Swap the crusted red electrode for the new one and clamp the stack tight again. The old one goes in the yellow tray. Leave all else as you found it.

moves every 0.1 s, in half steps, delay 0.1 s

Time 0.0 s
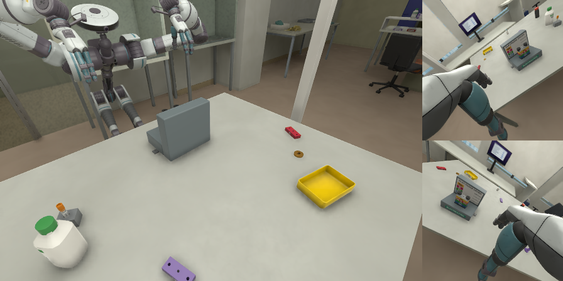C536 R376565458500600500563500422119t521486652i530630654m506630655e245504497 L462564553500600500437500577119t521514652i530370654m506370654e482562669

hold
B503502500
B510506500
B519512500
B528519500
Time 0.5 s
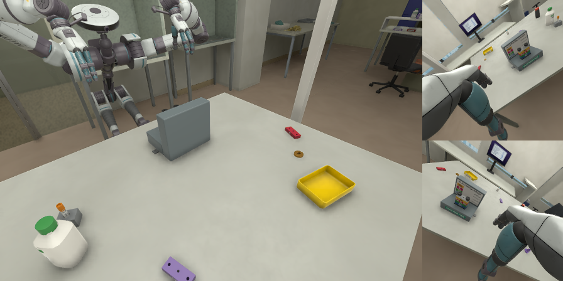C536 R378564457501600500563500422119t521486652i530630654m506630655e247504496 L464564552500600500437500577119t521514652i530370654m506370654e483562668

B537525500
B544529500
B549532500
B552534500
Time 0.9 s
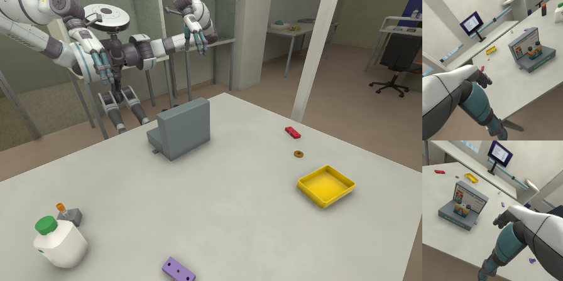C536 R398565451500600500563500422119t521486652i530630654m506630655e264504491 L484564546500600500436500577119t521514652i530370654m506370654e500562663

B553535500
B552535501
B550533501
B547530500
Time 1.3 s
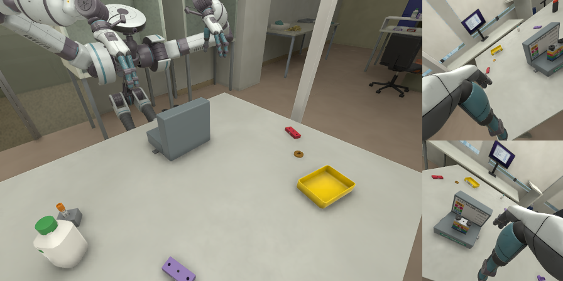C536 R424565443500600500563500422119t521486652i530630654m506630655e290504482 L511564538500600500436500577119t521514652i530370654m506370654e526562654

B541527500
B534523500
B526517500
B516511500
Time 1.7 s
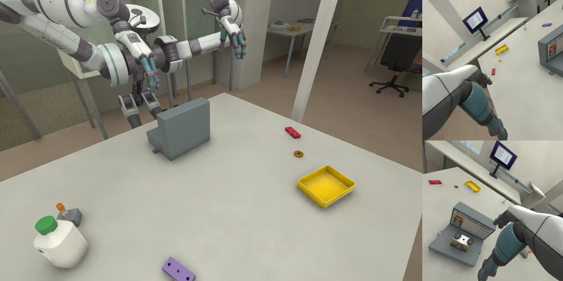C536 R444565436500600500563500422119t521486652i530630654m506630655e311504476 L531565531499600500436499577119t521514652i530370654m506370654e547562648

B507504500
hold
hold
hold
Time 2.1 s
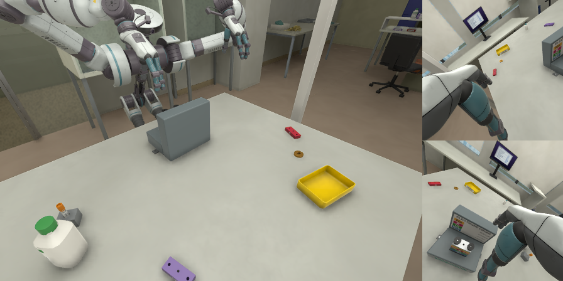C536 R446565436500600500563500422119t521486652i530630654m506630655e316504474 L533564530500600500436500577119t521514652i530370654m506370654e552562646

hold
hold
hold
hold
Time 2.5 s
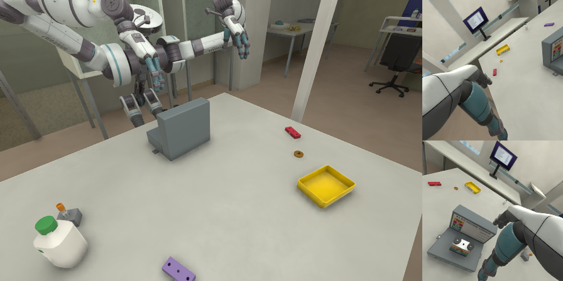C536 R447565436500600500563500422119t521486652i530630654m506630655e315504474 L533564530500600500436500577119t521514652i530370654m506370654e552562646

hold
hold
hold
Ri499500500m500494500
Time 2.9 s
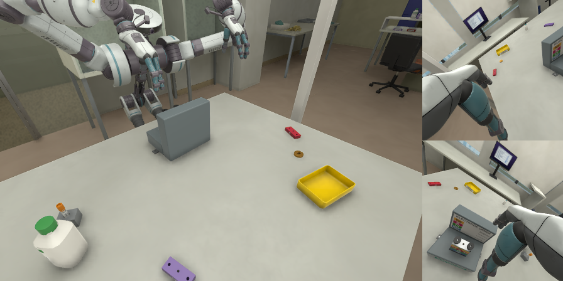C536 R446565436500600500563500422119t521486652i530630654m506630655e316504474 L533564530500600500436500577119t521514652i530370654m506370654e552562646

Ri496500500m500465495
Ri494500499m501435470
Ri493500499m502438449
Rm503465448
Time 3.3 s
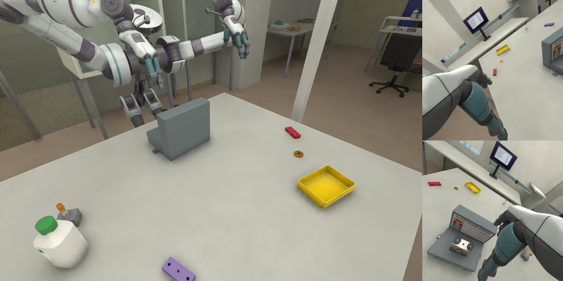C536 R446565436500600500563500422096t521486652i525629653m506576636e316504474 L533564530500600500436500577119t521514652i530370654m506370654e552562646

Rm502489469
hold
Rm500499496
hold
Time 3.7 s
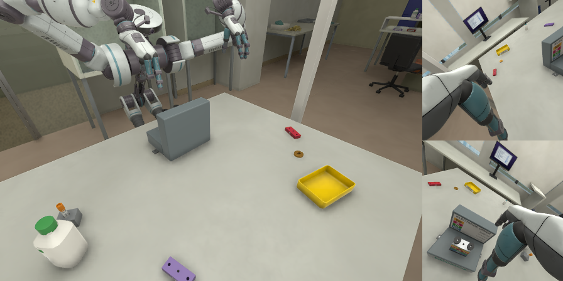C536 R447565436500600500563500422086t521486652i522630653m509555594e316504474 L533564530500600500436500577119t521514652i530370654m506370654e552562646

R500504502500498500500t500502501i500491502 L499502496t500498501i500502501m500502500
R501516506500494500500t500505501i500487502 L492508487500504500500t500495501i500506501m500506500
R503530510500490500500t500509501i500486501 L485514476500506500500t500492501i500508501m500509500
R502538512500488500500t500511501i500488500 L482520467500508500500t500490501i500509500m500510500
R504542513500486500500t500511501i500490500 L481522463500508500500t500489500i500509500m500511500
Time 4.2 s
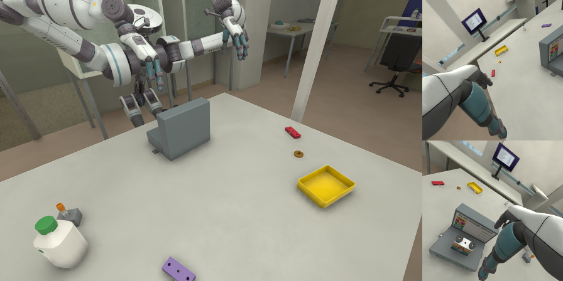C536 R447567437500600500565500424077t521489652i522619655m508555593e315506473 L532565529500600500438500578115t522510653i530375655m506374654e553562644

R506542513500486500500t500507499i500490500 L479522463500510500500t500489500i500510500m500511500
R511542510500490500500t500505498i500490500 L479520465500510500500t500490500i500510500m500511500
R516542504500494500500t500506499i500489500 L481520465500508500500t500490500i500511500m500511500
R518540500500496500500t500508500i500489500 L481522463498508500500t500489500i500511500m500511500e503496478
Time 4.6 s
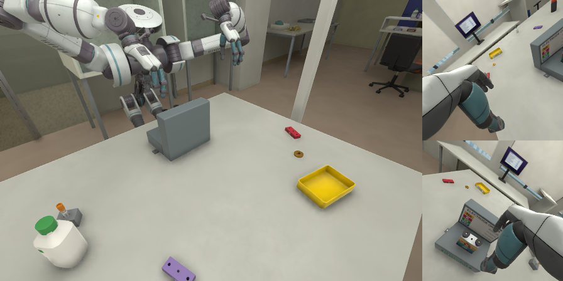C536 R448577439500600500573500431056t522503653i522603654m508555593e315509470 L527570520500600501444499583085t522495653i530390655m506390654e554563638

R521536497t500510500i501490500 L481522463498510500500t500490500i500511500m500511500e503498478
R519532497t500511500i500495500 L479520465500510500500t500490500i500511500m500511500
R519528497t500511500i500496500 L481520465500508502500t500491500i500510500m500510500
R515524496t500511500 L481522463500508502500t500491500i500505500m500505500
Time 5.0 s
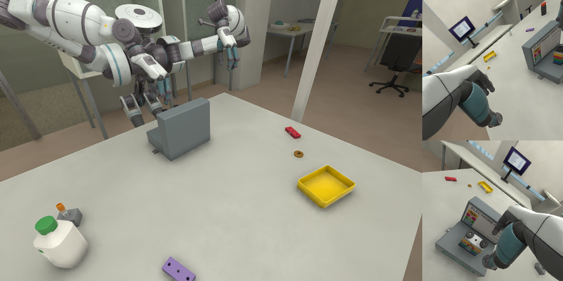C536 R452585439499600500574500433039t522514653i522591654m508555593e320509467 L522575512500600501450500586058t522482653i530404655m506404654e555563631

Rt500501500 L479522465498510500500t500501500m500501500
R502504498t500510499i501487498m500500498 L479520465498510500500t500491498i500509498m500505499
Rt500501500i500499500m500500501 L479520465500508500500t500499500i500502500m500502500
Rt500504500i500503500m500500501 L481520465500508500500t500498500i500502500m500501500
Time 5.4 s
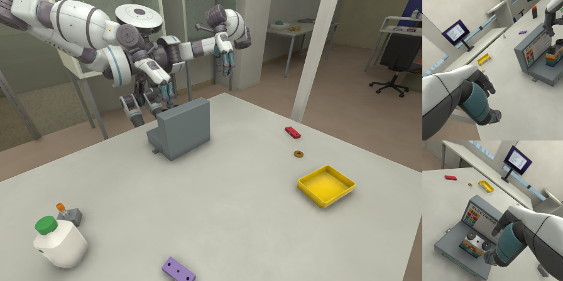C536 R454588438500600500574500432028t522522653i522587654m508554592e322509466 L518579504500600500456500590045t522476653i530411654m506410654e556564624

R500500500 L482518467500508500500i500496501e501498476
L485514474498506500500i500498500
L492508487498504500500
hold
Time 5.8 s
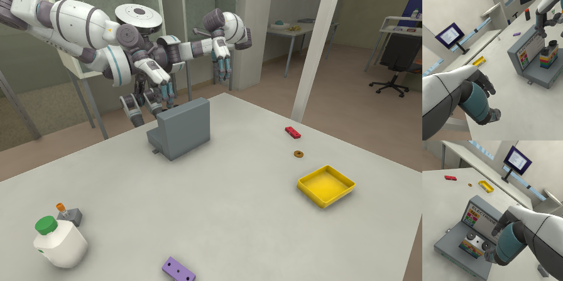C536 R455588438500600500574500432026t522526653i522589654m508554593e322509466 L514583497500600500461500592042t522474653i530411655m506411654e556564618

hold
hold
R500506500500512500500e503508494
R500512500500524500500e512512487
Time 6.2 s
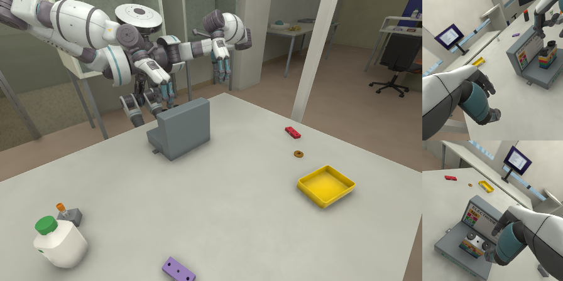C536 R454588438500600500574500433026t522526653i522589654m508554593e322509466 L514584497500600500461500592042t522474653i530411654m506411654e556564618

R500516500500532500500e518510486
R502516500500536500500e526506485 L500498500
R502518502500538500500e530506484
R502518500500538500500e532506484
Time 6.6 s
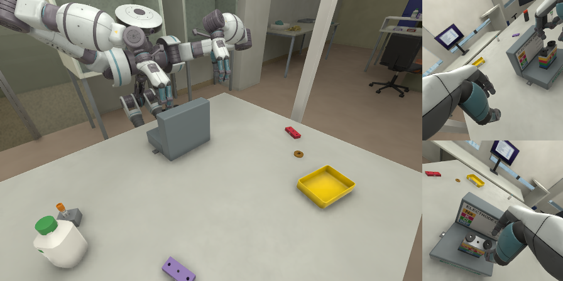C536 R454591438500600500557500418026t522526653i522589654m508554593e326511463 L514584497500600500461500592042t522474653i530411654m506411654e556565618

R502518500500536500500e535510483
R502518500500536502500e537514479
R500516500500534502500e535516479
R500514498500528502500e531516480
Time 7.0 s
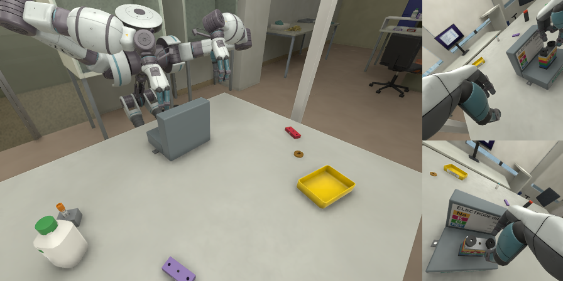C536 R455595438500600500532500405026t522526653i522589654m508554593e333514459 L514584497500600500461500592042t522474653i530411654m506411654e556565618

R500508500500518500500e520510489
R502504502500506500500e508504497
hold
R500500500
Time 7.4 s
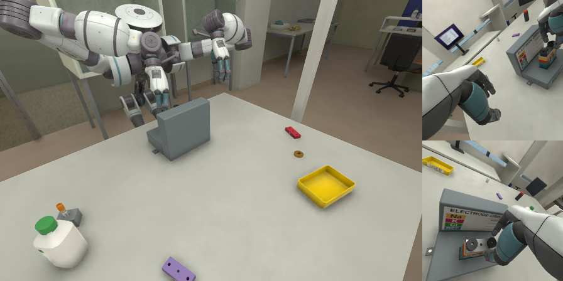C536 R455597438500600500518500402026t522526653i522589654m508554593e337516457 L514584497500600500461500592042t522474653i530411654m506411654e556565618

Rt500501500
R498500498500502500500t500505500i500497500
R498502498500506500500t499508500i500493500
Rt500510500i501490501
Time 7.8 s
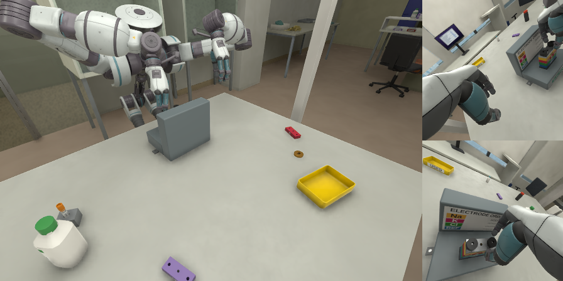C536 R455596438500600500518500402024t522527653i523589654m508554593e337516457 L514584497500600500461500592042t522474653i530411654m506411654e556565618

Rt500510500i501490500
Rt500509500i501490500
Rt500504498i500496498m500500499
R500500500t501514495i502486495m500500496
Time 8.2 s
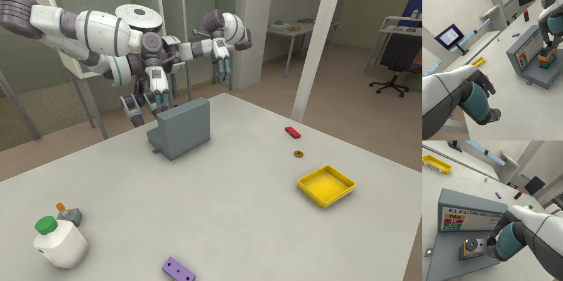C536 R455597438500600500516500401010t521536654i523579655m508554593e338516457 L514584497500600500461500592042t522474653i530411654m506411654e556565618

R500500500500494500500t503525490i504476490
R500498500500458500500t503527490i504475490m500500496
R500498500500422500500t503528490i504473490m500500496
R498498500500412498500t504527491i505473490m500500496
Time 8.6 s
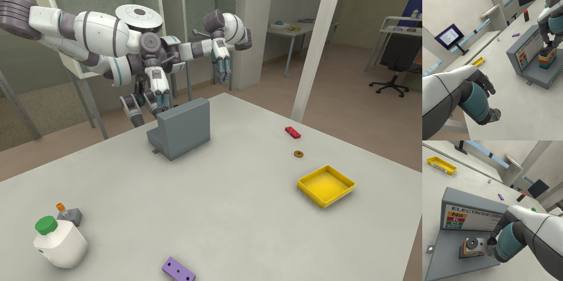C536 R455597438499600500528500404008t521538652i523578654m508555589e334518456 L514584497500600500461500592042t522474653i530411654m506411654e556565618

R498498500500416498500m500500496e424572478
R500498498502420498500m500500496
R500500498502424498500
R500500500502426498500m500500496e472560480
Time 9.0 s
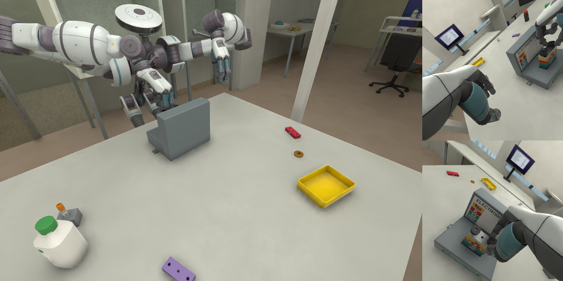C536 R455597438499600499580500440008t521538652i525578654m509555584e319531452 L514583497500600500461500592042t522474653i530411654m506411654e556565618

R500500498502428498500
R500500498502428500500
R500500500502428500500m500501498
R500500500502444500500
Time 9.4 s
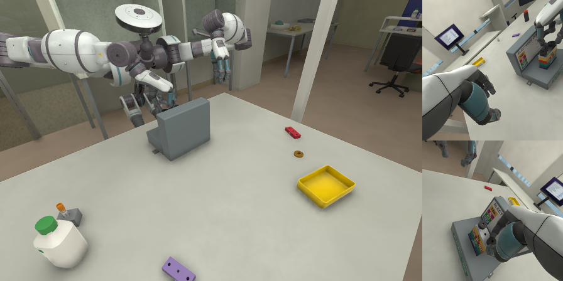C536 R455597438500600499599500490008t522538652i525578654m509555580e315542448 L514584497500600500461500592042t522474653i530411654m506411654e556564618

R500500498502474500500
hold
R500500500
hold
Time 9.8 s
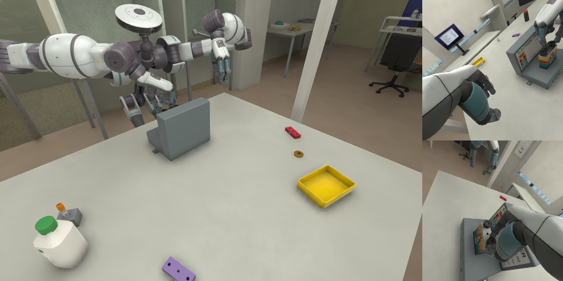C536 R455597438500600499599500515009t522538652i525578654m509556578e317547445 L514584497500600500461500592042t522474653i530411654m506411654e556564618

Rt501514496i501486496
R500500500500504500500t501500500i500500501
Rt500499500i500501500
hold
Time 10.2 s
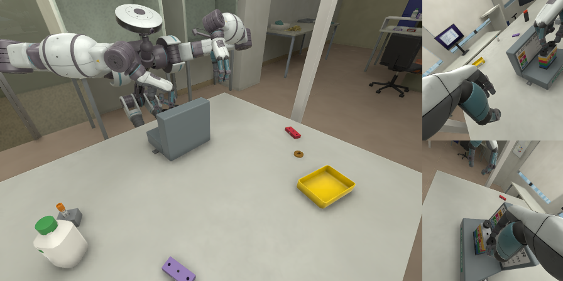C536 R455596438500600500599500514010t522537653i525579655m509556578e317546445 L514584497500600500461500592042t522474653i530411654m506411654e556564618

R498500498t500500499i500500499
R492496497500498502500t500499500i500501500
R485492506500504500500t500495500i500504500m500500501
R477494523500520500500t499491501i498508500m500499506
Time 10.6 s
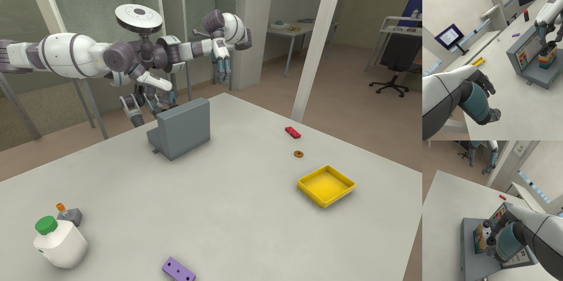C536 R454596438500600500599500514014t522535652i525583655m509556578e317546446 L514584497500600500461500592043t522474653i530411654m506411654e556565618

R466496530500532500500i497507499m500500507e455496520
R458496525500536500500i497505499m500500507e449502521
R458498510500538500500m500500507
R465498491500538500500i498495499m500499506
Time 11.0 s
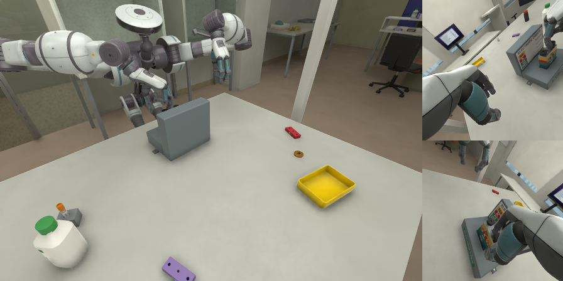C536 R447595444500600500600500491029t521527653i522598655m509555586e309546449 L514584497500600500461500592043t522474653i530411654m506411654e556565618

R477498475500538500500i497491499m500499505
R491500460500540500500i496493499
R509500463500542500500i496502500
R527502478498540500500i497504501
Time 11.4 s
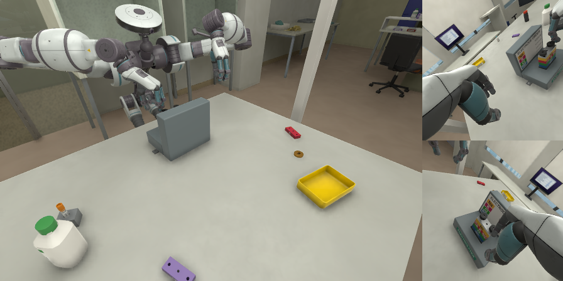C536 R443595439500600501593500464023t521527653i523585654m509554592e304544452 L513583497500600500461500592043t522474653i530411654m506411654e556565618

R541500498498540502500i497504500
R543498514498538502500i497504500
R539498528498538500500e556450502
R529500538498538500500i498498500e554454503
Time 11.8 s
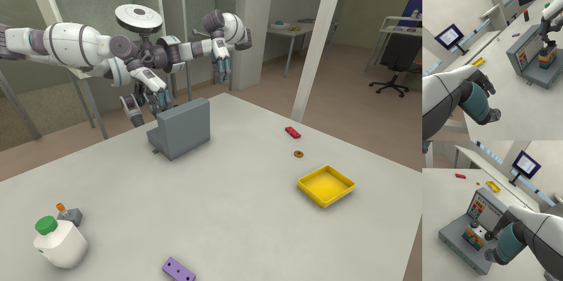C536 R450595439500600500579500439026t521527653i521593655m509554592e312535453 L514584497500600500461500592043t522474653i530411654m506411654e556565618

R512500542500528500500i498497500
R495500538i498495500
R478500529500504502500
R466500515i499491499
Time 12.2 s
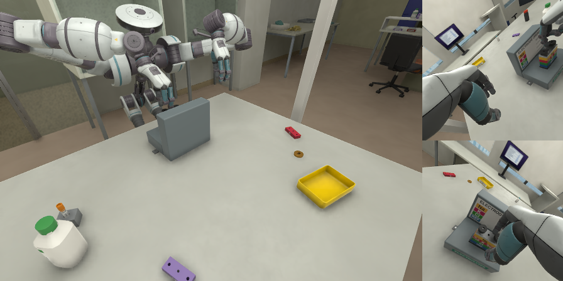C536 R453595447500600500568500427027t521527653i521595655m509554592e319528454 L514584497500600500461500592043t522474653i530411654m506411654e556564618

R460500497i499492499
R459502478
R472502468
R491502464i497502500
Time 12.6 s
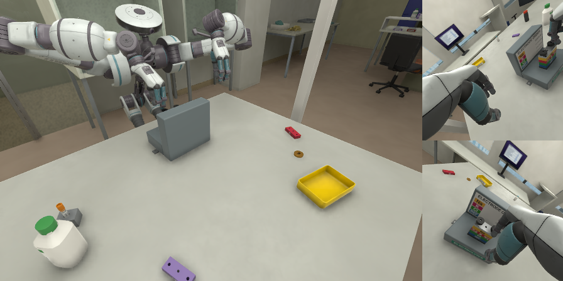C536 R445595446500600500568500427022t521527653i523585654m509554592e313530455 L514583497500600500461500592043t522474653i530411654m506411654e556565618

R511500467500500500500i497503500
R526500473i497504500
R534500487i497506500
R540500501i497507500
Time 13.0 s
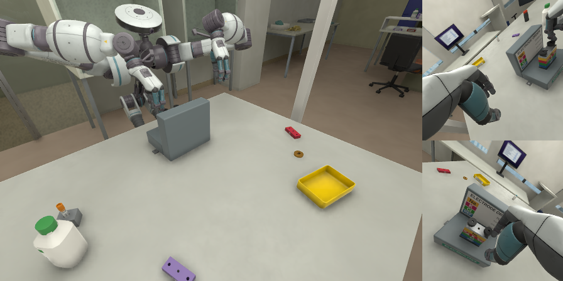C536 R447595439500600500567500426023t521527653i522586655m509554592e313531454 L514583497500600500461500592043t522474653i530411654m506411654e556564618

R535500511i497503499
R517500508
Ri498499499
Ri498498500
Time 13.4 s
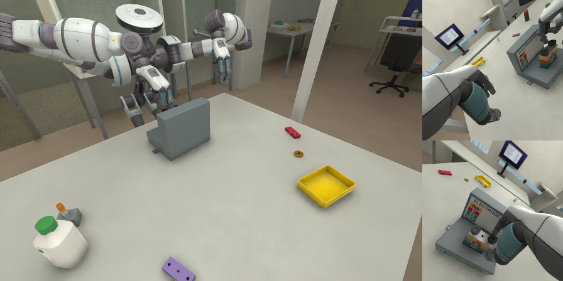C536 R453595440500600500568500427026t521527653i522593654m509554592e319528453 L515584497500600500461500592043t522474653i530411654m506411654e556564618

Ri498497500
hold
R503500505500502500500i498496500
R510498517500516500500e524484501
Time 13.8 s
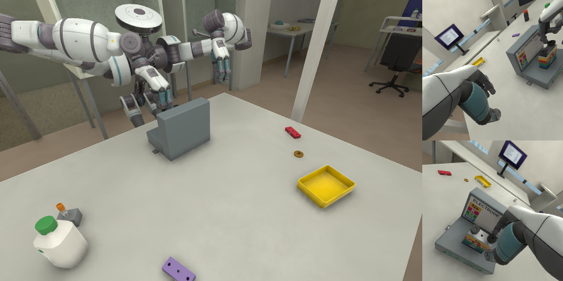C536 R452595440500600500568500427026t521527653i522592655m509554592e319528454 L514584497500600500461500592043t522474653i530411654m506411654e556564618

R514498530500530500500i498496499e544468506
R511498538500536502500i499495499
R501500540500536502500i499493499
R487500533500538502500i499491499
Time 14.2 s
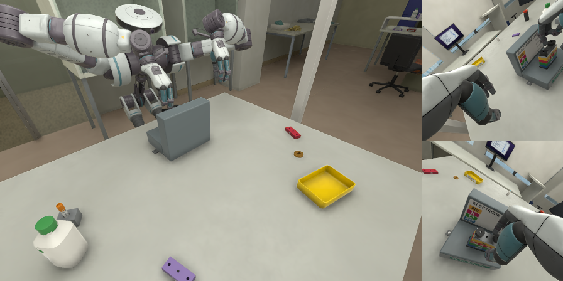C536 R455595445500600500554500416028t521527653i521595655m509554592e326523455 L514584497500600500461500592043t522474653i530411654m506411654e556565618

R475498521500540500500i499490499
R469498504500540500500i498494499
R473498490500540502500i498500499
R487502480500538502500i498502500e529484506
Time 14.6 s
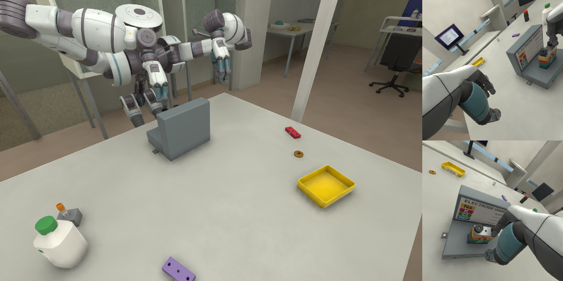C536 R451595450501600500528500404022t521527653i523585654m509554592e331516458 L514584497500600500461500592043t522474653i530411654m506411654e556565618

R500502472500538502500i498504500e536502491
R512502469500538502500i498505501e547514480
R525502467500536502500i498508501e558518476
R536502475500524502500i497509501e558522476
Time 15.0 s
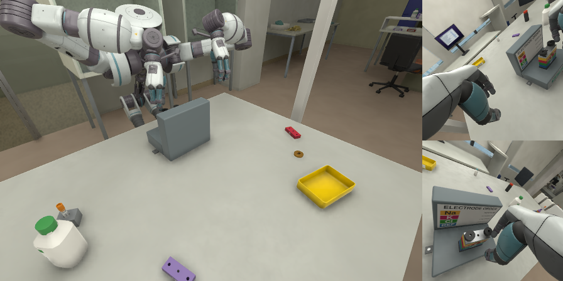C536 R450594444500600500496500400022t521527653i523583654m509554592e337515457 L514583497500600500461500592043t522474653i530411654m506411654e556565618

R545506484500512502500i498506501e553514483
R540506501i498502500e543504494
R530500514e533506492
R514498512i499498499e519510493
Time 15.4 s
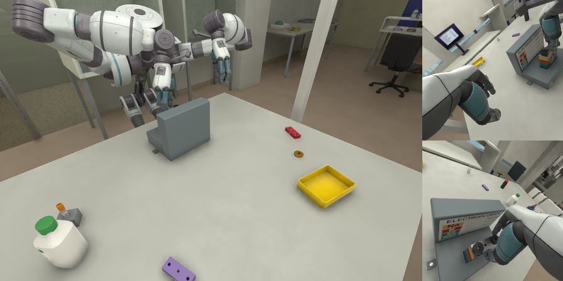C536 R458595442499600500488500401027t521527653i521594655m509554592e348518454 L514584497500600500461500592043t522474653i530411654m506411654e556565618

Ri499496499
R500502500i499495499
Ri499495500
R502500502500502500500i499495500
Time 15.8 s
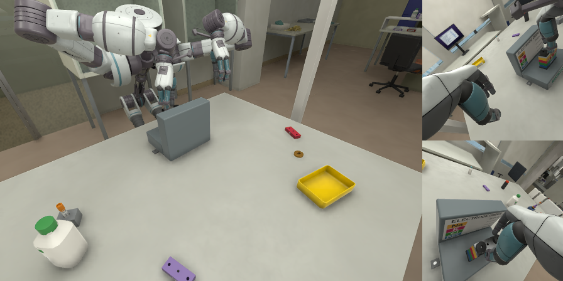C536 R459595443499600500488500401027t521527653i521593655m509554592e351519453 L514584497500600500461500592043t522474653i530411654m506411654e556565618

R510498499
R515496494i500495499
R504496482
R486498472i500499500
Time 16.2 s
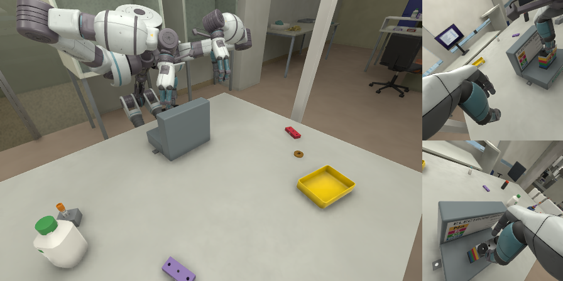C536 R461594442499600500487500401025t519526653i522588654m509554592e353519453 L514584497500600500461500592043t522474653i530411654m506411654e556565618

R469506476i500501500
R463514487t502502500
R476510497t501500500i500501500
R492502501
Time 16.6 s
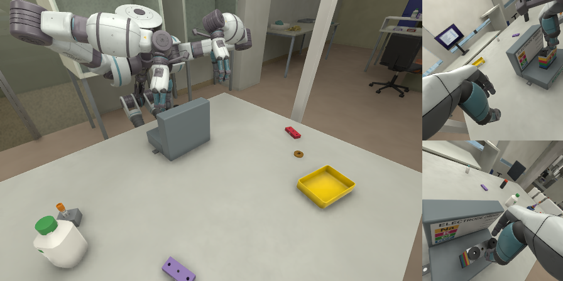C536 R456595438499600500487500401024t521527653i522589654m509554592e347521452 L514584497500600500461500592043t522474653i530411654m506411654e556565618

hold
hold
R500500500500502500500t500502500i500499500
R500500500500504500500t499505500i500496500
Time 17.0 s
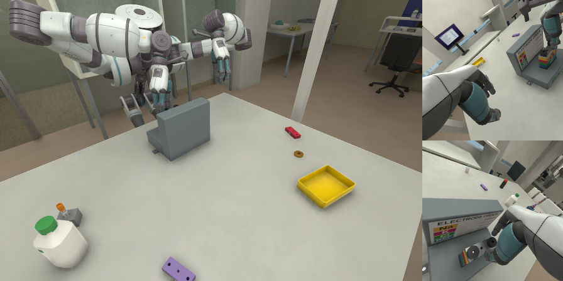C536 R455596438499600500487500401025t522527653i522589655m509554592e346521452 L514584497500600500461500592043t522474653i530411654m506411654e556565618

R500500500500504500500t500509500i501492500
Rt500510500i501490500
Rt500511500i501489500
R500500500500494500500t500501500i500499500
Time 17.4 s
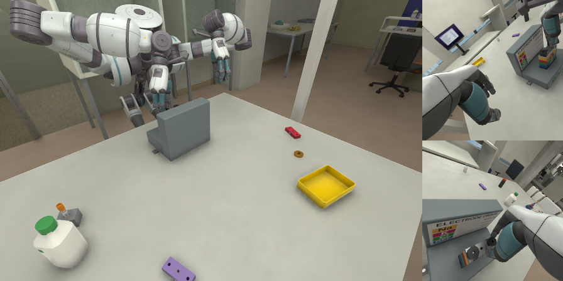C536 R455596438500600500485500401013t522535653i523582655m509554592e346520452 L514584497500600500461500592043t522474653i530411654m506411654e556565618

R500500500500458500500t501506498i501495498m500500498e451526487
R500502500500420500500t501512496i502488496m500499496
R496500497500402498500t501514495i502485495
R496500497502402498500t501515496i502485496m500500496e397572484
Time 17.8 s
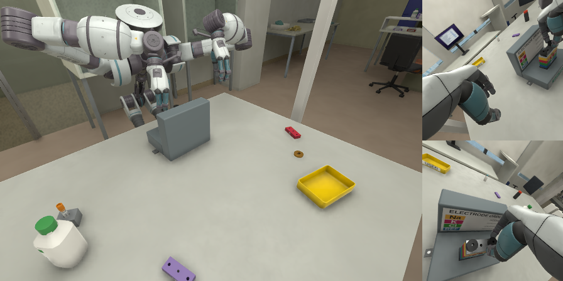C536 R455596438499600500524500403008t522538653i523579654m509554590e338525450 L514584497500600500461500592043t522474653i530411654m506411654e556565618

R498500498502408498500m500500496
R500500498501414496500m500500496
R498500498501418496500m500500496e445562490
R498500498502420498500
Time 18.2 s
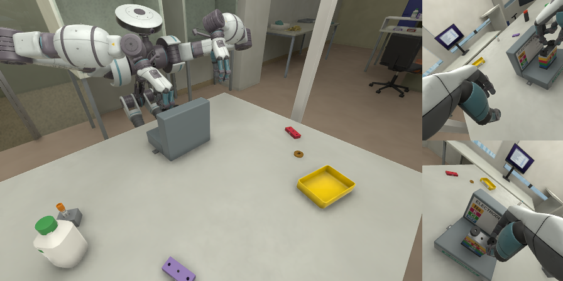C536 R455596438499600499579500439008t522538653i523578654m509554585e320538448 L514584497500600500461500592043t522474653i530411654m506411654e556565618

R500500498502422498500m500500496
R500500498502424498500e494546485
R500502498502426498500
R501500496502430498500m500501498
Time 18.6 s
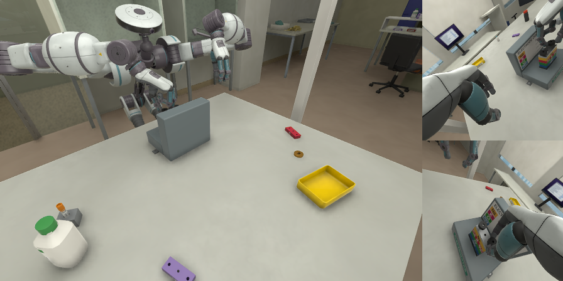C536 R454595438499600499600501492008t522538653i523579654m509554581e316548445 L514584497500600500461500592043t522474653i530411654m506411654e556565618

R501492496502458498500
R502484498502492500500
R500478500502516500500
R498474500502528500500
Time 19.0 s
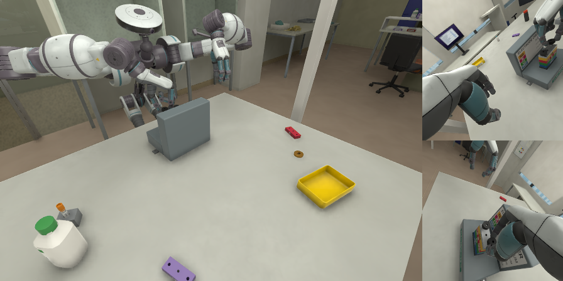C536 R455593438500600500599500514009t522538653i523579654m509555579e318552443 L514584497500600500461500592043t522474653i530411654m506411654e556565618

R489480494500534500500
R479488491500536500500e470492514
R467496487500536500500e466502513
R462502485500536500500
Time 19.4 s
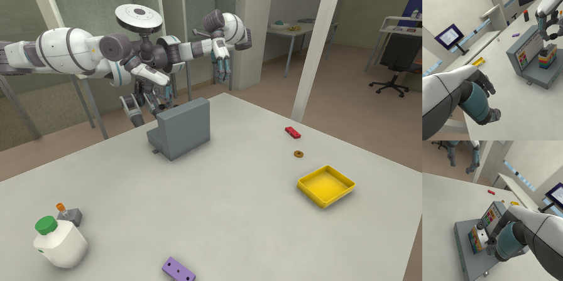C536 R452590437500600500600500492008t521538653i523579654m509555579e314548446 L514584497500600500461500592043t522474653i530411654m506411654e556565618

R462506485498536500500
R463510487498536500500
R471524490500534500500
R481540493500534502500
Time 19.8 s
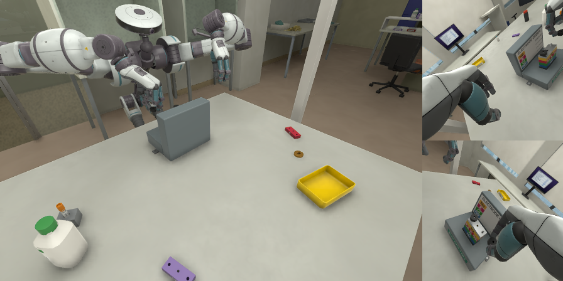C536 R443592434501600500593500462008t521538653i523579654m509555579e306549449 L514584497500600500461500592043t522474653i530411654m506411654e556565618

R490556497500536502500
R498566500500536502500e507508493
R500572500500534500500
R500568500498532500500
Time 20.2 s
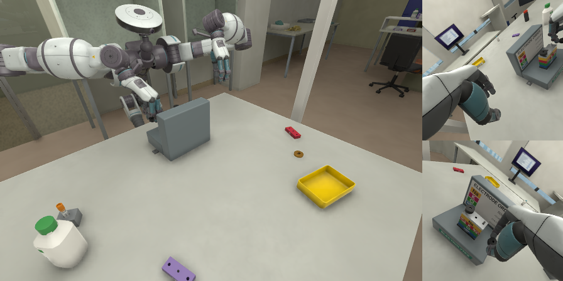C536 R441604433500600501579501439008t521538653i523579654m509555579e304550450 L514584497500600500461500592043t522474653i530411654m506411654e556565618

R500554502498526500500
R500536502500516500500
R500526502500508502500
R500520500
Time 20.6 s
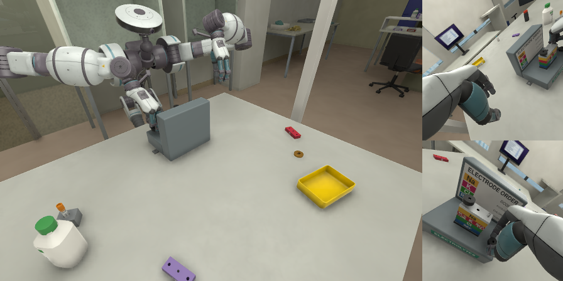C536 R441615433500600500568500427008t521538653i523579654m509555579e307551448 L514584497500600500461500592043t522474653i530411654m506411654e556565618

R500512500
hold
hold
R500502500500502500500t502511497i502489497m500501500
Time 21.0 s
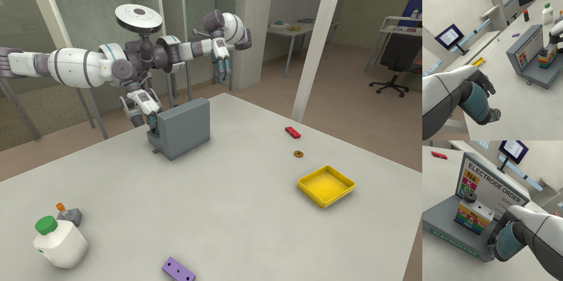C536 R441617433500600500568500426008t521538653i523579654m509555579e308551447 L514584497500600500461500592043t522474653i530411654m506411654e556565618

R500502500500504500500t501504499i501496499
Rt500499500i500501500m500499500
Rm500499500
Ri500501500
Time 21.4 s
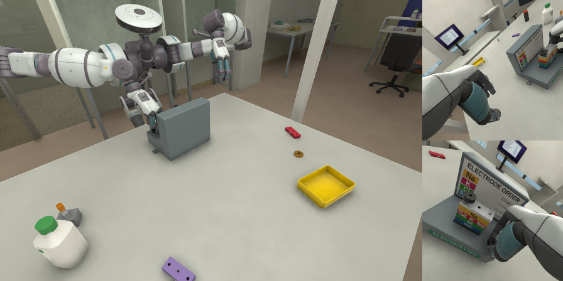C536 R441617433500600500566500425011t522536653i524580654m509555579e308551447 L514584497500600500461500592043t522474653i530411654m506411654e556565618

Rt500499500i500501500
Rt500497500i499503500
Rt500492500i499508500m500500504
Rt500489500i498512500m500500507
R500500500t500490500i498512500m500501509
R500486500t500493500i499509500m500500508
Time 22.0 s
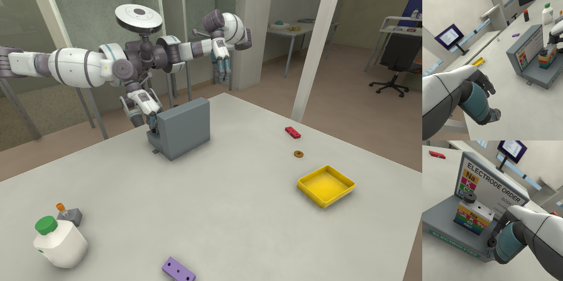C536 R441617433500600500566500425021t521529653i522587654m509554583e308551447 L514584497500600500461500592043t522474653i530411654m506411654e556565618

R500468498t500499500m500500506
R500444498t500502500i500497500m500500504e499486506
R500424500500498500500t500503500i500495500e497484508
R504412503i501495500
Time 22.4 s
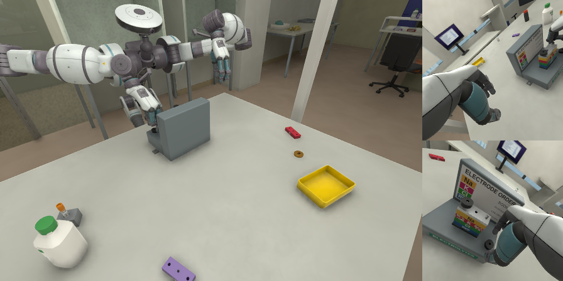C536 R441610433500600500566500425030t521524653i521594654m509554592e308549448 L514584497500600500461500592043t522474653i530411654m506411654e556565618

R507412505500502500500
R522424513500512500500
R537444523500522500500
R549470529500530502500
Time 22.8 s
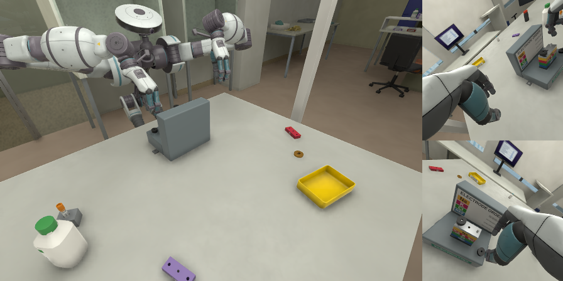C536 R442594434500600500565500424026t521526653i522590654m509555592e310542450 L514584497500600500461500592043t522474653i530411654m506411654e556565618

R552490531500534502500e585446498
R552500533500536500500
R552504533500534500500
R552502533500534500500
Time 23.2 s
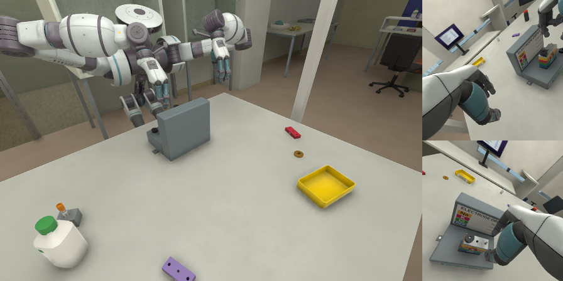C536 R454588441500600500543500410026t521526653i522590654m509555592e327530450 L514584497500600500461500592043t522474653i530411654m506411654e556565618

R548506533500534502500
R537520525498524502500
R524534515498514500500e547496498
R509536505500506500500e525510491
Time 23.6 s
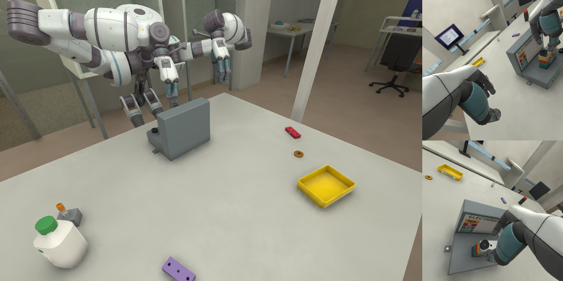C536 R464590447499600500522500402026t521526653i522590654m509555592e345520452 L514584497500600500461500592043t522474653i530411654m506411654e556564618

R500530500
R498518500
hold
hold
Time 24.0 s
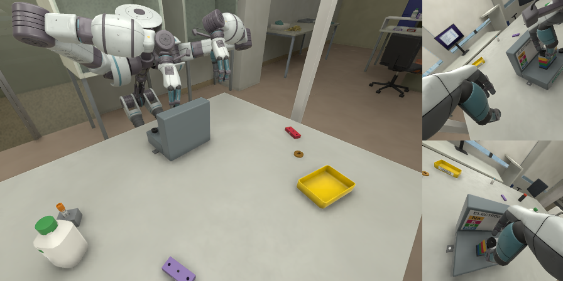C536 R465596448499600500519500402026t521526653i522590654m509555592e349522451 L514584497500600500461500592043t522474653i530411654m506411654e556565618

hold
R500498500500504500500
R500498500500506500500t500504500i500497500
R502498500500504500500t500507500i500493500
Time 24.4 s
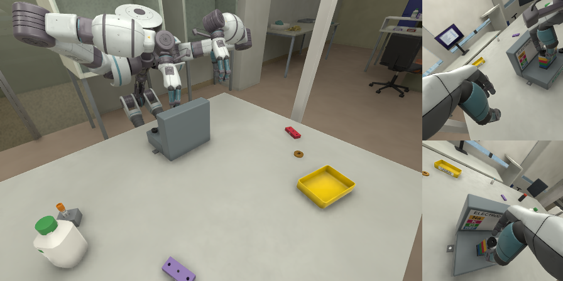C536 R465597448500600500518500402026t521526653i522590654m509555592e349522451 L514584497500600500461500592043t522474653i530411654m506411654e556565618

Rt500510500i501490500
Rt500510500i501490500
Rt500510500i501490500
Rt501504499i501495499
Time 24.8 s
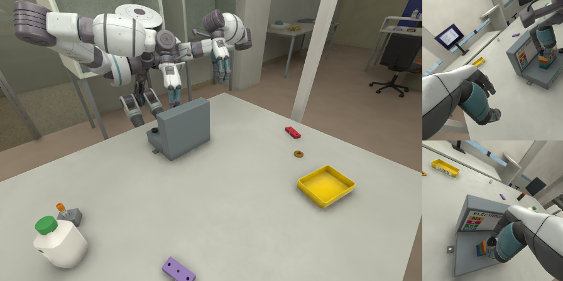C536 R465596448500600500516500401012t521536653i523581655m509555592e350521451 L514584497500600500461500592043t522474653i530411654m506411654e556565618

R498500500500494500500t501515495i502485495m500500496
R498502500500458500500t503526490i505475490
R500500500500418500500i505475490m500500496e414554476
R498498500502406498500t504529490i505472490m500500496
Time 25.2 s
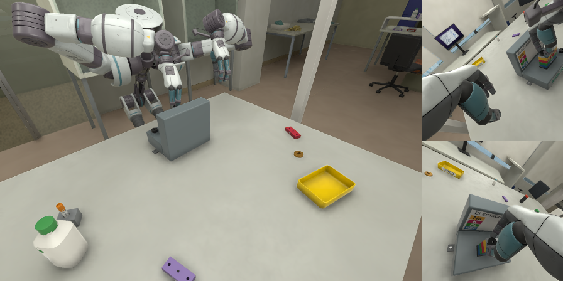C536 R466597448499600500529500404009t521538653i524578654m509555589e346523450 L514584497500600500461500592043t522474653i530411654m506411654e556565618

R498500498502410498500m500500496
R500500498502416498500m500500496e434566481
R500500500502420498500m500500496
R500500498502424498500
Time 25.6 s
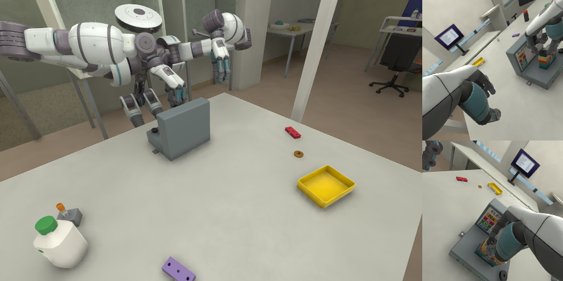C536 R465596448499600499582501443008t521538653i527577655m509555584e330536446 L514584497500600500461500592043t522474653i530411654m506411654e556565618

R500500498502426498500m500500496e484550484
R500502498502426498500
R502502498504432501500t506529490m500501497
R502500498504456501500
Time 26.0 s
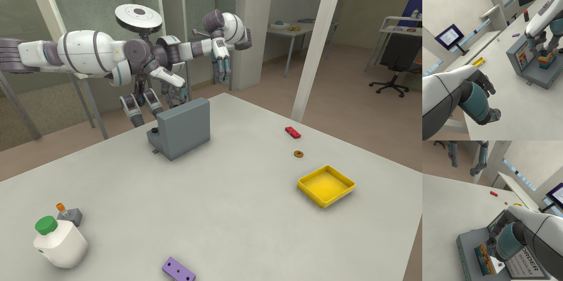C536 R465596448500600499600500496008t521538653i527577655m509555580e326547443 L514583497500600500461500592043t522474653i530411654m506411654e556564618

hold
hold
hold
R502502500500504500500t502515496i500486496
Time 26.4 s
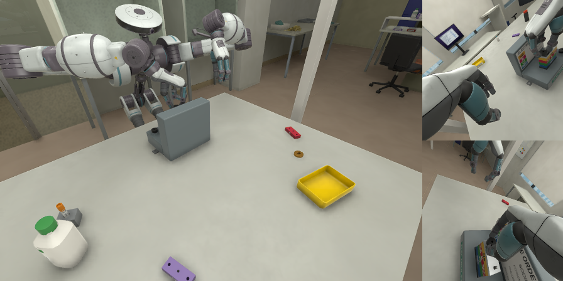C536 R465596448500600500599500516009t522537653i527577655m509556578e327550441 L514584497500600500461500592043t522474653i530411654m506411654e556564618

R502502500500506500500t501500500i500499500
Rt500499500i500501500
R500502500
R494498497500498500500i500501500
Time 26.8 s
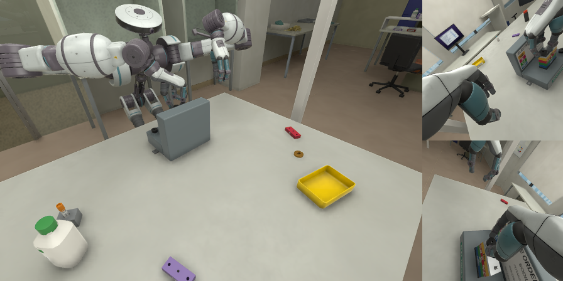C536 R465596448500600500599500513012t522535653i527578655m509556578e327549441 L514584497500600500461500592043t522474653i530411654m506411654e556564618

R488494498t500500499i500501500
R480494513500512500500t500496500i500504500m500500501e479502505
R472496528500528500500t499492500i498507499m500499506
R462496529500536500500t499492500i496507498m500500507
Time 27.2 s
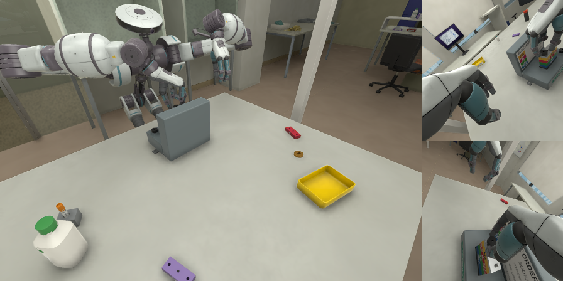C536 R463596449500600500599500510016t522534653i527584656m509556578e325550442 L514584497500600500461500592043t522474653i530411654m506411654e556565618

R457496518500536500500i496506498m500500507
R464496501500536500500t500498500i496502499m500500507
R472498484500538500500i496498499m500499506
R486498470500540500500m500499505
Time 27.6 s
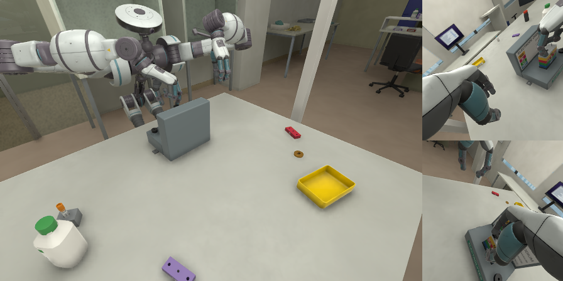C536 R455595454500600500599500484027t521527653i525593654m509555588e316547446 L514583498500600500461500592043t522474653i530411654m506411654e556565618

R503498464500540500500i495504500
R522502475500538500500i496505501e533478498
R538500489500538500500i496506501
R544500506498538502500i496505501
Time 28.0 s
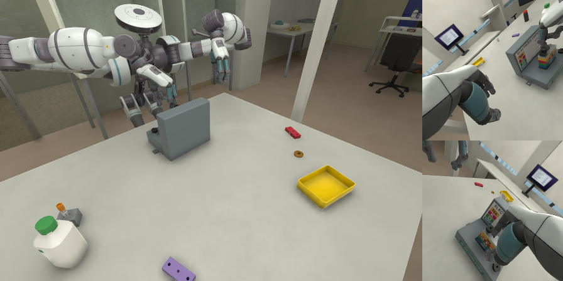C536 R454595448500600501590500457024t521526653i522588653m509554592e316544447 L513584497500600500461500592043t522474653i530411654m506411654e556565618

R543500522498538502500i496504501
R536500533498536502500
R523500539498534500500
R505500539500522500500i498497499e531474506
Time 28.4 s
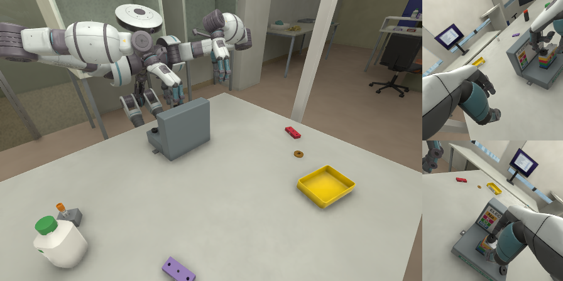C536 R462595450500600500577500436028t521526653i521594655m509554592e329534447 L514584497500600500461500592043t522474653i530411654m506411654e556564618

R487500535i498495499e504494503
R473500522i498493499
R462500509i499491499
R459500488i498490499
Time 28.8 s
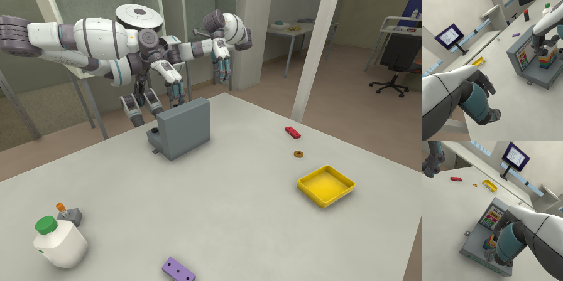C536 R463595458500600500568500427029t521526653i521597655m509554592e331531448 L514584497500600500461500592043t522474653i530411654m506411654e556565618

R464500471
R483500463
R501502464i497501500
R518502470i497504500
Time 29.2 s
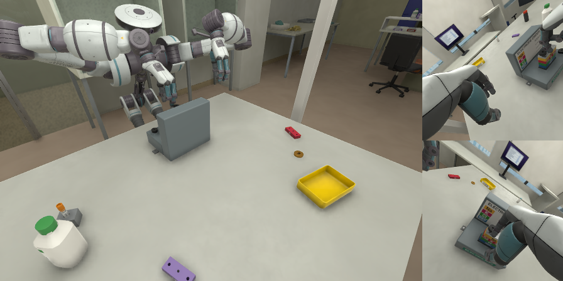C536 R455595454500600500568500427023t521526653i523584654m509554592e324534449 L513583497500600500461500592043t522474653i530411654m506411654e556565618

R529502478i497505500
R537500493i496508500
R543500508i496510500e541492494
R533504513i497504500
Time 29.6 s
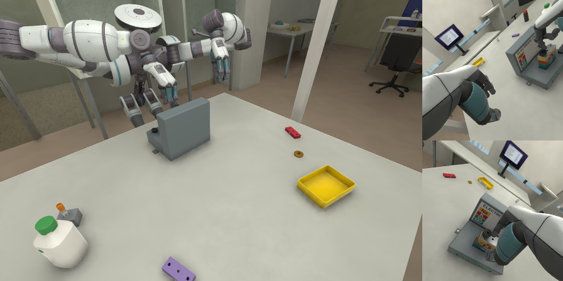C536 R459594449500600500567500426025t521527653i522589655m509554592e327533448 L513583497500600500461500592043t522474653i530411654m506411654e556565618

Ri497500500
Ri498498500
Ri500496500
hold
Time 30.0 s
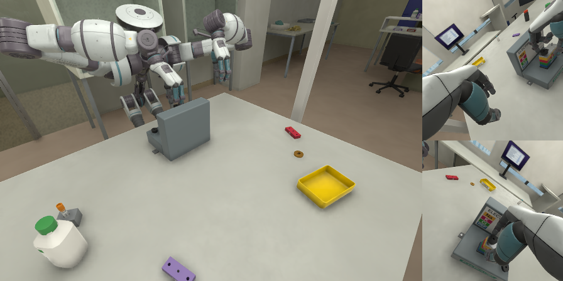C536 R463595450500600500568500426027t521527653i521593655m509554592e331532448 L514584497500600500461500592043t522474653i530411654m506411654e556565618

Ri501496499
R502500502500502500500i501495499
R506498515500514500500
R514498532500528500500i500495499
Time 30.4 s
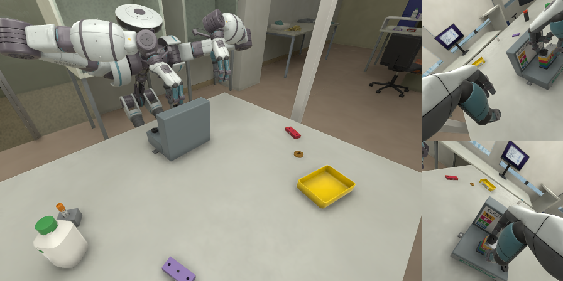C536 R463595450500600500567500426026t521526653i522591655m509554592e331532448 L514584497500600500461500592043t522474653i530411654m506411654e556565618

R510498542498536500500
R500498542498538502500i500492499
R485500532500538502500
R473498519500538502500i500493500e524474513
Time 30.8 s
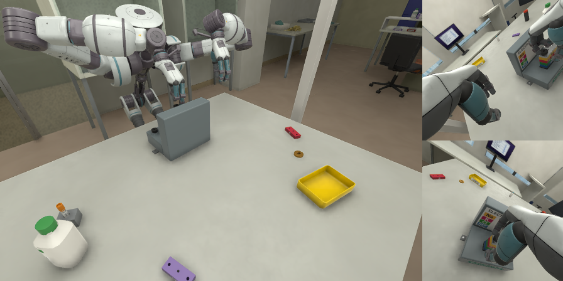C536 R466595457500600500548500412026t521526653i522591654m509554592e341524450 L515584497500600500461500592043t522474653i530411654m506411654e556565618

R471500502500538500500
R479500489500538500500i499501500
R491500479500538502500i499504500
R504500472500538502500i499505500
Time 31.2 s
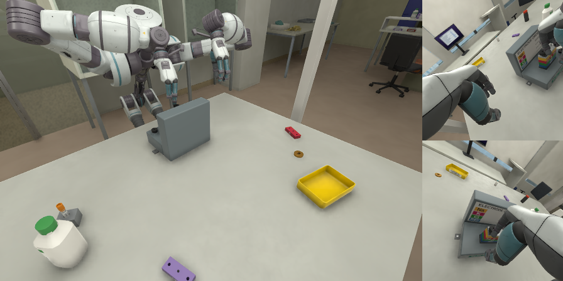C536 R460594459501600500522500402022t521526653i523584654m509554592e344519453 L514584497500600500461500592043t522474653i530411654m506411654e556565618

R517500468500538502500i499507501e550490503
R530502470500534502500i499509501e561504494
R541504477500526500500i499510501e561508494
R546508490500514500500i499506501e556522488
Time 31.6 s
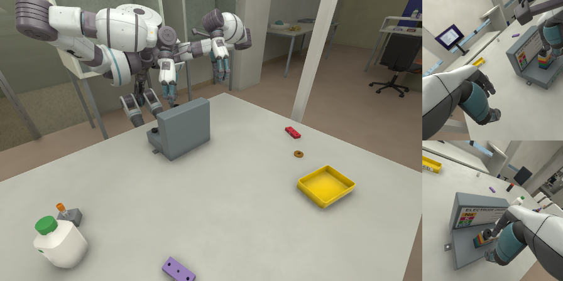C536 R461593453500600500494500400024t521527653i522588654m509554592e354517454 L513583497500600500461500592043t522474653i530411654m506411654e556564618

R539506507i500501501e546544474
R530504518500500500500e539560465
R516500516500500500500i501496500e526544475
Ri500494499
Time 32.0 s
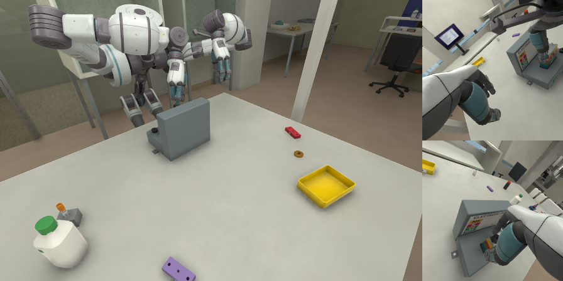C536 R470594453500600500487500401028t521527653i521596655m509554592e364525449 L514584497500600500461500592043t522474653i530411654m506411654e556565618

Ri500493499
R500502502i500493499
Ri500493499
hold
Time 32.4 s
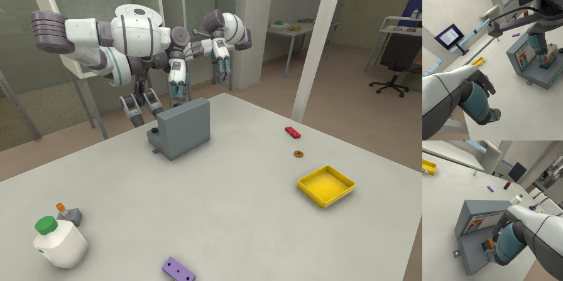C536 R471594454500600500487500401027t521526653i522592655m509554592e365528448 L514584497500600500461500592043t522474653i530411654m506411654e556565618

Ri500494499
Ri500495500
hold
hold
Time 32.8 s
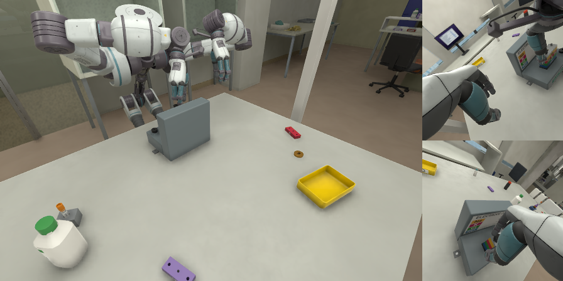C536 R471594454500600500487500401025t521526653i523589655m509554592e365528448 L514584497500600500461500592043t522474653i530411654m506411654e556565618

R500500502i499497499
R510500503e516532484
R514498500e522560471
R505498480i499501500e503548476
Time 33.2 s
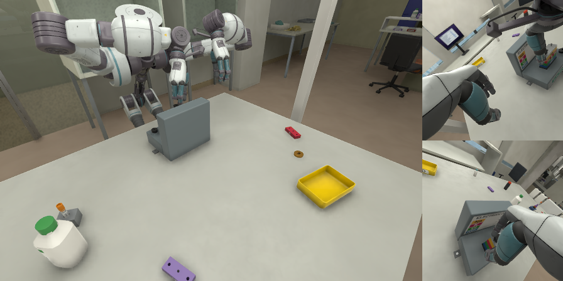C536 R471594454500600500487500401023t521526653i522586654m509554592e366530446 L514583497500600500461500592043t522474653i530411654m506411654e556564618

R487500464i499503500e478528485
R466504469
R456512484
R471508494
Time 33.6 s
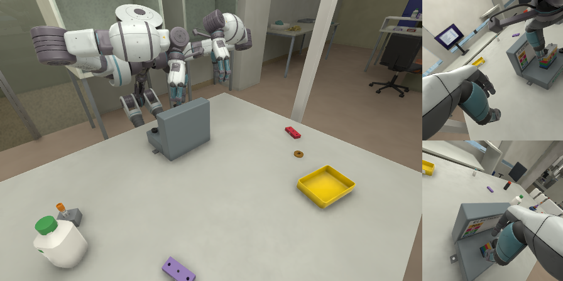C536 R469594449500600500487500401024t521527653i522588654m509554592e363538442 L514584497500600500461500592043t522474653i530411654m506411654e556565618

R492504499
hold
hold
R500500500500502500500t500501500
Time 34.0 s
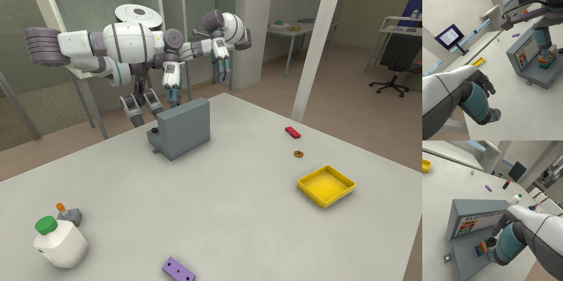C536 R465595448500600500487500401025t521527653i522589654m509554592e359538442 L514584497500600500461500592043t522474653i530411654m506411654e556565618

R498500500500506500500t500505500i500497500e503484506
Rt500508500i501493500
Rt500511500i501490500
Rt500510500i501490500
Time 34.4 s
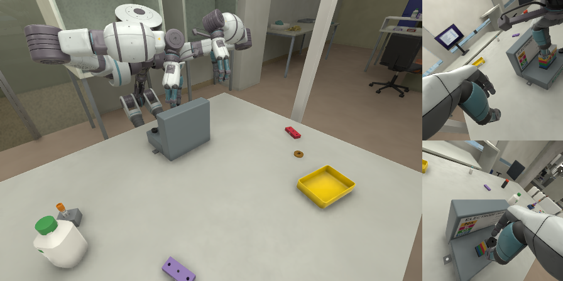C536 R465595448500600500485500401019t522531653i522586654m509554592e359536443 L514583497500600500461500592043t522474653i530411654m506411654e556564618

R500500498500492500500t500503500i501496500e494494503
R500500500500458500500t500500499i500498499m500500499e455496502
R500500500500420500500t501507497i501493497m500500496
R498500500500400500500t502513496i502487496e397544486
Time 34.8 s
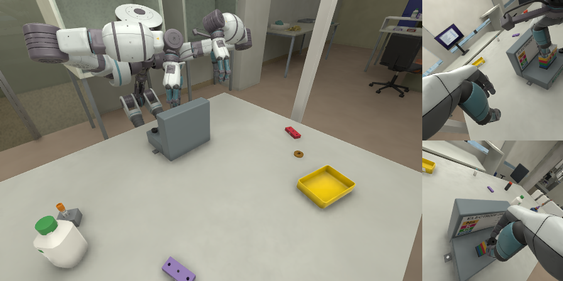C536 R466595448500600500497500400011t521536653i523580655m509554592e356535443 L514584497500600500461500592043t522474653i530411654m506411654e556565618

R496498499502398498500m500500496
R498498500503402496500t501513497i502487497m500500496e407562489
R500498500501408496500m500500496
R500498498501414496500t501514496i502487496m500500496e438554494
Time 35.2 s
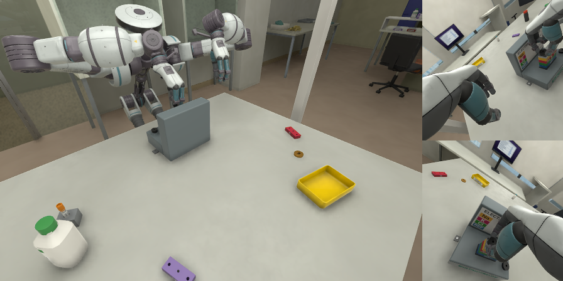C536 R465596448498600500565501424008t522538652i523579654m509554587e336545441 L514584497500600500461500592043t522474653i530411654m506411654e556565618

R498498498502418498500m500500496
R500500498502420498500e479548491
R500502498502420498500m500500496
R500504498502422498500
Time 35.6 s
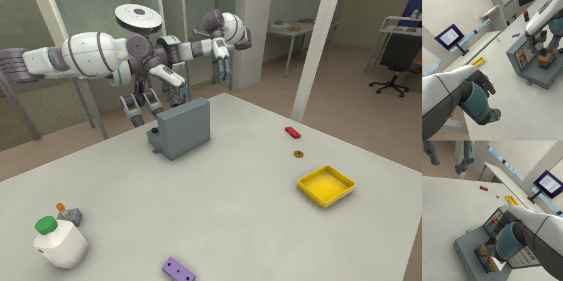C536 R465595448499600499597501476008t522538652i523579654m509555582e327555440 L514583497500600500461500592043t522474653i530411654m506411654e556565618

R502496498502440498500e514528490
R502488498m500501499
R502480498502504500500
R502474500502526500500
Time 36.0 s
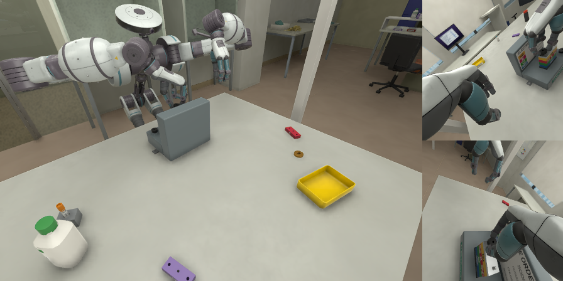C536 R465594448500600499598500517009t522538652i524579654m509555579e329560438 L514584497500600500461500592043t522474653i530411654m506411654e556564618

R503476508500534500500
R507484519500536500500e501476506
R514492528500536500500
R517500535500534500500
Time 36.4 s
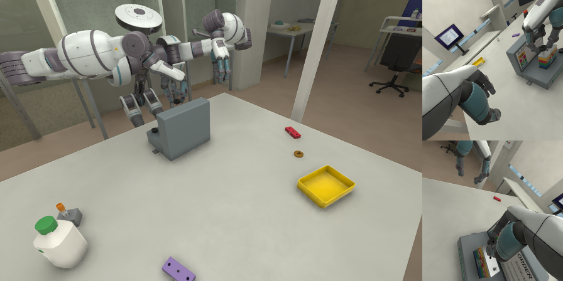C536 R466590450500600500600500495009t522538652i524579654m509555579e328555439 L514584497500600500461500592043t522474653i530411654m506411654e556564618

R517504537500534500500
R517508537500536500500
R516516532498536500500e530476502
R513530526498536500500
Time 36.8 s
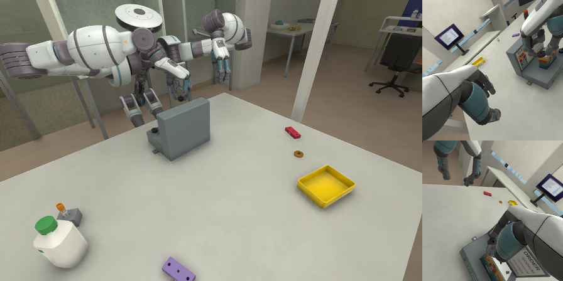C536 R469590456500600501596500472009t522538652i524579654m509555579e333548440 L514584497500600500461500592043t522474653i530411654m506411654e556565618

R508548515500536500500
R503564506500534500500
R500570502500534500500e527508494
R498570500500534500500e532520490
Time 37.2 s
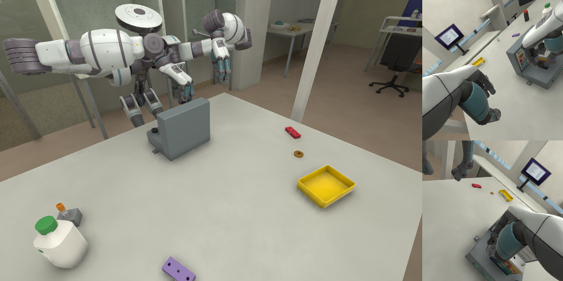C536 R472600461500600500583500445009t522538652i524579654m509555579e339546440 L514584497500600500461500592043t522474653i530411654m506411654e556564618

R500562500500530500500e532526488
R500546500500522500500e525520491
R500532502500512500500e515514494
R500522502
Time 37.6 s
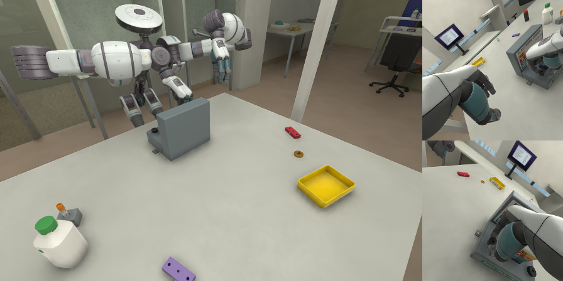C536 R472612461500600501570500429009t522538652i524579654m509555579e345550438 L514584497500600500461500592043t522474653i530411654m506411654e556565618

R500516502498500502500
R500506500
hold
hold
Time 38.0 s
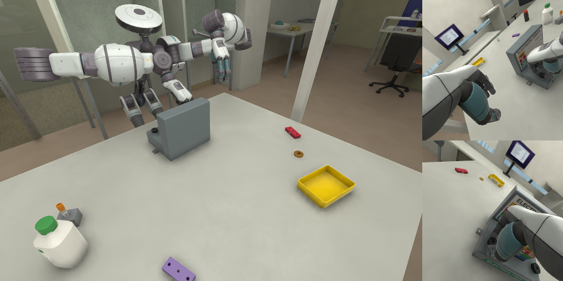C536 R472617461500600500568500427009t522538652i524579654m509555579e346551438 L514584497500600500461500592043t522474653i530411654m506411654e556565618

hold
R500500500500498500500t501507498i501493498
R500500500500494500500t500501500i500499500
Rt500499500i500501500
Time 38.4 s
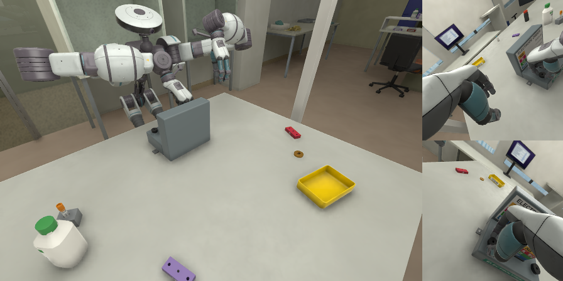C536 R472617461500600500569500427009t522538652i523579654m509555579e346551438 L514584497500600500461500592043t522474653i530411654m506411654e556565618

hold
Rt500499500i500501500
Rt500499500
Rt500495500i499505500m500500501
Rt500491500i499509500m500499506
Ri499507500m500500507
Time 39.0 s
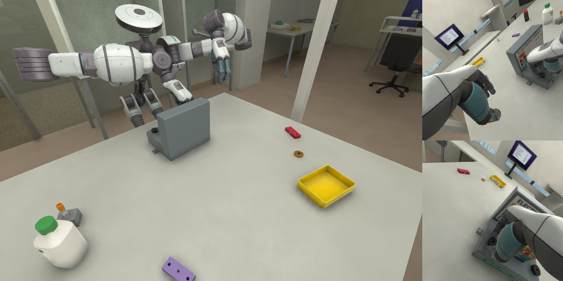C536 R472617461500600500570500428014t522535653i523582654m509555579e345551438 L514584497500600500461500592043t522474653i530411654m506411654e556565618

R500498500m500500507
R500486500m499500507
R500468500t500499501m499499506
R500444500500502500500m500500503
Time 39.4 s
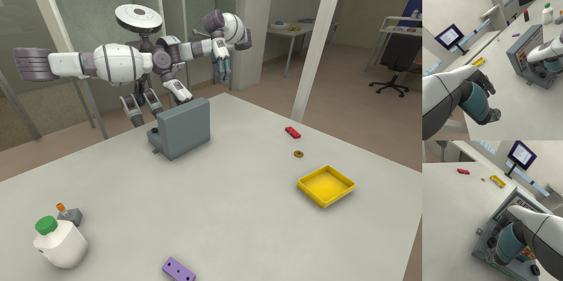C536 R472615461500600500570500428025t521527653i522589654m509555588e345551438 L514584497500600500461500592043t522474653i530411654m506411654e556565618

R500424500m500500503e494468511
R500412498500502500500e494470511
R495416491502504500500e490470513
R485434474e475484509
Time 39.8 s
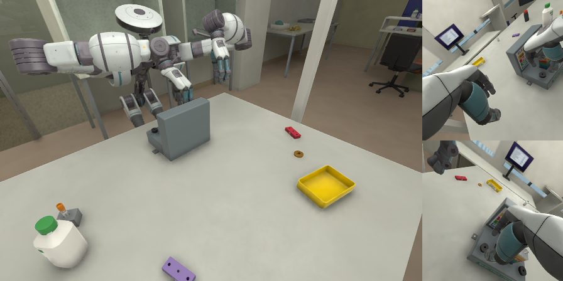C536 R471601461500600500569500427025t521526654i522589654m508554592e344545440 L514584497500600500461500592043t522474653i530411654m506411654e556565618

R472456456
R460478438
R455496431
R461518442e448534497
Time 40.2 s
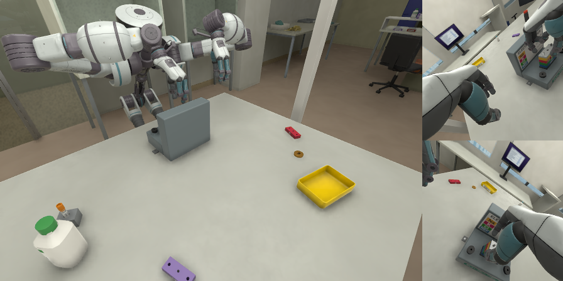C536 R467590454500600500568500427025t521526654i522589654m508554593e336543442 L514584497500600500461500592043t522474653i530411654m506411654e556565618

R473534460
R487542480
R497542495
R500540500
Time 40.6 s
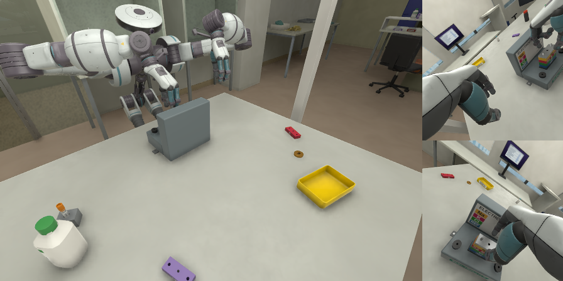C536 R460596443500600501568501427025t521526654i522589654m508554593e328550441 L514584497500600500461500592043t522474653i530411654m506411654e556565618

R500532500498500500500
R500520500
hold
hold
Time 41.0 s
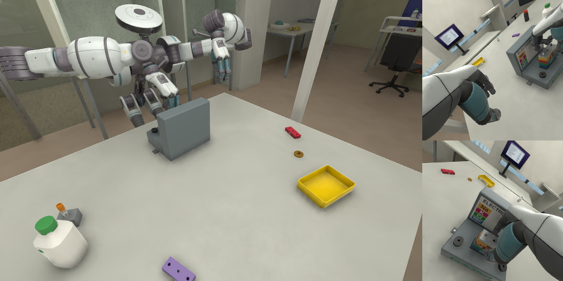C536 R460603443500600500568500427025t521526654i522589654m508554593e328552441 L514584497500600500461500592043t522474653i530411654m506411654e556565618

hold
R500500500500498500500t500505500i500499501
R500500500500496500500t500508500i500495501
R498500500500496500500t500511500i501492501
Rt500511500i501489500
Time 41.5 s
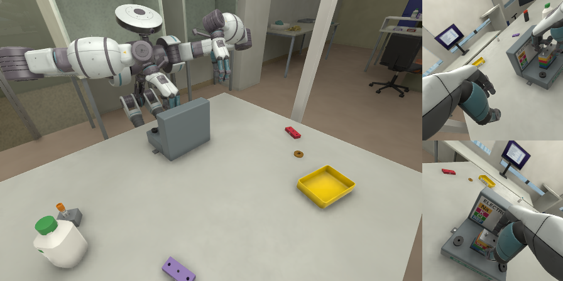C536 R460603443500600500569500428021t522530654i522588655m508554593e327552441 L514584497500600500461500592043t522474653i530411654m506411654e556565618

Rt500499500i501493500
R502500500t500503498i501494498
Rt500509497i501490497m500500497
R500498500t501516496i502487496m500499496
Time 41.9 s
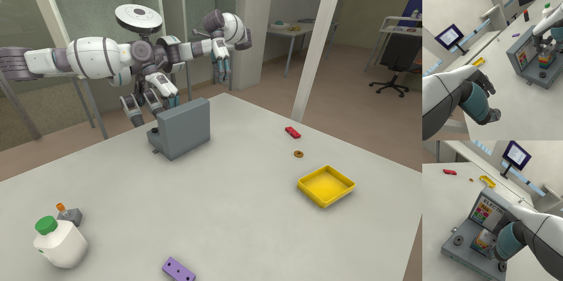C536 R460603443500600500570500428015t522533654i523582656m508554593e327552441 L514584497500600500461500592043t522474653i530411654m506411654e556565618

R500486500t501516496i502486496
R500476500500502500500m500500496e502496500
R500468500m500500496e504496501
R500466500500502500500m500500496
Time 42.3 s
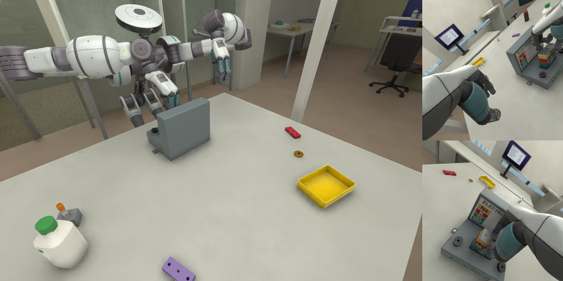C536 R460600443500600500569500428013t521535653i523581655m509554589e327551441 L514584497500600500461500592043t522474653i530411654m506411654e556565618

R500464500500502500500m500500496
R500464500500502500500 L498500498
R496458497t502515496m500500496 L489500488500498500500
R487458488 L477502477500496500500
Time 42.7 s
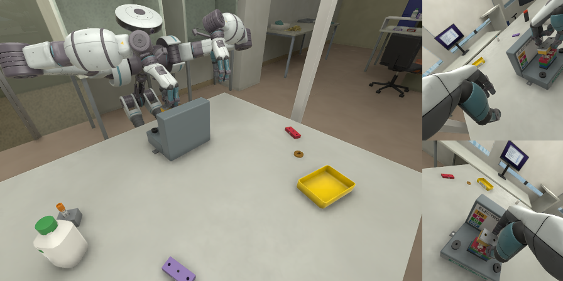C536 R460593443500600500568500427013t521535653i523582655m509554583e328548442 L514584497500600500461500592043t522474653i530411654m506411654e556565618

R466468469500494500500m500501497 L459504460500492500500
R446484452500490500500e440528508 L443506446500490500500e489476422
R432494440500490500500e430540509 L434506436500488500500e482470411
R428496436500488500500m500501499e427540514 L430504434500488500500e481472403
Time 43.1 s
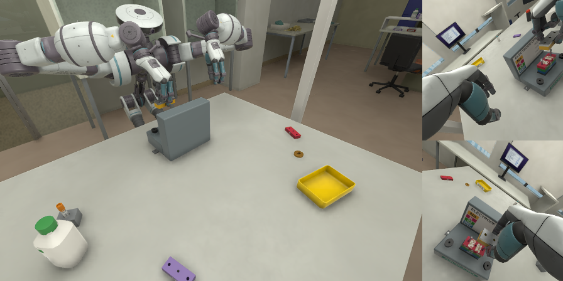C536 R453586437500600500571500430013t521535653i523582655m509555580e320549443 L506585489500600500456500590043t522474653i530411654m506411654e555562606

R428496438500488500500e429538517 L432506434500488500500e473474401
R428496438500488500500 L434506434500488500500
R428496438500488500500 L436506437500488500500
R428496438500488500500 L434506434500488498500
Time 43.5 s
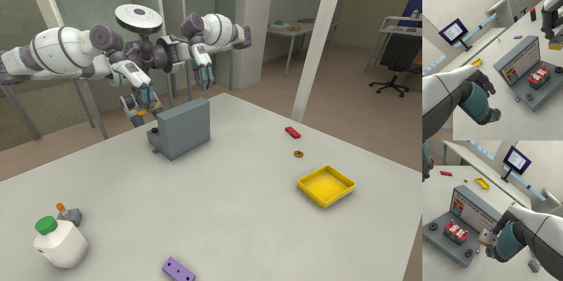C536 R438586424500600500577500436013t521535653i523582655m509556579e305558447 L492586475499600500448499586043t522474653i530411654m506411654e549556585

R428496436500488500500 L432506434500488498500e456476409
R428496436500488500500 L432504434498488500500e451476413
R426496437500488500500 L434504436498488500500e449480416
R428496440500488500500 L434506436498488500500e445486416
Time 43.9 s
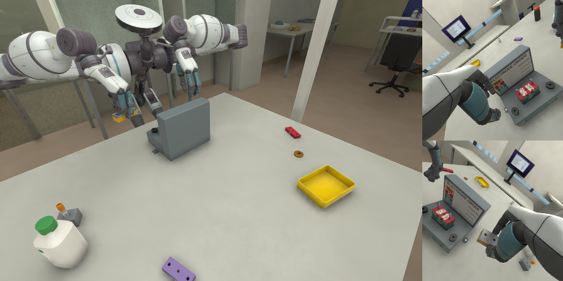C536 R422585410500600500583500444013t521535653i523582655m509556579e294564451 L477587460500600501440499580043t522474653i530411654m506411654e539552565

R432498440500488502500 L436506439500490500500e444488422
R437496443500488502500 L441506441500490500500e443490428
R450496455500492500500 L456504454498492500500e455490447
R466498471500496500500 L470504470498494500500e468494465
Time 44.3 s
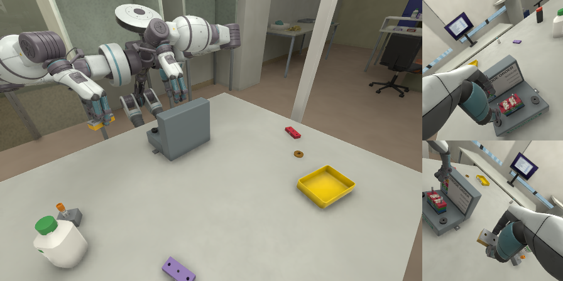C536 R407584397500600500588500452013t521535653i523582655m509556579e288568455 L463588447500600501434499575043t522474653i530411654m506411654e527549548

R484496488 L486500488e484500482
hold
hold
L500500500
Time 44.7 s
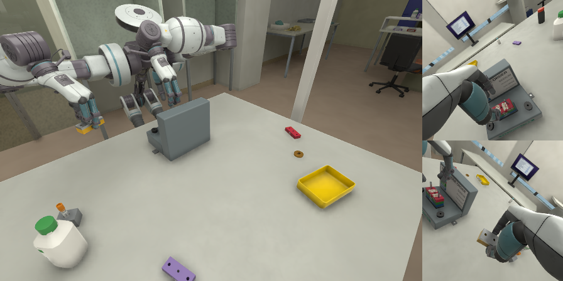C536 R402584393500600500589500454013t521535653i523582655m509556579e286569456 L459588443500600500432500573043t522474653i530411654m506411654e523548543

R500500500
R500500500500498500500
hold
L498500500
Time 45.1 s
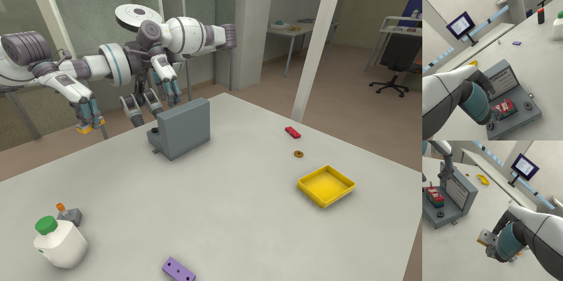C536 R402584393500600500589500454013t521535653i523582655m509556579e286569455 L459588443500600500432500573043t522474653i530411654m506411654e523548543

hold
hold
hold
L506516499
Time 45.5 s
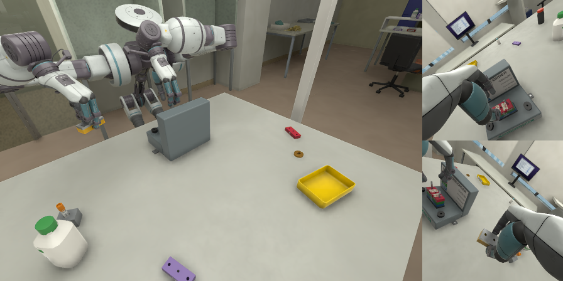C536 R402584393500600500589500454013t521535653i523582655m509556579e286569455 L459588443500600500432500573043t522474653i530411654m506411654e522548542

L510532497
L510546497
L506552497e510522501
L504554499
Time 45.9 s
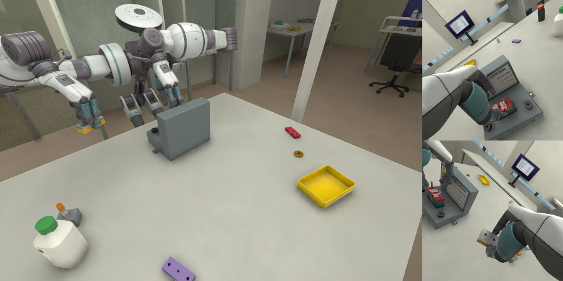C536 R402584393500600500589500454013t521535653i523582655m509556579e286569455 L461596442500600500432500573043t522474653i530411654m506411654e524552542

L502548500
Rt503514496 L500542502
L500536502
L500522500
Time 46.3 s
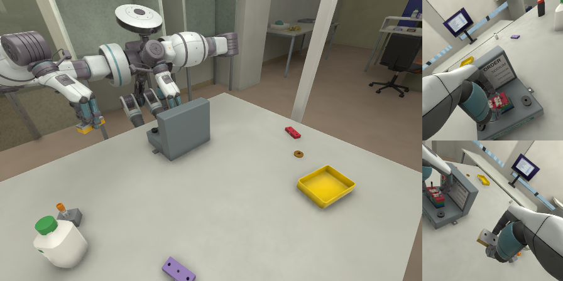C536 R402584393500600500589500454013t522535653i523582655m509556579e286569455 L461606442500600500432500573043t522474653i530411654m506411654e525557542

hold
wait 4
L502500500
hold
hold
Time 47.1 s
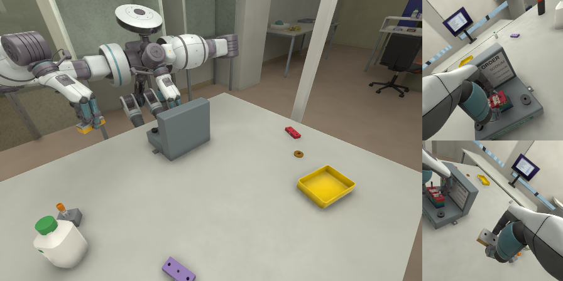C536 R402584393500600500589500454013t523535653i523582655m509556579e286569455 L461608442500600500432500573043t522474653i530411654m506411654e526559542

hold
L500498500500496500500t500497500i500503500m500503500
L500498500500494500500t500493500i500507500m500507500
L500500500t500490500i500509500m500510500
Lt500489500i500510500m500511500
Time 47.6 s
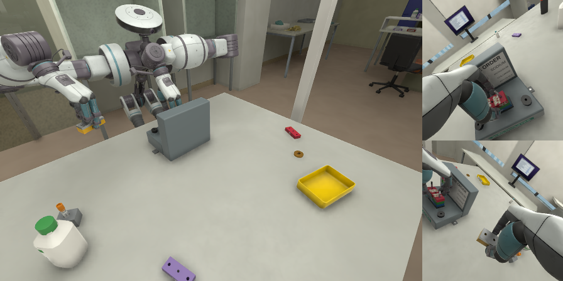C536 R402584393500600500589500454013t523535653i523582655m509556579e286569455 L461608442500600500430500572037t522471653i530414655m506414654e525559541

Lt500499500i500504500m499500500
Lt501490497i500505498m500502498
Lt502479493i500512495m500506496
L500498502t503471490i500517494m501510496
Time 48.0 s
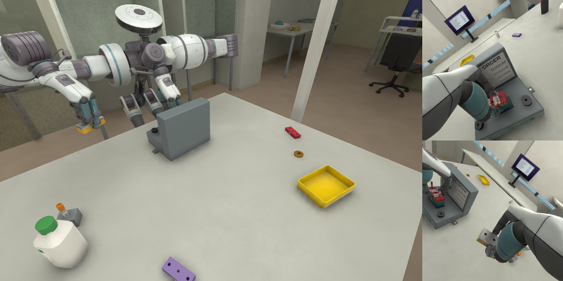C536 R402584393500600500589500454013t523535653i523582655m509556579e286569455 L461608442500600500430500572029t522467654i530419655m506418655e525559541

L500486500
L500472500500502500500t502472490i499519494m500511496e495478503
L500460500t502472491
L500452500m500511496
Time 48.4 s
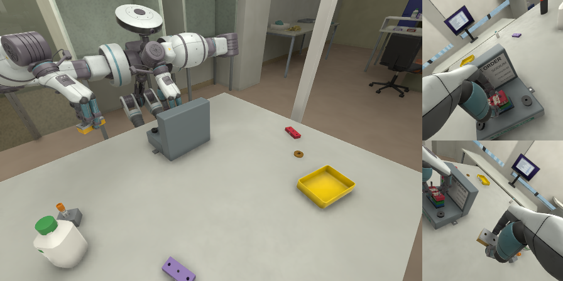C536 R403584393500600500589500454013t523535653i523582655m509556579e286569455 L461605442500600500431499572026t522465653i530419654m506419654e525557542

Rt501515496 L500448500500502500500
L500438502
L500434502498502500500
L502458502t501489496i500508498m500505499
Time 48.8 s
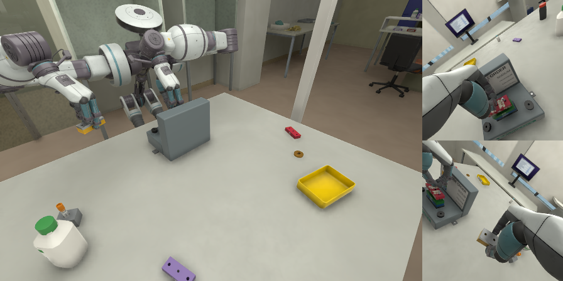C536 R402584393500600500589500454013t522535653i523582655m509556579e286569455 L461596442500600500431500573000t523447648i529432650m506427651e524553543

L516454500500498500500t502489496e498472512
L532438500500494500500t499514506i501492504m500495504
L528452504t499512505i501495503m500496504
Lt500501502i500500501m500499502
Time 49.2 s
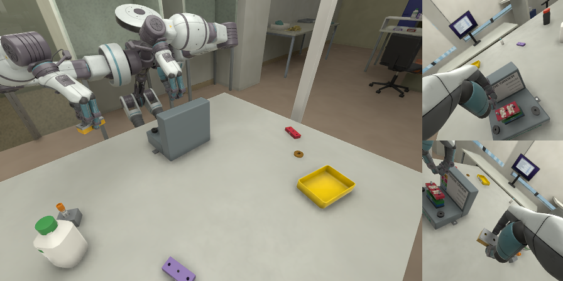C536 R402584393500600500589500454013t522535653i523582655m509556579e286569455 L466583442499600499430500571002t522451651i530429653m506428653e524547545

Lt500504502i500499501m500499501
Lt500503501i500499500m500499500
L498502498t500507501i500496501m500497501
L492510497502500498500t500507500i500494500m500494500
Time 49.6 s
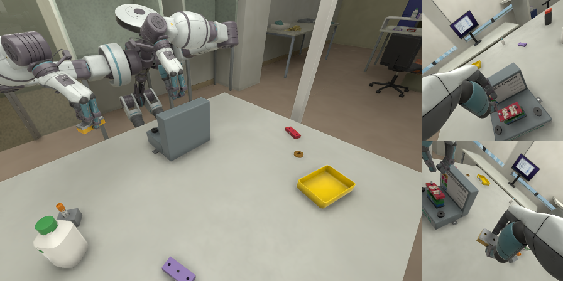C536 R402584393500600500589500454013t522535653i523582655m509556579e286569455 L466582443499600500430500571010t522457653i530427654m506426654e524546546

L486520496503502496500t500509500i500491500m500491500
L481526493503502496500t500511500i500490500m500490500
L481526493503502496500t500511500i500489500m500490500
L481526493505502497500m500493500
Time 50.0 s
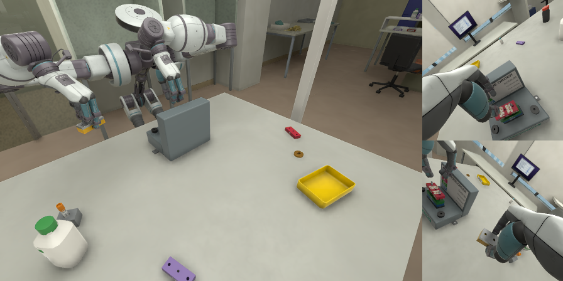C536 R402584393500600500589500454013t522535653i523582655m509556579e286569455 L463587442502600501431500572031t521468653i530416655m506416654e523547543

L482528496
L486530496502502498500
L490532497502502498500e493504491
L492532497503502496500e493504491
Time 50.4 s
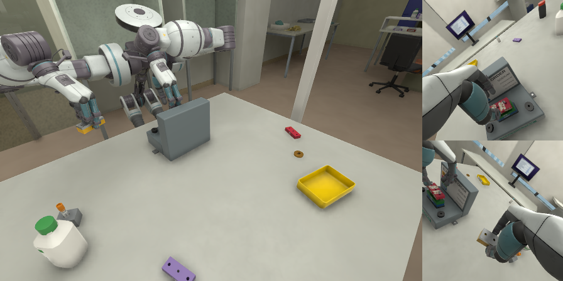C536 R402584393500600500589500454013t522535653i523582655m509556579e286569455 L460593441504600504432500573042t521473653i530411654m506411654e520550540

Ri502485496 L496530497
Rt500514497 L498530500
L500530500
L500528500
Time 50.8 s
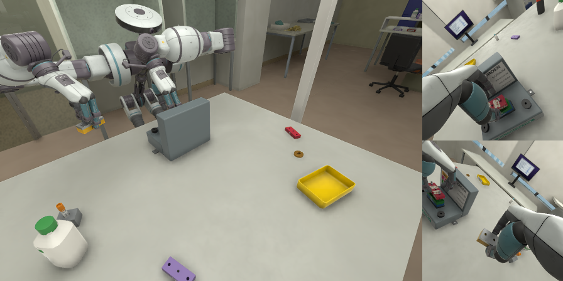C536 R402584393500600500589500454014t522535653i523582655m509556579e286569455 L459600440505600505432500573042t521473653i530411654m506411654e520552538

L500524500
L500512500
Rt502515496
hold
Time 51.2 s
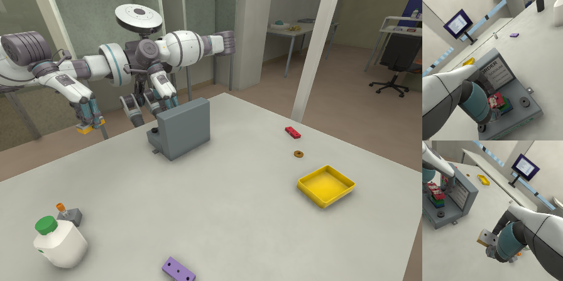C536 R402584393500600500589500454014t521535653i523582655m509556579e286569455 L459604440505600505432500573042t521473653i530411654m506411654e521555538

hold
L500500502t500497500i500502500m500502500
Lt500493500i500505500m500506500
Lt500490500i500509500m500509500
Lt500489500i500510500m500510500
Lt500502500i500511500
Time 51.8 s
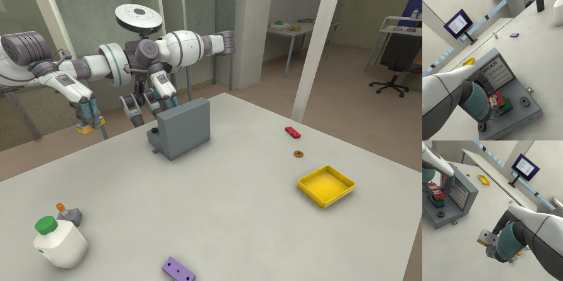C536 R402584393500600500589500454013t521535653i523582655m509556579e286569455 L459604440505600505432500573031t521467653i530416655m506416654e521554538

L500500502t500495498i500503499m500502499
Lt502481494i500509496m500504497
Lt503469490i499516494m500508496
L502498502497500504500t504468489i499519493m501510496
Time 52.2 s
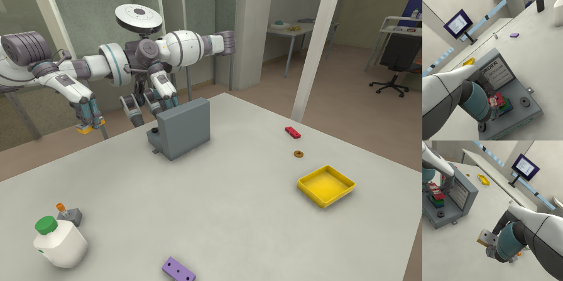C536 R402584393500600500589500454013t521535653i523582655m509556579e286569455 L459604440505600505432500574028t521466653i530419655m506418655e521554538

L502496502495500505500i499520493m501512496
L504494503493500507500
L504494503493500507500
Rt503515496 L502492502
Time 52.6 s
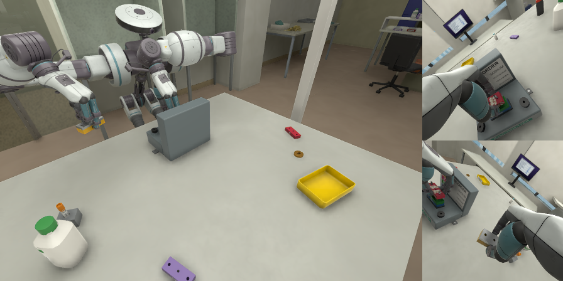C536 R402584393500600500589500454013t521535653i523582655m509556579e286569455 L459603441502600501432500574026t522465653i529419654m506418654e523556540

L500490502e499488504
L500488500
L500486500
hold
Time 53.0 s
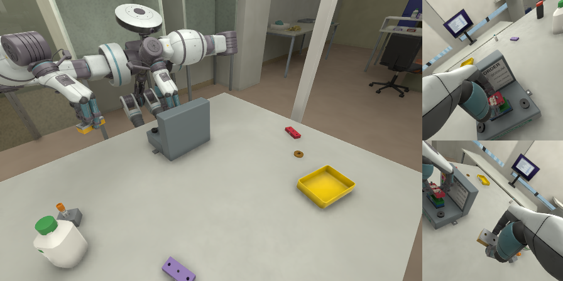C536 R402584393500600500589500454013t522535653i523582655m509556579e286569455 L459602441500600500432500574026t522465653i529419654m506419655e524555541

L500488502
hold
hold
L500494500503498496500t502471490i500518494m500510495
L498500500505496495500t502473492i500517495m500510496
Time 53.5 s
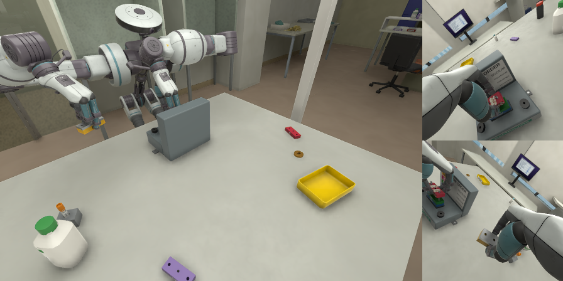C536 R402584393500600500589500454013t522535653i523582655m509556579e286569456 L459602441500600500432500574026t522465653i529419654m506419655e524555541

L498506500505496495500t502474492i500516495m500509496
L500510500505496495500t502475492
Lt502476493i500515496
hold
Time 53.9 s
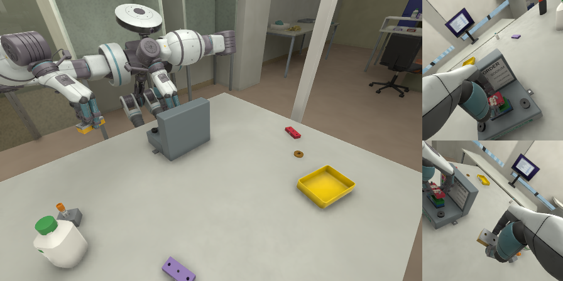C536 R402584393500600500589500454013t522535653i523582655m509556579e286569456 L459603440503600503430500572026t521465653i529419654m506418655e521554539

Lt502477493
hold
hold
L500500500500502498500
L498498500501506496500
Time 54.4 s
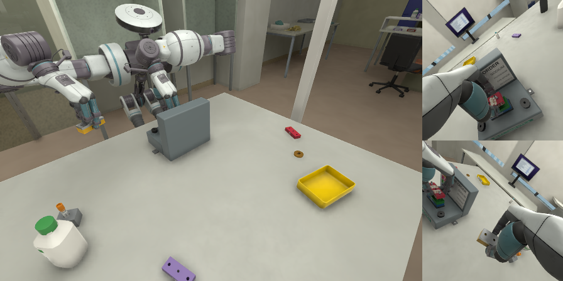C536 R402584393500600500589500454013t522535653i523582655m509556579e286569456 L459603440504600503430500572026t521465653i530419654m506418654e521554538

L498496500499506496500
L498494500499504496500
L498494502500500498500
L500494502502496500500
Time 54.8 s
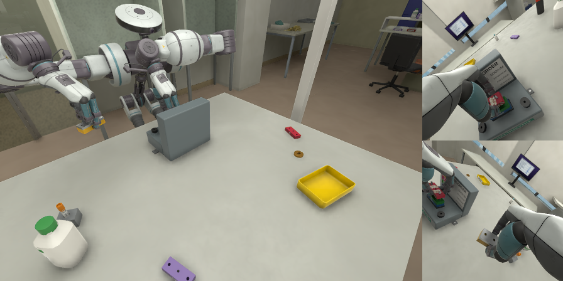C536 R402584393500600500589500454013t522535653i523582655m509556579e286569455 L459603440506600503433502574026t521465653i529419655m505419654e521553538

L500494502
L500492500502500500500
L500492500502502500500
hold
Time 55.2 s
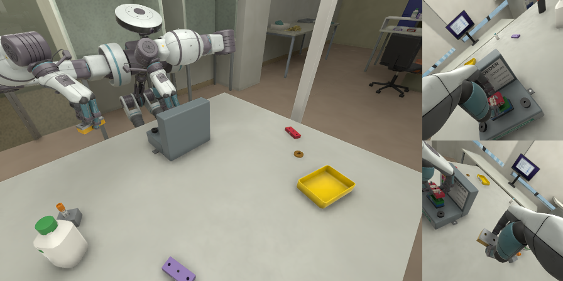C536 R402584393500600500589500454013t522535653i523582655m509556579e286569455 L459602440506600504432501573026t521465653i530419655m505418655e520553538

hold
L500502500t502483496i500511497m500507498
L500506500502500500500t501494499i500504499m500502499
L500506502502498500500t500501500i500499500m500499500
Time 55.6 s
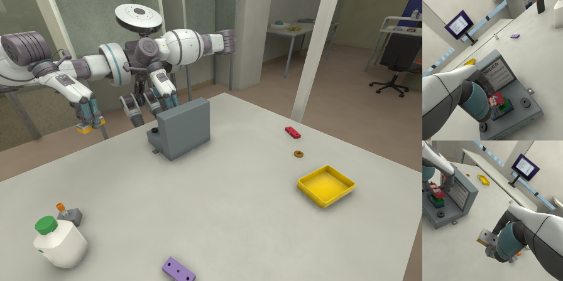C536 R402584393500600500589500454013t522535653i523582655m509556579e286569455 L459602440506600504432501573027t521465653i530419655m505418655e520553538

L500504502500496500500
Li500499500m500499500
L502500502t500501500m500499500
L507500505t500503500i500497500m500497500
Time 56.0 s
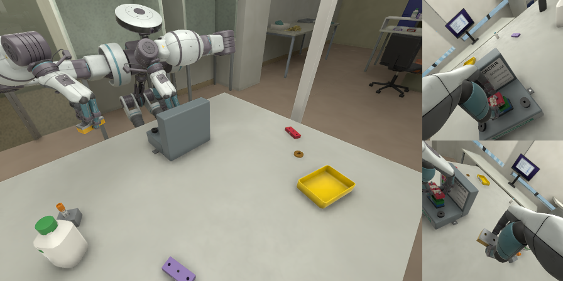C536 R402584393500600500589500454013t522535653i523582655m509556579e286569456 L459603441505600504431500572030t521467653i530417655m505416655e520554538

L513500512500502502500t500507500i500493500m500493500
L518500519i500495500m500495500e521500523
L523500521498502502500t500503500e524500528
L522498519e524500528
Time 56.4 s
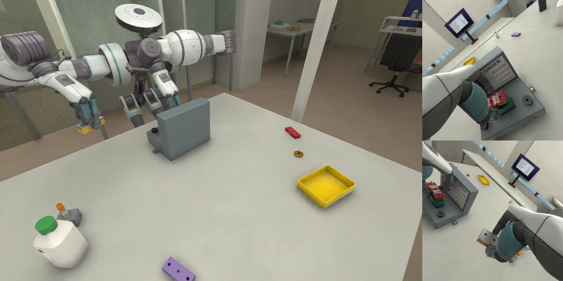C536 R402584393500600500589500454013t522535653i523582655m509556579e286569455 L461603442505600504432500573040t521472653i530412655m505411655e523554540

L516498516
L509500509
hold
hold
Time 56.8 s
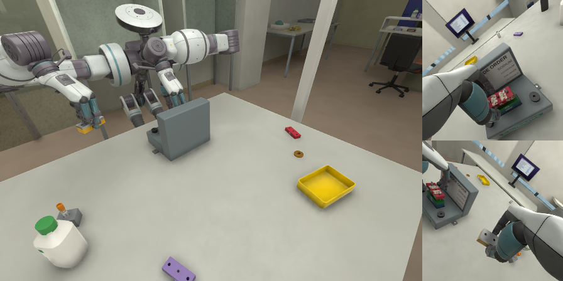C536 R402584393500600500589500454013t522535653i523582655m509556579e286569455 L465603446504600503432501573043t521474653i530411655m505410655e527554544

hold
Rt501514496 L500498500t500497500i500502500m500503500
L502498500500498500500t500494500i500506500m500506500
Lt500491500i500509500m500509500
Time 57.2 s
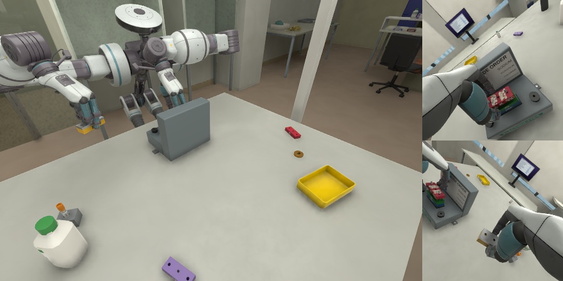C536 R402584393500600500589500454013t522535653i523582655m509556579e286569455 L465603446504600503432500573041t521473653i530411655m505411655e527554544

Lt500490500i500510500m500510500
Li500506499m500506499
Lt501495498m501503498
L498502500t502481494i500512496m501506497
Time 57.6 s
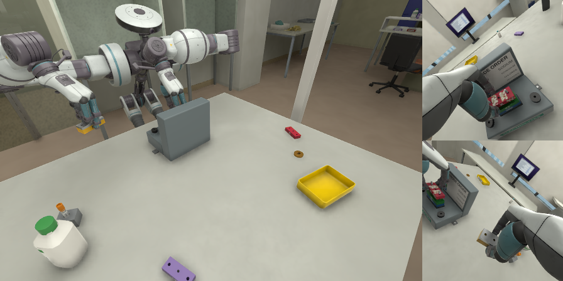C536 R402584393500600500589500454014t522535653i523582655m509556579e286569455 L465603446504600503431500573028t521467654i530419655m505418656e526554544

L498500500t504469489i499520493m501510495
L500496500497502504500t504466488i499522492m500512495
L500494502493502505500t504466488i499523492m500513495
L500490502493502505500i500523492
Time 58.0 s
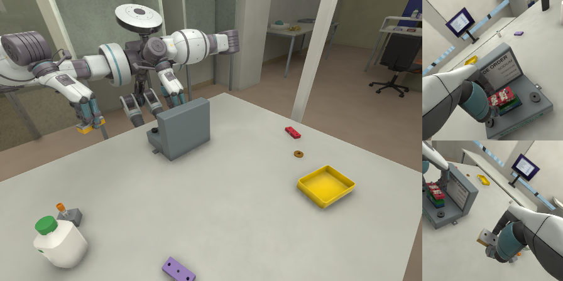C536 R402584393500600500589500454014t522535653i523582655m509556579e286569455 L465603446503600503432500573026t521465653i529420655m506419654e527555545

L500488502495500503500
L500486500
L498486500
hold
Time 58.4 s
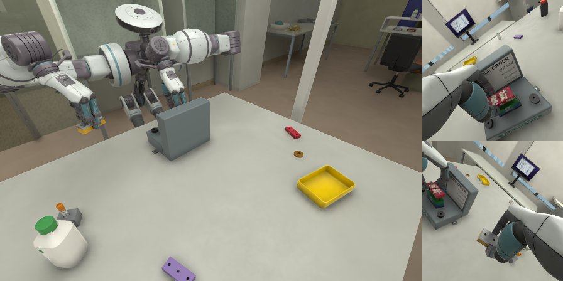C536 R403584393500600500589500454014t522535653i523582655m509556579e286569455 L465602446501600499432501573026t521466653i529420655m505419654e529556546

hold
hold
L500486500
L500480500502500502500
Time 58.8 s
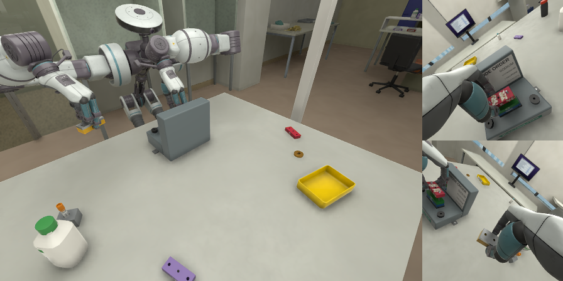C536 R402584393500600500589500454014t522535653i523582655m509556579e286569455 L465601446501600499432501573026t521466653i529420654m505419654e529555546

L498478502
L498478502
L498474500
L498464500e494476503
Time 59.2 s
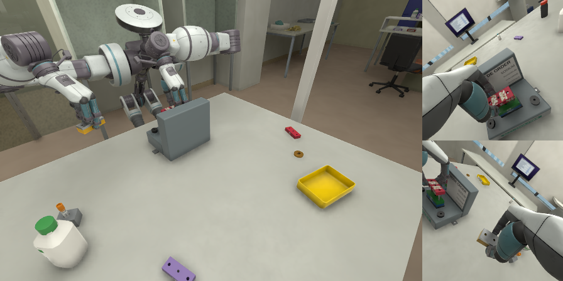C536 R402584393500600500589500454014t522535653i523582655m509556579e286569455 L465598446500600500432500573026t521466653i529420655m505419654e528554547

L500452502e491468505
L508440503500498498500
L532434504500492500500
L556432506500488500500
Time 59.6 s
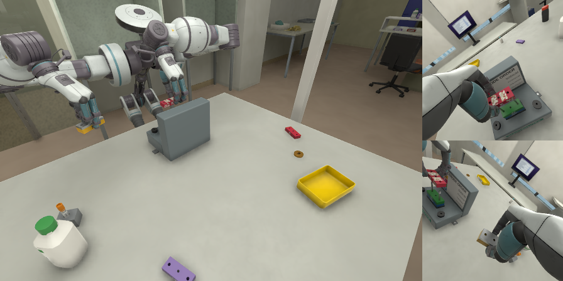C536 R402584393500600500589500454014t522535653i523582655m509556579e286569455 L466587446500600500431500572026t521466653i529420654m505419654e527549548

L580450509500482500500e514480530
L593474511500478500500e521488537
L601490512500476500500e525498538
L603496512500474500500e523500536
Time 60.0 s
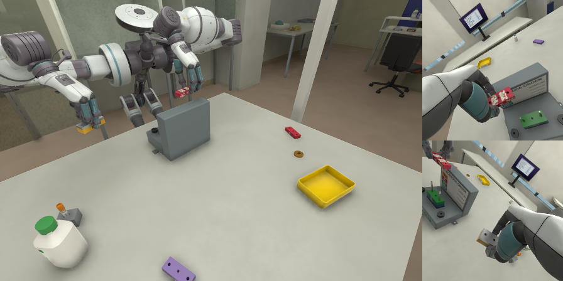C536 R402584393500600500589500454014t522535653i523582655m509556579e286569455 L484578448500600500421500562026t521466653i529420654m505419654e530545554

L604496510500474500500
L606500510500474498500
L603510512500476498500
L601520512500476498500e521514527
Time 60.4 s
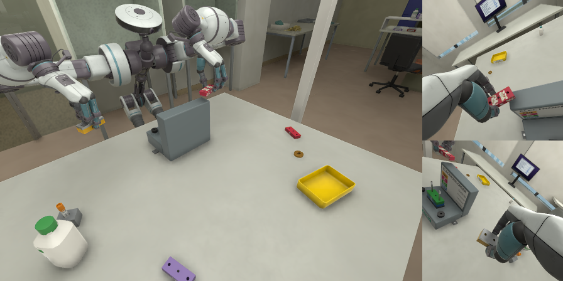C536 R402584393500600500589500454014t522535653i523582655m509556579e286569455 L504577450499600500412499548026t521466653i529420654m505419654e535546561

L601526512500476498500e519512527
L602526510500476500500e517514523
L599530512500476500500e517520521
L599530512498476498500e514516516
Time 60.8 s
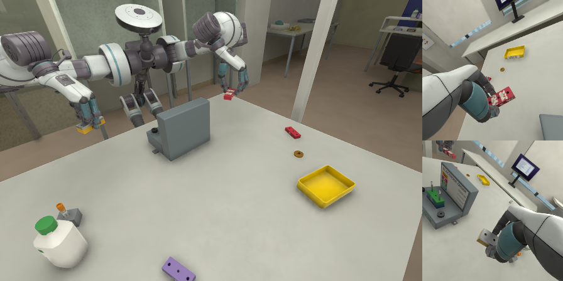C536 R402584393500600500589500454014t522535653i523582655m509556579e286569455 L529583453499600500404499529026t521466653i529420654m505419654e540549567

L599530512500476498500
L599528512500476498500
L598530509500476498500
L600530510498476498500e507514507
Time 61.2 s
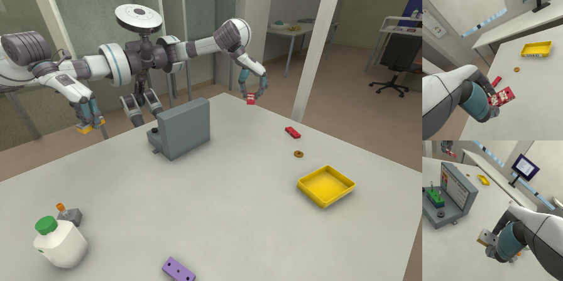C536 R402584393500600500589500454014t522535653i523582655m509556579e286569455 L550590455500600501401499511026t521466653i529420654m505419654e542554570

L599530512498476500500
L599530512500476498500
L599532512500476498500
L600530510498476498500e498512486
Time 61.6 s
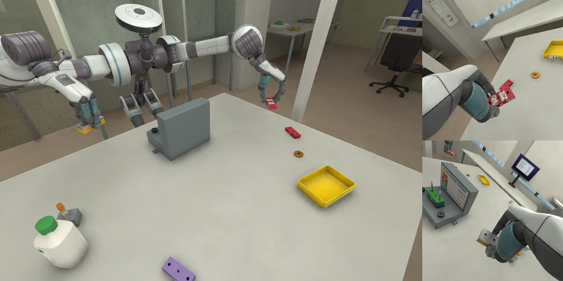C536 R402584393500600500589500454014t522535653i523582655m509556579e286569455 L572597458499600501400499493026t521466653i529420654m505419654e544558570

L600530510498476498500
L598528509500476498500
L598528509500476498500t503466487m501511496
L598528509498476498500
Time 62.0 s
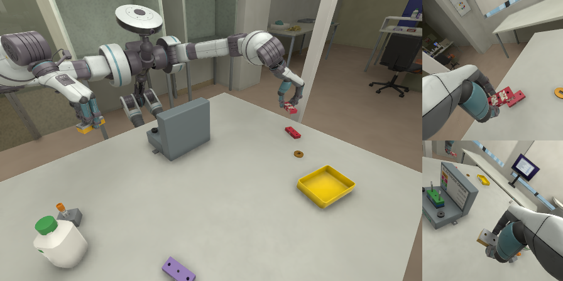C536 R402584393500600500589500454014t522535653i523582655m509556579e287570455 L594603460499600501403499475026t521466653i529420654m505419654e543562565

L594528509498478498500e480518455
Re498494502 L586526508500480498500e471516448
L564518505501484496500e470512452
L540508503499490496500
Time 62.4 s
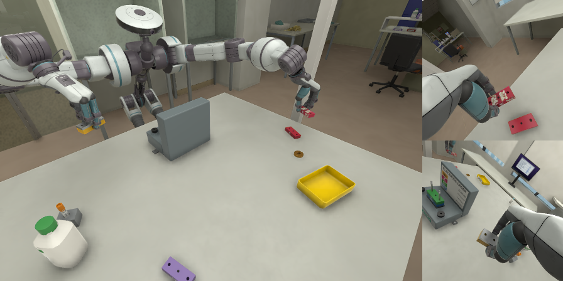C536 R402584393500600500589500454014t522535653i523582655m509556579e287570455 L613609462498600501409499459026t521465653i529420655m506419654e538566555

L520508503
hold
L499498496500500498500
L498498498
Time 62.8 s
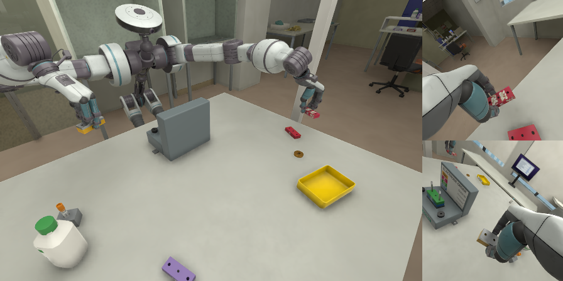C536 R402584393500600500589500454014t522535653i523582655m509556579e286569456 L617611463500600500410500457026t521465653i529420655m506419654e535568550

hold
B501500500
B507498496
B519494489
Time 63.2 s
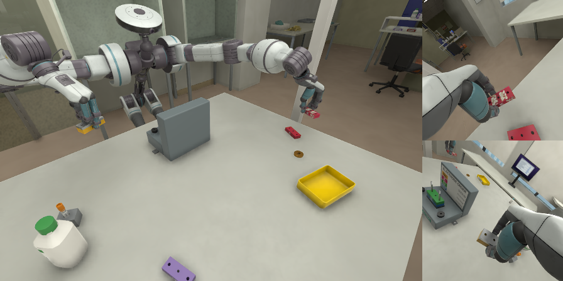C536 R402584393500600500589500454014t522535653i523582655m509556579e286569455 L617610462500600500410500456026t521465653i529420655m506419654e535567550

B533490481
B545486475
B553483470
B557481468
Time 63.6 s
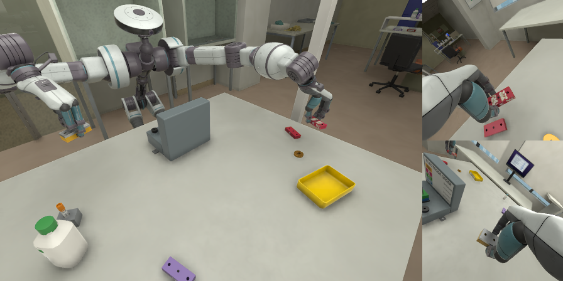C536 R396583381500600499587500450014t522535653i523582655m509556579e284569448 L615610439500600500408500461026t521465653i529420655m506419654e537567531

B558481468
B554482469
B547485473
B537488478
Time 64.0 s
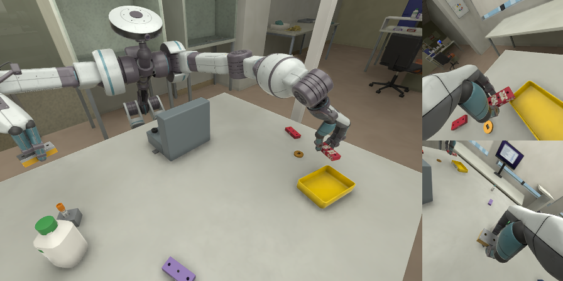C536 R382584352500600500581500441014t522535653i523582655m509556579e278569434 L605611387500600501404500471026t521465653i529420655m506419654e537567491

B525492485
B512497493
hold
hold
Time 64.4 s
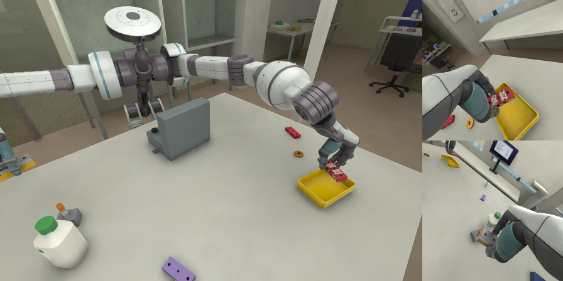C536 R376585343500600501578500438014t522535653i523582655m509556579e275569427 L600611369500600501403501475026t521465653i529420655m506419654e536567472

hold
hold
hold
hold
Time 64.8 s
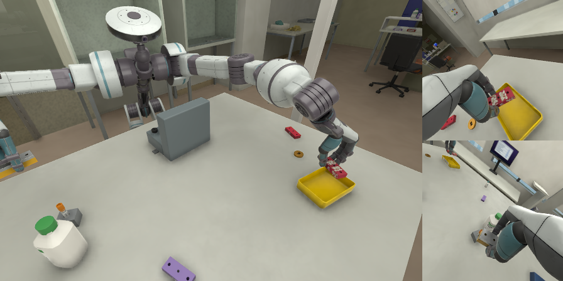C536 R377584344500600500579500438014t522535653i523582655m509556579e275569428 L601610371500600500403500475026t521465653i529420655m506419654e537567473

hold
hold
hold
L500512500
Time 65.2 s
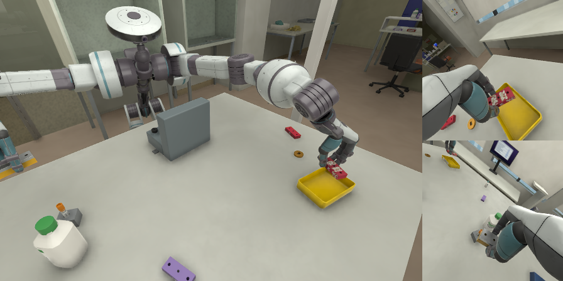C536 R377584344500600500579500438014t522535653i523582655m509556579e275569428 L601610371500600500403500475026t521465653i529420655m506419654e537567473

L500528500
L502546502
L501558504
L501562504
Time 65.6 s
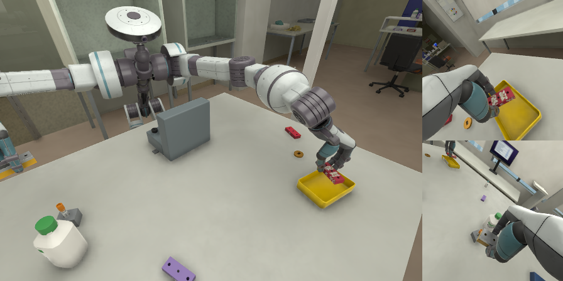C536 R377584344500600500579500438014t522535653i523582655m509556579e275569428 L601616371500600500403501475026t521465653i529420655m506419654e538570474

L502558502
L500546500
L498532500
L500522500
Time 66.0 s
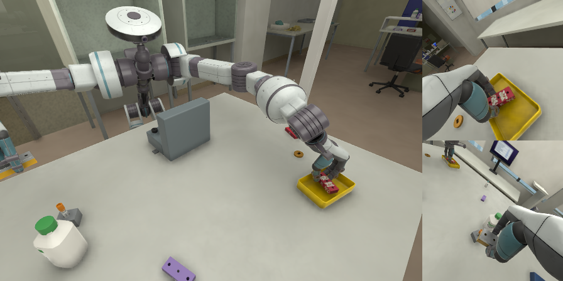C536 R377584344500600500579500438014t522535653i523582655m509556579e275569428 L601629371500600500403500475026t521465653i529420655m506419654e541577475

L500516500e500502500
L500508500
hold
hold
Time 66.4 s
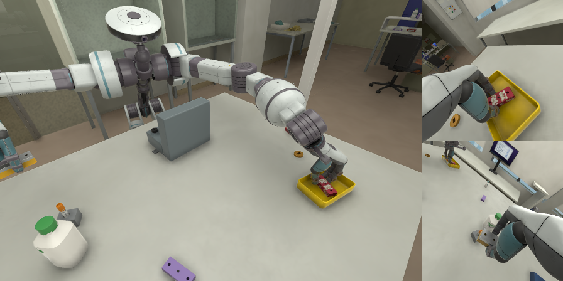C536 R377584344500600500579500438014t522535653i523582655m509556579e275568428 L601632371500600500403501475026t521465653i529420655m506419654e541578475

L500502500500502502500t502482495i500512496m500506498
L500504500500506502500t500501500i500501500m500501500
Li500499500m500499500
hold
L500504500500500500500t500499500i500499500m500499500
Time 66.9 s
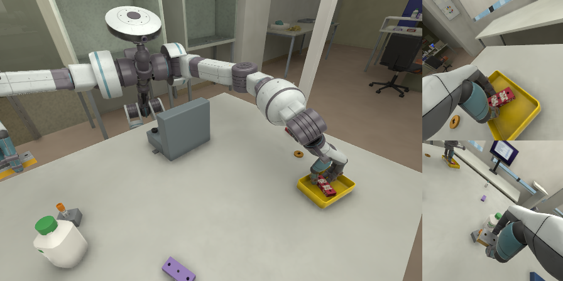C536 R377584344500600500579500438014t522535653i523582655m509556579e275569428 L601632371500600500403500477029t521468653i530419655m505418655e542578476

Li500498500m500499500
Lt500504500i500494500m500495500
Lt501508500i500490500m500490500
Lt501509500i500490500m501490500
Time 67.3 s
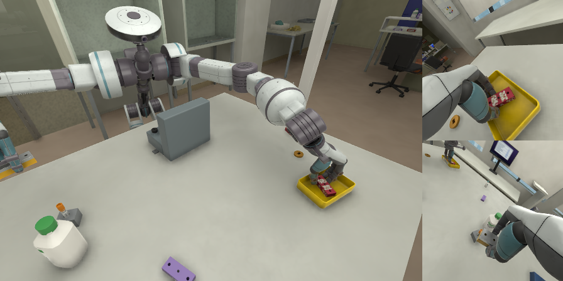C536 R376584344500600500579500438014t522535653i523582655m509556579e275569428 L601632371500600500403500477032t521469653i529417654m505416655e542578476

L500502500t501507500i500492500
L502490500i500495500m500496500
L502472500t500499500
L500450500500498500500t500497500i500502500m500502500
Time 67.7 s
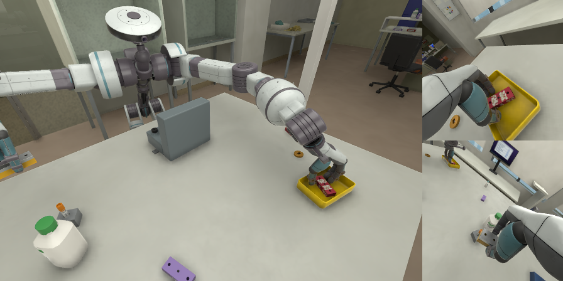C536 R377584344500600500579500438014t522535653i523582655m509556579e275569428 L601631371500600500403500477051t522477653i530406654m506406655e542578476

L498434500i500504500m500504500
L496428499500498500500
L491430495m500502500
L472448482500504500500e480466485
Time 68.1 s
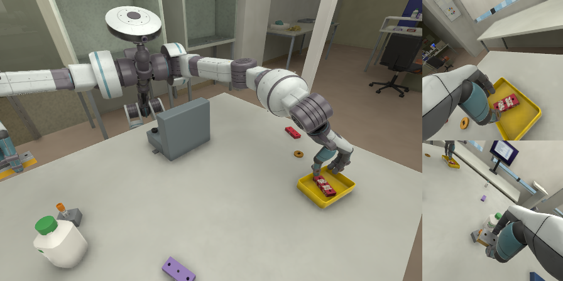C536 R377584344500600500579500438014t522535653i523582655m509556579e275568428 L601621371500600500403500476046t522475653i530409654m506408655e540572475

L454468467500510500500
L441484460500514500500
L437498457500514500500
L452502467500512498500
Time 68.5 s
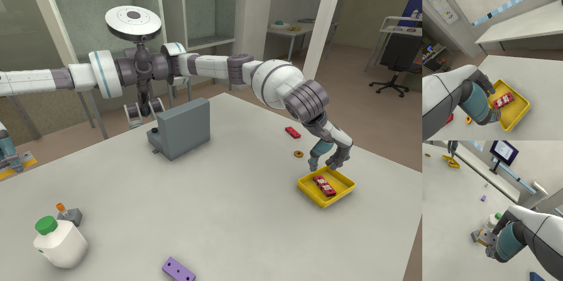C536 R377584344500600500579500438014t522535653i523582655m509556579e275568428 L592610365500600500402500482045t522475653i530410654m506410655e535567472

L467502477500508500500
L483500490500504502500
hold
L502500500500500500500
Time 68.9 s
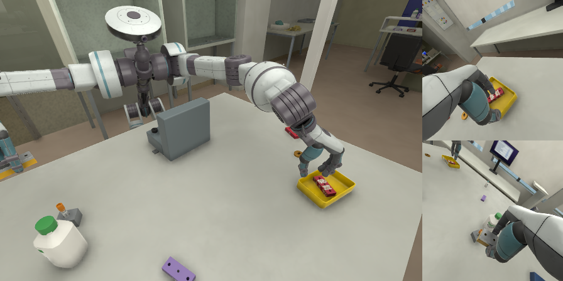C536 R377584344500600500579500438014t522535653i523582655m509556579e275568428 L584611360500600500401500488045t522475653i530410654m506410655e533567469

L502500500
B499500500
B493502504
B481505511
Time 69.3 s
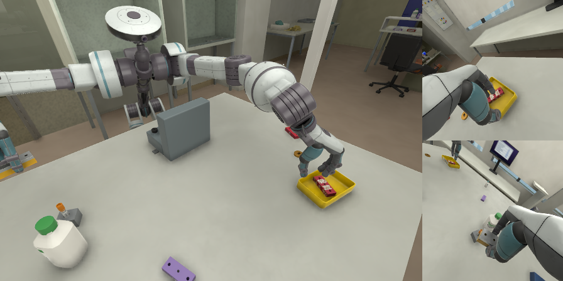C536 R377584344500600500579500438014t522535653i523582655m509556579e275568428 L584611360500600500401500488045t522475653i530410654m506410655e533567469

B467508519
B455511525
B446513530
B441514533
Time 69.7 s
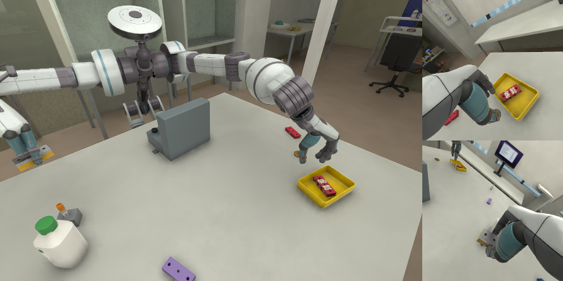C536 R384584355500600501582501442014t522535653i523582655m509556579e278568434 L591611382500600501401500483045t522475653i530410654m506410655e534567489

B441514533
B444514532
B450512529
B459510524
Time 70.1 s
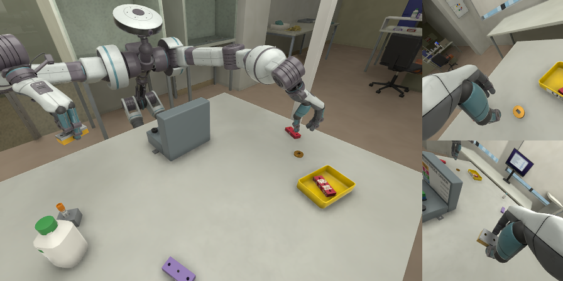C536 R397584381500600500587500450014t522535653i523582655m509556579e284568448 L600610427500600500404500474045t522475653i530410654m506410655e533567528

B471507516
B484504509
hold
hold
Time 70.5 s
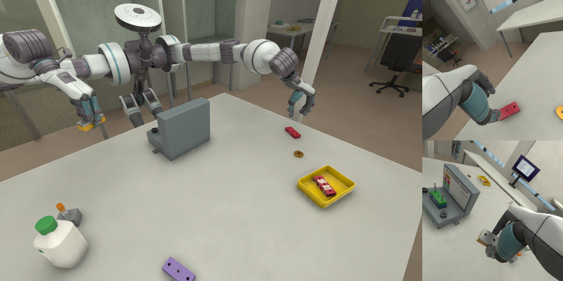C536 R402583396500600499589500455014t522535653i523582655m509556579e286568456 L602610452500600499405500469045t522475653i530410654m506410655e531567549

hold
hold
hold
hold
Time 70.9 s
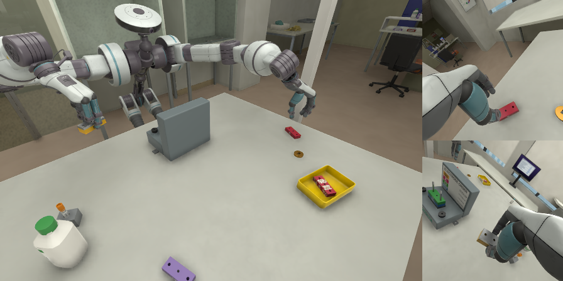C536 R403584394500600500589500455014t522535653i523582655m509556579e286568456 L603611451500600500405500469045t522475653i530410654m506410655e531568548

hold
hold
hold
hold
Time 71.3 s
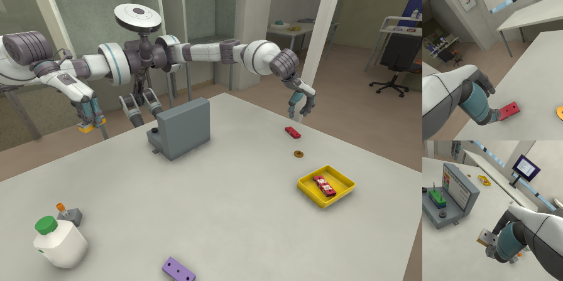C536 R403584395500600500589500455014t522535653i523582655m509556579e286568456 L603611452500600500405500469045t522475653i530410654m506410655e531567549

L498514498
L497532494500502500500
L497548490
L497552490500502500500
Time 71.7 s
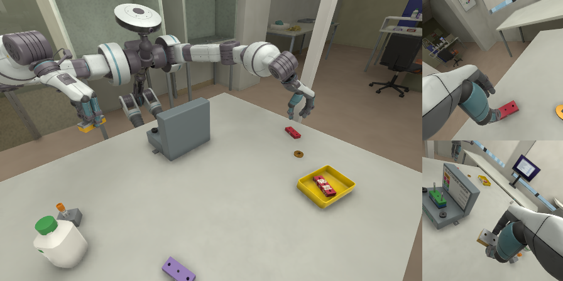C536 R403584395500600500589500455014t522535653i523582655m509556579e286568456 L602614451500600500405500469045t522475653i530410654m506410655e531569548

L497552492
L497548494500502500500
L499540496
L498536498
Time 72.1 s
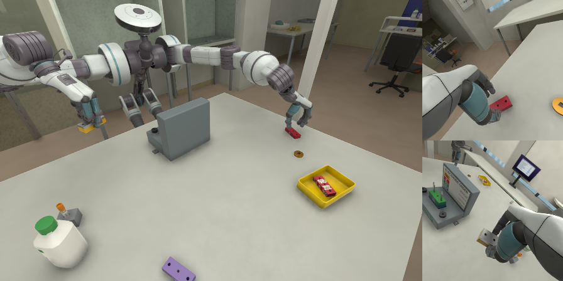C536 R403584395500600500589500455014t522535653i523582655m509556579e286568456 L602624450500600500405500470045t522475653i530410654m506410655e531575548

L500530500
L500524500e502506502
L500514500
hold
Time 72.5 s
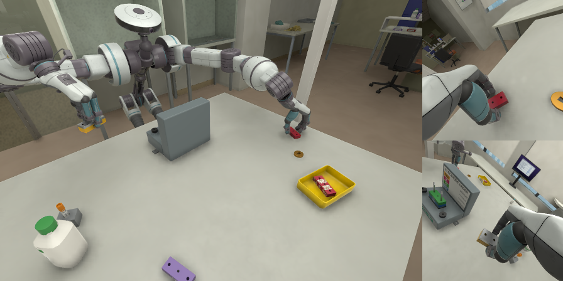C536 R403584395500600500589500455014t522535653i523582655m509556579e286568456 L602632449500600500404500471045t522475653i530410654m506410655e531578548

hold
hold
L500500502500502500500t500498500i500502500m500504500
L500500502500506500500t500494500i500506500m500507500
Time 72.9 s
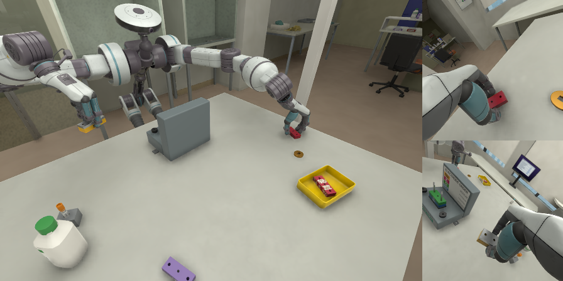C536 R403584395500600500589500455014t522535653i523582655m509556579e286568456 L602632449500600500404500471045t522475653i530410654m506410655e531578548

L502500500t500491500i500509500m500510500
Lt500489500i500511500m500510500
Lt500490500i500511500
Lt500499499i500500499m500500499
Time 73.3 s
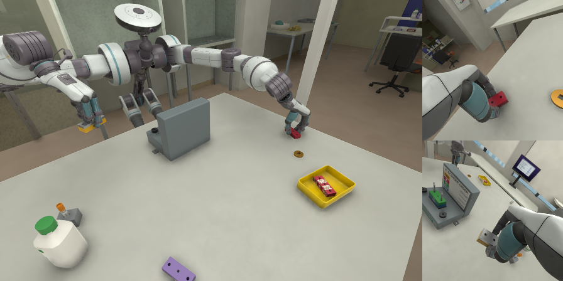C536 R403584395500600500589500455014t522535653i523582655m509556579e286568456 L602632449500600500404500473028t522468654i530419655m506419655e532578549

Lt500493497i500502498m500501498
L500500500t501487496i500505498m500503498
L500490500500498500500i500507498
L500476500500494500500t501488497i500508498m500506498
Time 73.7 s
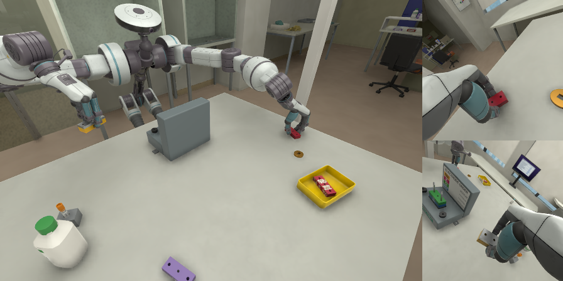C536 R403584395500600500589500455014t522535653i523582655m509556579e286568456 L602632449500600500404500473028t522466653i530418654m506419654e532578549

L498458500i500509498
L498444502i500508498
L494426503500502500500
L483418506500504500500e504456517
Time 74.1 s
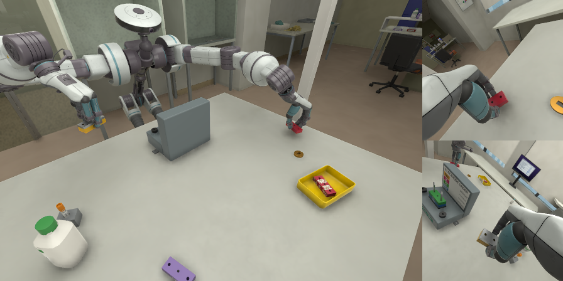C536 R403584394500600500589500455014t522535653i523582655m509556579e286568456 L602624449500600500404500471027t522466653i530419654m506419654e531575548

L454428510500510500500e521454537
L427448514500514500500e534468559
L411466516500518500500e537480568
Re500502500 L403480519502520502500e532486561
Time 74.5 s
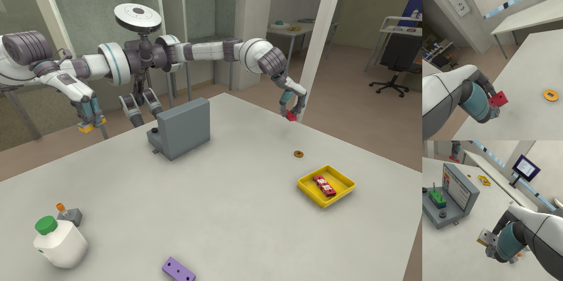C536 R403584395500600500589500455014t522535653i523582655m509556579e286568456 L590608451501600500402501479027t522466653i530419654m506419654e535566555

L399480516502522502500e525484552
L397478518500522502500e520484545
L394484520502522502500e515490534
L397480518502520502500e512492532
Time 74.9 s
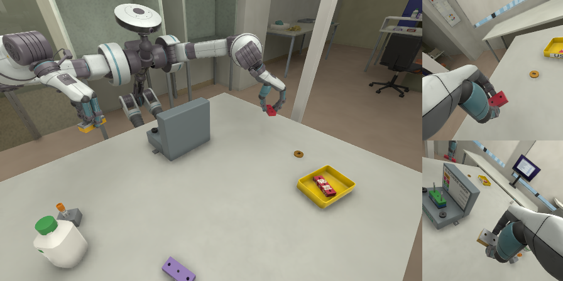C536 R403584395500600500589500455014t522535653i523582655m509556579e286568456 L568604455501600500400501495027t522466653i530419654m506419654e541563567

L399480516501522504500e509488525
L397484518501522504500e506490517
L397478518500520502500e502486512
L397484518502520502500e501490508
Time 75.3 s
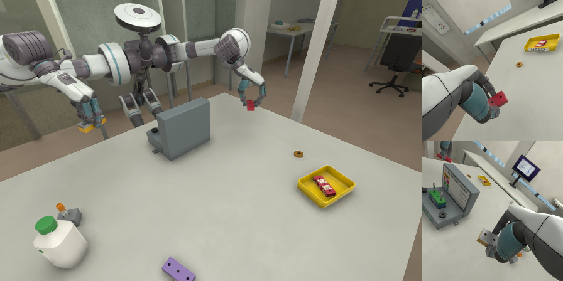C536 R403584395500600500589500455014t522535653i523582655m509556579e286568456 L546600459501600500401501511027t522466653i530419654m506419654e543560573

L397480516502522502500e497484504
L397480518502522502500e494470503
L397482518502522502500e489456505
L395478518500522502500e488460500
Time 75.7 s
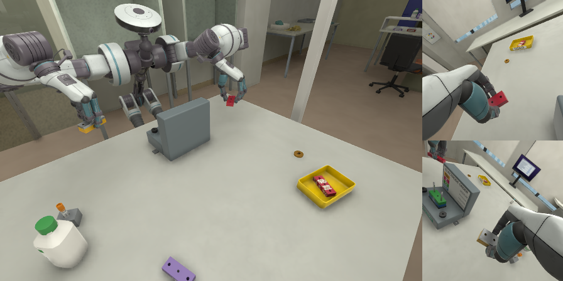C536 R403584394500600500589500455014t522535653i523582655m509556579e286568456 L524596463501600500403501526027t522466653i530419654m506419654e543556575

L395482518502522502500e489476492
L397484516502522502500e489482488
L401490515502520502500e490488484
L406494511502520502500e487490478
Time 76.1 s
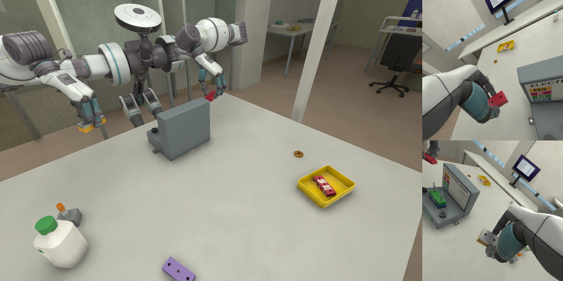C536 R403584395500600500589500455014t522535653i523582655m509556579e286568456 L502592467501600500409501541027t522466653i530419654m506419654e541550574

L408498491502522502500e481492465
L410498467500522502500e473494450
L413498446500524502500e464496437
L420496433500524502500e459494434
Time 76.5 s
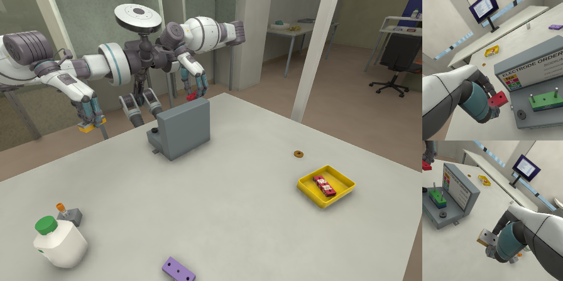C536 R403584395500600500589500455014t522535653i523582655m509556579e286568456 L483592464500600500417500555027t522466653i530419654m506419654e536548567

L425496427500524500500e455498431
L429496428500524500500e456502435
L436496437500520502500e463500448
L451498449498516502500
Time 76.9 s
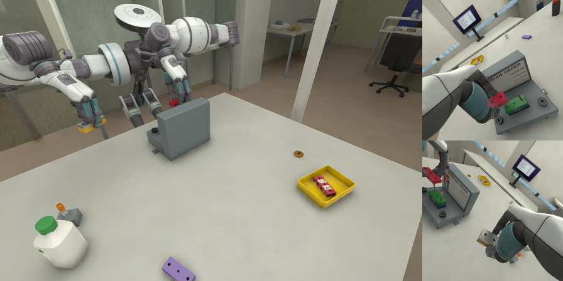C536 R403584395500600500589500455014t522535653i523582655m509556579e286568456 L467591448500600501428500569027t522466653i530419654m506419654e526547552

L470506468498510500500
L486514484498506500500
hold
L502504500
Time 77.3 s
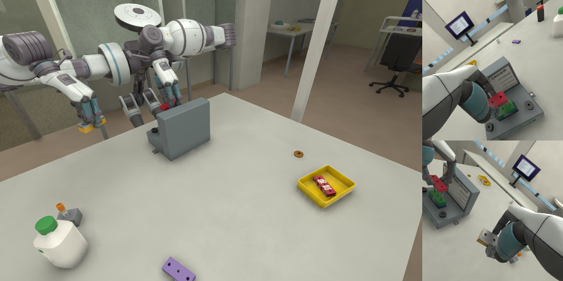C536 R403584395500600500589500455014t522535653i523582655m509556579e286568456 L461592442501600501433500574027t522466653i530419654m506419654e521548545

hold
hold
L500504498500504500500
L500506498500508500500
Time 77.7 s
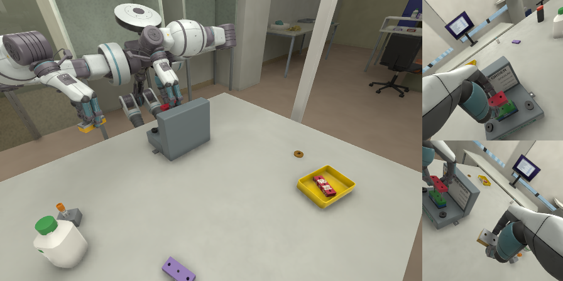C536 R403584395500600500589500455014t522535653i523582655m509556579e286568456 L461593442500600500433500574027t522466653i530419654m506419654e522548545

L502508500
L502506500
L500506500
L498506500
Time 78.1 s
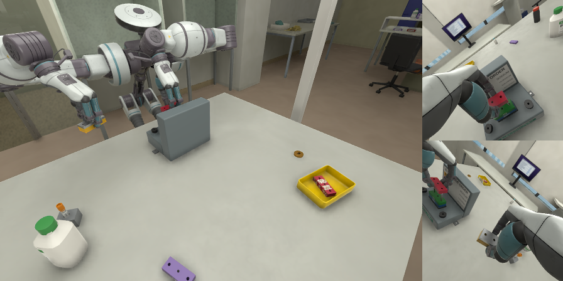C536 R403584395500600500589500455014t522535653i523582655m509556579e286568456 L461594442500600500435500576027t522466653i530419654m506419654e523550546

hold
L500502500
hold
hold
L499502506490502501500
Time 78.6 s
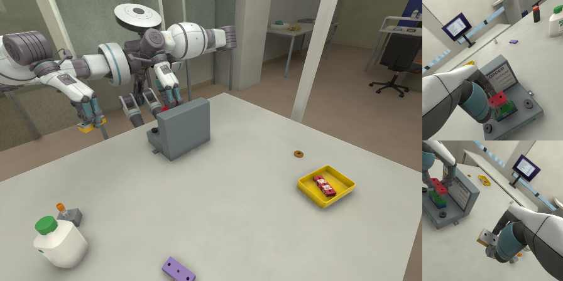C536 R403584395500600500589500455014t522535653i523582655m509556579e286568456 L461595442500600500435500576027t522466653i530419654m506419654e523550545

L499506510482502502500
L501510508486500500500
L499512504494500499500
L498514502498500500500
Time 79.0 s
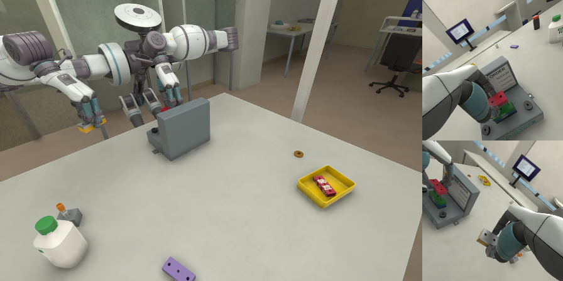C536 R403584395500600500589500455014t522535653i523582655m509556579e286568456 L461596443500600491436507576027t522466652i530418654m506419654e526552548

L498514502e502500502
hold
hold
hold
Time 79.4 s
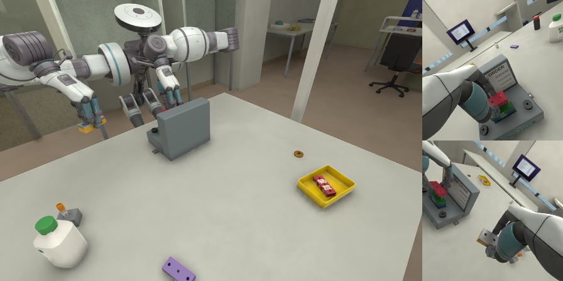C536 R403584394500600500589500455014t522535653i523582655m509556579e286568456 L461599443500600490436508576027t522466652i530418654m506419654e526553549

hold
L498506500506500501500
L498514498512500502500
L499522496514500500500t499489498i500509498
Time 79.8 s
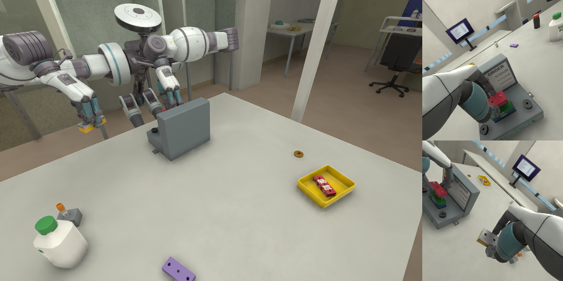C536 R403584395500600500589500455014t522535653i523582655m509556579e286568456 L461600443500600493436506577027t522466652i530418654m506419654e526553548

L499524494512500500500
L499524496
L500524500
L500520502
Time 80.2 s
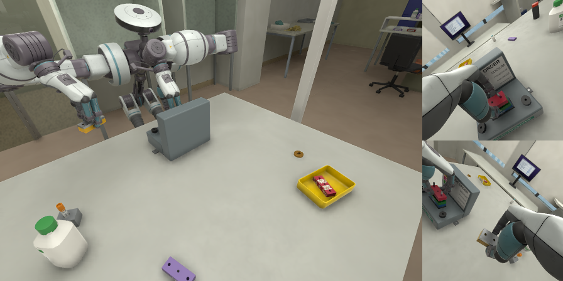C536 R403584395500600500589500455014t522535653i523582655m509556579e286568456 L461604442500600500436500577027t521467653i530419654m506419654e524555545

L500514500
L500506500
hold
hold
Rt502514497 L500502500502504500500t501491498i500506498m501504499
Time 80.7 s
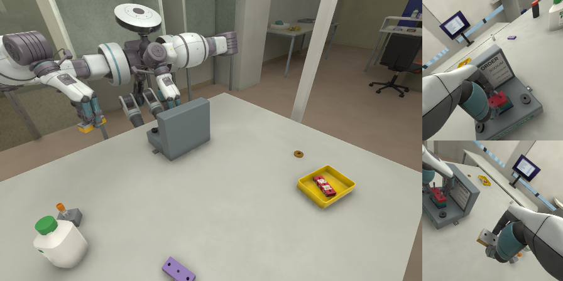C536 R403584395500600500589500455014t522535653i523582655m509556579e286568456 L461607442500600499436500577027t521467653i530419654m506419654e525557545

L500502500502506500500t500497500i500502500m500501500
L500502500500504500500t500501500i500499500m500499500
hold
Lt499501500i500499500m500499500
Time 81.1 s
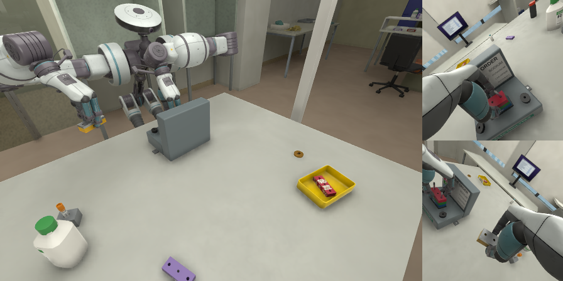C536 R403584395500600500589500455014t522535653i523582655m509556579e286568456 L461607442500600500438500578029t522468653i530418655m506419654e525557545

Li500499500m500499500
Lt500503500i500497500m500497500
L500496500t500506500i500494500m500493500
L500482502t500505500i500495500e497484504
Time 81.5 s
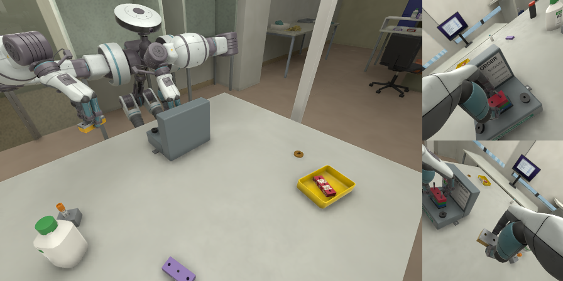C536 R403584395500600500589500455014t522535653i523582655m509556579e286568456 L461608442500600500438500578033t521469653i530416654m506417654e525557545

R502500502 L500462502500498500500t500502500e494474503
R513500512500502500500 L500442500e492470503
R527500524500504500500 L500432500500498500500e489462505
R547502539500508500500 L509432509
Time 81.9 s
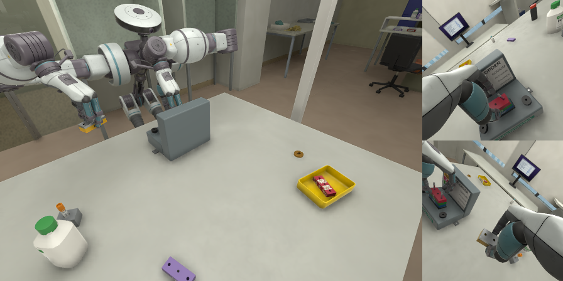C536 R403584395500600500589500455014t522535653i523582655m509556579e286568456 L461602442500600500437500578042t521474653i530411654m506411654e524553546

R561504553498512500500 L521440521500500500500
R572506562498512500500 L545462542500504500500
R574506565500512500500e533482482 L562482561500510500500e554504574
R576506565500514500500e539480481 L577494573500512500500e564510592
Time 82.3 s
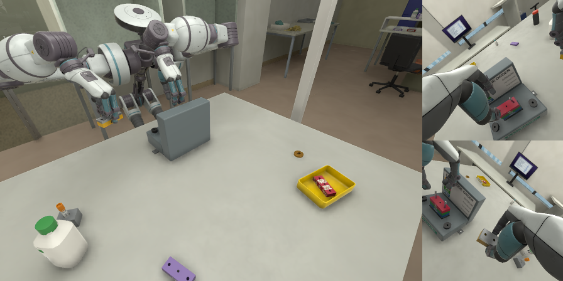C536 R414585404500600500586500449014t522535653i523582655m509556579e290564454 L464588445500600500437500578042t521473653i530411654m506411654e527547552

R576506565500514498500e545474480 L578496577500512500500e563518599
R574506565500512498500e549470480 L578496577502512500500e559522603
R572506562500512500500e555466479 L578494577502512500500e552522606
R572506562500512500500e561464480 L578494577502512500500e548524608
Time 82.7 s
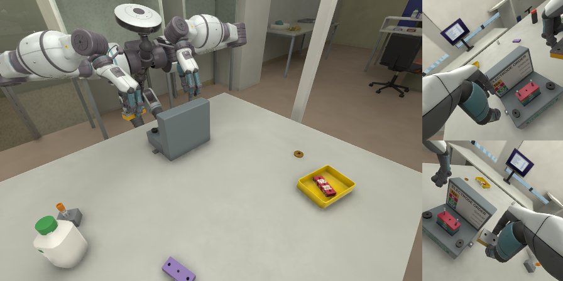C536 R432587419500600500580500440014t522535653i523582655m509556579e300559449 L482587463500600499445501584042t521473653i530411654m506411654e540551573

R574506565500512500500e567464481 L578496577500512502500e542526609
R574506565500512500500e573462482 L578496577500512502500e533528612
R574506563502514498500e575462486 L578496577502512500500e529526609
R565506555500512498500e572468488 L575496573502512500500e520526606
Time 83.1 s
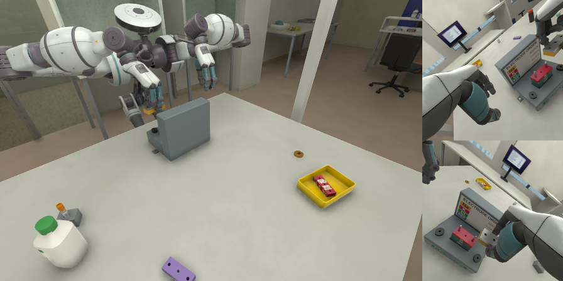C536 R446588431500600499574500433014t522535653i523582655m509556579e314551445 L497586477500600499452501588042t521473653i530411654m506411654e550556597

R552510546500510500500 L568496566500510500500
R532516529 L553496552500508500500
R513518512 L536498535502506500500
R500514500 L516500516
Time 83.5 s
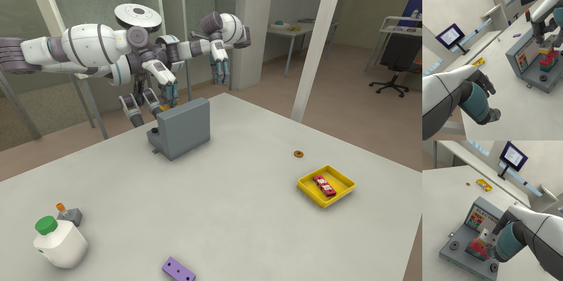C536 R460591443500600500568500427014t522535653i523582655m509556579e327546443 L514585494500600499460501592042t521473653i530411654m506411654e554562617

hold
hold
hold
R502498502
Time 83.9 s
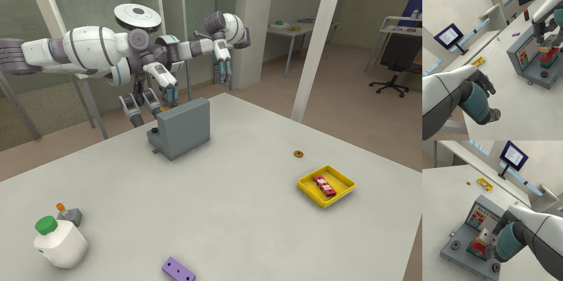C536 R460593443500600500568500427014t522535653i523582655m509556579e327546443 L515585496500600500462500592042t521473653i530411654m506411654e554563620

hold
hold
R500498500
hold
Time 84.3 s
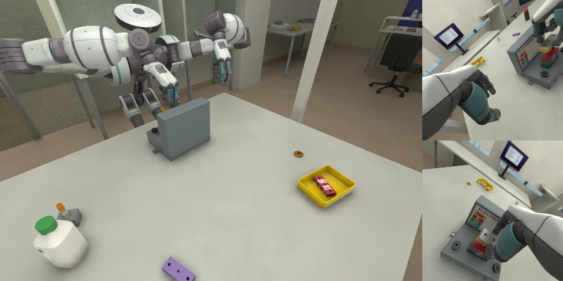C536 R460593443500600500568500427014t522535653i523582655m509556579e327546443 L516585496500600500461500592042t521473653i530411654m506411654e554563620

hold
hold
R500502500
R498504500500496500500
R498506500
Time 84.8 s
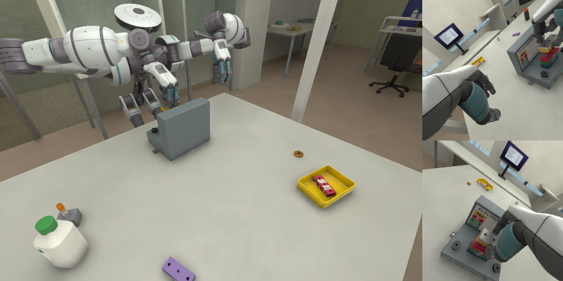C536 R460593443500600500569500427014t522535653i523582655m509556579e327546443 L516585496500600500461500592042t521473653i530411654m506411654e554563620

R500506500
R500508500
R500508500
hold
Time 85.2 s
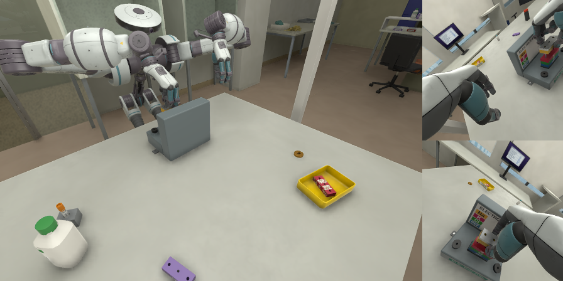C536 R460595443500600500570500428014t522535653i523582655m509556579e327547443 L516585496500600500461500592042t521473653i530411654m506411654e554563620

hold
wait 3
R498500500
hold
hold
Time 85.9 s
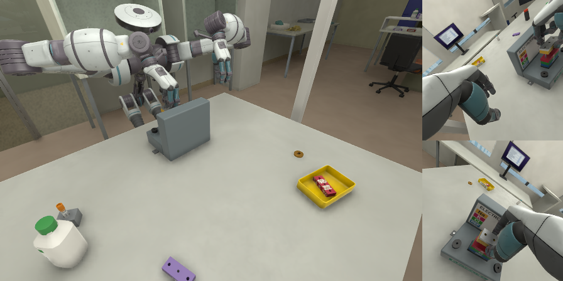C536 R460595443500600500570500428014t522535653i523582655m509556579e327547443 L516585496500600500461500592042t521473653i530411654m506411654e554563620

hold
R501502506488500502500
R501506510475500503500
R501510510480500501500
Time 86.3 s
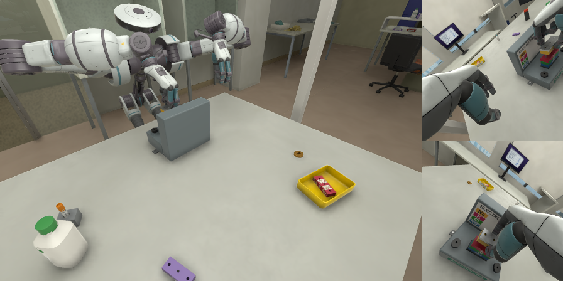C536 R459595443499600497570498428014t522535653i523582655m509556579e327546443 L515585496500600500461500592042t521473653i530411654m506411654e554563620

R501510506492500501500
R500512502498500502500
R500514502
hold
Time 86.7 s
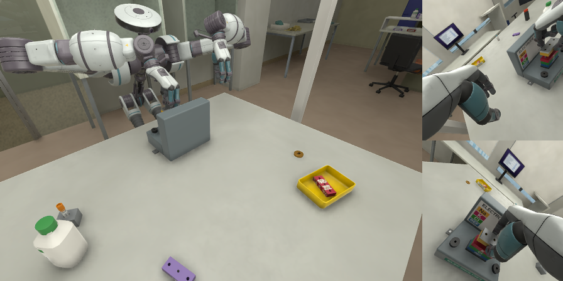C536 R460597444499599487569492429013t522535653i523582655m509556579e329545443 L515585496500600500461500592042t521473653i530411654m506411654e554563620

hold
hold
R498508502e501512496
R498516502
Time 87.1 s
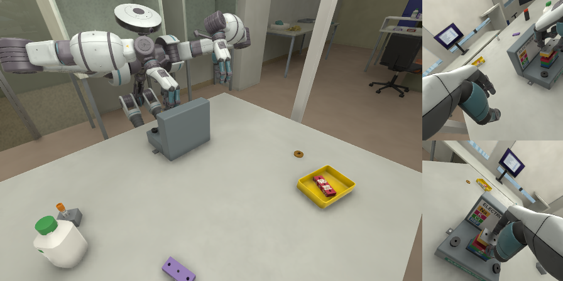C536 R460598444498599487569492429013t522536653i523583655m509556579e329545443 L516585496500600500461500592042t521473653i530411654m506411654e554563620

R498520502502500500500
R500516500504500499500
R499512496514500498500
R499510492525500497500
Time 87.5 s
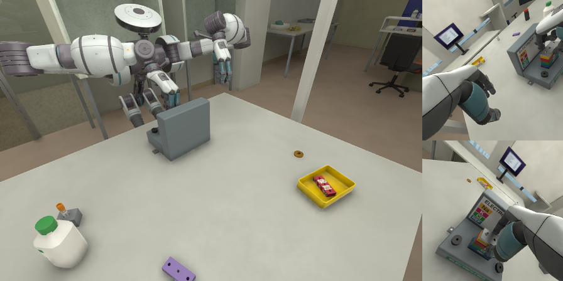C536 R460602443499599488569492428013t522536653i523583655m509556579e328548442 L516585496500600500461500592042t521473653i530411654m506411654e554563620

R501506494518500498500
hold
hold
hold
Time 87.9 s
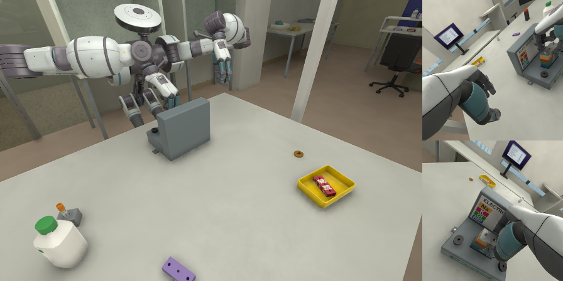C536 R460603443500600500569500428013t522536653i523582655m509556579e327550442 L515585496500600500461500592042t521473653i530411654m506411654e554563620

R500502500500502500500t500507498i501492498
R498502500500506500500t499500500i500499500
Rt500499500i500501500
hold
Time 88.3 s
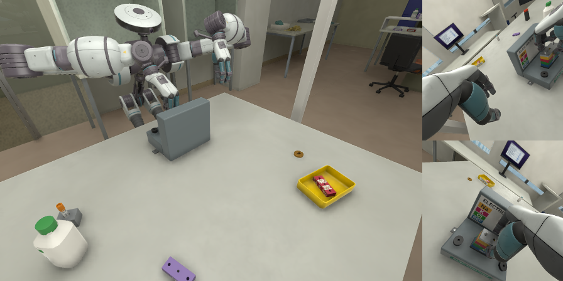C536 R459603443500600500568500426015t522534653i523583655m509556579e327550442 L516585496500600500461500592042t521473653i530411654m506411654e554563620

Rt501499500i500501500
Ri500501500
Rt500495500i499505500m500500501
R502498500t500493500i499507500m500499506
R502484500t499494500i499504500m500498509
R500468500500498500500m500498509
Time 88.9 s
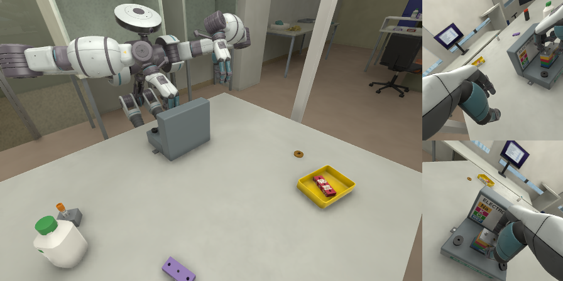C536 R459603443500600500567500426022t522529653i522589655m509555581e327549442 L515585496500600500461500592042t521473653i530411654m506411654e554563620

R502452502i500499500m500500507
R505446507500498500500m500501504e505482505
R517456523m500501503e520484501
R529476542
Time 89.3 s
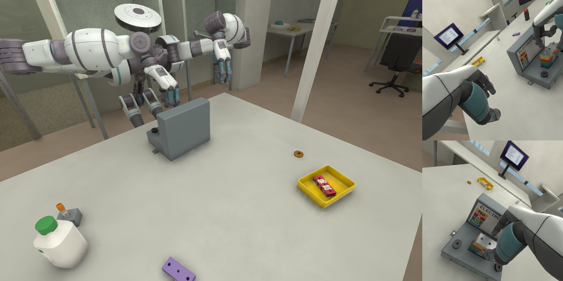C536 R460594444500600500568500427025t521526653i522590655m509554591e327546443 L515585496500600500461500592042t521473653i530411654m506411654e554563620

R542490560 L502500500
R547500567500502500500m500500501
R540522558
R527542540e541504494
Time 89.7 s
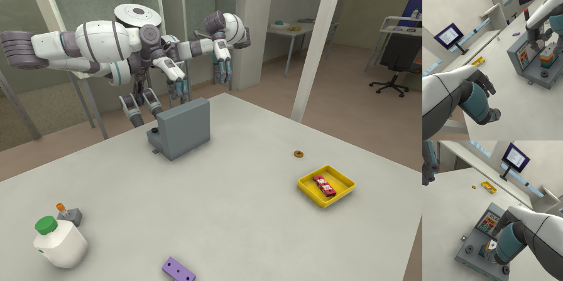C536 R467591453500600500569500427025t521526653i522590655m509554592e338540443 L516585496500600500461500592042t521473653i530411654m506411654e554563620

R511564520e524524487
R503574505e512528487
R500564498e505524491
R498544500e501522492
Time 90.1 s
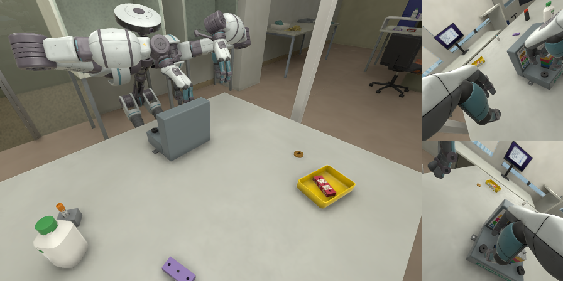C536 R472603460500600500568500427025t521526653i522590655m509554593e344542441 L516585496500600500461500592042t521473653i530411654m506411654e554563620

R500520502
hold
R500500500
hold
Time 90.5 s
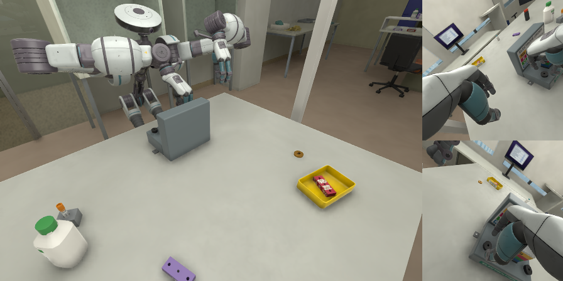C536 R472609461500600500568500427025t521526653i522590655m509554593e345545440 L516585496500600500461500592042t521473653i530411654m506411654e554563620

R500502500
R498516500
R498530500
R498534500
R500530500
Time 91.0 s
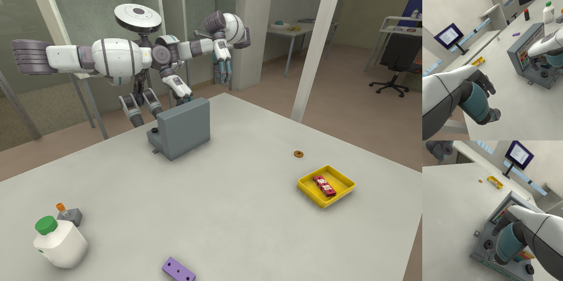C536 R471612460500600500568500427025t521526653i522590655m509554593e345546440 L516585496500600500461500592042t521473653i530411654m506411654e554563620

R500518500
R500506502
hold
hold
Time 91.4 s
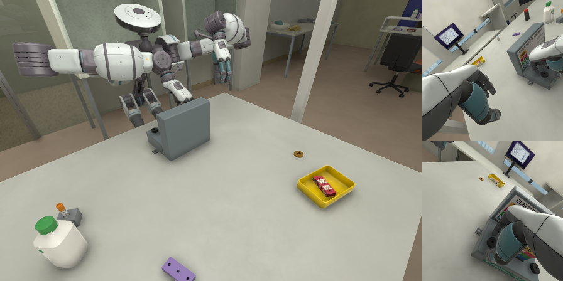C536 R471616460500600500568500427025t521526653i522590655m509554593e345548439 L516585496500600500461500592042t521473653i530411654m506411654e554563620

R500500500500498500500t500502500i501496500
R500500500500494500500t500506500i501493500
Rt500509500i501490500
Rt500511500i501489500
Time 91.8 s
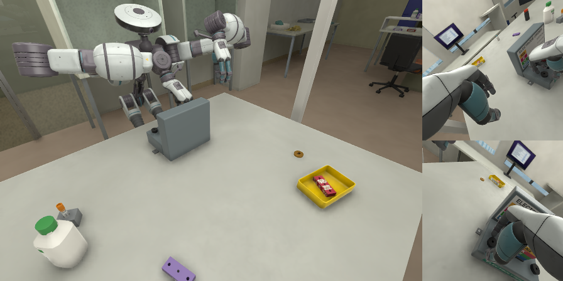C536 R471616461500600500569500427023t521527653i522588655m509554593e345548439 L516585496500600500461500592042t521473653i530411654m506411654e554563620

Rt500511500i501493500
Rt500500499
Rt500504498i501492498m500500499
R500498498t501511496i502485495m500500496
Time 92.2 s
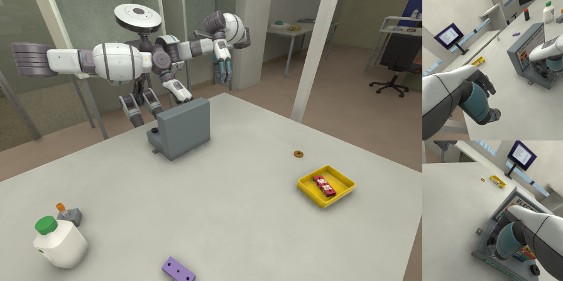C536 R471616461500600500570500428010t521536654i523579656m509554593e344548439 L516585496500600500461500592042t521473653i530411654m506411654e554563620

R500486498t502518495i503482494
R500468500m500500496e497492504
R500444502500502500500t502518495m500500496e497480508
R500424500m500500496e494470511
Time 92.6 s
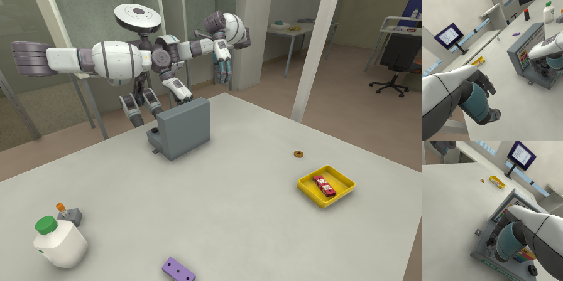C536 R471613460500600500570500428009t521536653i524576655m509554589e344547440 L516585496500600500461500592042t521473653i530411654m506411654e554563620

R500414500500502500500m500500496e494466513
R499420496500504500500e494468513
R493438479m500500496e484480510
R483458461e471494506
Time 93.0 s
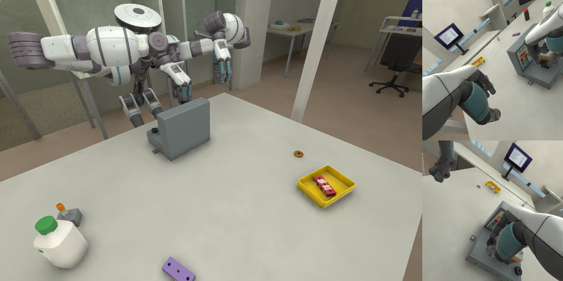C536 R471596460500600500568500427009t521536653i524576655m509554584e343540442 L516585496500600500461500592042t521473653i530411654m506411654e554563620

R475480450m500500496e464510501
R473494446
R479506459t503518495m500501498
R489512478
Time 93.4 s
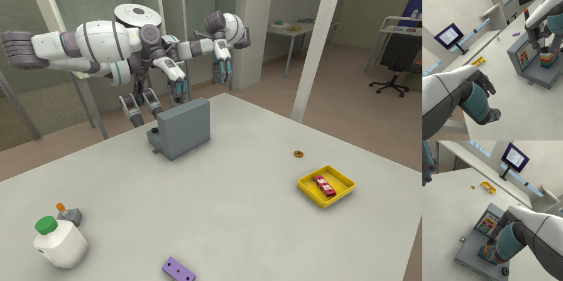C536 R467590451500600500568500427009t521536653i524576655m509555579e335541443 L515585496500600500461500592042t521473653i530411654m506411654e554563620

R497508492
hold
R500500500
hold
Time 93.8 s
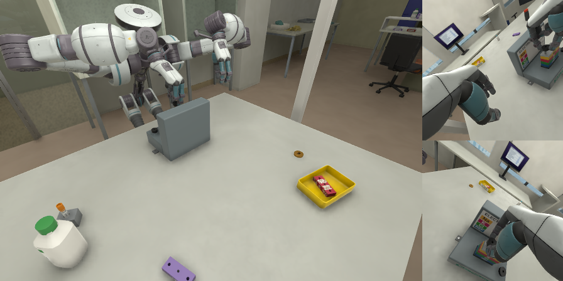C536 R465592448500600500568500427010t522536653i524576655m509555579e333543443 L516585496500600500461500592042t521473653i530411654m506411654e554563620

hold
R502502500
R502506500
R502508500
R500508500
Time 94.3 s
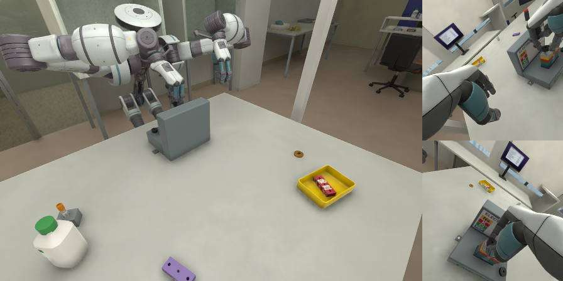C536 R465593448500600500568500427010t522536653i524576655m509555579e333543443 L516585496500600500461500592042t521473653i530411654m506411654e554563620

R500508500
R500508500
R500510500
R500510500500508500500
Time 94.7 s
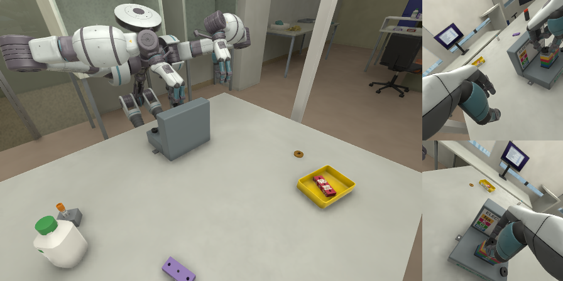C536 R465594448500600500568500427010t522536653i524576655m509555579e334543443 L516585496500600500461500592042t521473653i530411654m506411654e554563620

R500508500500540500500e534484501
R500502502500576500500e570458508
R502502502500594502500
R502500502500592502500e599452516
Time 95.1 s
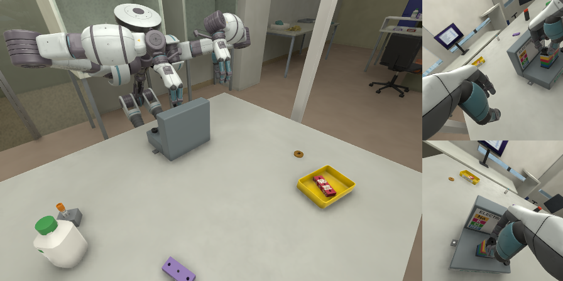C536 R465596448501600500544500410009t522536653i524577655m509555579e340540443 L515585496500600500461500592042t521473653i530411654m506411654e554563620

R502500502498560502500
hold
R500500500t505517495
hold
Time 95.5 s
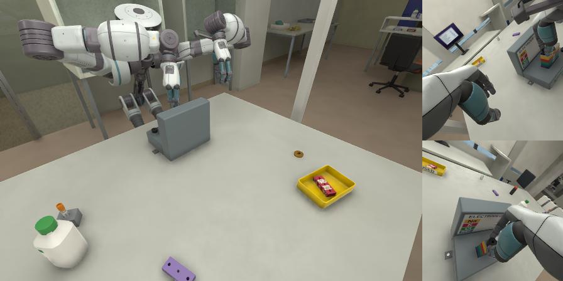C536 R465596448501600499501499400009t521537653i524577655m509555579e353533445 L516585496500600500461500592042t521473653i530411654m506411654e554563620

hold
hold
R502500500502498500500t502509498i501491497
R502500500502494500500t501500500i500499500
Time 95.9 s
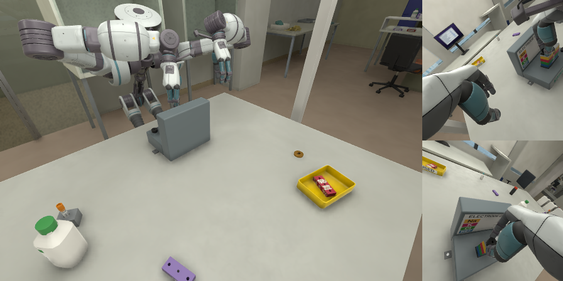C536 R465596448500600499501499400009t522537653i524577655m509555579e354533445 L516585496500600500461500592042t521473653i530411654m506411654e554563620

Rt500499500i500501500
hold
Rt500499500
R500500502i500501500
R499496510500504500500t501495500i500505500m500500501
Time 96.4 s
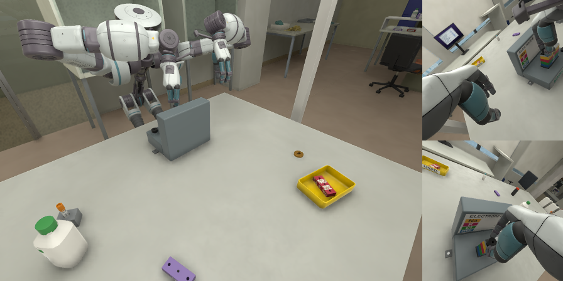C536 R465596448500600500504500400012t522535653i524579655m509555579e353533445 L516585496500600500461500592042t521473653i530411654m506411654e554563620

R493492519t500492500i499510499m500499507
R481492524500488500500t499492500i498511499m500500507
R466494524500472500500t499496500i498507498m500500507e446516495
R464496527500464500500m500500507
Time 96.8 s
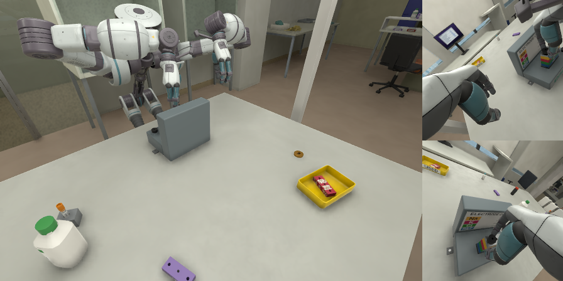C536 R465595450500600500504500400023t522529653i523589655m509555583e351532445 L516585496500600500461500592042t521473653i530411654m506411654e554563620

R474500531500462500500i500497499m500499506
R494500531500462500500i500494500m500500504
R510500530502462500500i501492500m500500502
R528502520502460500500i501489500e487520492
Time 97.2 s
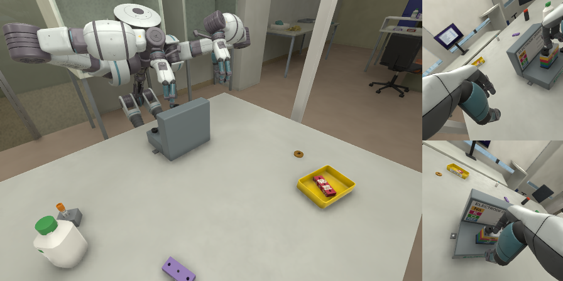C536 R457594456500600499532499405030t522526653i521599654m509554592e340536445 L515585496500600500461500592042t521473653i530411654m506411654e554563619

R539504507502458498500i501493500e493526491
R534506485502460500500e483530490
R520502468502464498500i499501501
R505502460502474498500i499503501
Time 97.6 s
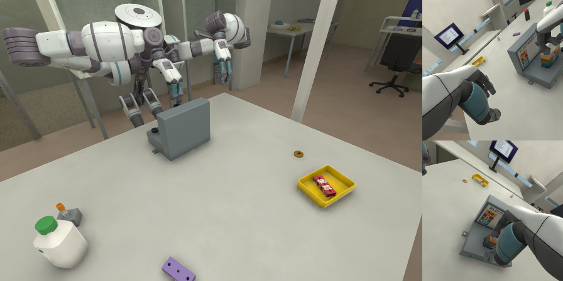C536 R464594458499600499557500418023t521526653i523585654m509554592e338540443 L516585497500600500461500592042t521473653i530411654m506411654e554563620

R494500459500484498500i499504501
R481502463
R470504472i498499500
R463504489
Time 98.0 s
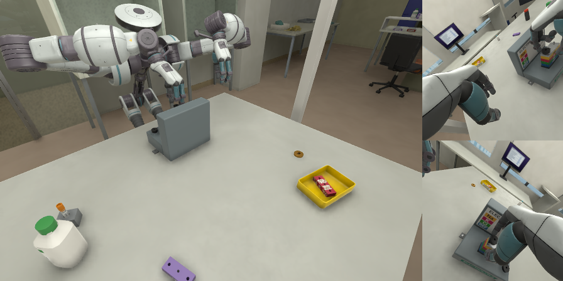C536 R463594451500600499569500427026t522527653i522592655m509554592e332544443 L516585496500600500461500592042t521473653i530411654m506411654e554563620

R463502507i500496499
R473502522i500495499e479506503
R485502532i500494499e494502501
R503500537i500494499e510494499
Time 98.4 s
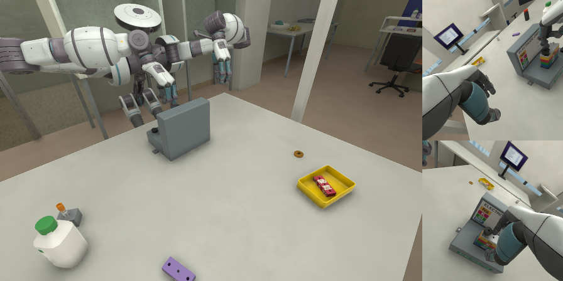C536 R456595451500600499568499426027t522527653i522592655m509554592e324546444 L515585496500600500461500592042t521473653i530411654m506411654e554563620

R517500535e525490497
R531500524
R537502511i499502500
R535502495i499503501
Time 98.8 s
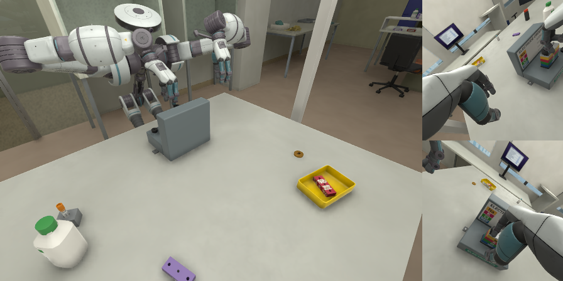C536 R458595457500600499568499427023t521526653i523585654m509554592e329544443 L516585496500600500461500592042t521473653i530411654m506411654e554563620

R527502479i499505501
R515504468i498506501
R503504460i498507501
R485504462i498508501
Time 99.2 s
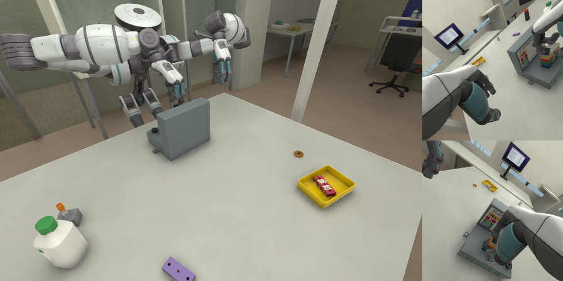C536 R464594455500600500568500427023t522527653i523584654m509554592e334543443 L516585496500600500461500592042t521473653i530411654m506411654e554563620

R470506468i498504500e468518500
R464504485i499501500e465518501
R463500503i499499500e467514504
R471498518i500497500
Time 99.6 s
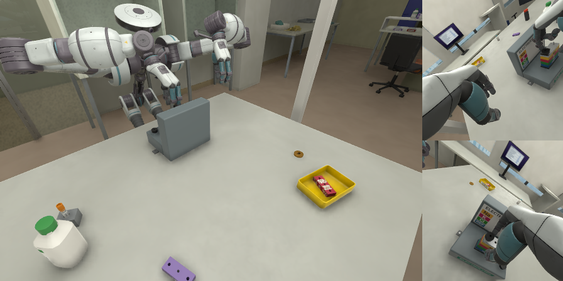C536 R460595449500600500568500427027t522527653i521594655m509554592e328546443 L515585496500600500461500592042t521473653i530411654m506411654e554563620

R482500530i500496500
R497500536i500494499
R509500536i500494499
R514500528i501493499
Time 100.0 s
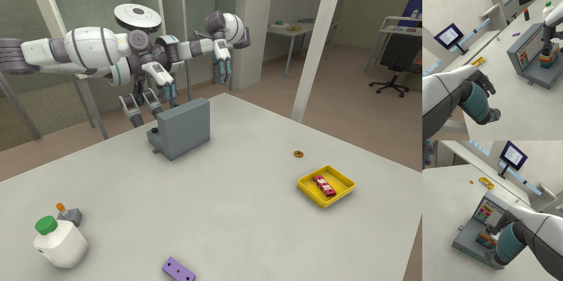C536 R454595453500600499567499426028t521526653i521595655m509554592e324546444 L515585496500600500461500592042t521473653i530411654m506411654e554563619

Ri500496500
R509500505i499500500
Ri499501500
Ri499502500
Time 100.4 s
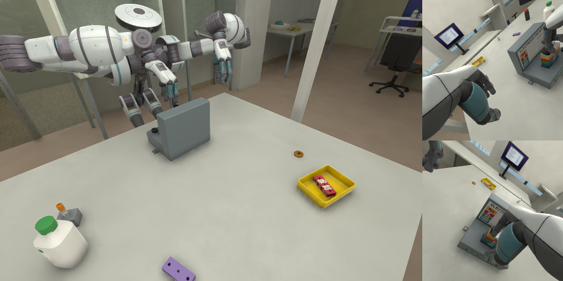C536 R457595457500600499568500426023t521526653i522586654m509554592e327544444 L516585497500600500461500592042t521473653i530411654m506411654e554563620

Ri499503500
R500500498i499504500
R498502498
Ri499505501
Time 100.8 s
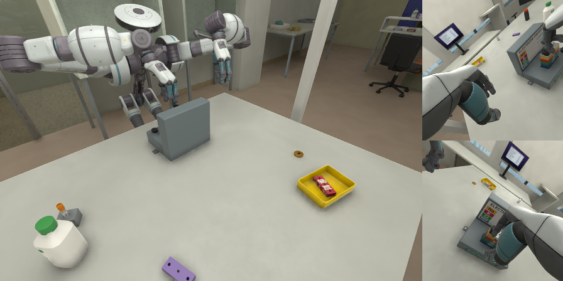C536 R456595457500600500568500427023t521527653i522586654m509554592e327544444 L515585496500600500461500592042t521473653i530411654m506411654e554563620

hold
Ri499505501
hold
R503502496i499506500
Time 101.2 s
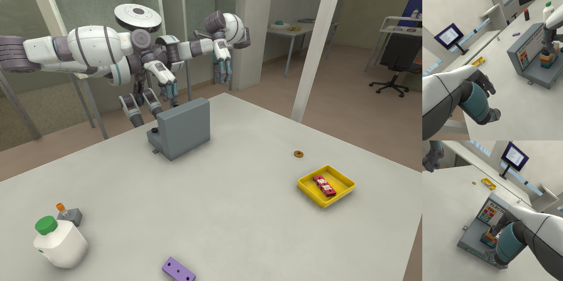C536 R456595457500600499568499427024t521527653i522587655m509554592e326545444 L515585496500600500461500592042t521473653i530411654m506411654e554563620

R510502497500488500500
R518502500500472500500i498507501
R523502493500464500500e497524492
R527502479500464500500i498510501
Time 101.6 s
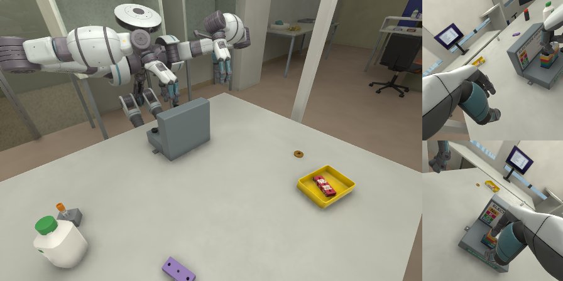C536 R458595457500600499575500434023t521527653i523585654m509554592e326545444 L515585496500600500461500592042t521473653i530411654m506411654e554563620

R523502465502464500500i498512501
R514504456500464500500i497512501
R499504451500464498500
R488502456500464498500
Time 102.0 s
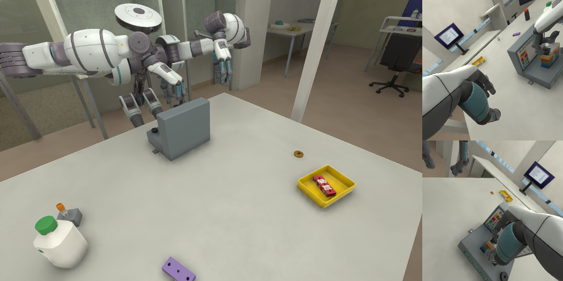C536 R462595452499600499590500457028t522527653i521595655m509554592e325550442 L516585496500600500461500592042t521473653i530411654m506411654e554563620

R479500465500464498500i500496499e474534498
R476500472500464500500i501493499e474534498
R482500481500476500500
R493500493500490500500i501494500
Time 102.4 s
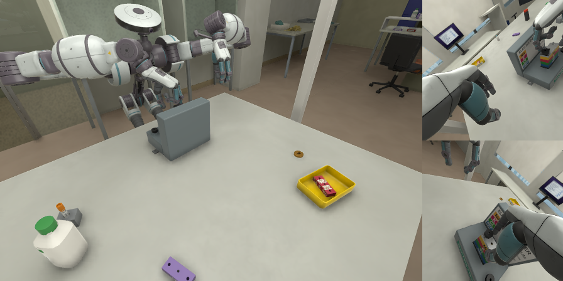C536 R459595445500600499598500480028t521527653i521595655m509554592e320557442 L515585496500600500461500592042t521473653i530411654m506411654e554563620

hold
Ri500498500
hold
hold
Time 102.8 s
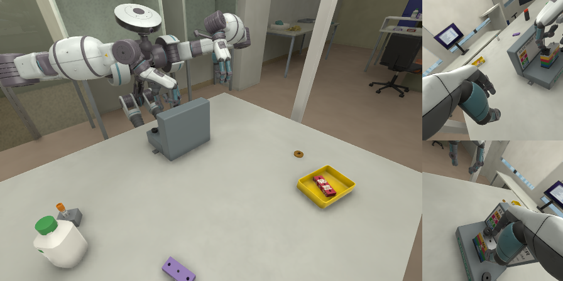C536 R458595443500600499599500487025t521526653i522590655m509554592e319558442 L516585496500600500461500592042t521473653i530411654m506411654e554563620

R497498492
R498496484
R516496490
R538498505i500501500
R541506526
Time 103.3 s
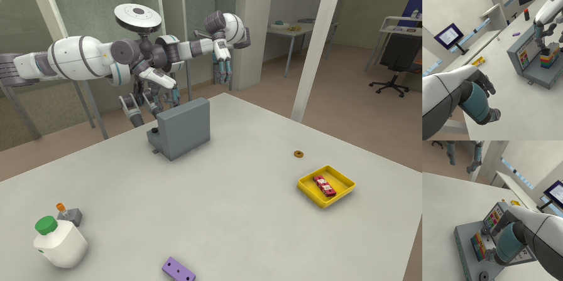C536 R458595441500600500599500487025t521526653i522589655m509554592e320557442 L515585496500600500461500592042t521473653i530411654m506411654e554563620

R531512541500496500500
R514510530500476500500e517512492
R503504508500460500500
R499502496502470498500
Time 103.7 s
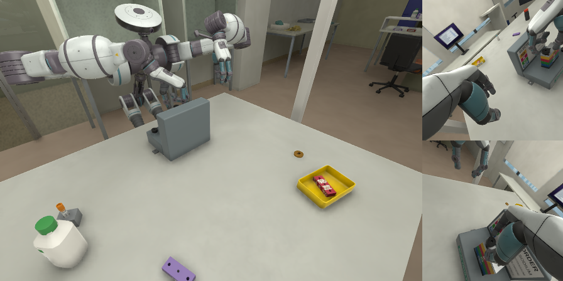C536 R465596448500600499600500495025t521526653i522590655m509554592e326556440 L516585496500600500461500592042t521473653i530411654m506411654e554563620

R500500498
R502498500500498500500
hold
Rt500501500i500498500
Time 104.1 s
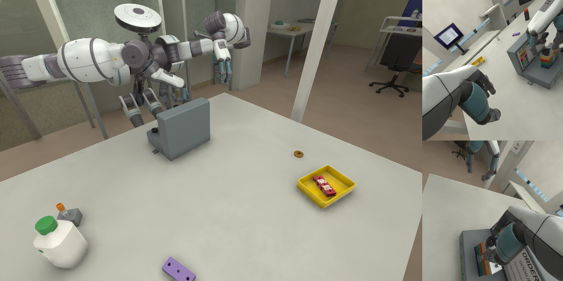C536 R465596447500600500600500508025t521526653i522590655m509554592e327558439 L516585496500600500461500592042t521473653i530411654m506411654e554563620

R498500500500498500500t500505500i501495500
R498502500500494500500t500508500i501491500
Rt500510500i501490500
Rt500510500i501489500
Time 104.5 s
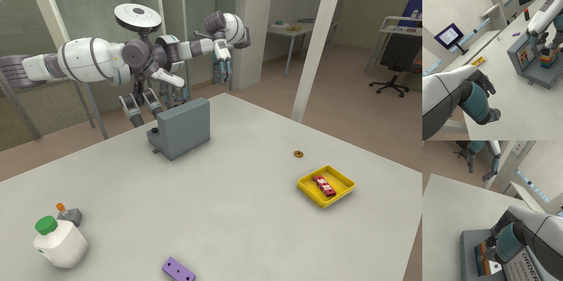C536 R465596448500600500599500511019t522531653i523585655m509554592e327558439 L516585496500600500461500592042t521473653i530411654m506411654e554563620

Rt500503500i500499500
R500500500500506500500t500500499i500496498m500500499
R500500500500532500500t501506497i502490496m500500496
R498500500500560500500t502513496i503484495e488472511
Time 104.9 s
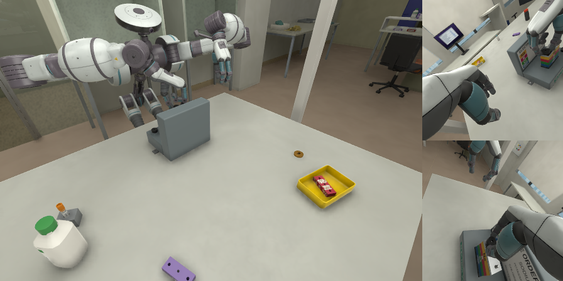C536 R465596448500600500599500511011t522537653i523581655m509554592e327558439 L516585496500600500461500592042t521473653i530411654m506411654e554563620

R498498502500574500500t501513496m500500496
R498496502500578500500t501513497i502484496m500500496e509460509
R500496502498580500500m500500496
R500498502498584500500m500500496e541452508
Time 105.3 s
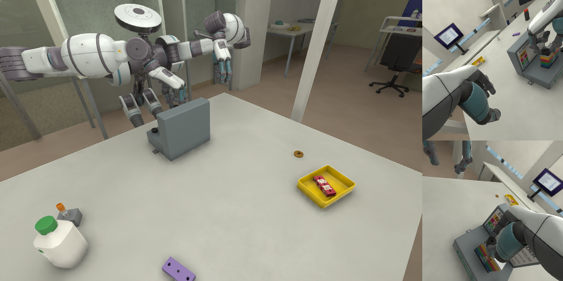C536 R465597447500600501592501460009t521538652i524579654m509555587e327551441 L516585496500600500461500592042t521473653i530411654m506411654e554563620

R500498502498584500500t502514496m500500496
R500498502498584502500e572450508
R502498502498584502500m500500496
R502498500498584502500
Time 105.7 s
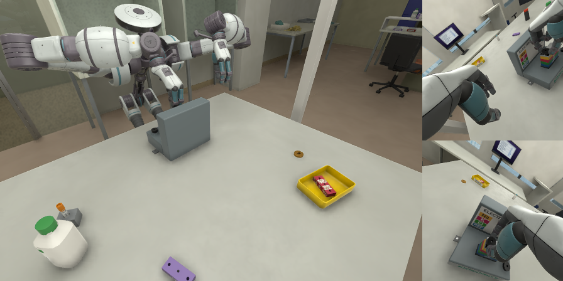C536 R465597447501600501552500414009t521537652i524578655m509555582e337541443 L516585496500600500461500592042t521473653i530411654m506411654e554563620

R502498500500586502500e593456515
R502498500499584504500t503515496m500501499
R502498500497560504500
R500498500497526504500
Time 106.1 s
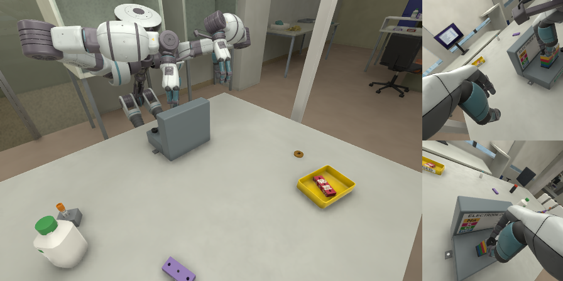C536 R465597448501600501492501400009t520537652i524577655m509555579e355532446 L516585496500600500461500592042t521473653i530411654m506411654e554563620

Rt506515496i502487496
hold
R500498500500502500500t505514496i501488496
R502498500500500500500t502506499i501495499
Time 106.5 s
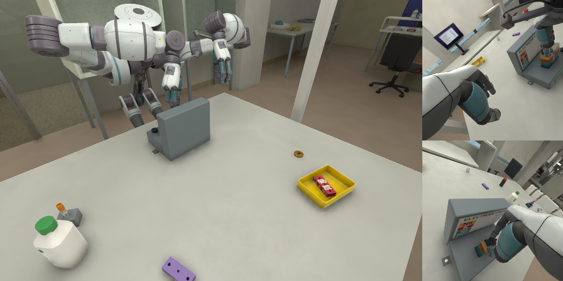C536 R465597448500600500481500402010t520536652i524577655m509556579e359530447 L516585496500600500461500592042t521473653i530411654m506411654e554563620

R504496501500496500500t499500500i501500500
R504496501t499499500i500501500
R504498501500498500500
Rt500499500i499501500
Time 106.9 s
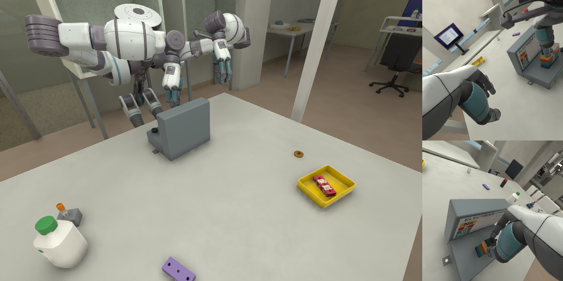C536 R465596448500600499483499402012t519535653i524579655m509556579e359530447 L515585496500600500461500592042t521473653i530411654m506411654e554563620

R500500502500498500500t501498500i500501500
R500500500502472500500t501494500i499506500m500499502e471516490
R500500500502434500500t501495500i499508499m500499507
R496500499500412500500t501497500m500498509e408542481
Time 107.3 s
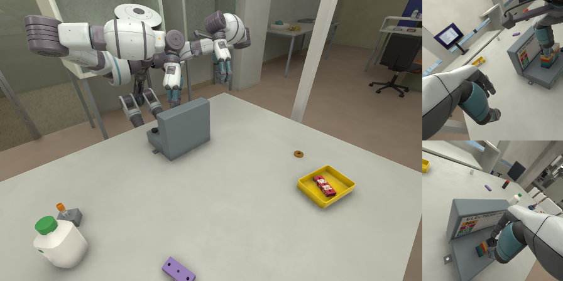C536 R466596448500600500486499401014t519533653i523581655m509556579e357531446 L516585496500600500461500592042t521473653i530411654m506411654e554563620

R494500499500406498500t502499500i500502500m500499509
R498500500502404498500m500500507e403560485
R500500500502406498500
R500502498501434496500
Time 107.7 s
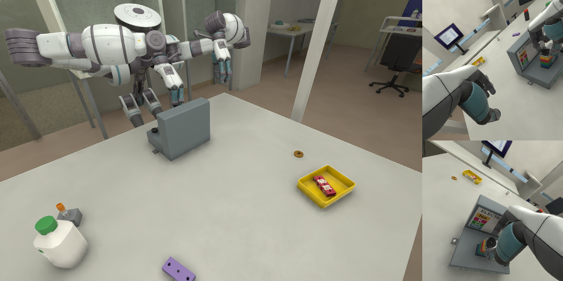C536 R465596448498600500555501417021t521529653i523587654m509553590e338541443 L515585496500600500461500592042t521473653i530411654m506411654e554563620

R500500498501470496500m499501501
hold
hold
hold
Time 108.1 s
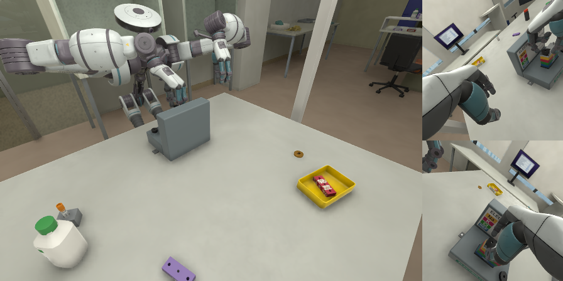C536 R465596448500600499578500437021t521529653i523587655m508554592e331546442 L515585496500600500461500592042t521473653i530411654m506411654e554563620

hold
hold
R502500502
hold
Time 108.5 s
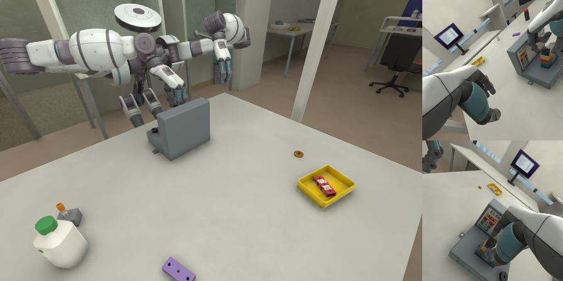C536 R465596448500600500578500437021t521529653i523587655m508555592e331546442 L516585496500600500461500592042t521473653i530411654m506411654e554563620

hold
hold
R500500500500498500500
R500500500500496500500t500503500i500497500
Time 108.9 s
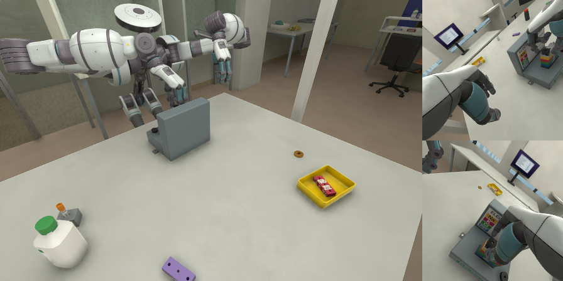C536 R466596448500600500578500437021t521529653i523587655m508555592e331546442 L516585496500600500461500592042t521473653i530411654m506411654e554563620

R500500500500496500500t500506500i500493500
Rt500509500i501490500
Rt500510500i501489500
R500500500500504500500t500502500i501496500
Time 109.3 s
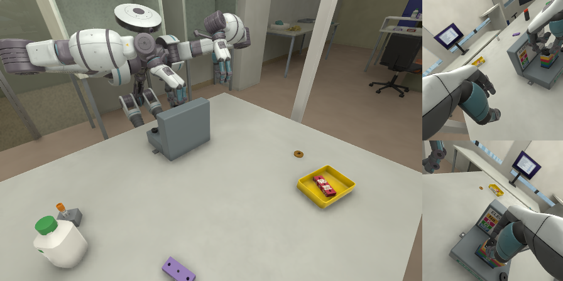C536 R466596448500600500579500439011t521535653i523579655m508555592e331546442 L516585496500600500461500592042t521473653i530411654m506411654e554563620

R500500500500526500500i500497499e518490500
R500502500500550500500t501508498i501491497m500500497
R502502500500562500500t502515496i502485495m501499496
R500500500500566502500t503516496i503485495m501500496e559458508
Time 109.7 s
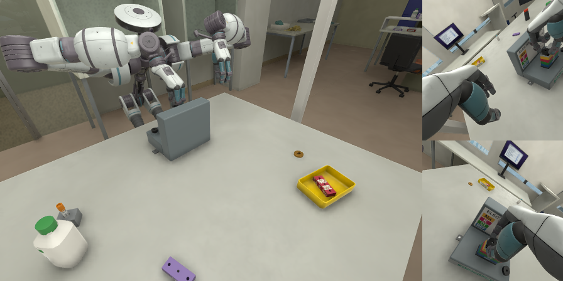C536 R466596448500600500562500421010t520536653i524577655m508555591e334543442 L516585496500600500461500592042t521473653i530411654m506411654e554563620

R500500500500566502500t504518495i502484495m500500496
R500500500498566502500m500500496e567464509
R500500502498566502500t506517495m500500496
R500500502500562502500m500500496
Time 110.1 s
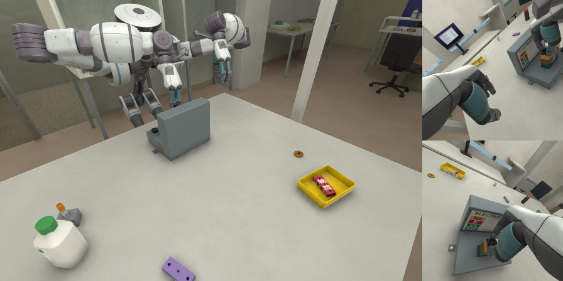C536 R466596448501600500518500402008t518537653i524577654m509555586e347536444 L516585496500600500461500592042t521473653i530411654m506411654e554563620

R500500502500538502500
Rt507516496m500500496
R498498502
R498498502500502502500
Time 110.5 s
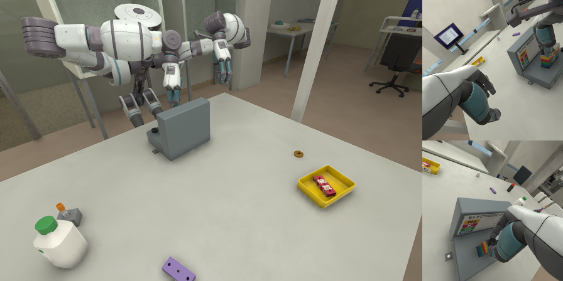C536 R466596448501600500495500400008t518537652i524577655m509555581e356531446 L516585496500600500461500592042t521473653i530411654m506411654e554563620

Rt508516496m500501498
hold
Rt506512497i502487496
R498500502500498500500t502504499i500496499m500499501e497508495
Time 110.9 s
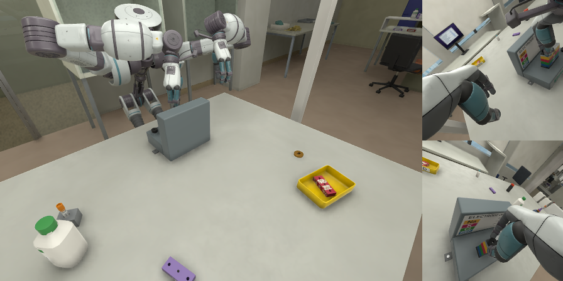C536 R466596448500600499494499400009t518537652i524577655m509556579e356531446 L516585496500600500461500592042t521473653i530411654m506411654e554563620

R500500502500494500500t500499500i500501500
hold
hold
Rt501499500i499500500 L500500500
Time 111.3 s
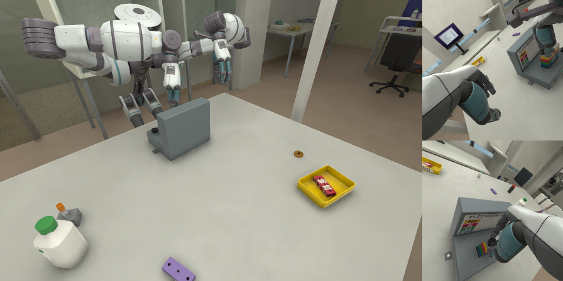C536 R466596448500600499497499400011t518536653i524580655m509555580e356532446 L516585496500600500461500592042t521473653i530411654m506411654e554563620

Rt500497500i499502500
R498500500t501492500i499507499m500500504
R498498500500498500500t502492500i499511499m500499506
R500488500500488500500i499508500m500500507
R500480500500476500500t502498501i499503501m500500508
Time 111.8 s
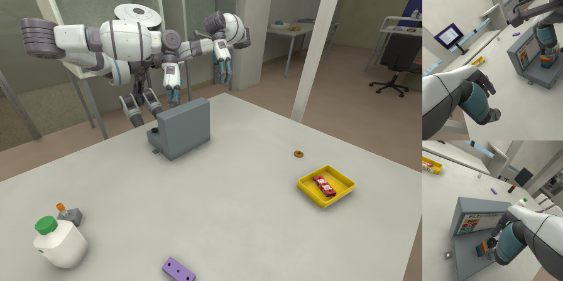C536 R466596448500600499498499400021t519529653i522586654m509554583e355532446 L516585496500600500461500592042t521473653i530411654m506411654e554563620

R496472499500468500500m500500507
R493470495500464498500i500499500m500500503
R482476487500464498500t501500500m500501502e436522493
R465486477502464500500e422534491
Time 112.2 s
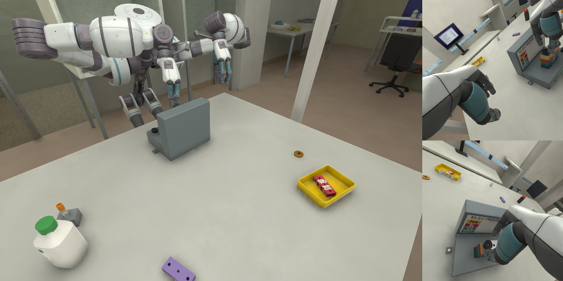C536 R465590447500600499523499403024t521527654i522589655m509554591e348532446 L516585496500600500461500592042t521473653i530411654m506411654e554563620

R448496467502462500500e406544493
R437500459500462498500e391550499
R431502456500462498500e391558503
R433506459500464500500
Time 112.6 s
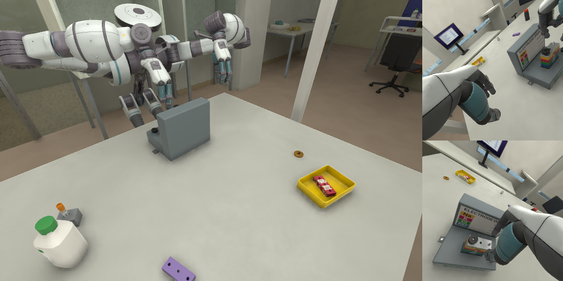C536 R453589440500600499549499413025t521527653i522589655m509555592e329541445 L516585496500600500461500592042t521473653i530411654m506411654e554563620

R443522462502468500500
R454542469502474500500
R472564482500484500500
R489578492e480538497
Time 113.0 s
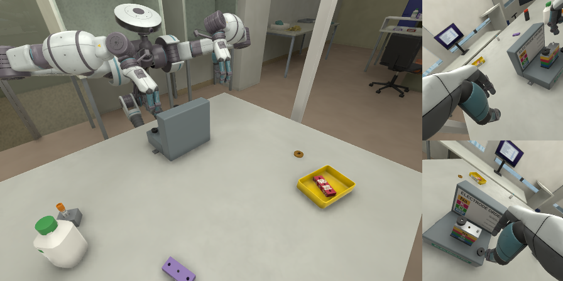C536 R442595433500600500567500426025t521527653i522589655m509555592e310552447 L515585496500600500461500592042t521473653i530411654m506411654e554563620

R498570500e493534493
R502548500e499518496
R502524500e498508498
R500508502e498502500
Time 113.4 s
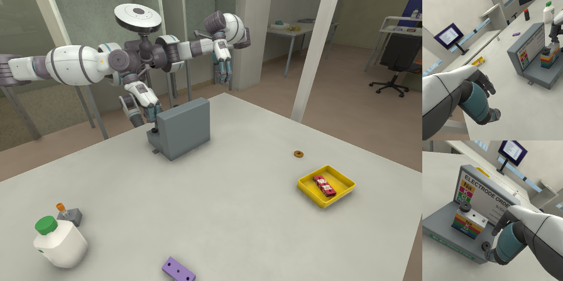C536 R441609432500600500568500427025t521527653i522589655m509555592e307559446 L516585496500600500461500592042t521473653i530411654m506411654e554563620

hold
hold
hold
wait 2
R502498498
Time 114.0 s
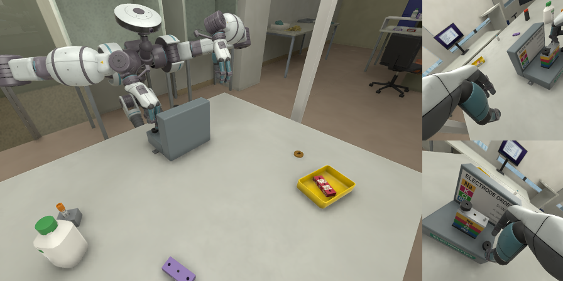C536 R441609433500600500568500427025t521527653i522589655m509555592e307559446 L516585496500600500461500592042t521473653i530411654m506411654e554563620

hold
R500500500
hold
hold
R500508502
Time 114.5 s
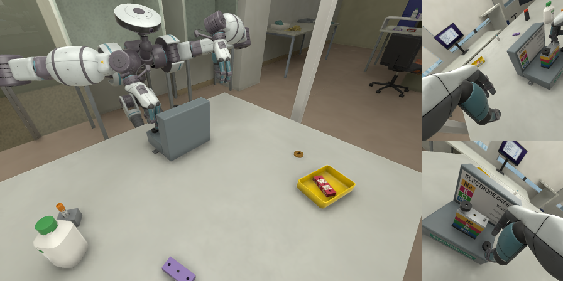C536 R441609432500600500568500427025t521527653i522589655m509555592e307559446 L516585496500600500461500592042t521473653i530411654m506411654e554563620

R498518502
R498526502
R498530500
R500526500
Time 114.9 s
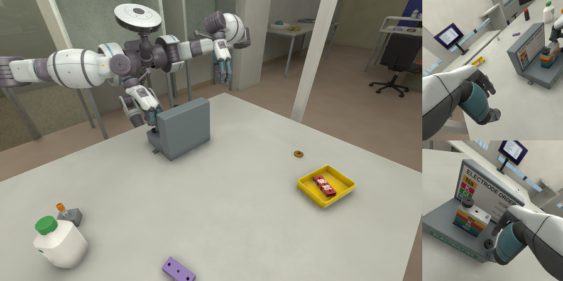C536 R441613433500600500568500426025t521527653i522589655m509555592e307560446 L516585496500600500461500592042t521473653i530411654m506411654e554563620

R500520500
R500512502
hold
hold
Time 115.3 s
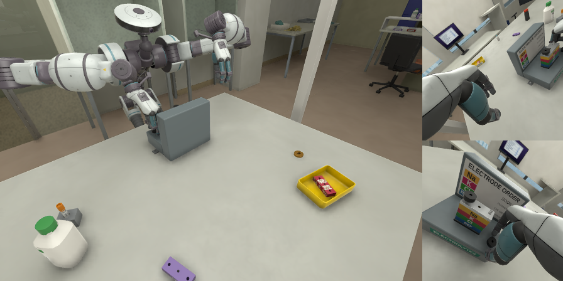C536 R441616433500600500568500427025t521527653i522589655m509555592e307561445 L516585496500600500461500592042t521473653i530411654m506411654e554563620

hold
R500500500500496500500t500504500i500496500
R500500500500494500500t500507500i501493500
Rt500510500i501490500
Rt500511500i501490500
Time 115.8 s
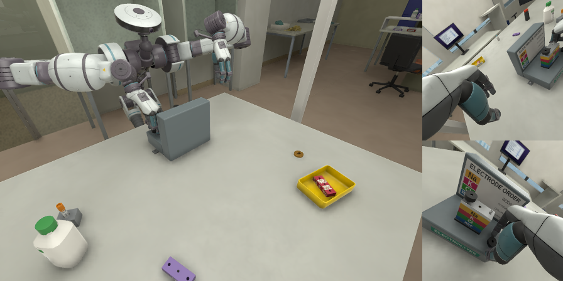C536 R441616433500600499569500428020t521530653i522586655m509555592e307561446 L516585496500600500461500592042t521473653i530411654m506411654e554563620

Rt500501500i500498500
Rt501504498i501495498m500500499
Rt501511496i502488496m500499496
R500498500t502517495i503484495
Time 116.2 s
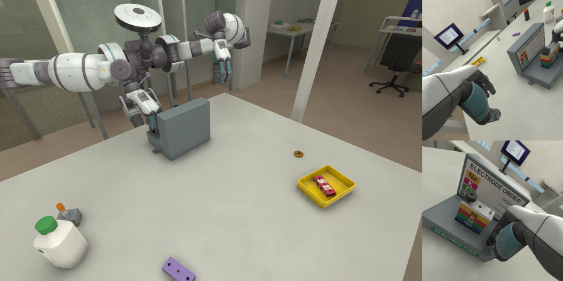C536 R441616433500600499570500428011t521536654i523580655m509555592e306561446 L516585496500600500461500592042t521473653i530411654m506411654e554563620

R500484500m500500496
R502466500m500500496
R502444500500502500500m500500496e500486502
R500424498m500500496e506482503
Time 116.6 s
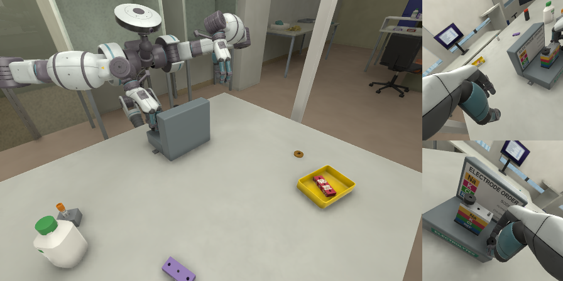C536 R441614433500600500570500428008t522538652i524578654m509554588e307560446 L516585496500600500461500592042t521473653i530411654m506411654e554563620

R502416498500502500500
R506418503m500500496
R521438509500502500500
R540458516m500500497
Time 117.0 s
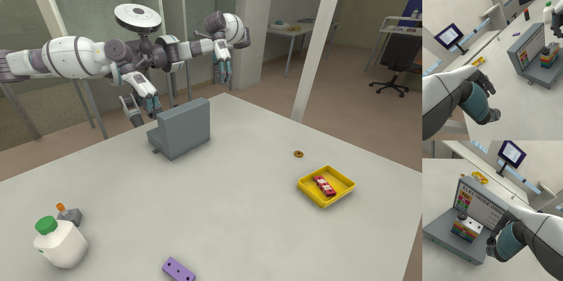C536 R441596433500600500569500427008t522538652i524578654m509554583e308554447 L516585496500600500461500592042t521473653i530411654m506411654e554563620

R554482521m500501498e556474488
R558496522
R542508518
R523510511
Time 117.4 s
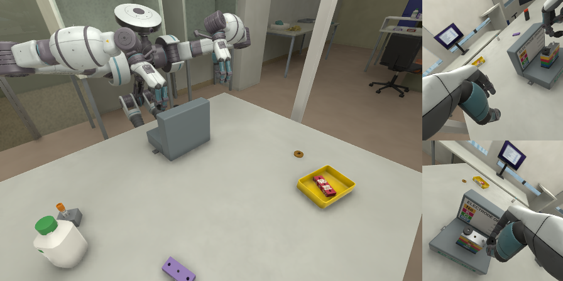C536 R452591437500600500568500427009t522538652i524578654m509555579e318548445 L516585496500600500461500592042t521473653i530411654m506411654e554563620

R508508503
hold
hold
hold
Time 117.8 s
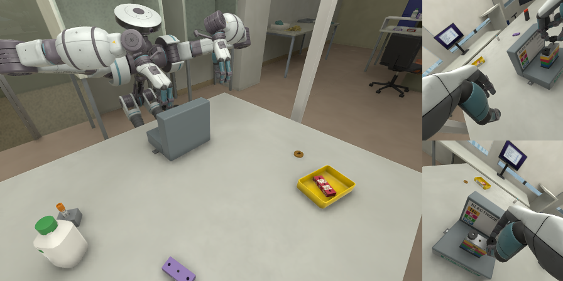C536 R455592438500600500568500427009t522538652i524578654m509555579e322547444 L516585496500600500461500592042t521473653i530411654m506411654e554563620

R498502500
R498506500
R498508500
R498508500
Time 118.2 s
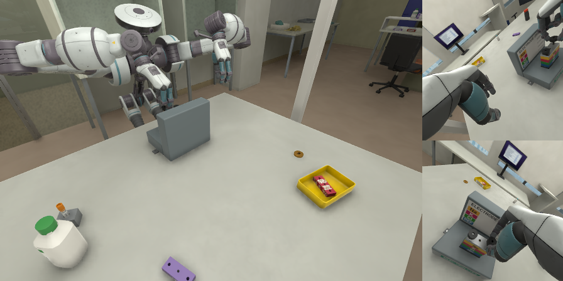C536 R454593438500600500568500427009t522538652i524578654m509555579e321548444 L516585496500600500461500592042t521473653i530411654m506411654e554563620

R500508500
R500508500
R500508500
R500508500500508500500
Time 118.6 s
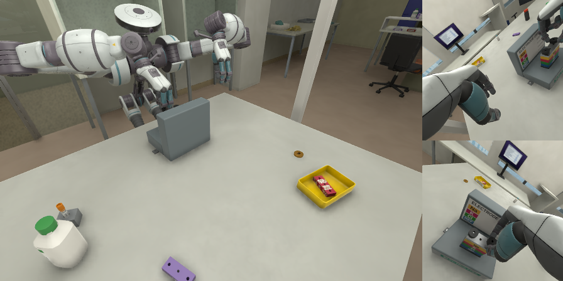C536 R454594438500600500568500427009t522538652i524578654m509555579e321548444 L516585496500600500461500592042t521473653i530411654m506411654e554563620

R500506500502540500500e529482498
R502502502502574500500
R502502502500592502500e587450500
R502502502498592502500
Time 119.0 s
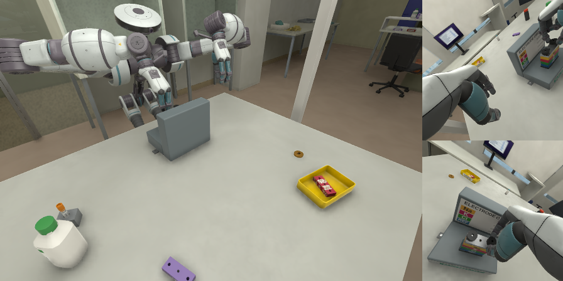C536 R454596438501600501545501411009t521538652i524579654m509555579e327544444 L515585496500600500461500592042t521473653i530411654m506411654e554563620

R500500500498562502500t504515496
R500500500
R500500500500506502500
hold
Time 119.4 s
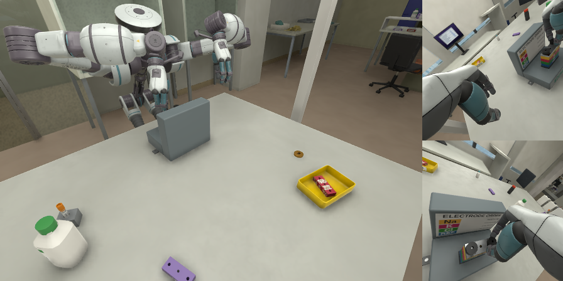C536 R454596438501600500502500400009t521538653i524578654m509555579e340537444 L516585496500600500461500592042t521473653i530411654m506411654e554563619

hold
hold
hold
R500500500500496500500t502508498i501492498
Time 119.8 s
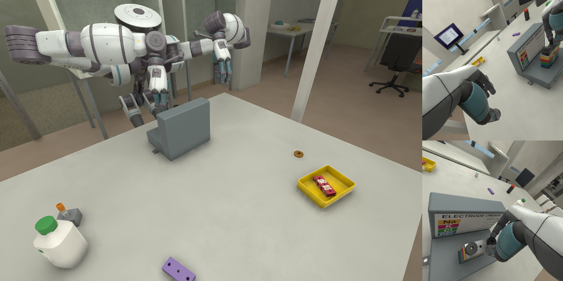C536 R454596438500600500501500400009t522538653i524578654m509555579e340537444 L516585496500600500461500592042t521473653i530411654m506411654e554563620

R502502500500494500500t500501500i500499500
R502502500500496500500t500499500i500501500
hold
Rt500499500i500501500
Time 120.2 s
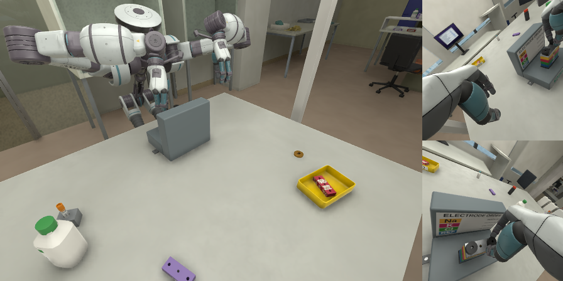C536 R454596438500600500504500400011t522537653i524580655m509555579e340537444 L515585496500600500461500592042t521473653i530411654m506411654e554563620

R500500502t500499500
R499494510500502500500t501495500i500504500
R498488518t500492500i499509500m500499506
R483490522500488500500i498509499m500500507e476506501
R468496524500472500500t499495500i498506499m500500507e444522498
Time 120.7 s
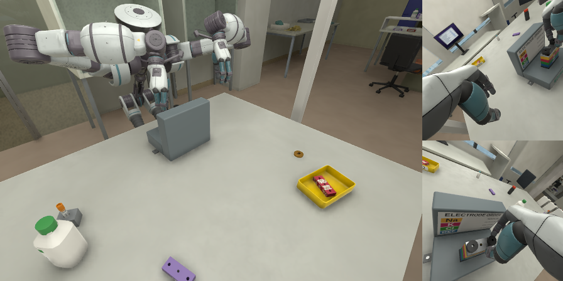C536 R454595440500600500503500400019t522532653i523587655m509555581e340536445 L516585496500600500461500592042t521473653i530411654m506411654e554563620

R464500525500464500500m499500507
R474500531500464500500i500497500m499499506
R491500533502464500500i500493500m500500505
R510498530502462500500i501492500
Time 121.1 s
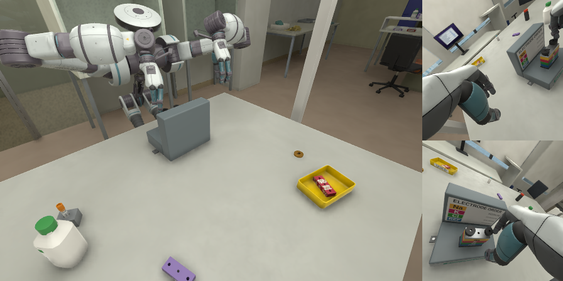C536 R448595445500600499526499403029t522527653i521597654m508554590e328540445 L515585496500600500461500592042t521473653i530411654m506411654e554563620

R526500518502460498500i501491500e484522496
R539502507502458498500i501495500
R534502485500460500500
R522500471500462498500i499503500
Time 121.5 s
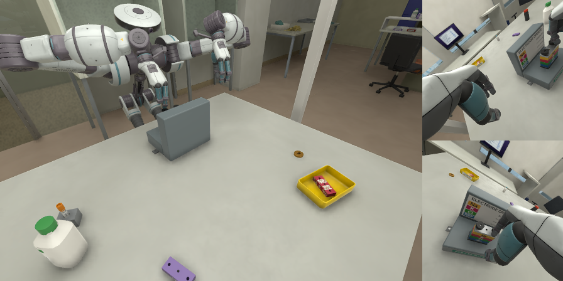C536 R451595449499600500551500414023t522527653i523585654m509555593e325544445 L515585496500600500461500592042t521473653i530411654m506411654e554563620

R505500462500474498500
R496500459500486498500i499504500
R483502463502494500500i499503501
R472504472i499500500e467524502
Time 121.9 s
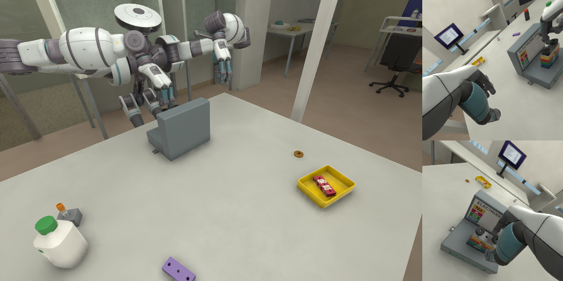C536 R454594443500600499568499426026t522527653i523591654m509555593e321547444 L516585496500600500461500592042t521473653i530411654m506411654e554563620

R465502489i499497500
R463504503
R471502518i500495500
R482502530500500500500i500494500
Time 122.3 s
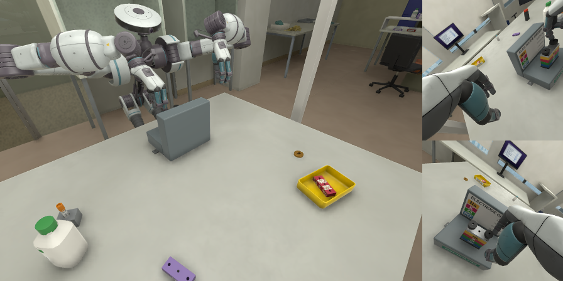C536 R447594440500600500568500427027t522527653i521594655m509555593e314551445 L515585496500600500461500592042t521473653i530411654m506411654e554563619

R499502538i500492499
R515502540
R532502531i500497499
R539502513i499500500
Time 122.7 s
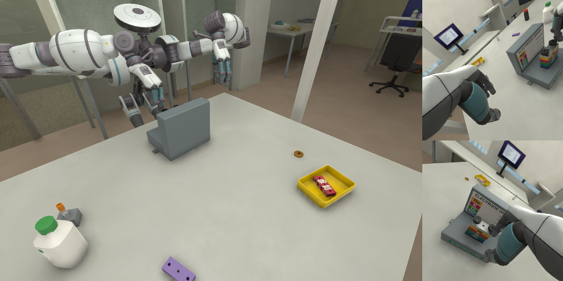C536 R445595446500600499567499426023t522527653i522586654m509555593e313550446 L515585496500600500461500592042t521473653i530411654m506411654e554563619

R535502497i499502500
R527502481i499504501e527500492
R516502470i499505501e513506494
R505502464i498506501e501510496
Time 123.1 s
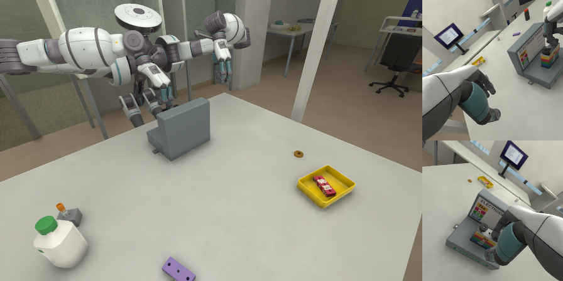C536 R453595447500600500568500427022t522527653i523584654m509555593e321547444 L516585496500600500461500592042t521473653i530411654m506411654e554563620

R489502462i498508501
R475504464i498505500
R464502481i499501500
R464500497i499499500
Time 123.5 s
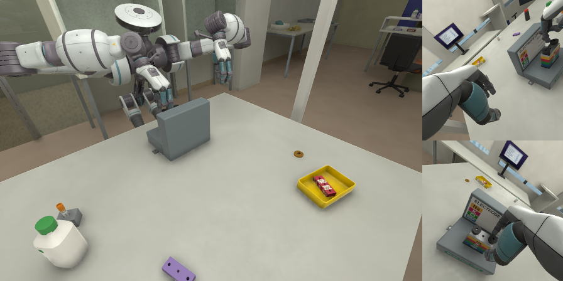C536 R452595440500600500568500427027t522527653i521593655m509555593e319549444 L516585496500600500461500592042t521473653i530411654m506411654e554563620

R479498503i499498500
R494500503i500496499
Ri500496499
Ri500495499
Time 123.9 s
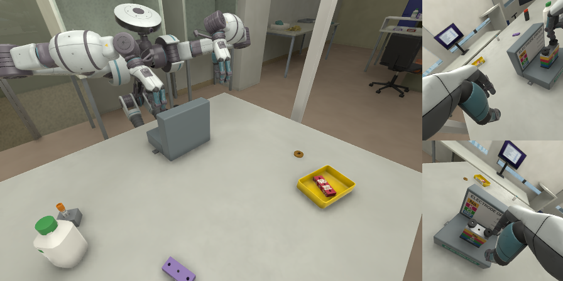C536 R447595440500600500568500427027t522527653i521594655m509555593e314551446 L515585496500600500461500592042t521473653i530411654m506411654e554563620

R498498502500498500500i500495499
R488498511500484500500
R481498518500470500500i500495500
R485500524500462500500i500493500
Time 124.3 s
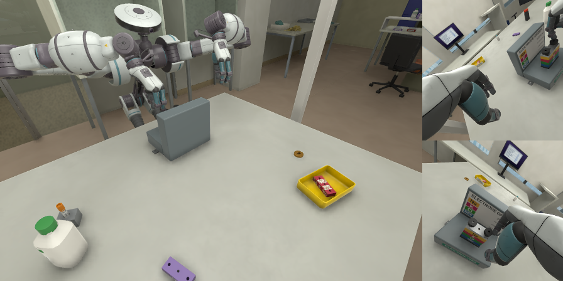C536 R446595440500600500571500429027t522527653i521593655m509555593e312551446 L516585496500600500461500592042t521473653i530411654m506411654e554563620

R496500528500460500500e480524501
R514500530502460498500
R529500524502458500500i500497499
R532500502500460500500i499501500
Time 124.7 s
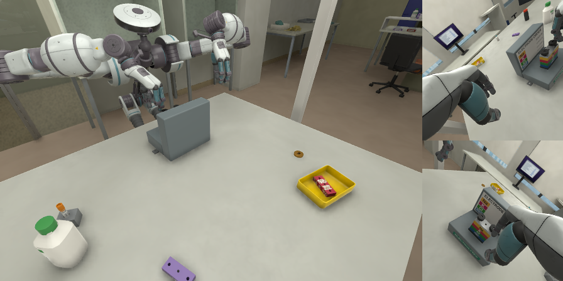C536 R444595444500600499587499451023t522527653i522585654m509555593e307556447 L515585496500600500461500592042t521473653i530411654m506411654e554563619

R530502486500462500500i499504500
R524504469502462500500i499505500
R518504460502462500500i499506500
R507504452500464498500i498506501e512526489
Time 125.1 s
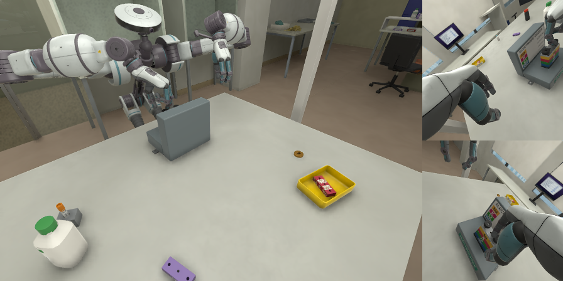C536 R451595443500600500598500478023t522527653i523584654m509555593e312556445 L516585496500600500461500592042t521473653i530411654m506411654e554563620

R493506451500466500500i498503501
R479504459502472500500
R473500474500480500500i499499500
R469500492500488500500i499497500
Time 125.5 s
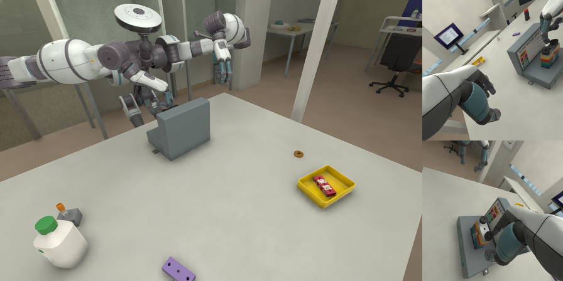C536 R450595434500600500600500503027t522527653i521593655m509555593e313560443 L516585496500600500461500592042t521473653i530411654m506411654e554563620

R469500504
R479500507i500495499
Ri500495499
Ri500496499
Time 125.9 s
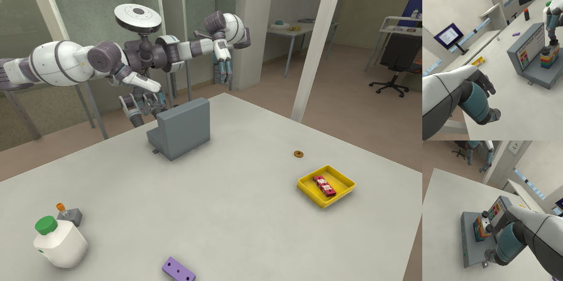C536 R444595433501600500600499508026t522527653i522591655m509555593e308562445 L515585496500600500461500592042t521473653i530411654m506411654e554563620

hold
R499500504
R490498501
R487496494
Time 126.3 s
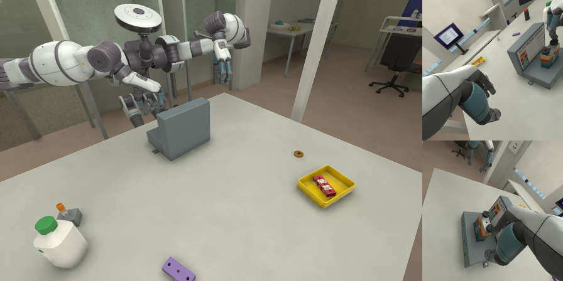C536 R444595433500600500600500508025t522527653i522589654m509555593e308562445 L516585496500600500461500592042t521473653i530411654m506411654e554563620

R508494483
R535496479i500501500
R553500493500500502500
R555502514
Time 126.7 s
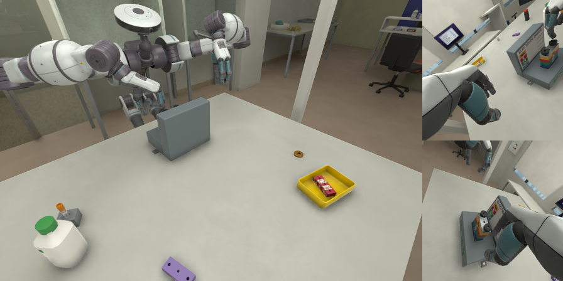C536 R445594430501600500600499509025t522527653i522588654m509555593e311561444 L515585496500600500461500592042t521473653i530411654m506411654e554563620

R539508538e532496490
R521512549
R507510535
R502502512
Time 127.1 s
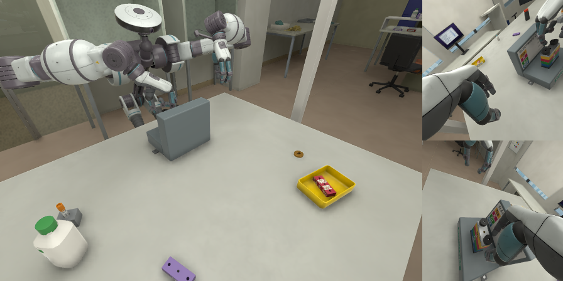C536 R454596437499600500600501509025t522527653i522589654m509555593e318560442 L516585496500600500461500592042t521473653i530411654m506411654e554563620

hold
hold
R500500500500498500500t500503500i500498500
R500500500500494500500t500506500i501494500
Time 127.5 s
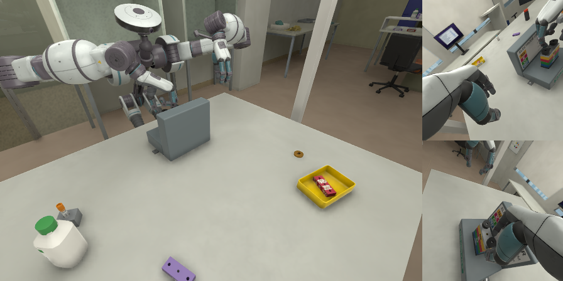C536 R455596438500600500600500508025t522527653i522589654m509555593e318559442 L516585496500600500461500592042t521473653i530411654m506411654e554563620

Rt500509500i501491500
Rt500510500i501490500
Rt500510500i501490500
R500500500500506500500t500499500i500501500
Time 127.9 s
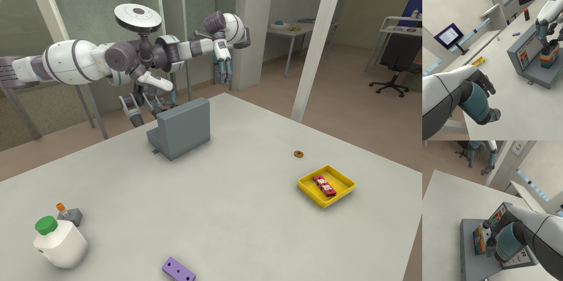C536 R455596438500600500599500511012t522535653i523580654m509555593e318560441 L516585496500600500461500592042t521473653i530411654m506411654e554563620

R500500500500532500500t500505498i500496498m500500498
R500500500500560500500t501511496i502489496m500499496
R500498502500574500500t502515496i502486496e488474511
R500498502498578500500t502515496i502485496m500500496
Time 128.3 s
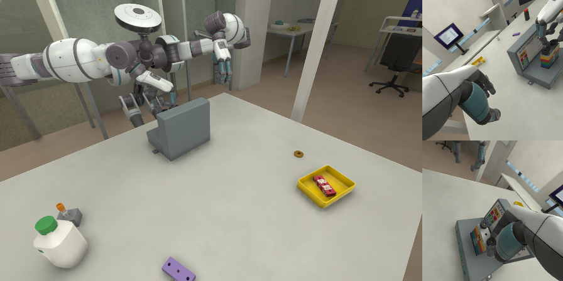C536 R455597438499600500599501488010t521537653i523578654m509555591e316557443 L516585496500600500461500592042t521473653i530411654m506411654e554563620

R500498502498580500500t503515496m500500496
R502498502498582500500t504515496m500500496e532458502
R502498502498584500500m500500496
R500498502498586502500
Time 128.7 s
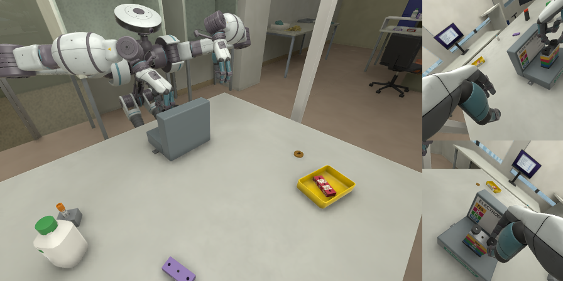C536 R455597438500600501581501441009t519537652i523578654m509554586e319549444 L516585496500600500461500592042t521473653i530411654m506411654e554563620

R502498502498586502500t506515496m500500496e577448500
R502498502498584502500
R500498502500584502500t508515496m500500497
R500498502499584504500t510515496m500501498e594458507
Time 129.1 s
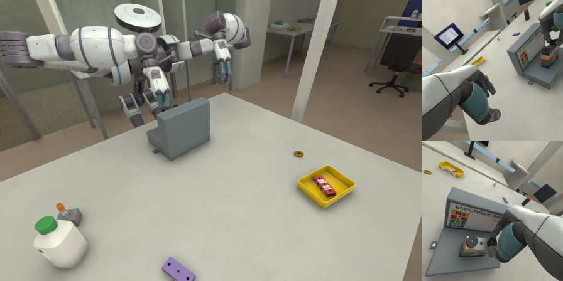C536 R455597438501600500523500403008t516537652i524578654m509554581e333539444 L516585496500600500461500592042t521473653i530411654m506411654e554563620

R500498502499562504500
R500498502497528504500
hold
Rt513516497m500501499
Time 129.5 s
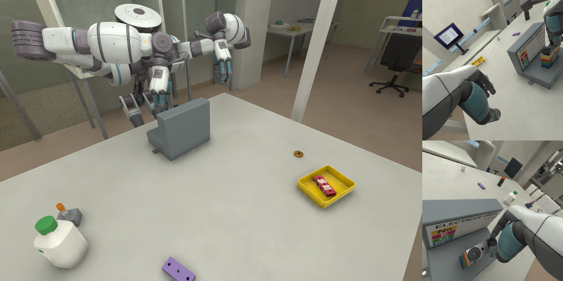C536 R455597438501600500482500402009t515537652i524578654m509555579e346534445 L516585496500600500461500592042t521473653i530411654m506411654e554563619

R500498502t512514497i501488496
R500498502502500500500t505506499i500494499
R500498502502498500500t500500499i499500500m500499501
R500498502500498500500t500499500i500501500
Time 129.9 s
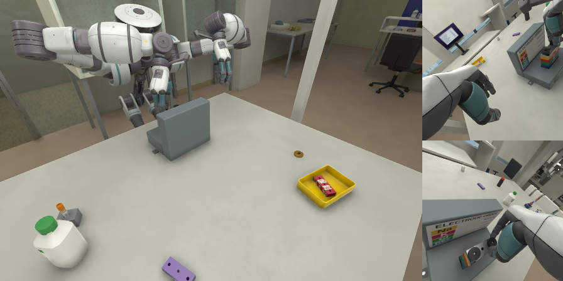C536 R455596438500600500482500402010t516537652i524578654m509556579e346534445 L516585496500600500461500592042t521473653i530411654m506411654e554563620

hold
R498500502t501499500i500501500
Rt501498500i500501500
Rt501494500i499505499m500500502
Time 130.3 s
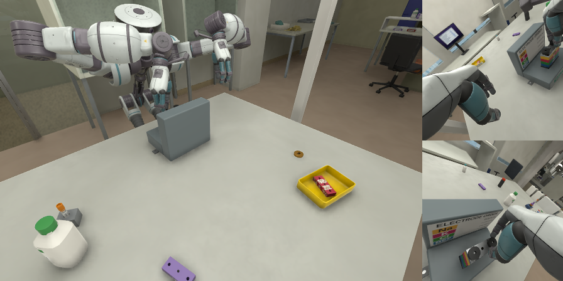C536 R455596438500600499483500401012t515535652i524581655m509555580e346534445 L516585496500600500461500592042t521473653i530411654m506411654e554563620

Rt503492501i498509500m500499507
R500490500500498500500t504494501i498509500m500499509
R500474500500496500500t504497501i499504501m500499509
R498456500500492500500m500500506
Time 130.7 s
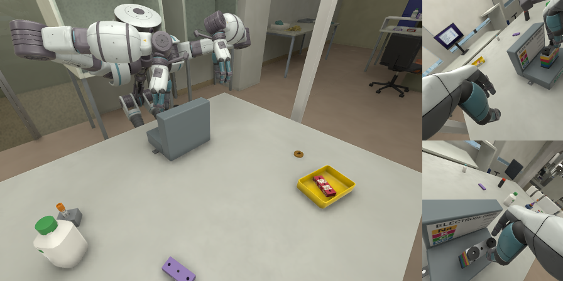C536 R455595438500600500484500401024t519528653i522590655m509554588e346533445 L516585496500600500461500592042t521473653i530411654m506411654e554563620

R496442501500490500500t502499500i500499500e483486508
R480440501500484500500m499501502e461494507
R455450502500476500500e432506507
R433464505500470500500e406520507
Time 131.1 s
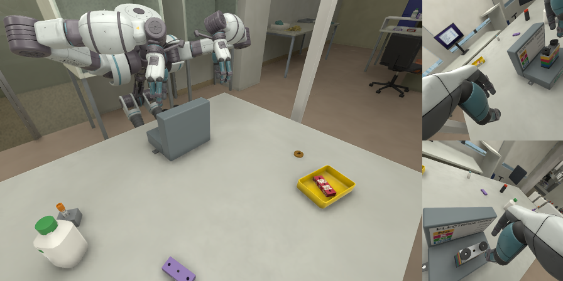C536 R453585438500600499492499400024t521527653i522589655m509554592e341531447 L516585496500600500461500592042t521473653i530411654m506411654e554563620

R419474505502466500500e390532509
R414476506502466500500e385540513
R414478506500466500500e387548517
R418480507500466500500e394552520
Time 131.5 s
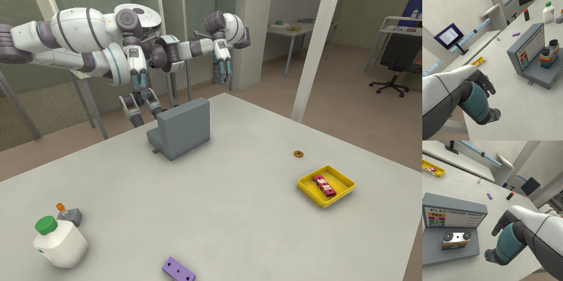C536 R434577440500600499519499402025t521527653i522589655m508554593e319537449 L515585496500600500461500592042t521473653i530411654m506411654e554563620

R423482506502468500500e404552523
R439482504502476500500e427542520
R455490502502484500500e454534514
R478494501502490500500
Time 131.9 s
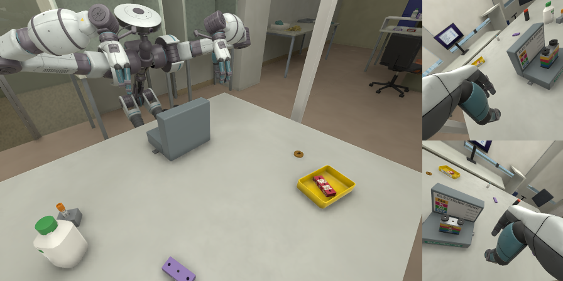C536 R419574441500600499539499408025t521527653i522589655m508554593e298547454 L515585496500600500461500592042t521473653i530411654m506411654e554563620

hold
hold
hold
hold
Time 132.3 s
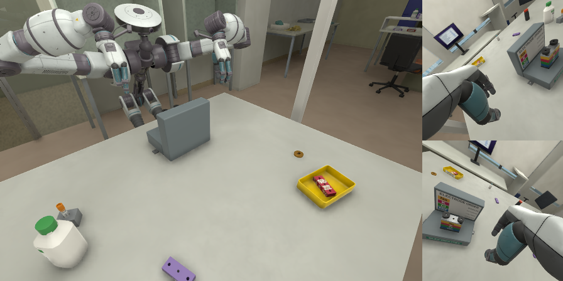C536 R418573441500600500542500409025t521527653i522589655m508554593e295550455 L516585496500600500461500592042t521473653i530411654m506411654e554563620

hold
hold
R500500500
hold
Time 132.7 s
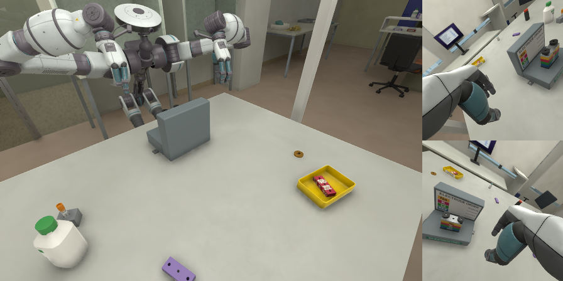C536 R418573441500600500542500409025t521527653i522589655m508554593e295550455 L516585496500600500461500592042t521473653i530411654m506411654e554563620

hold
hold
hold
hold
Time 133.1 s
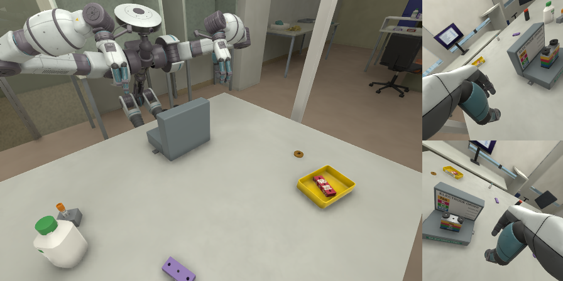C536 R418573441500600500542500409025t521527653i522589655m508554593e295550455 L516585496500600500461500592042t521473653i530411654m506411654e554563620

done
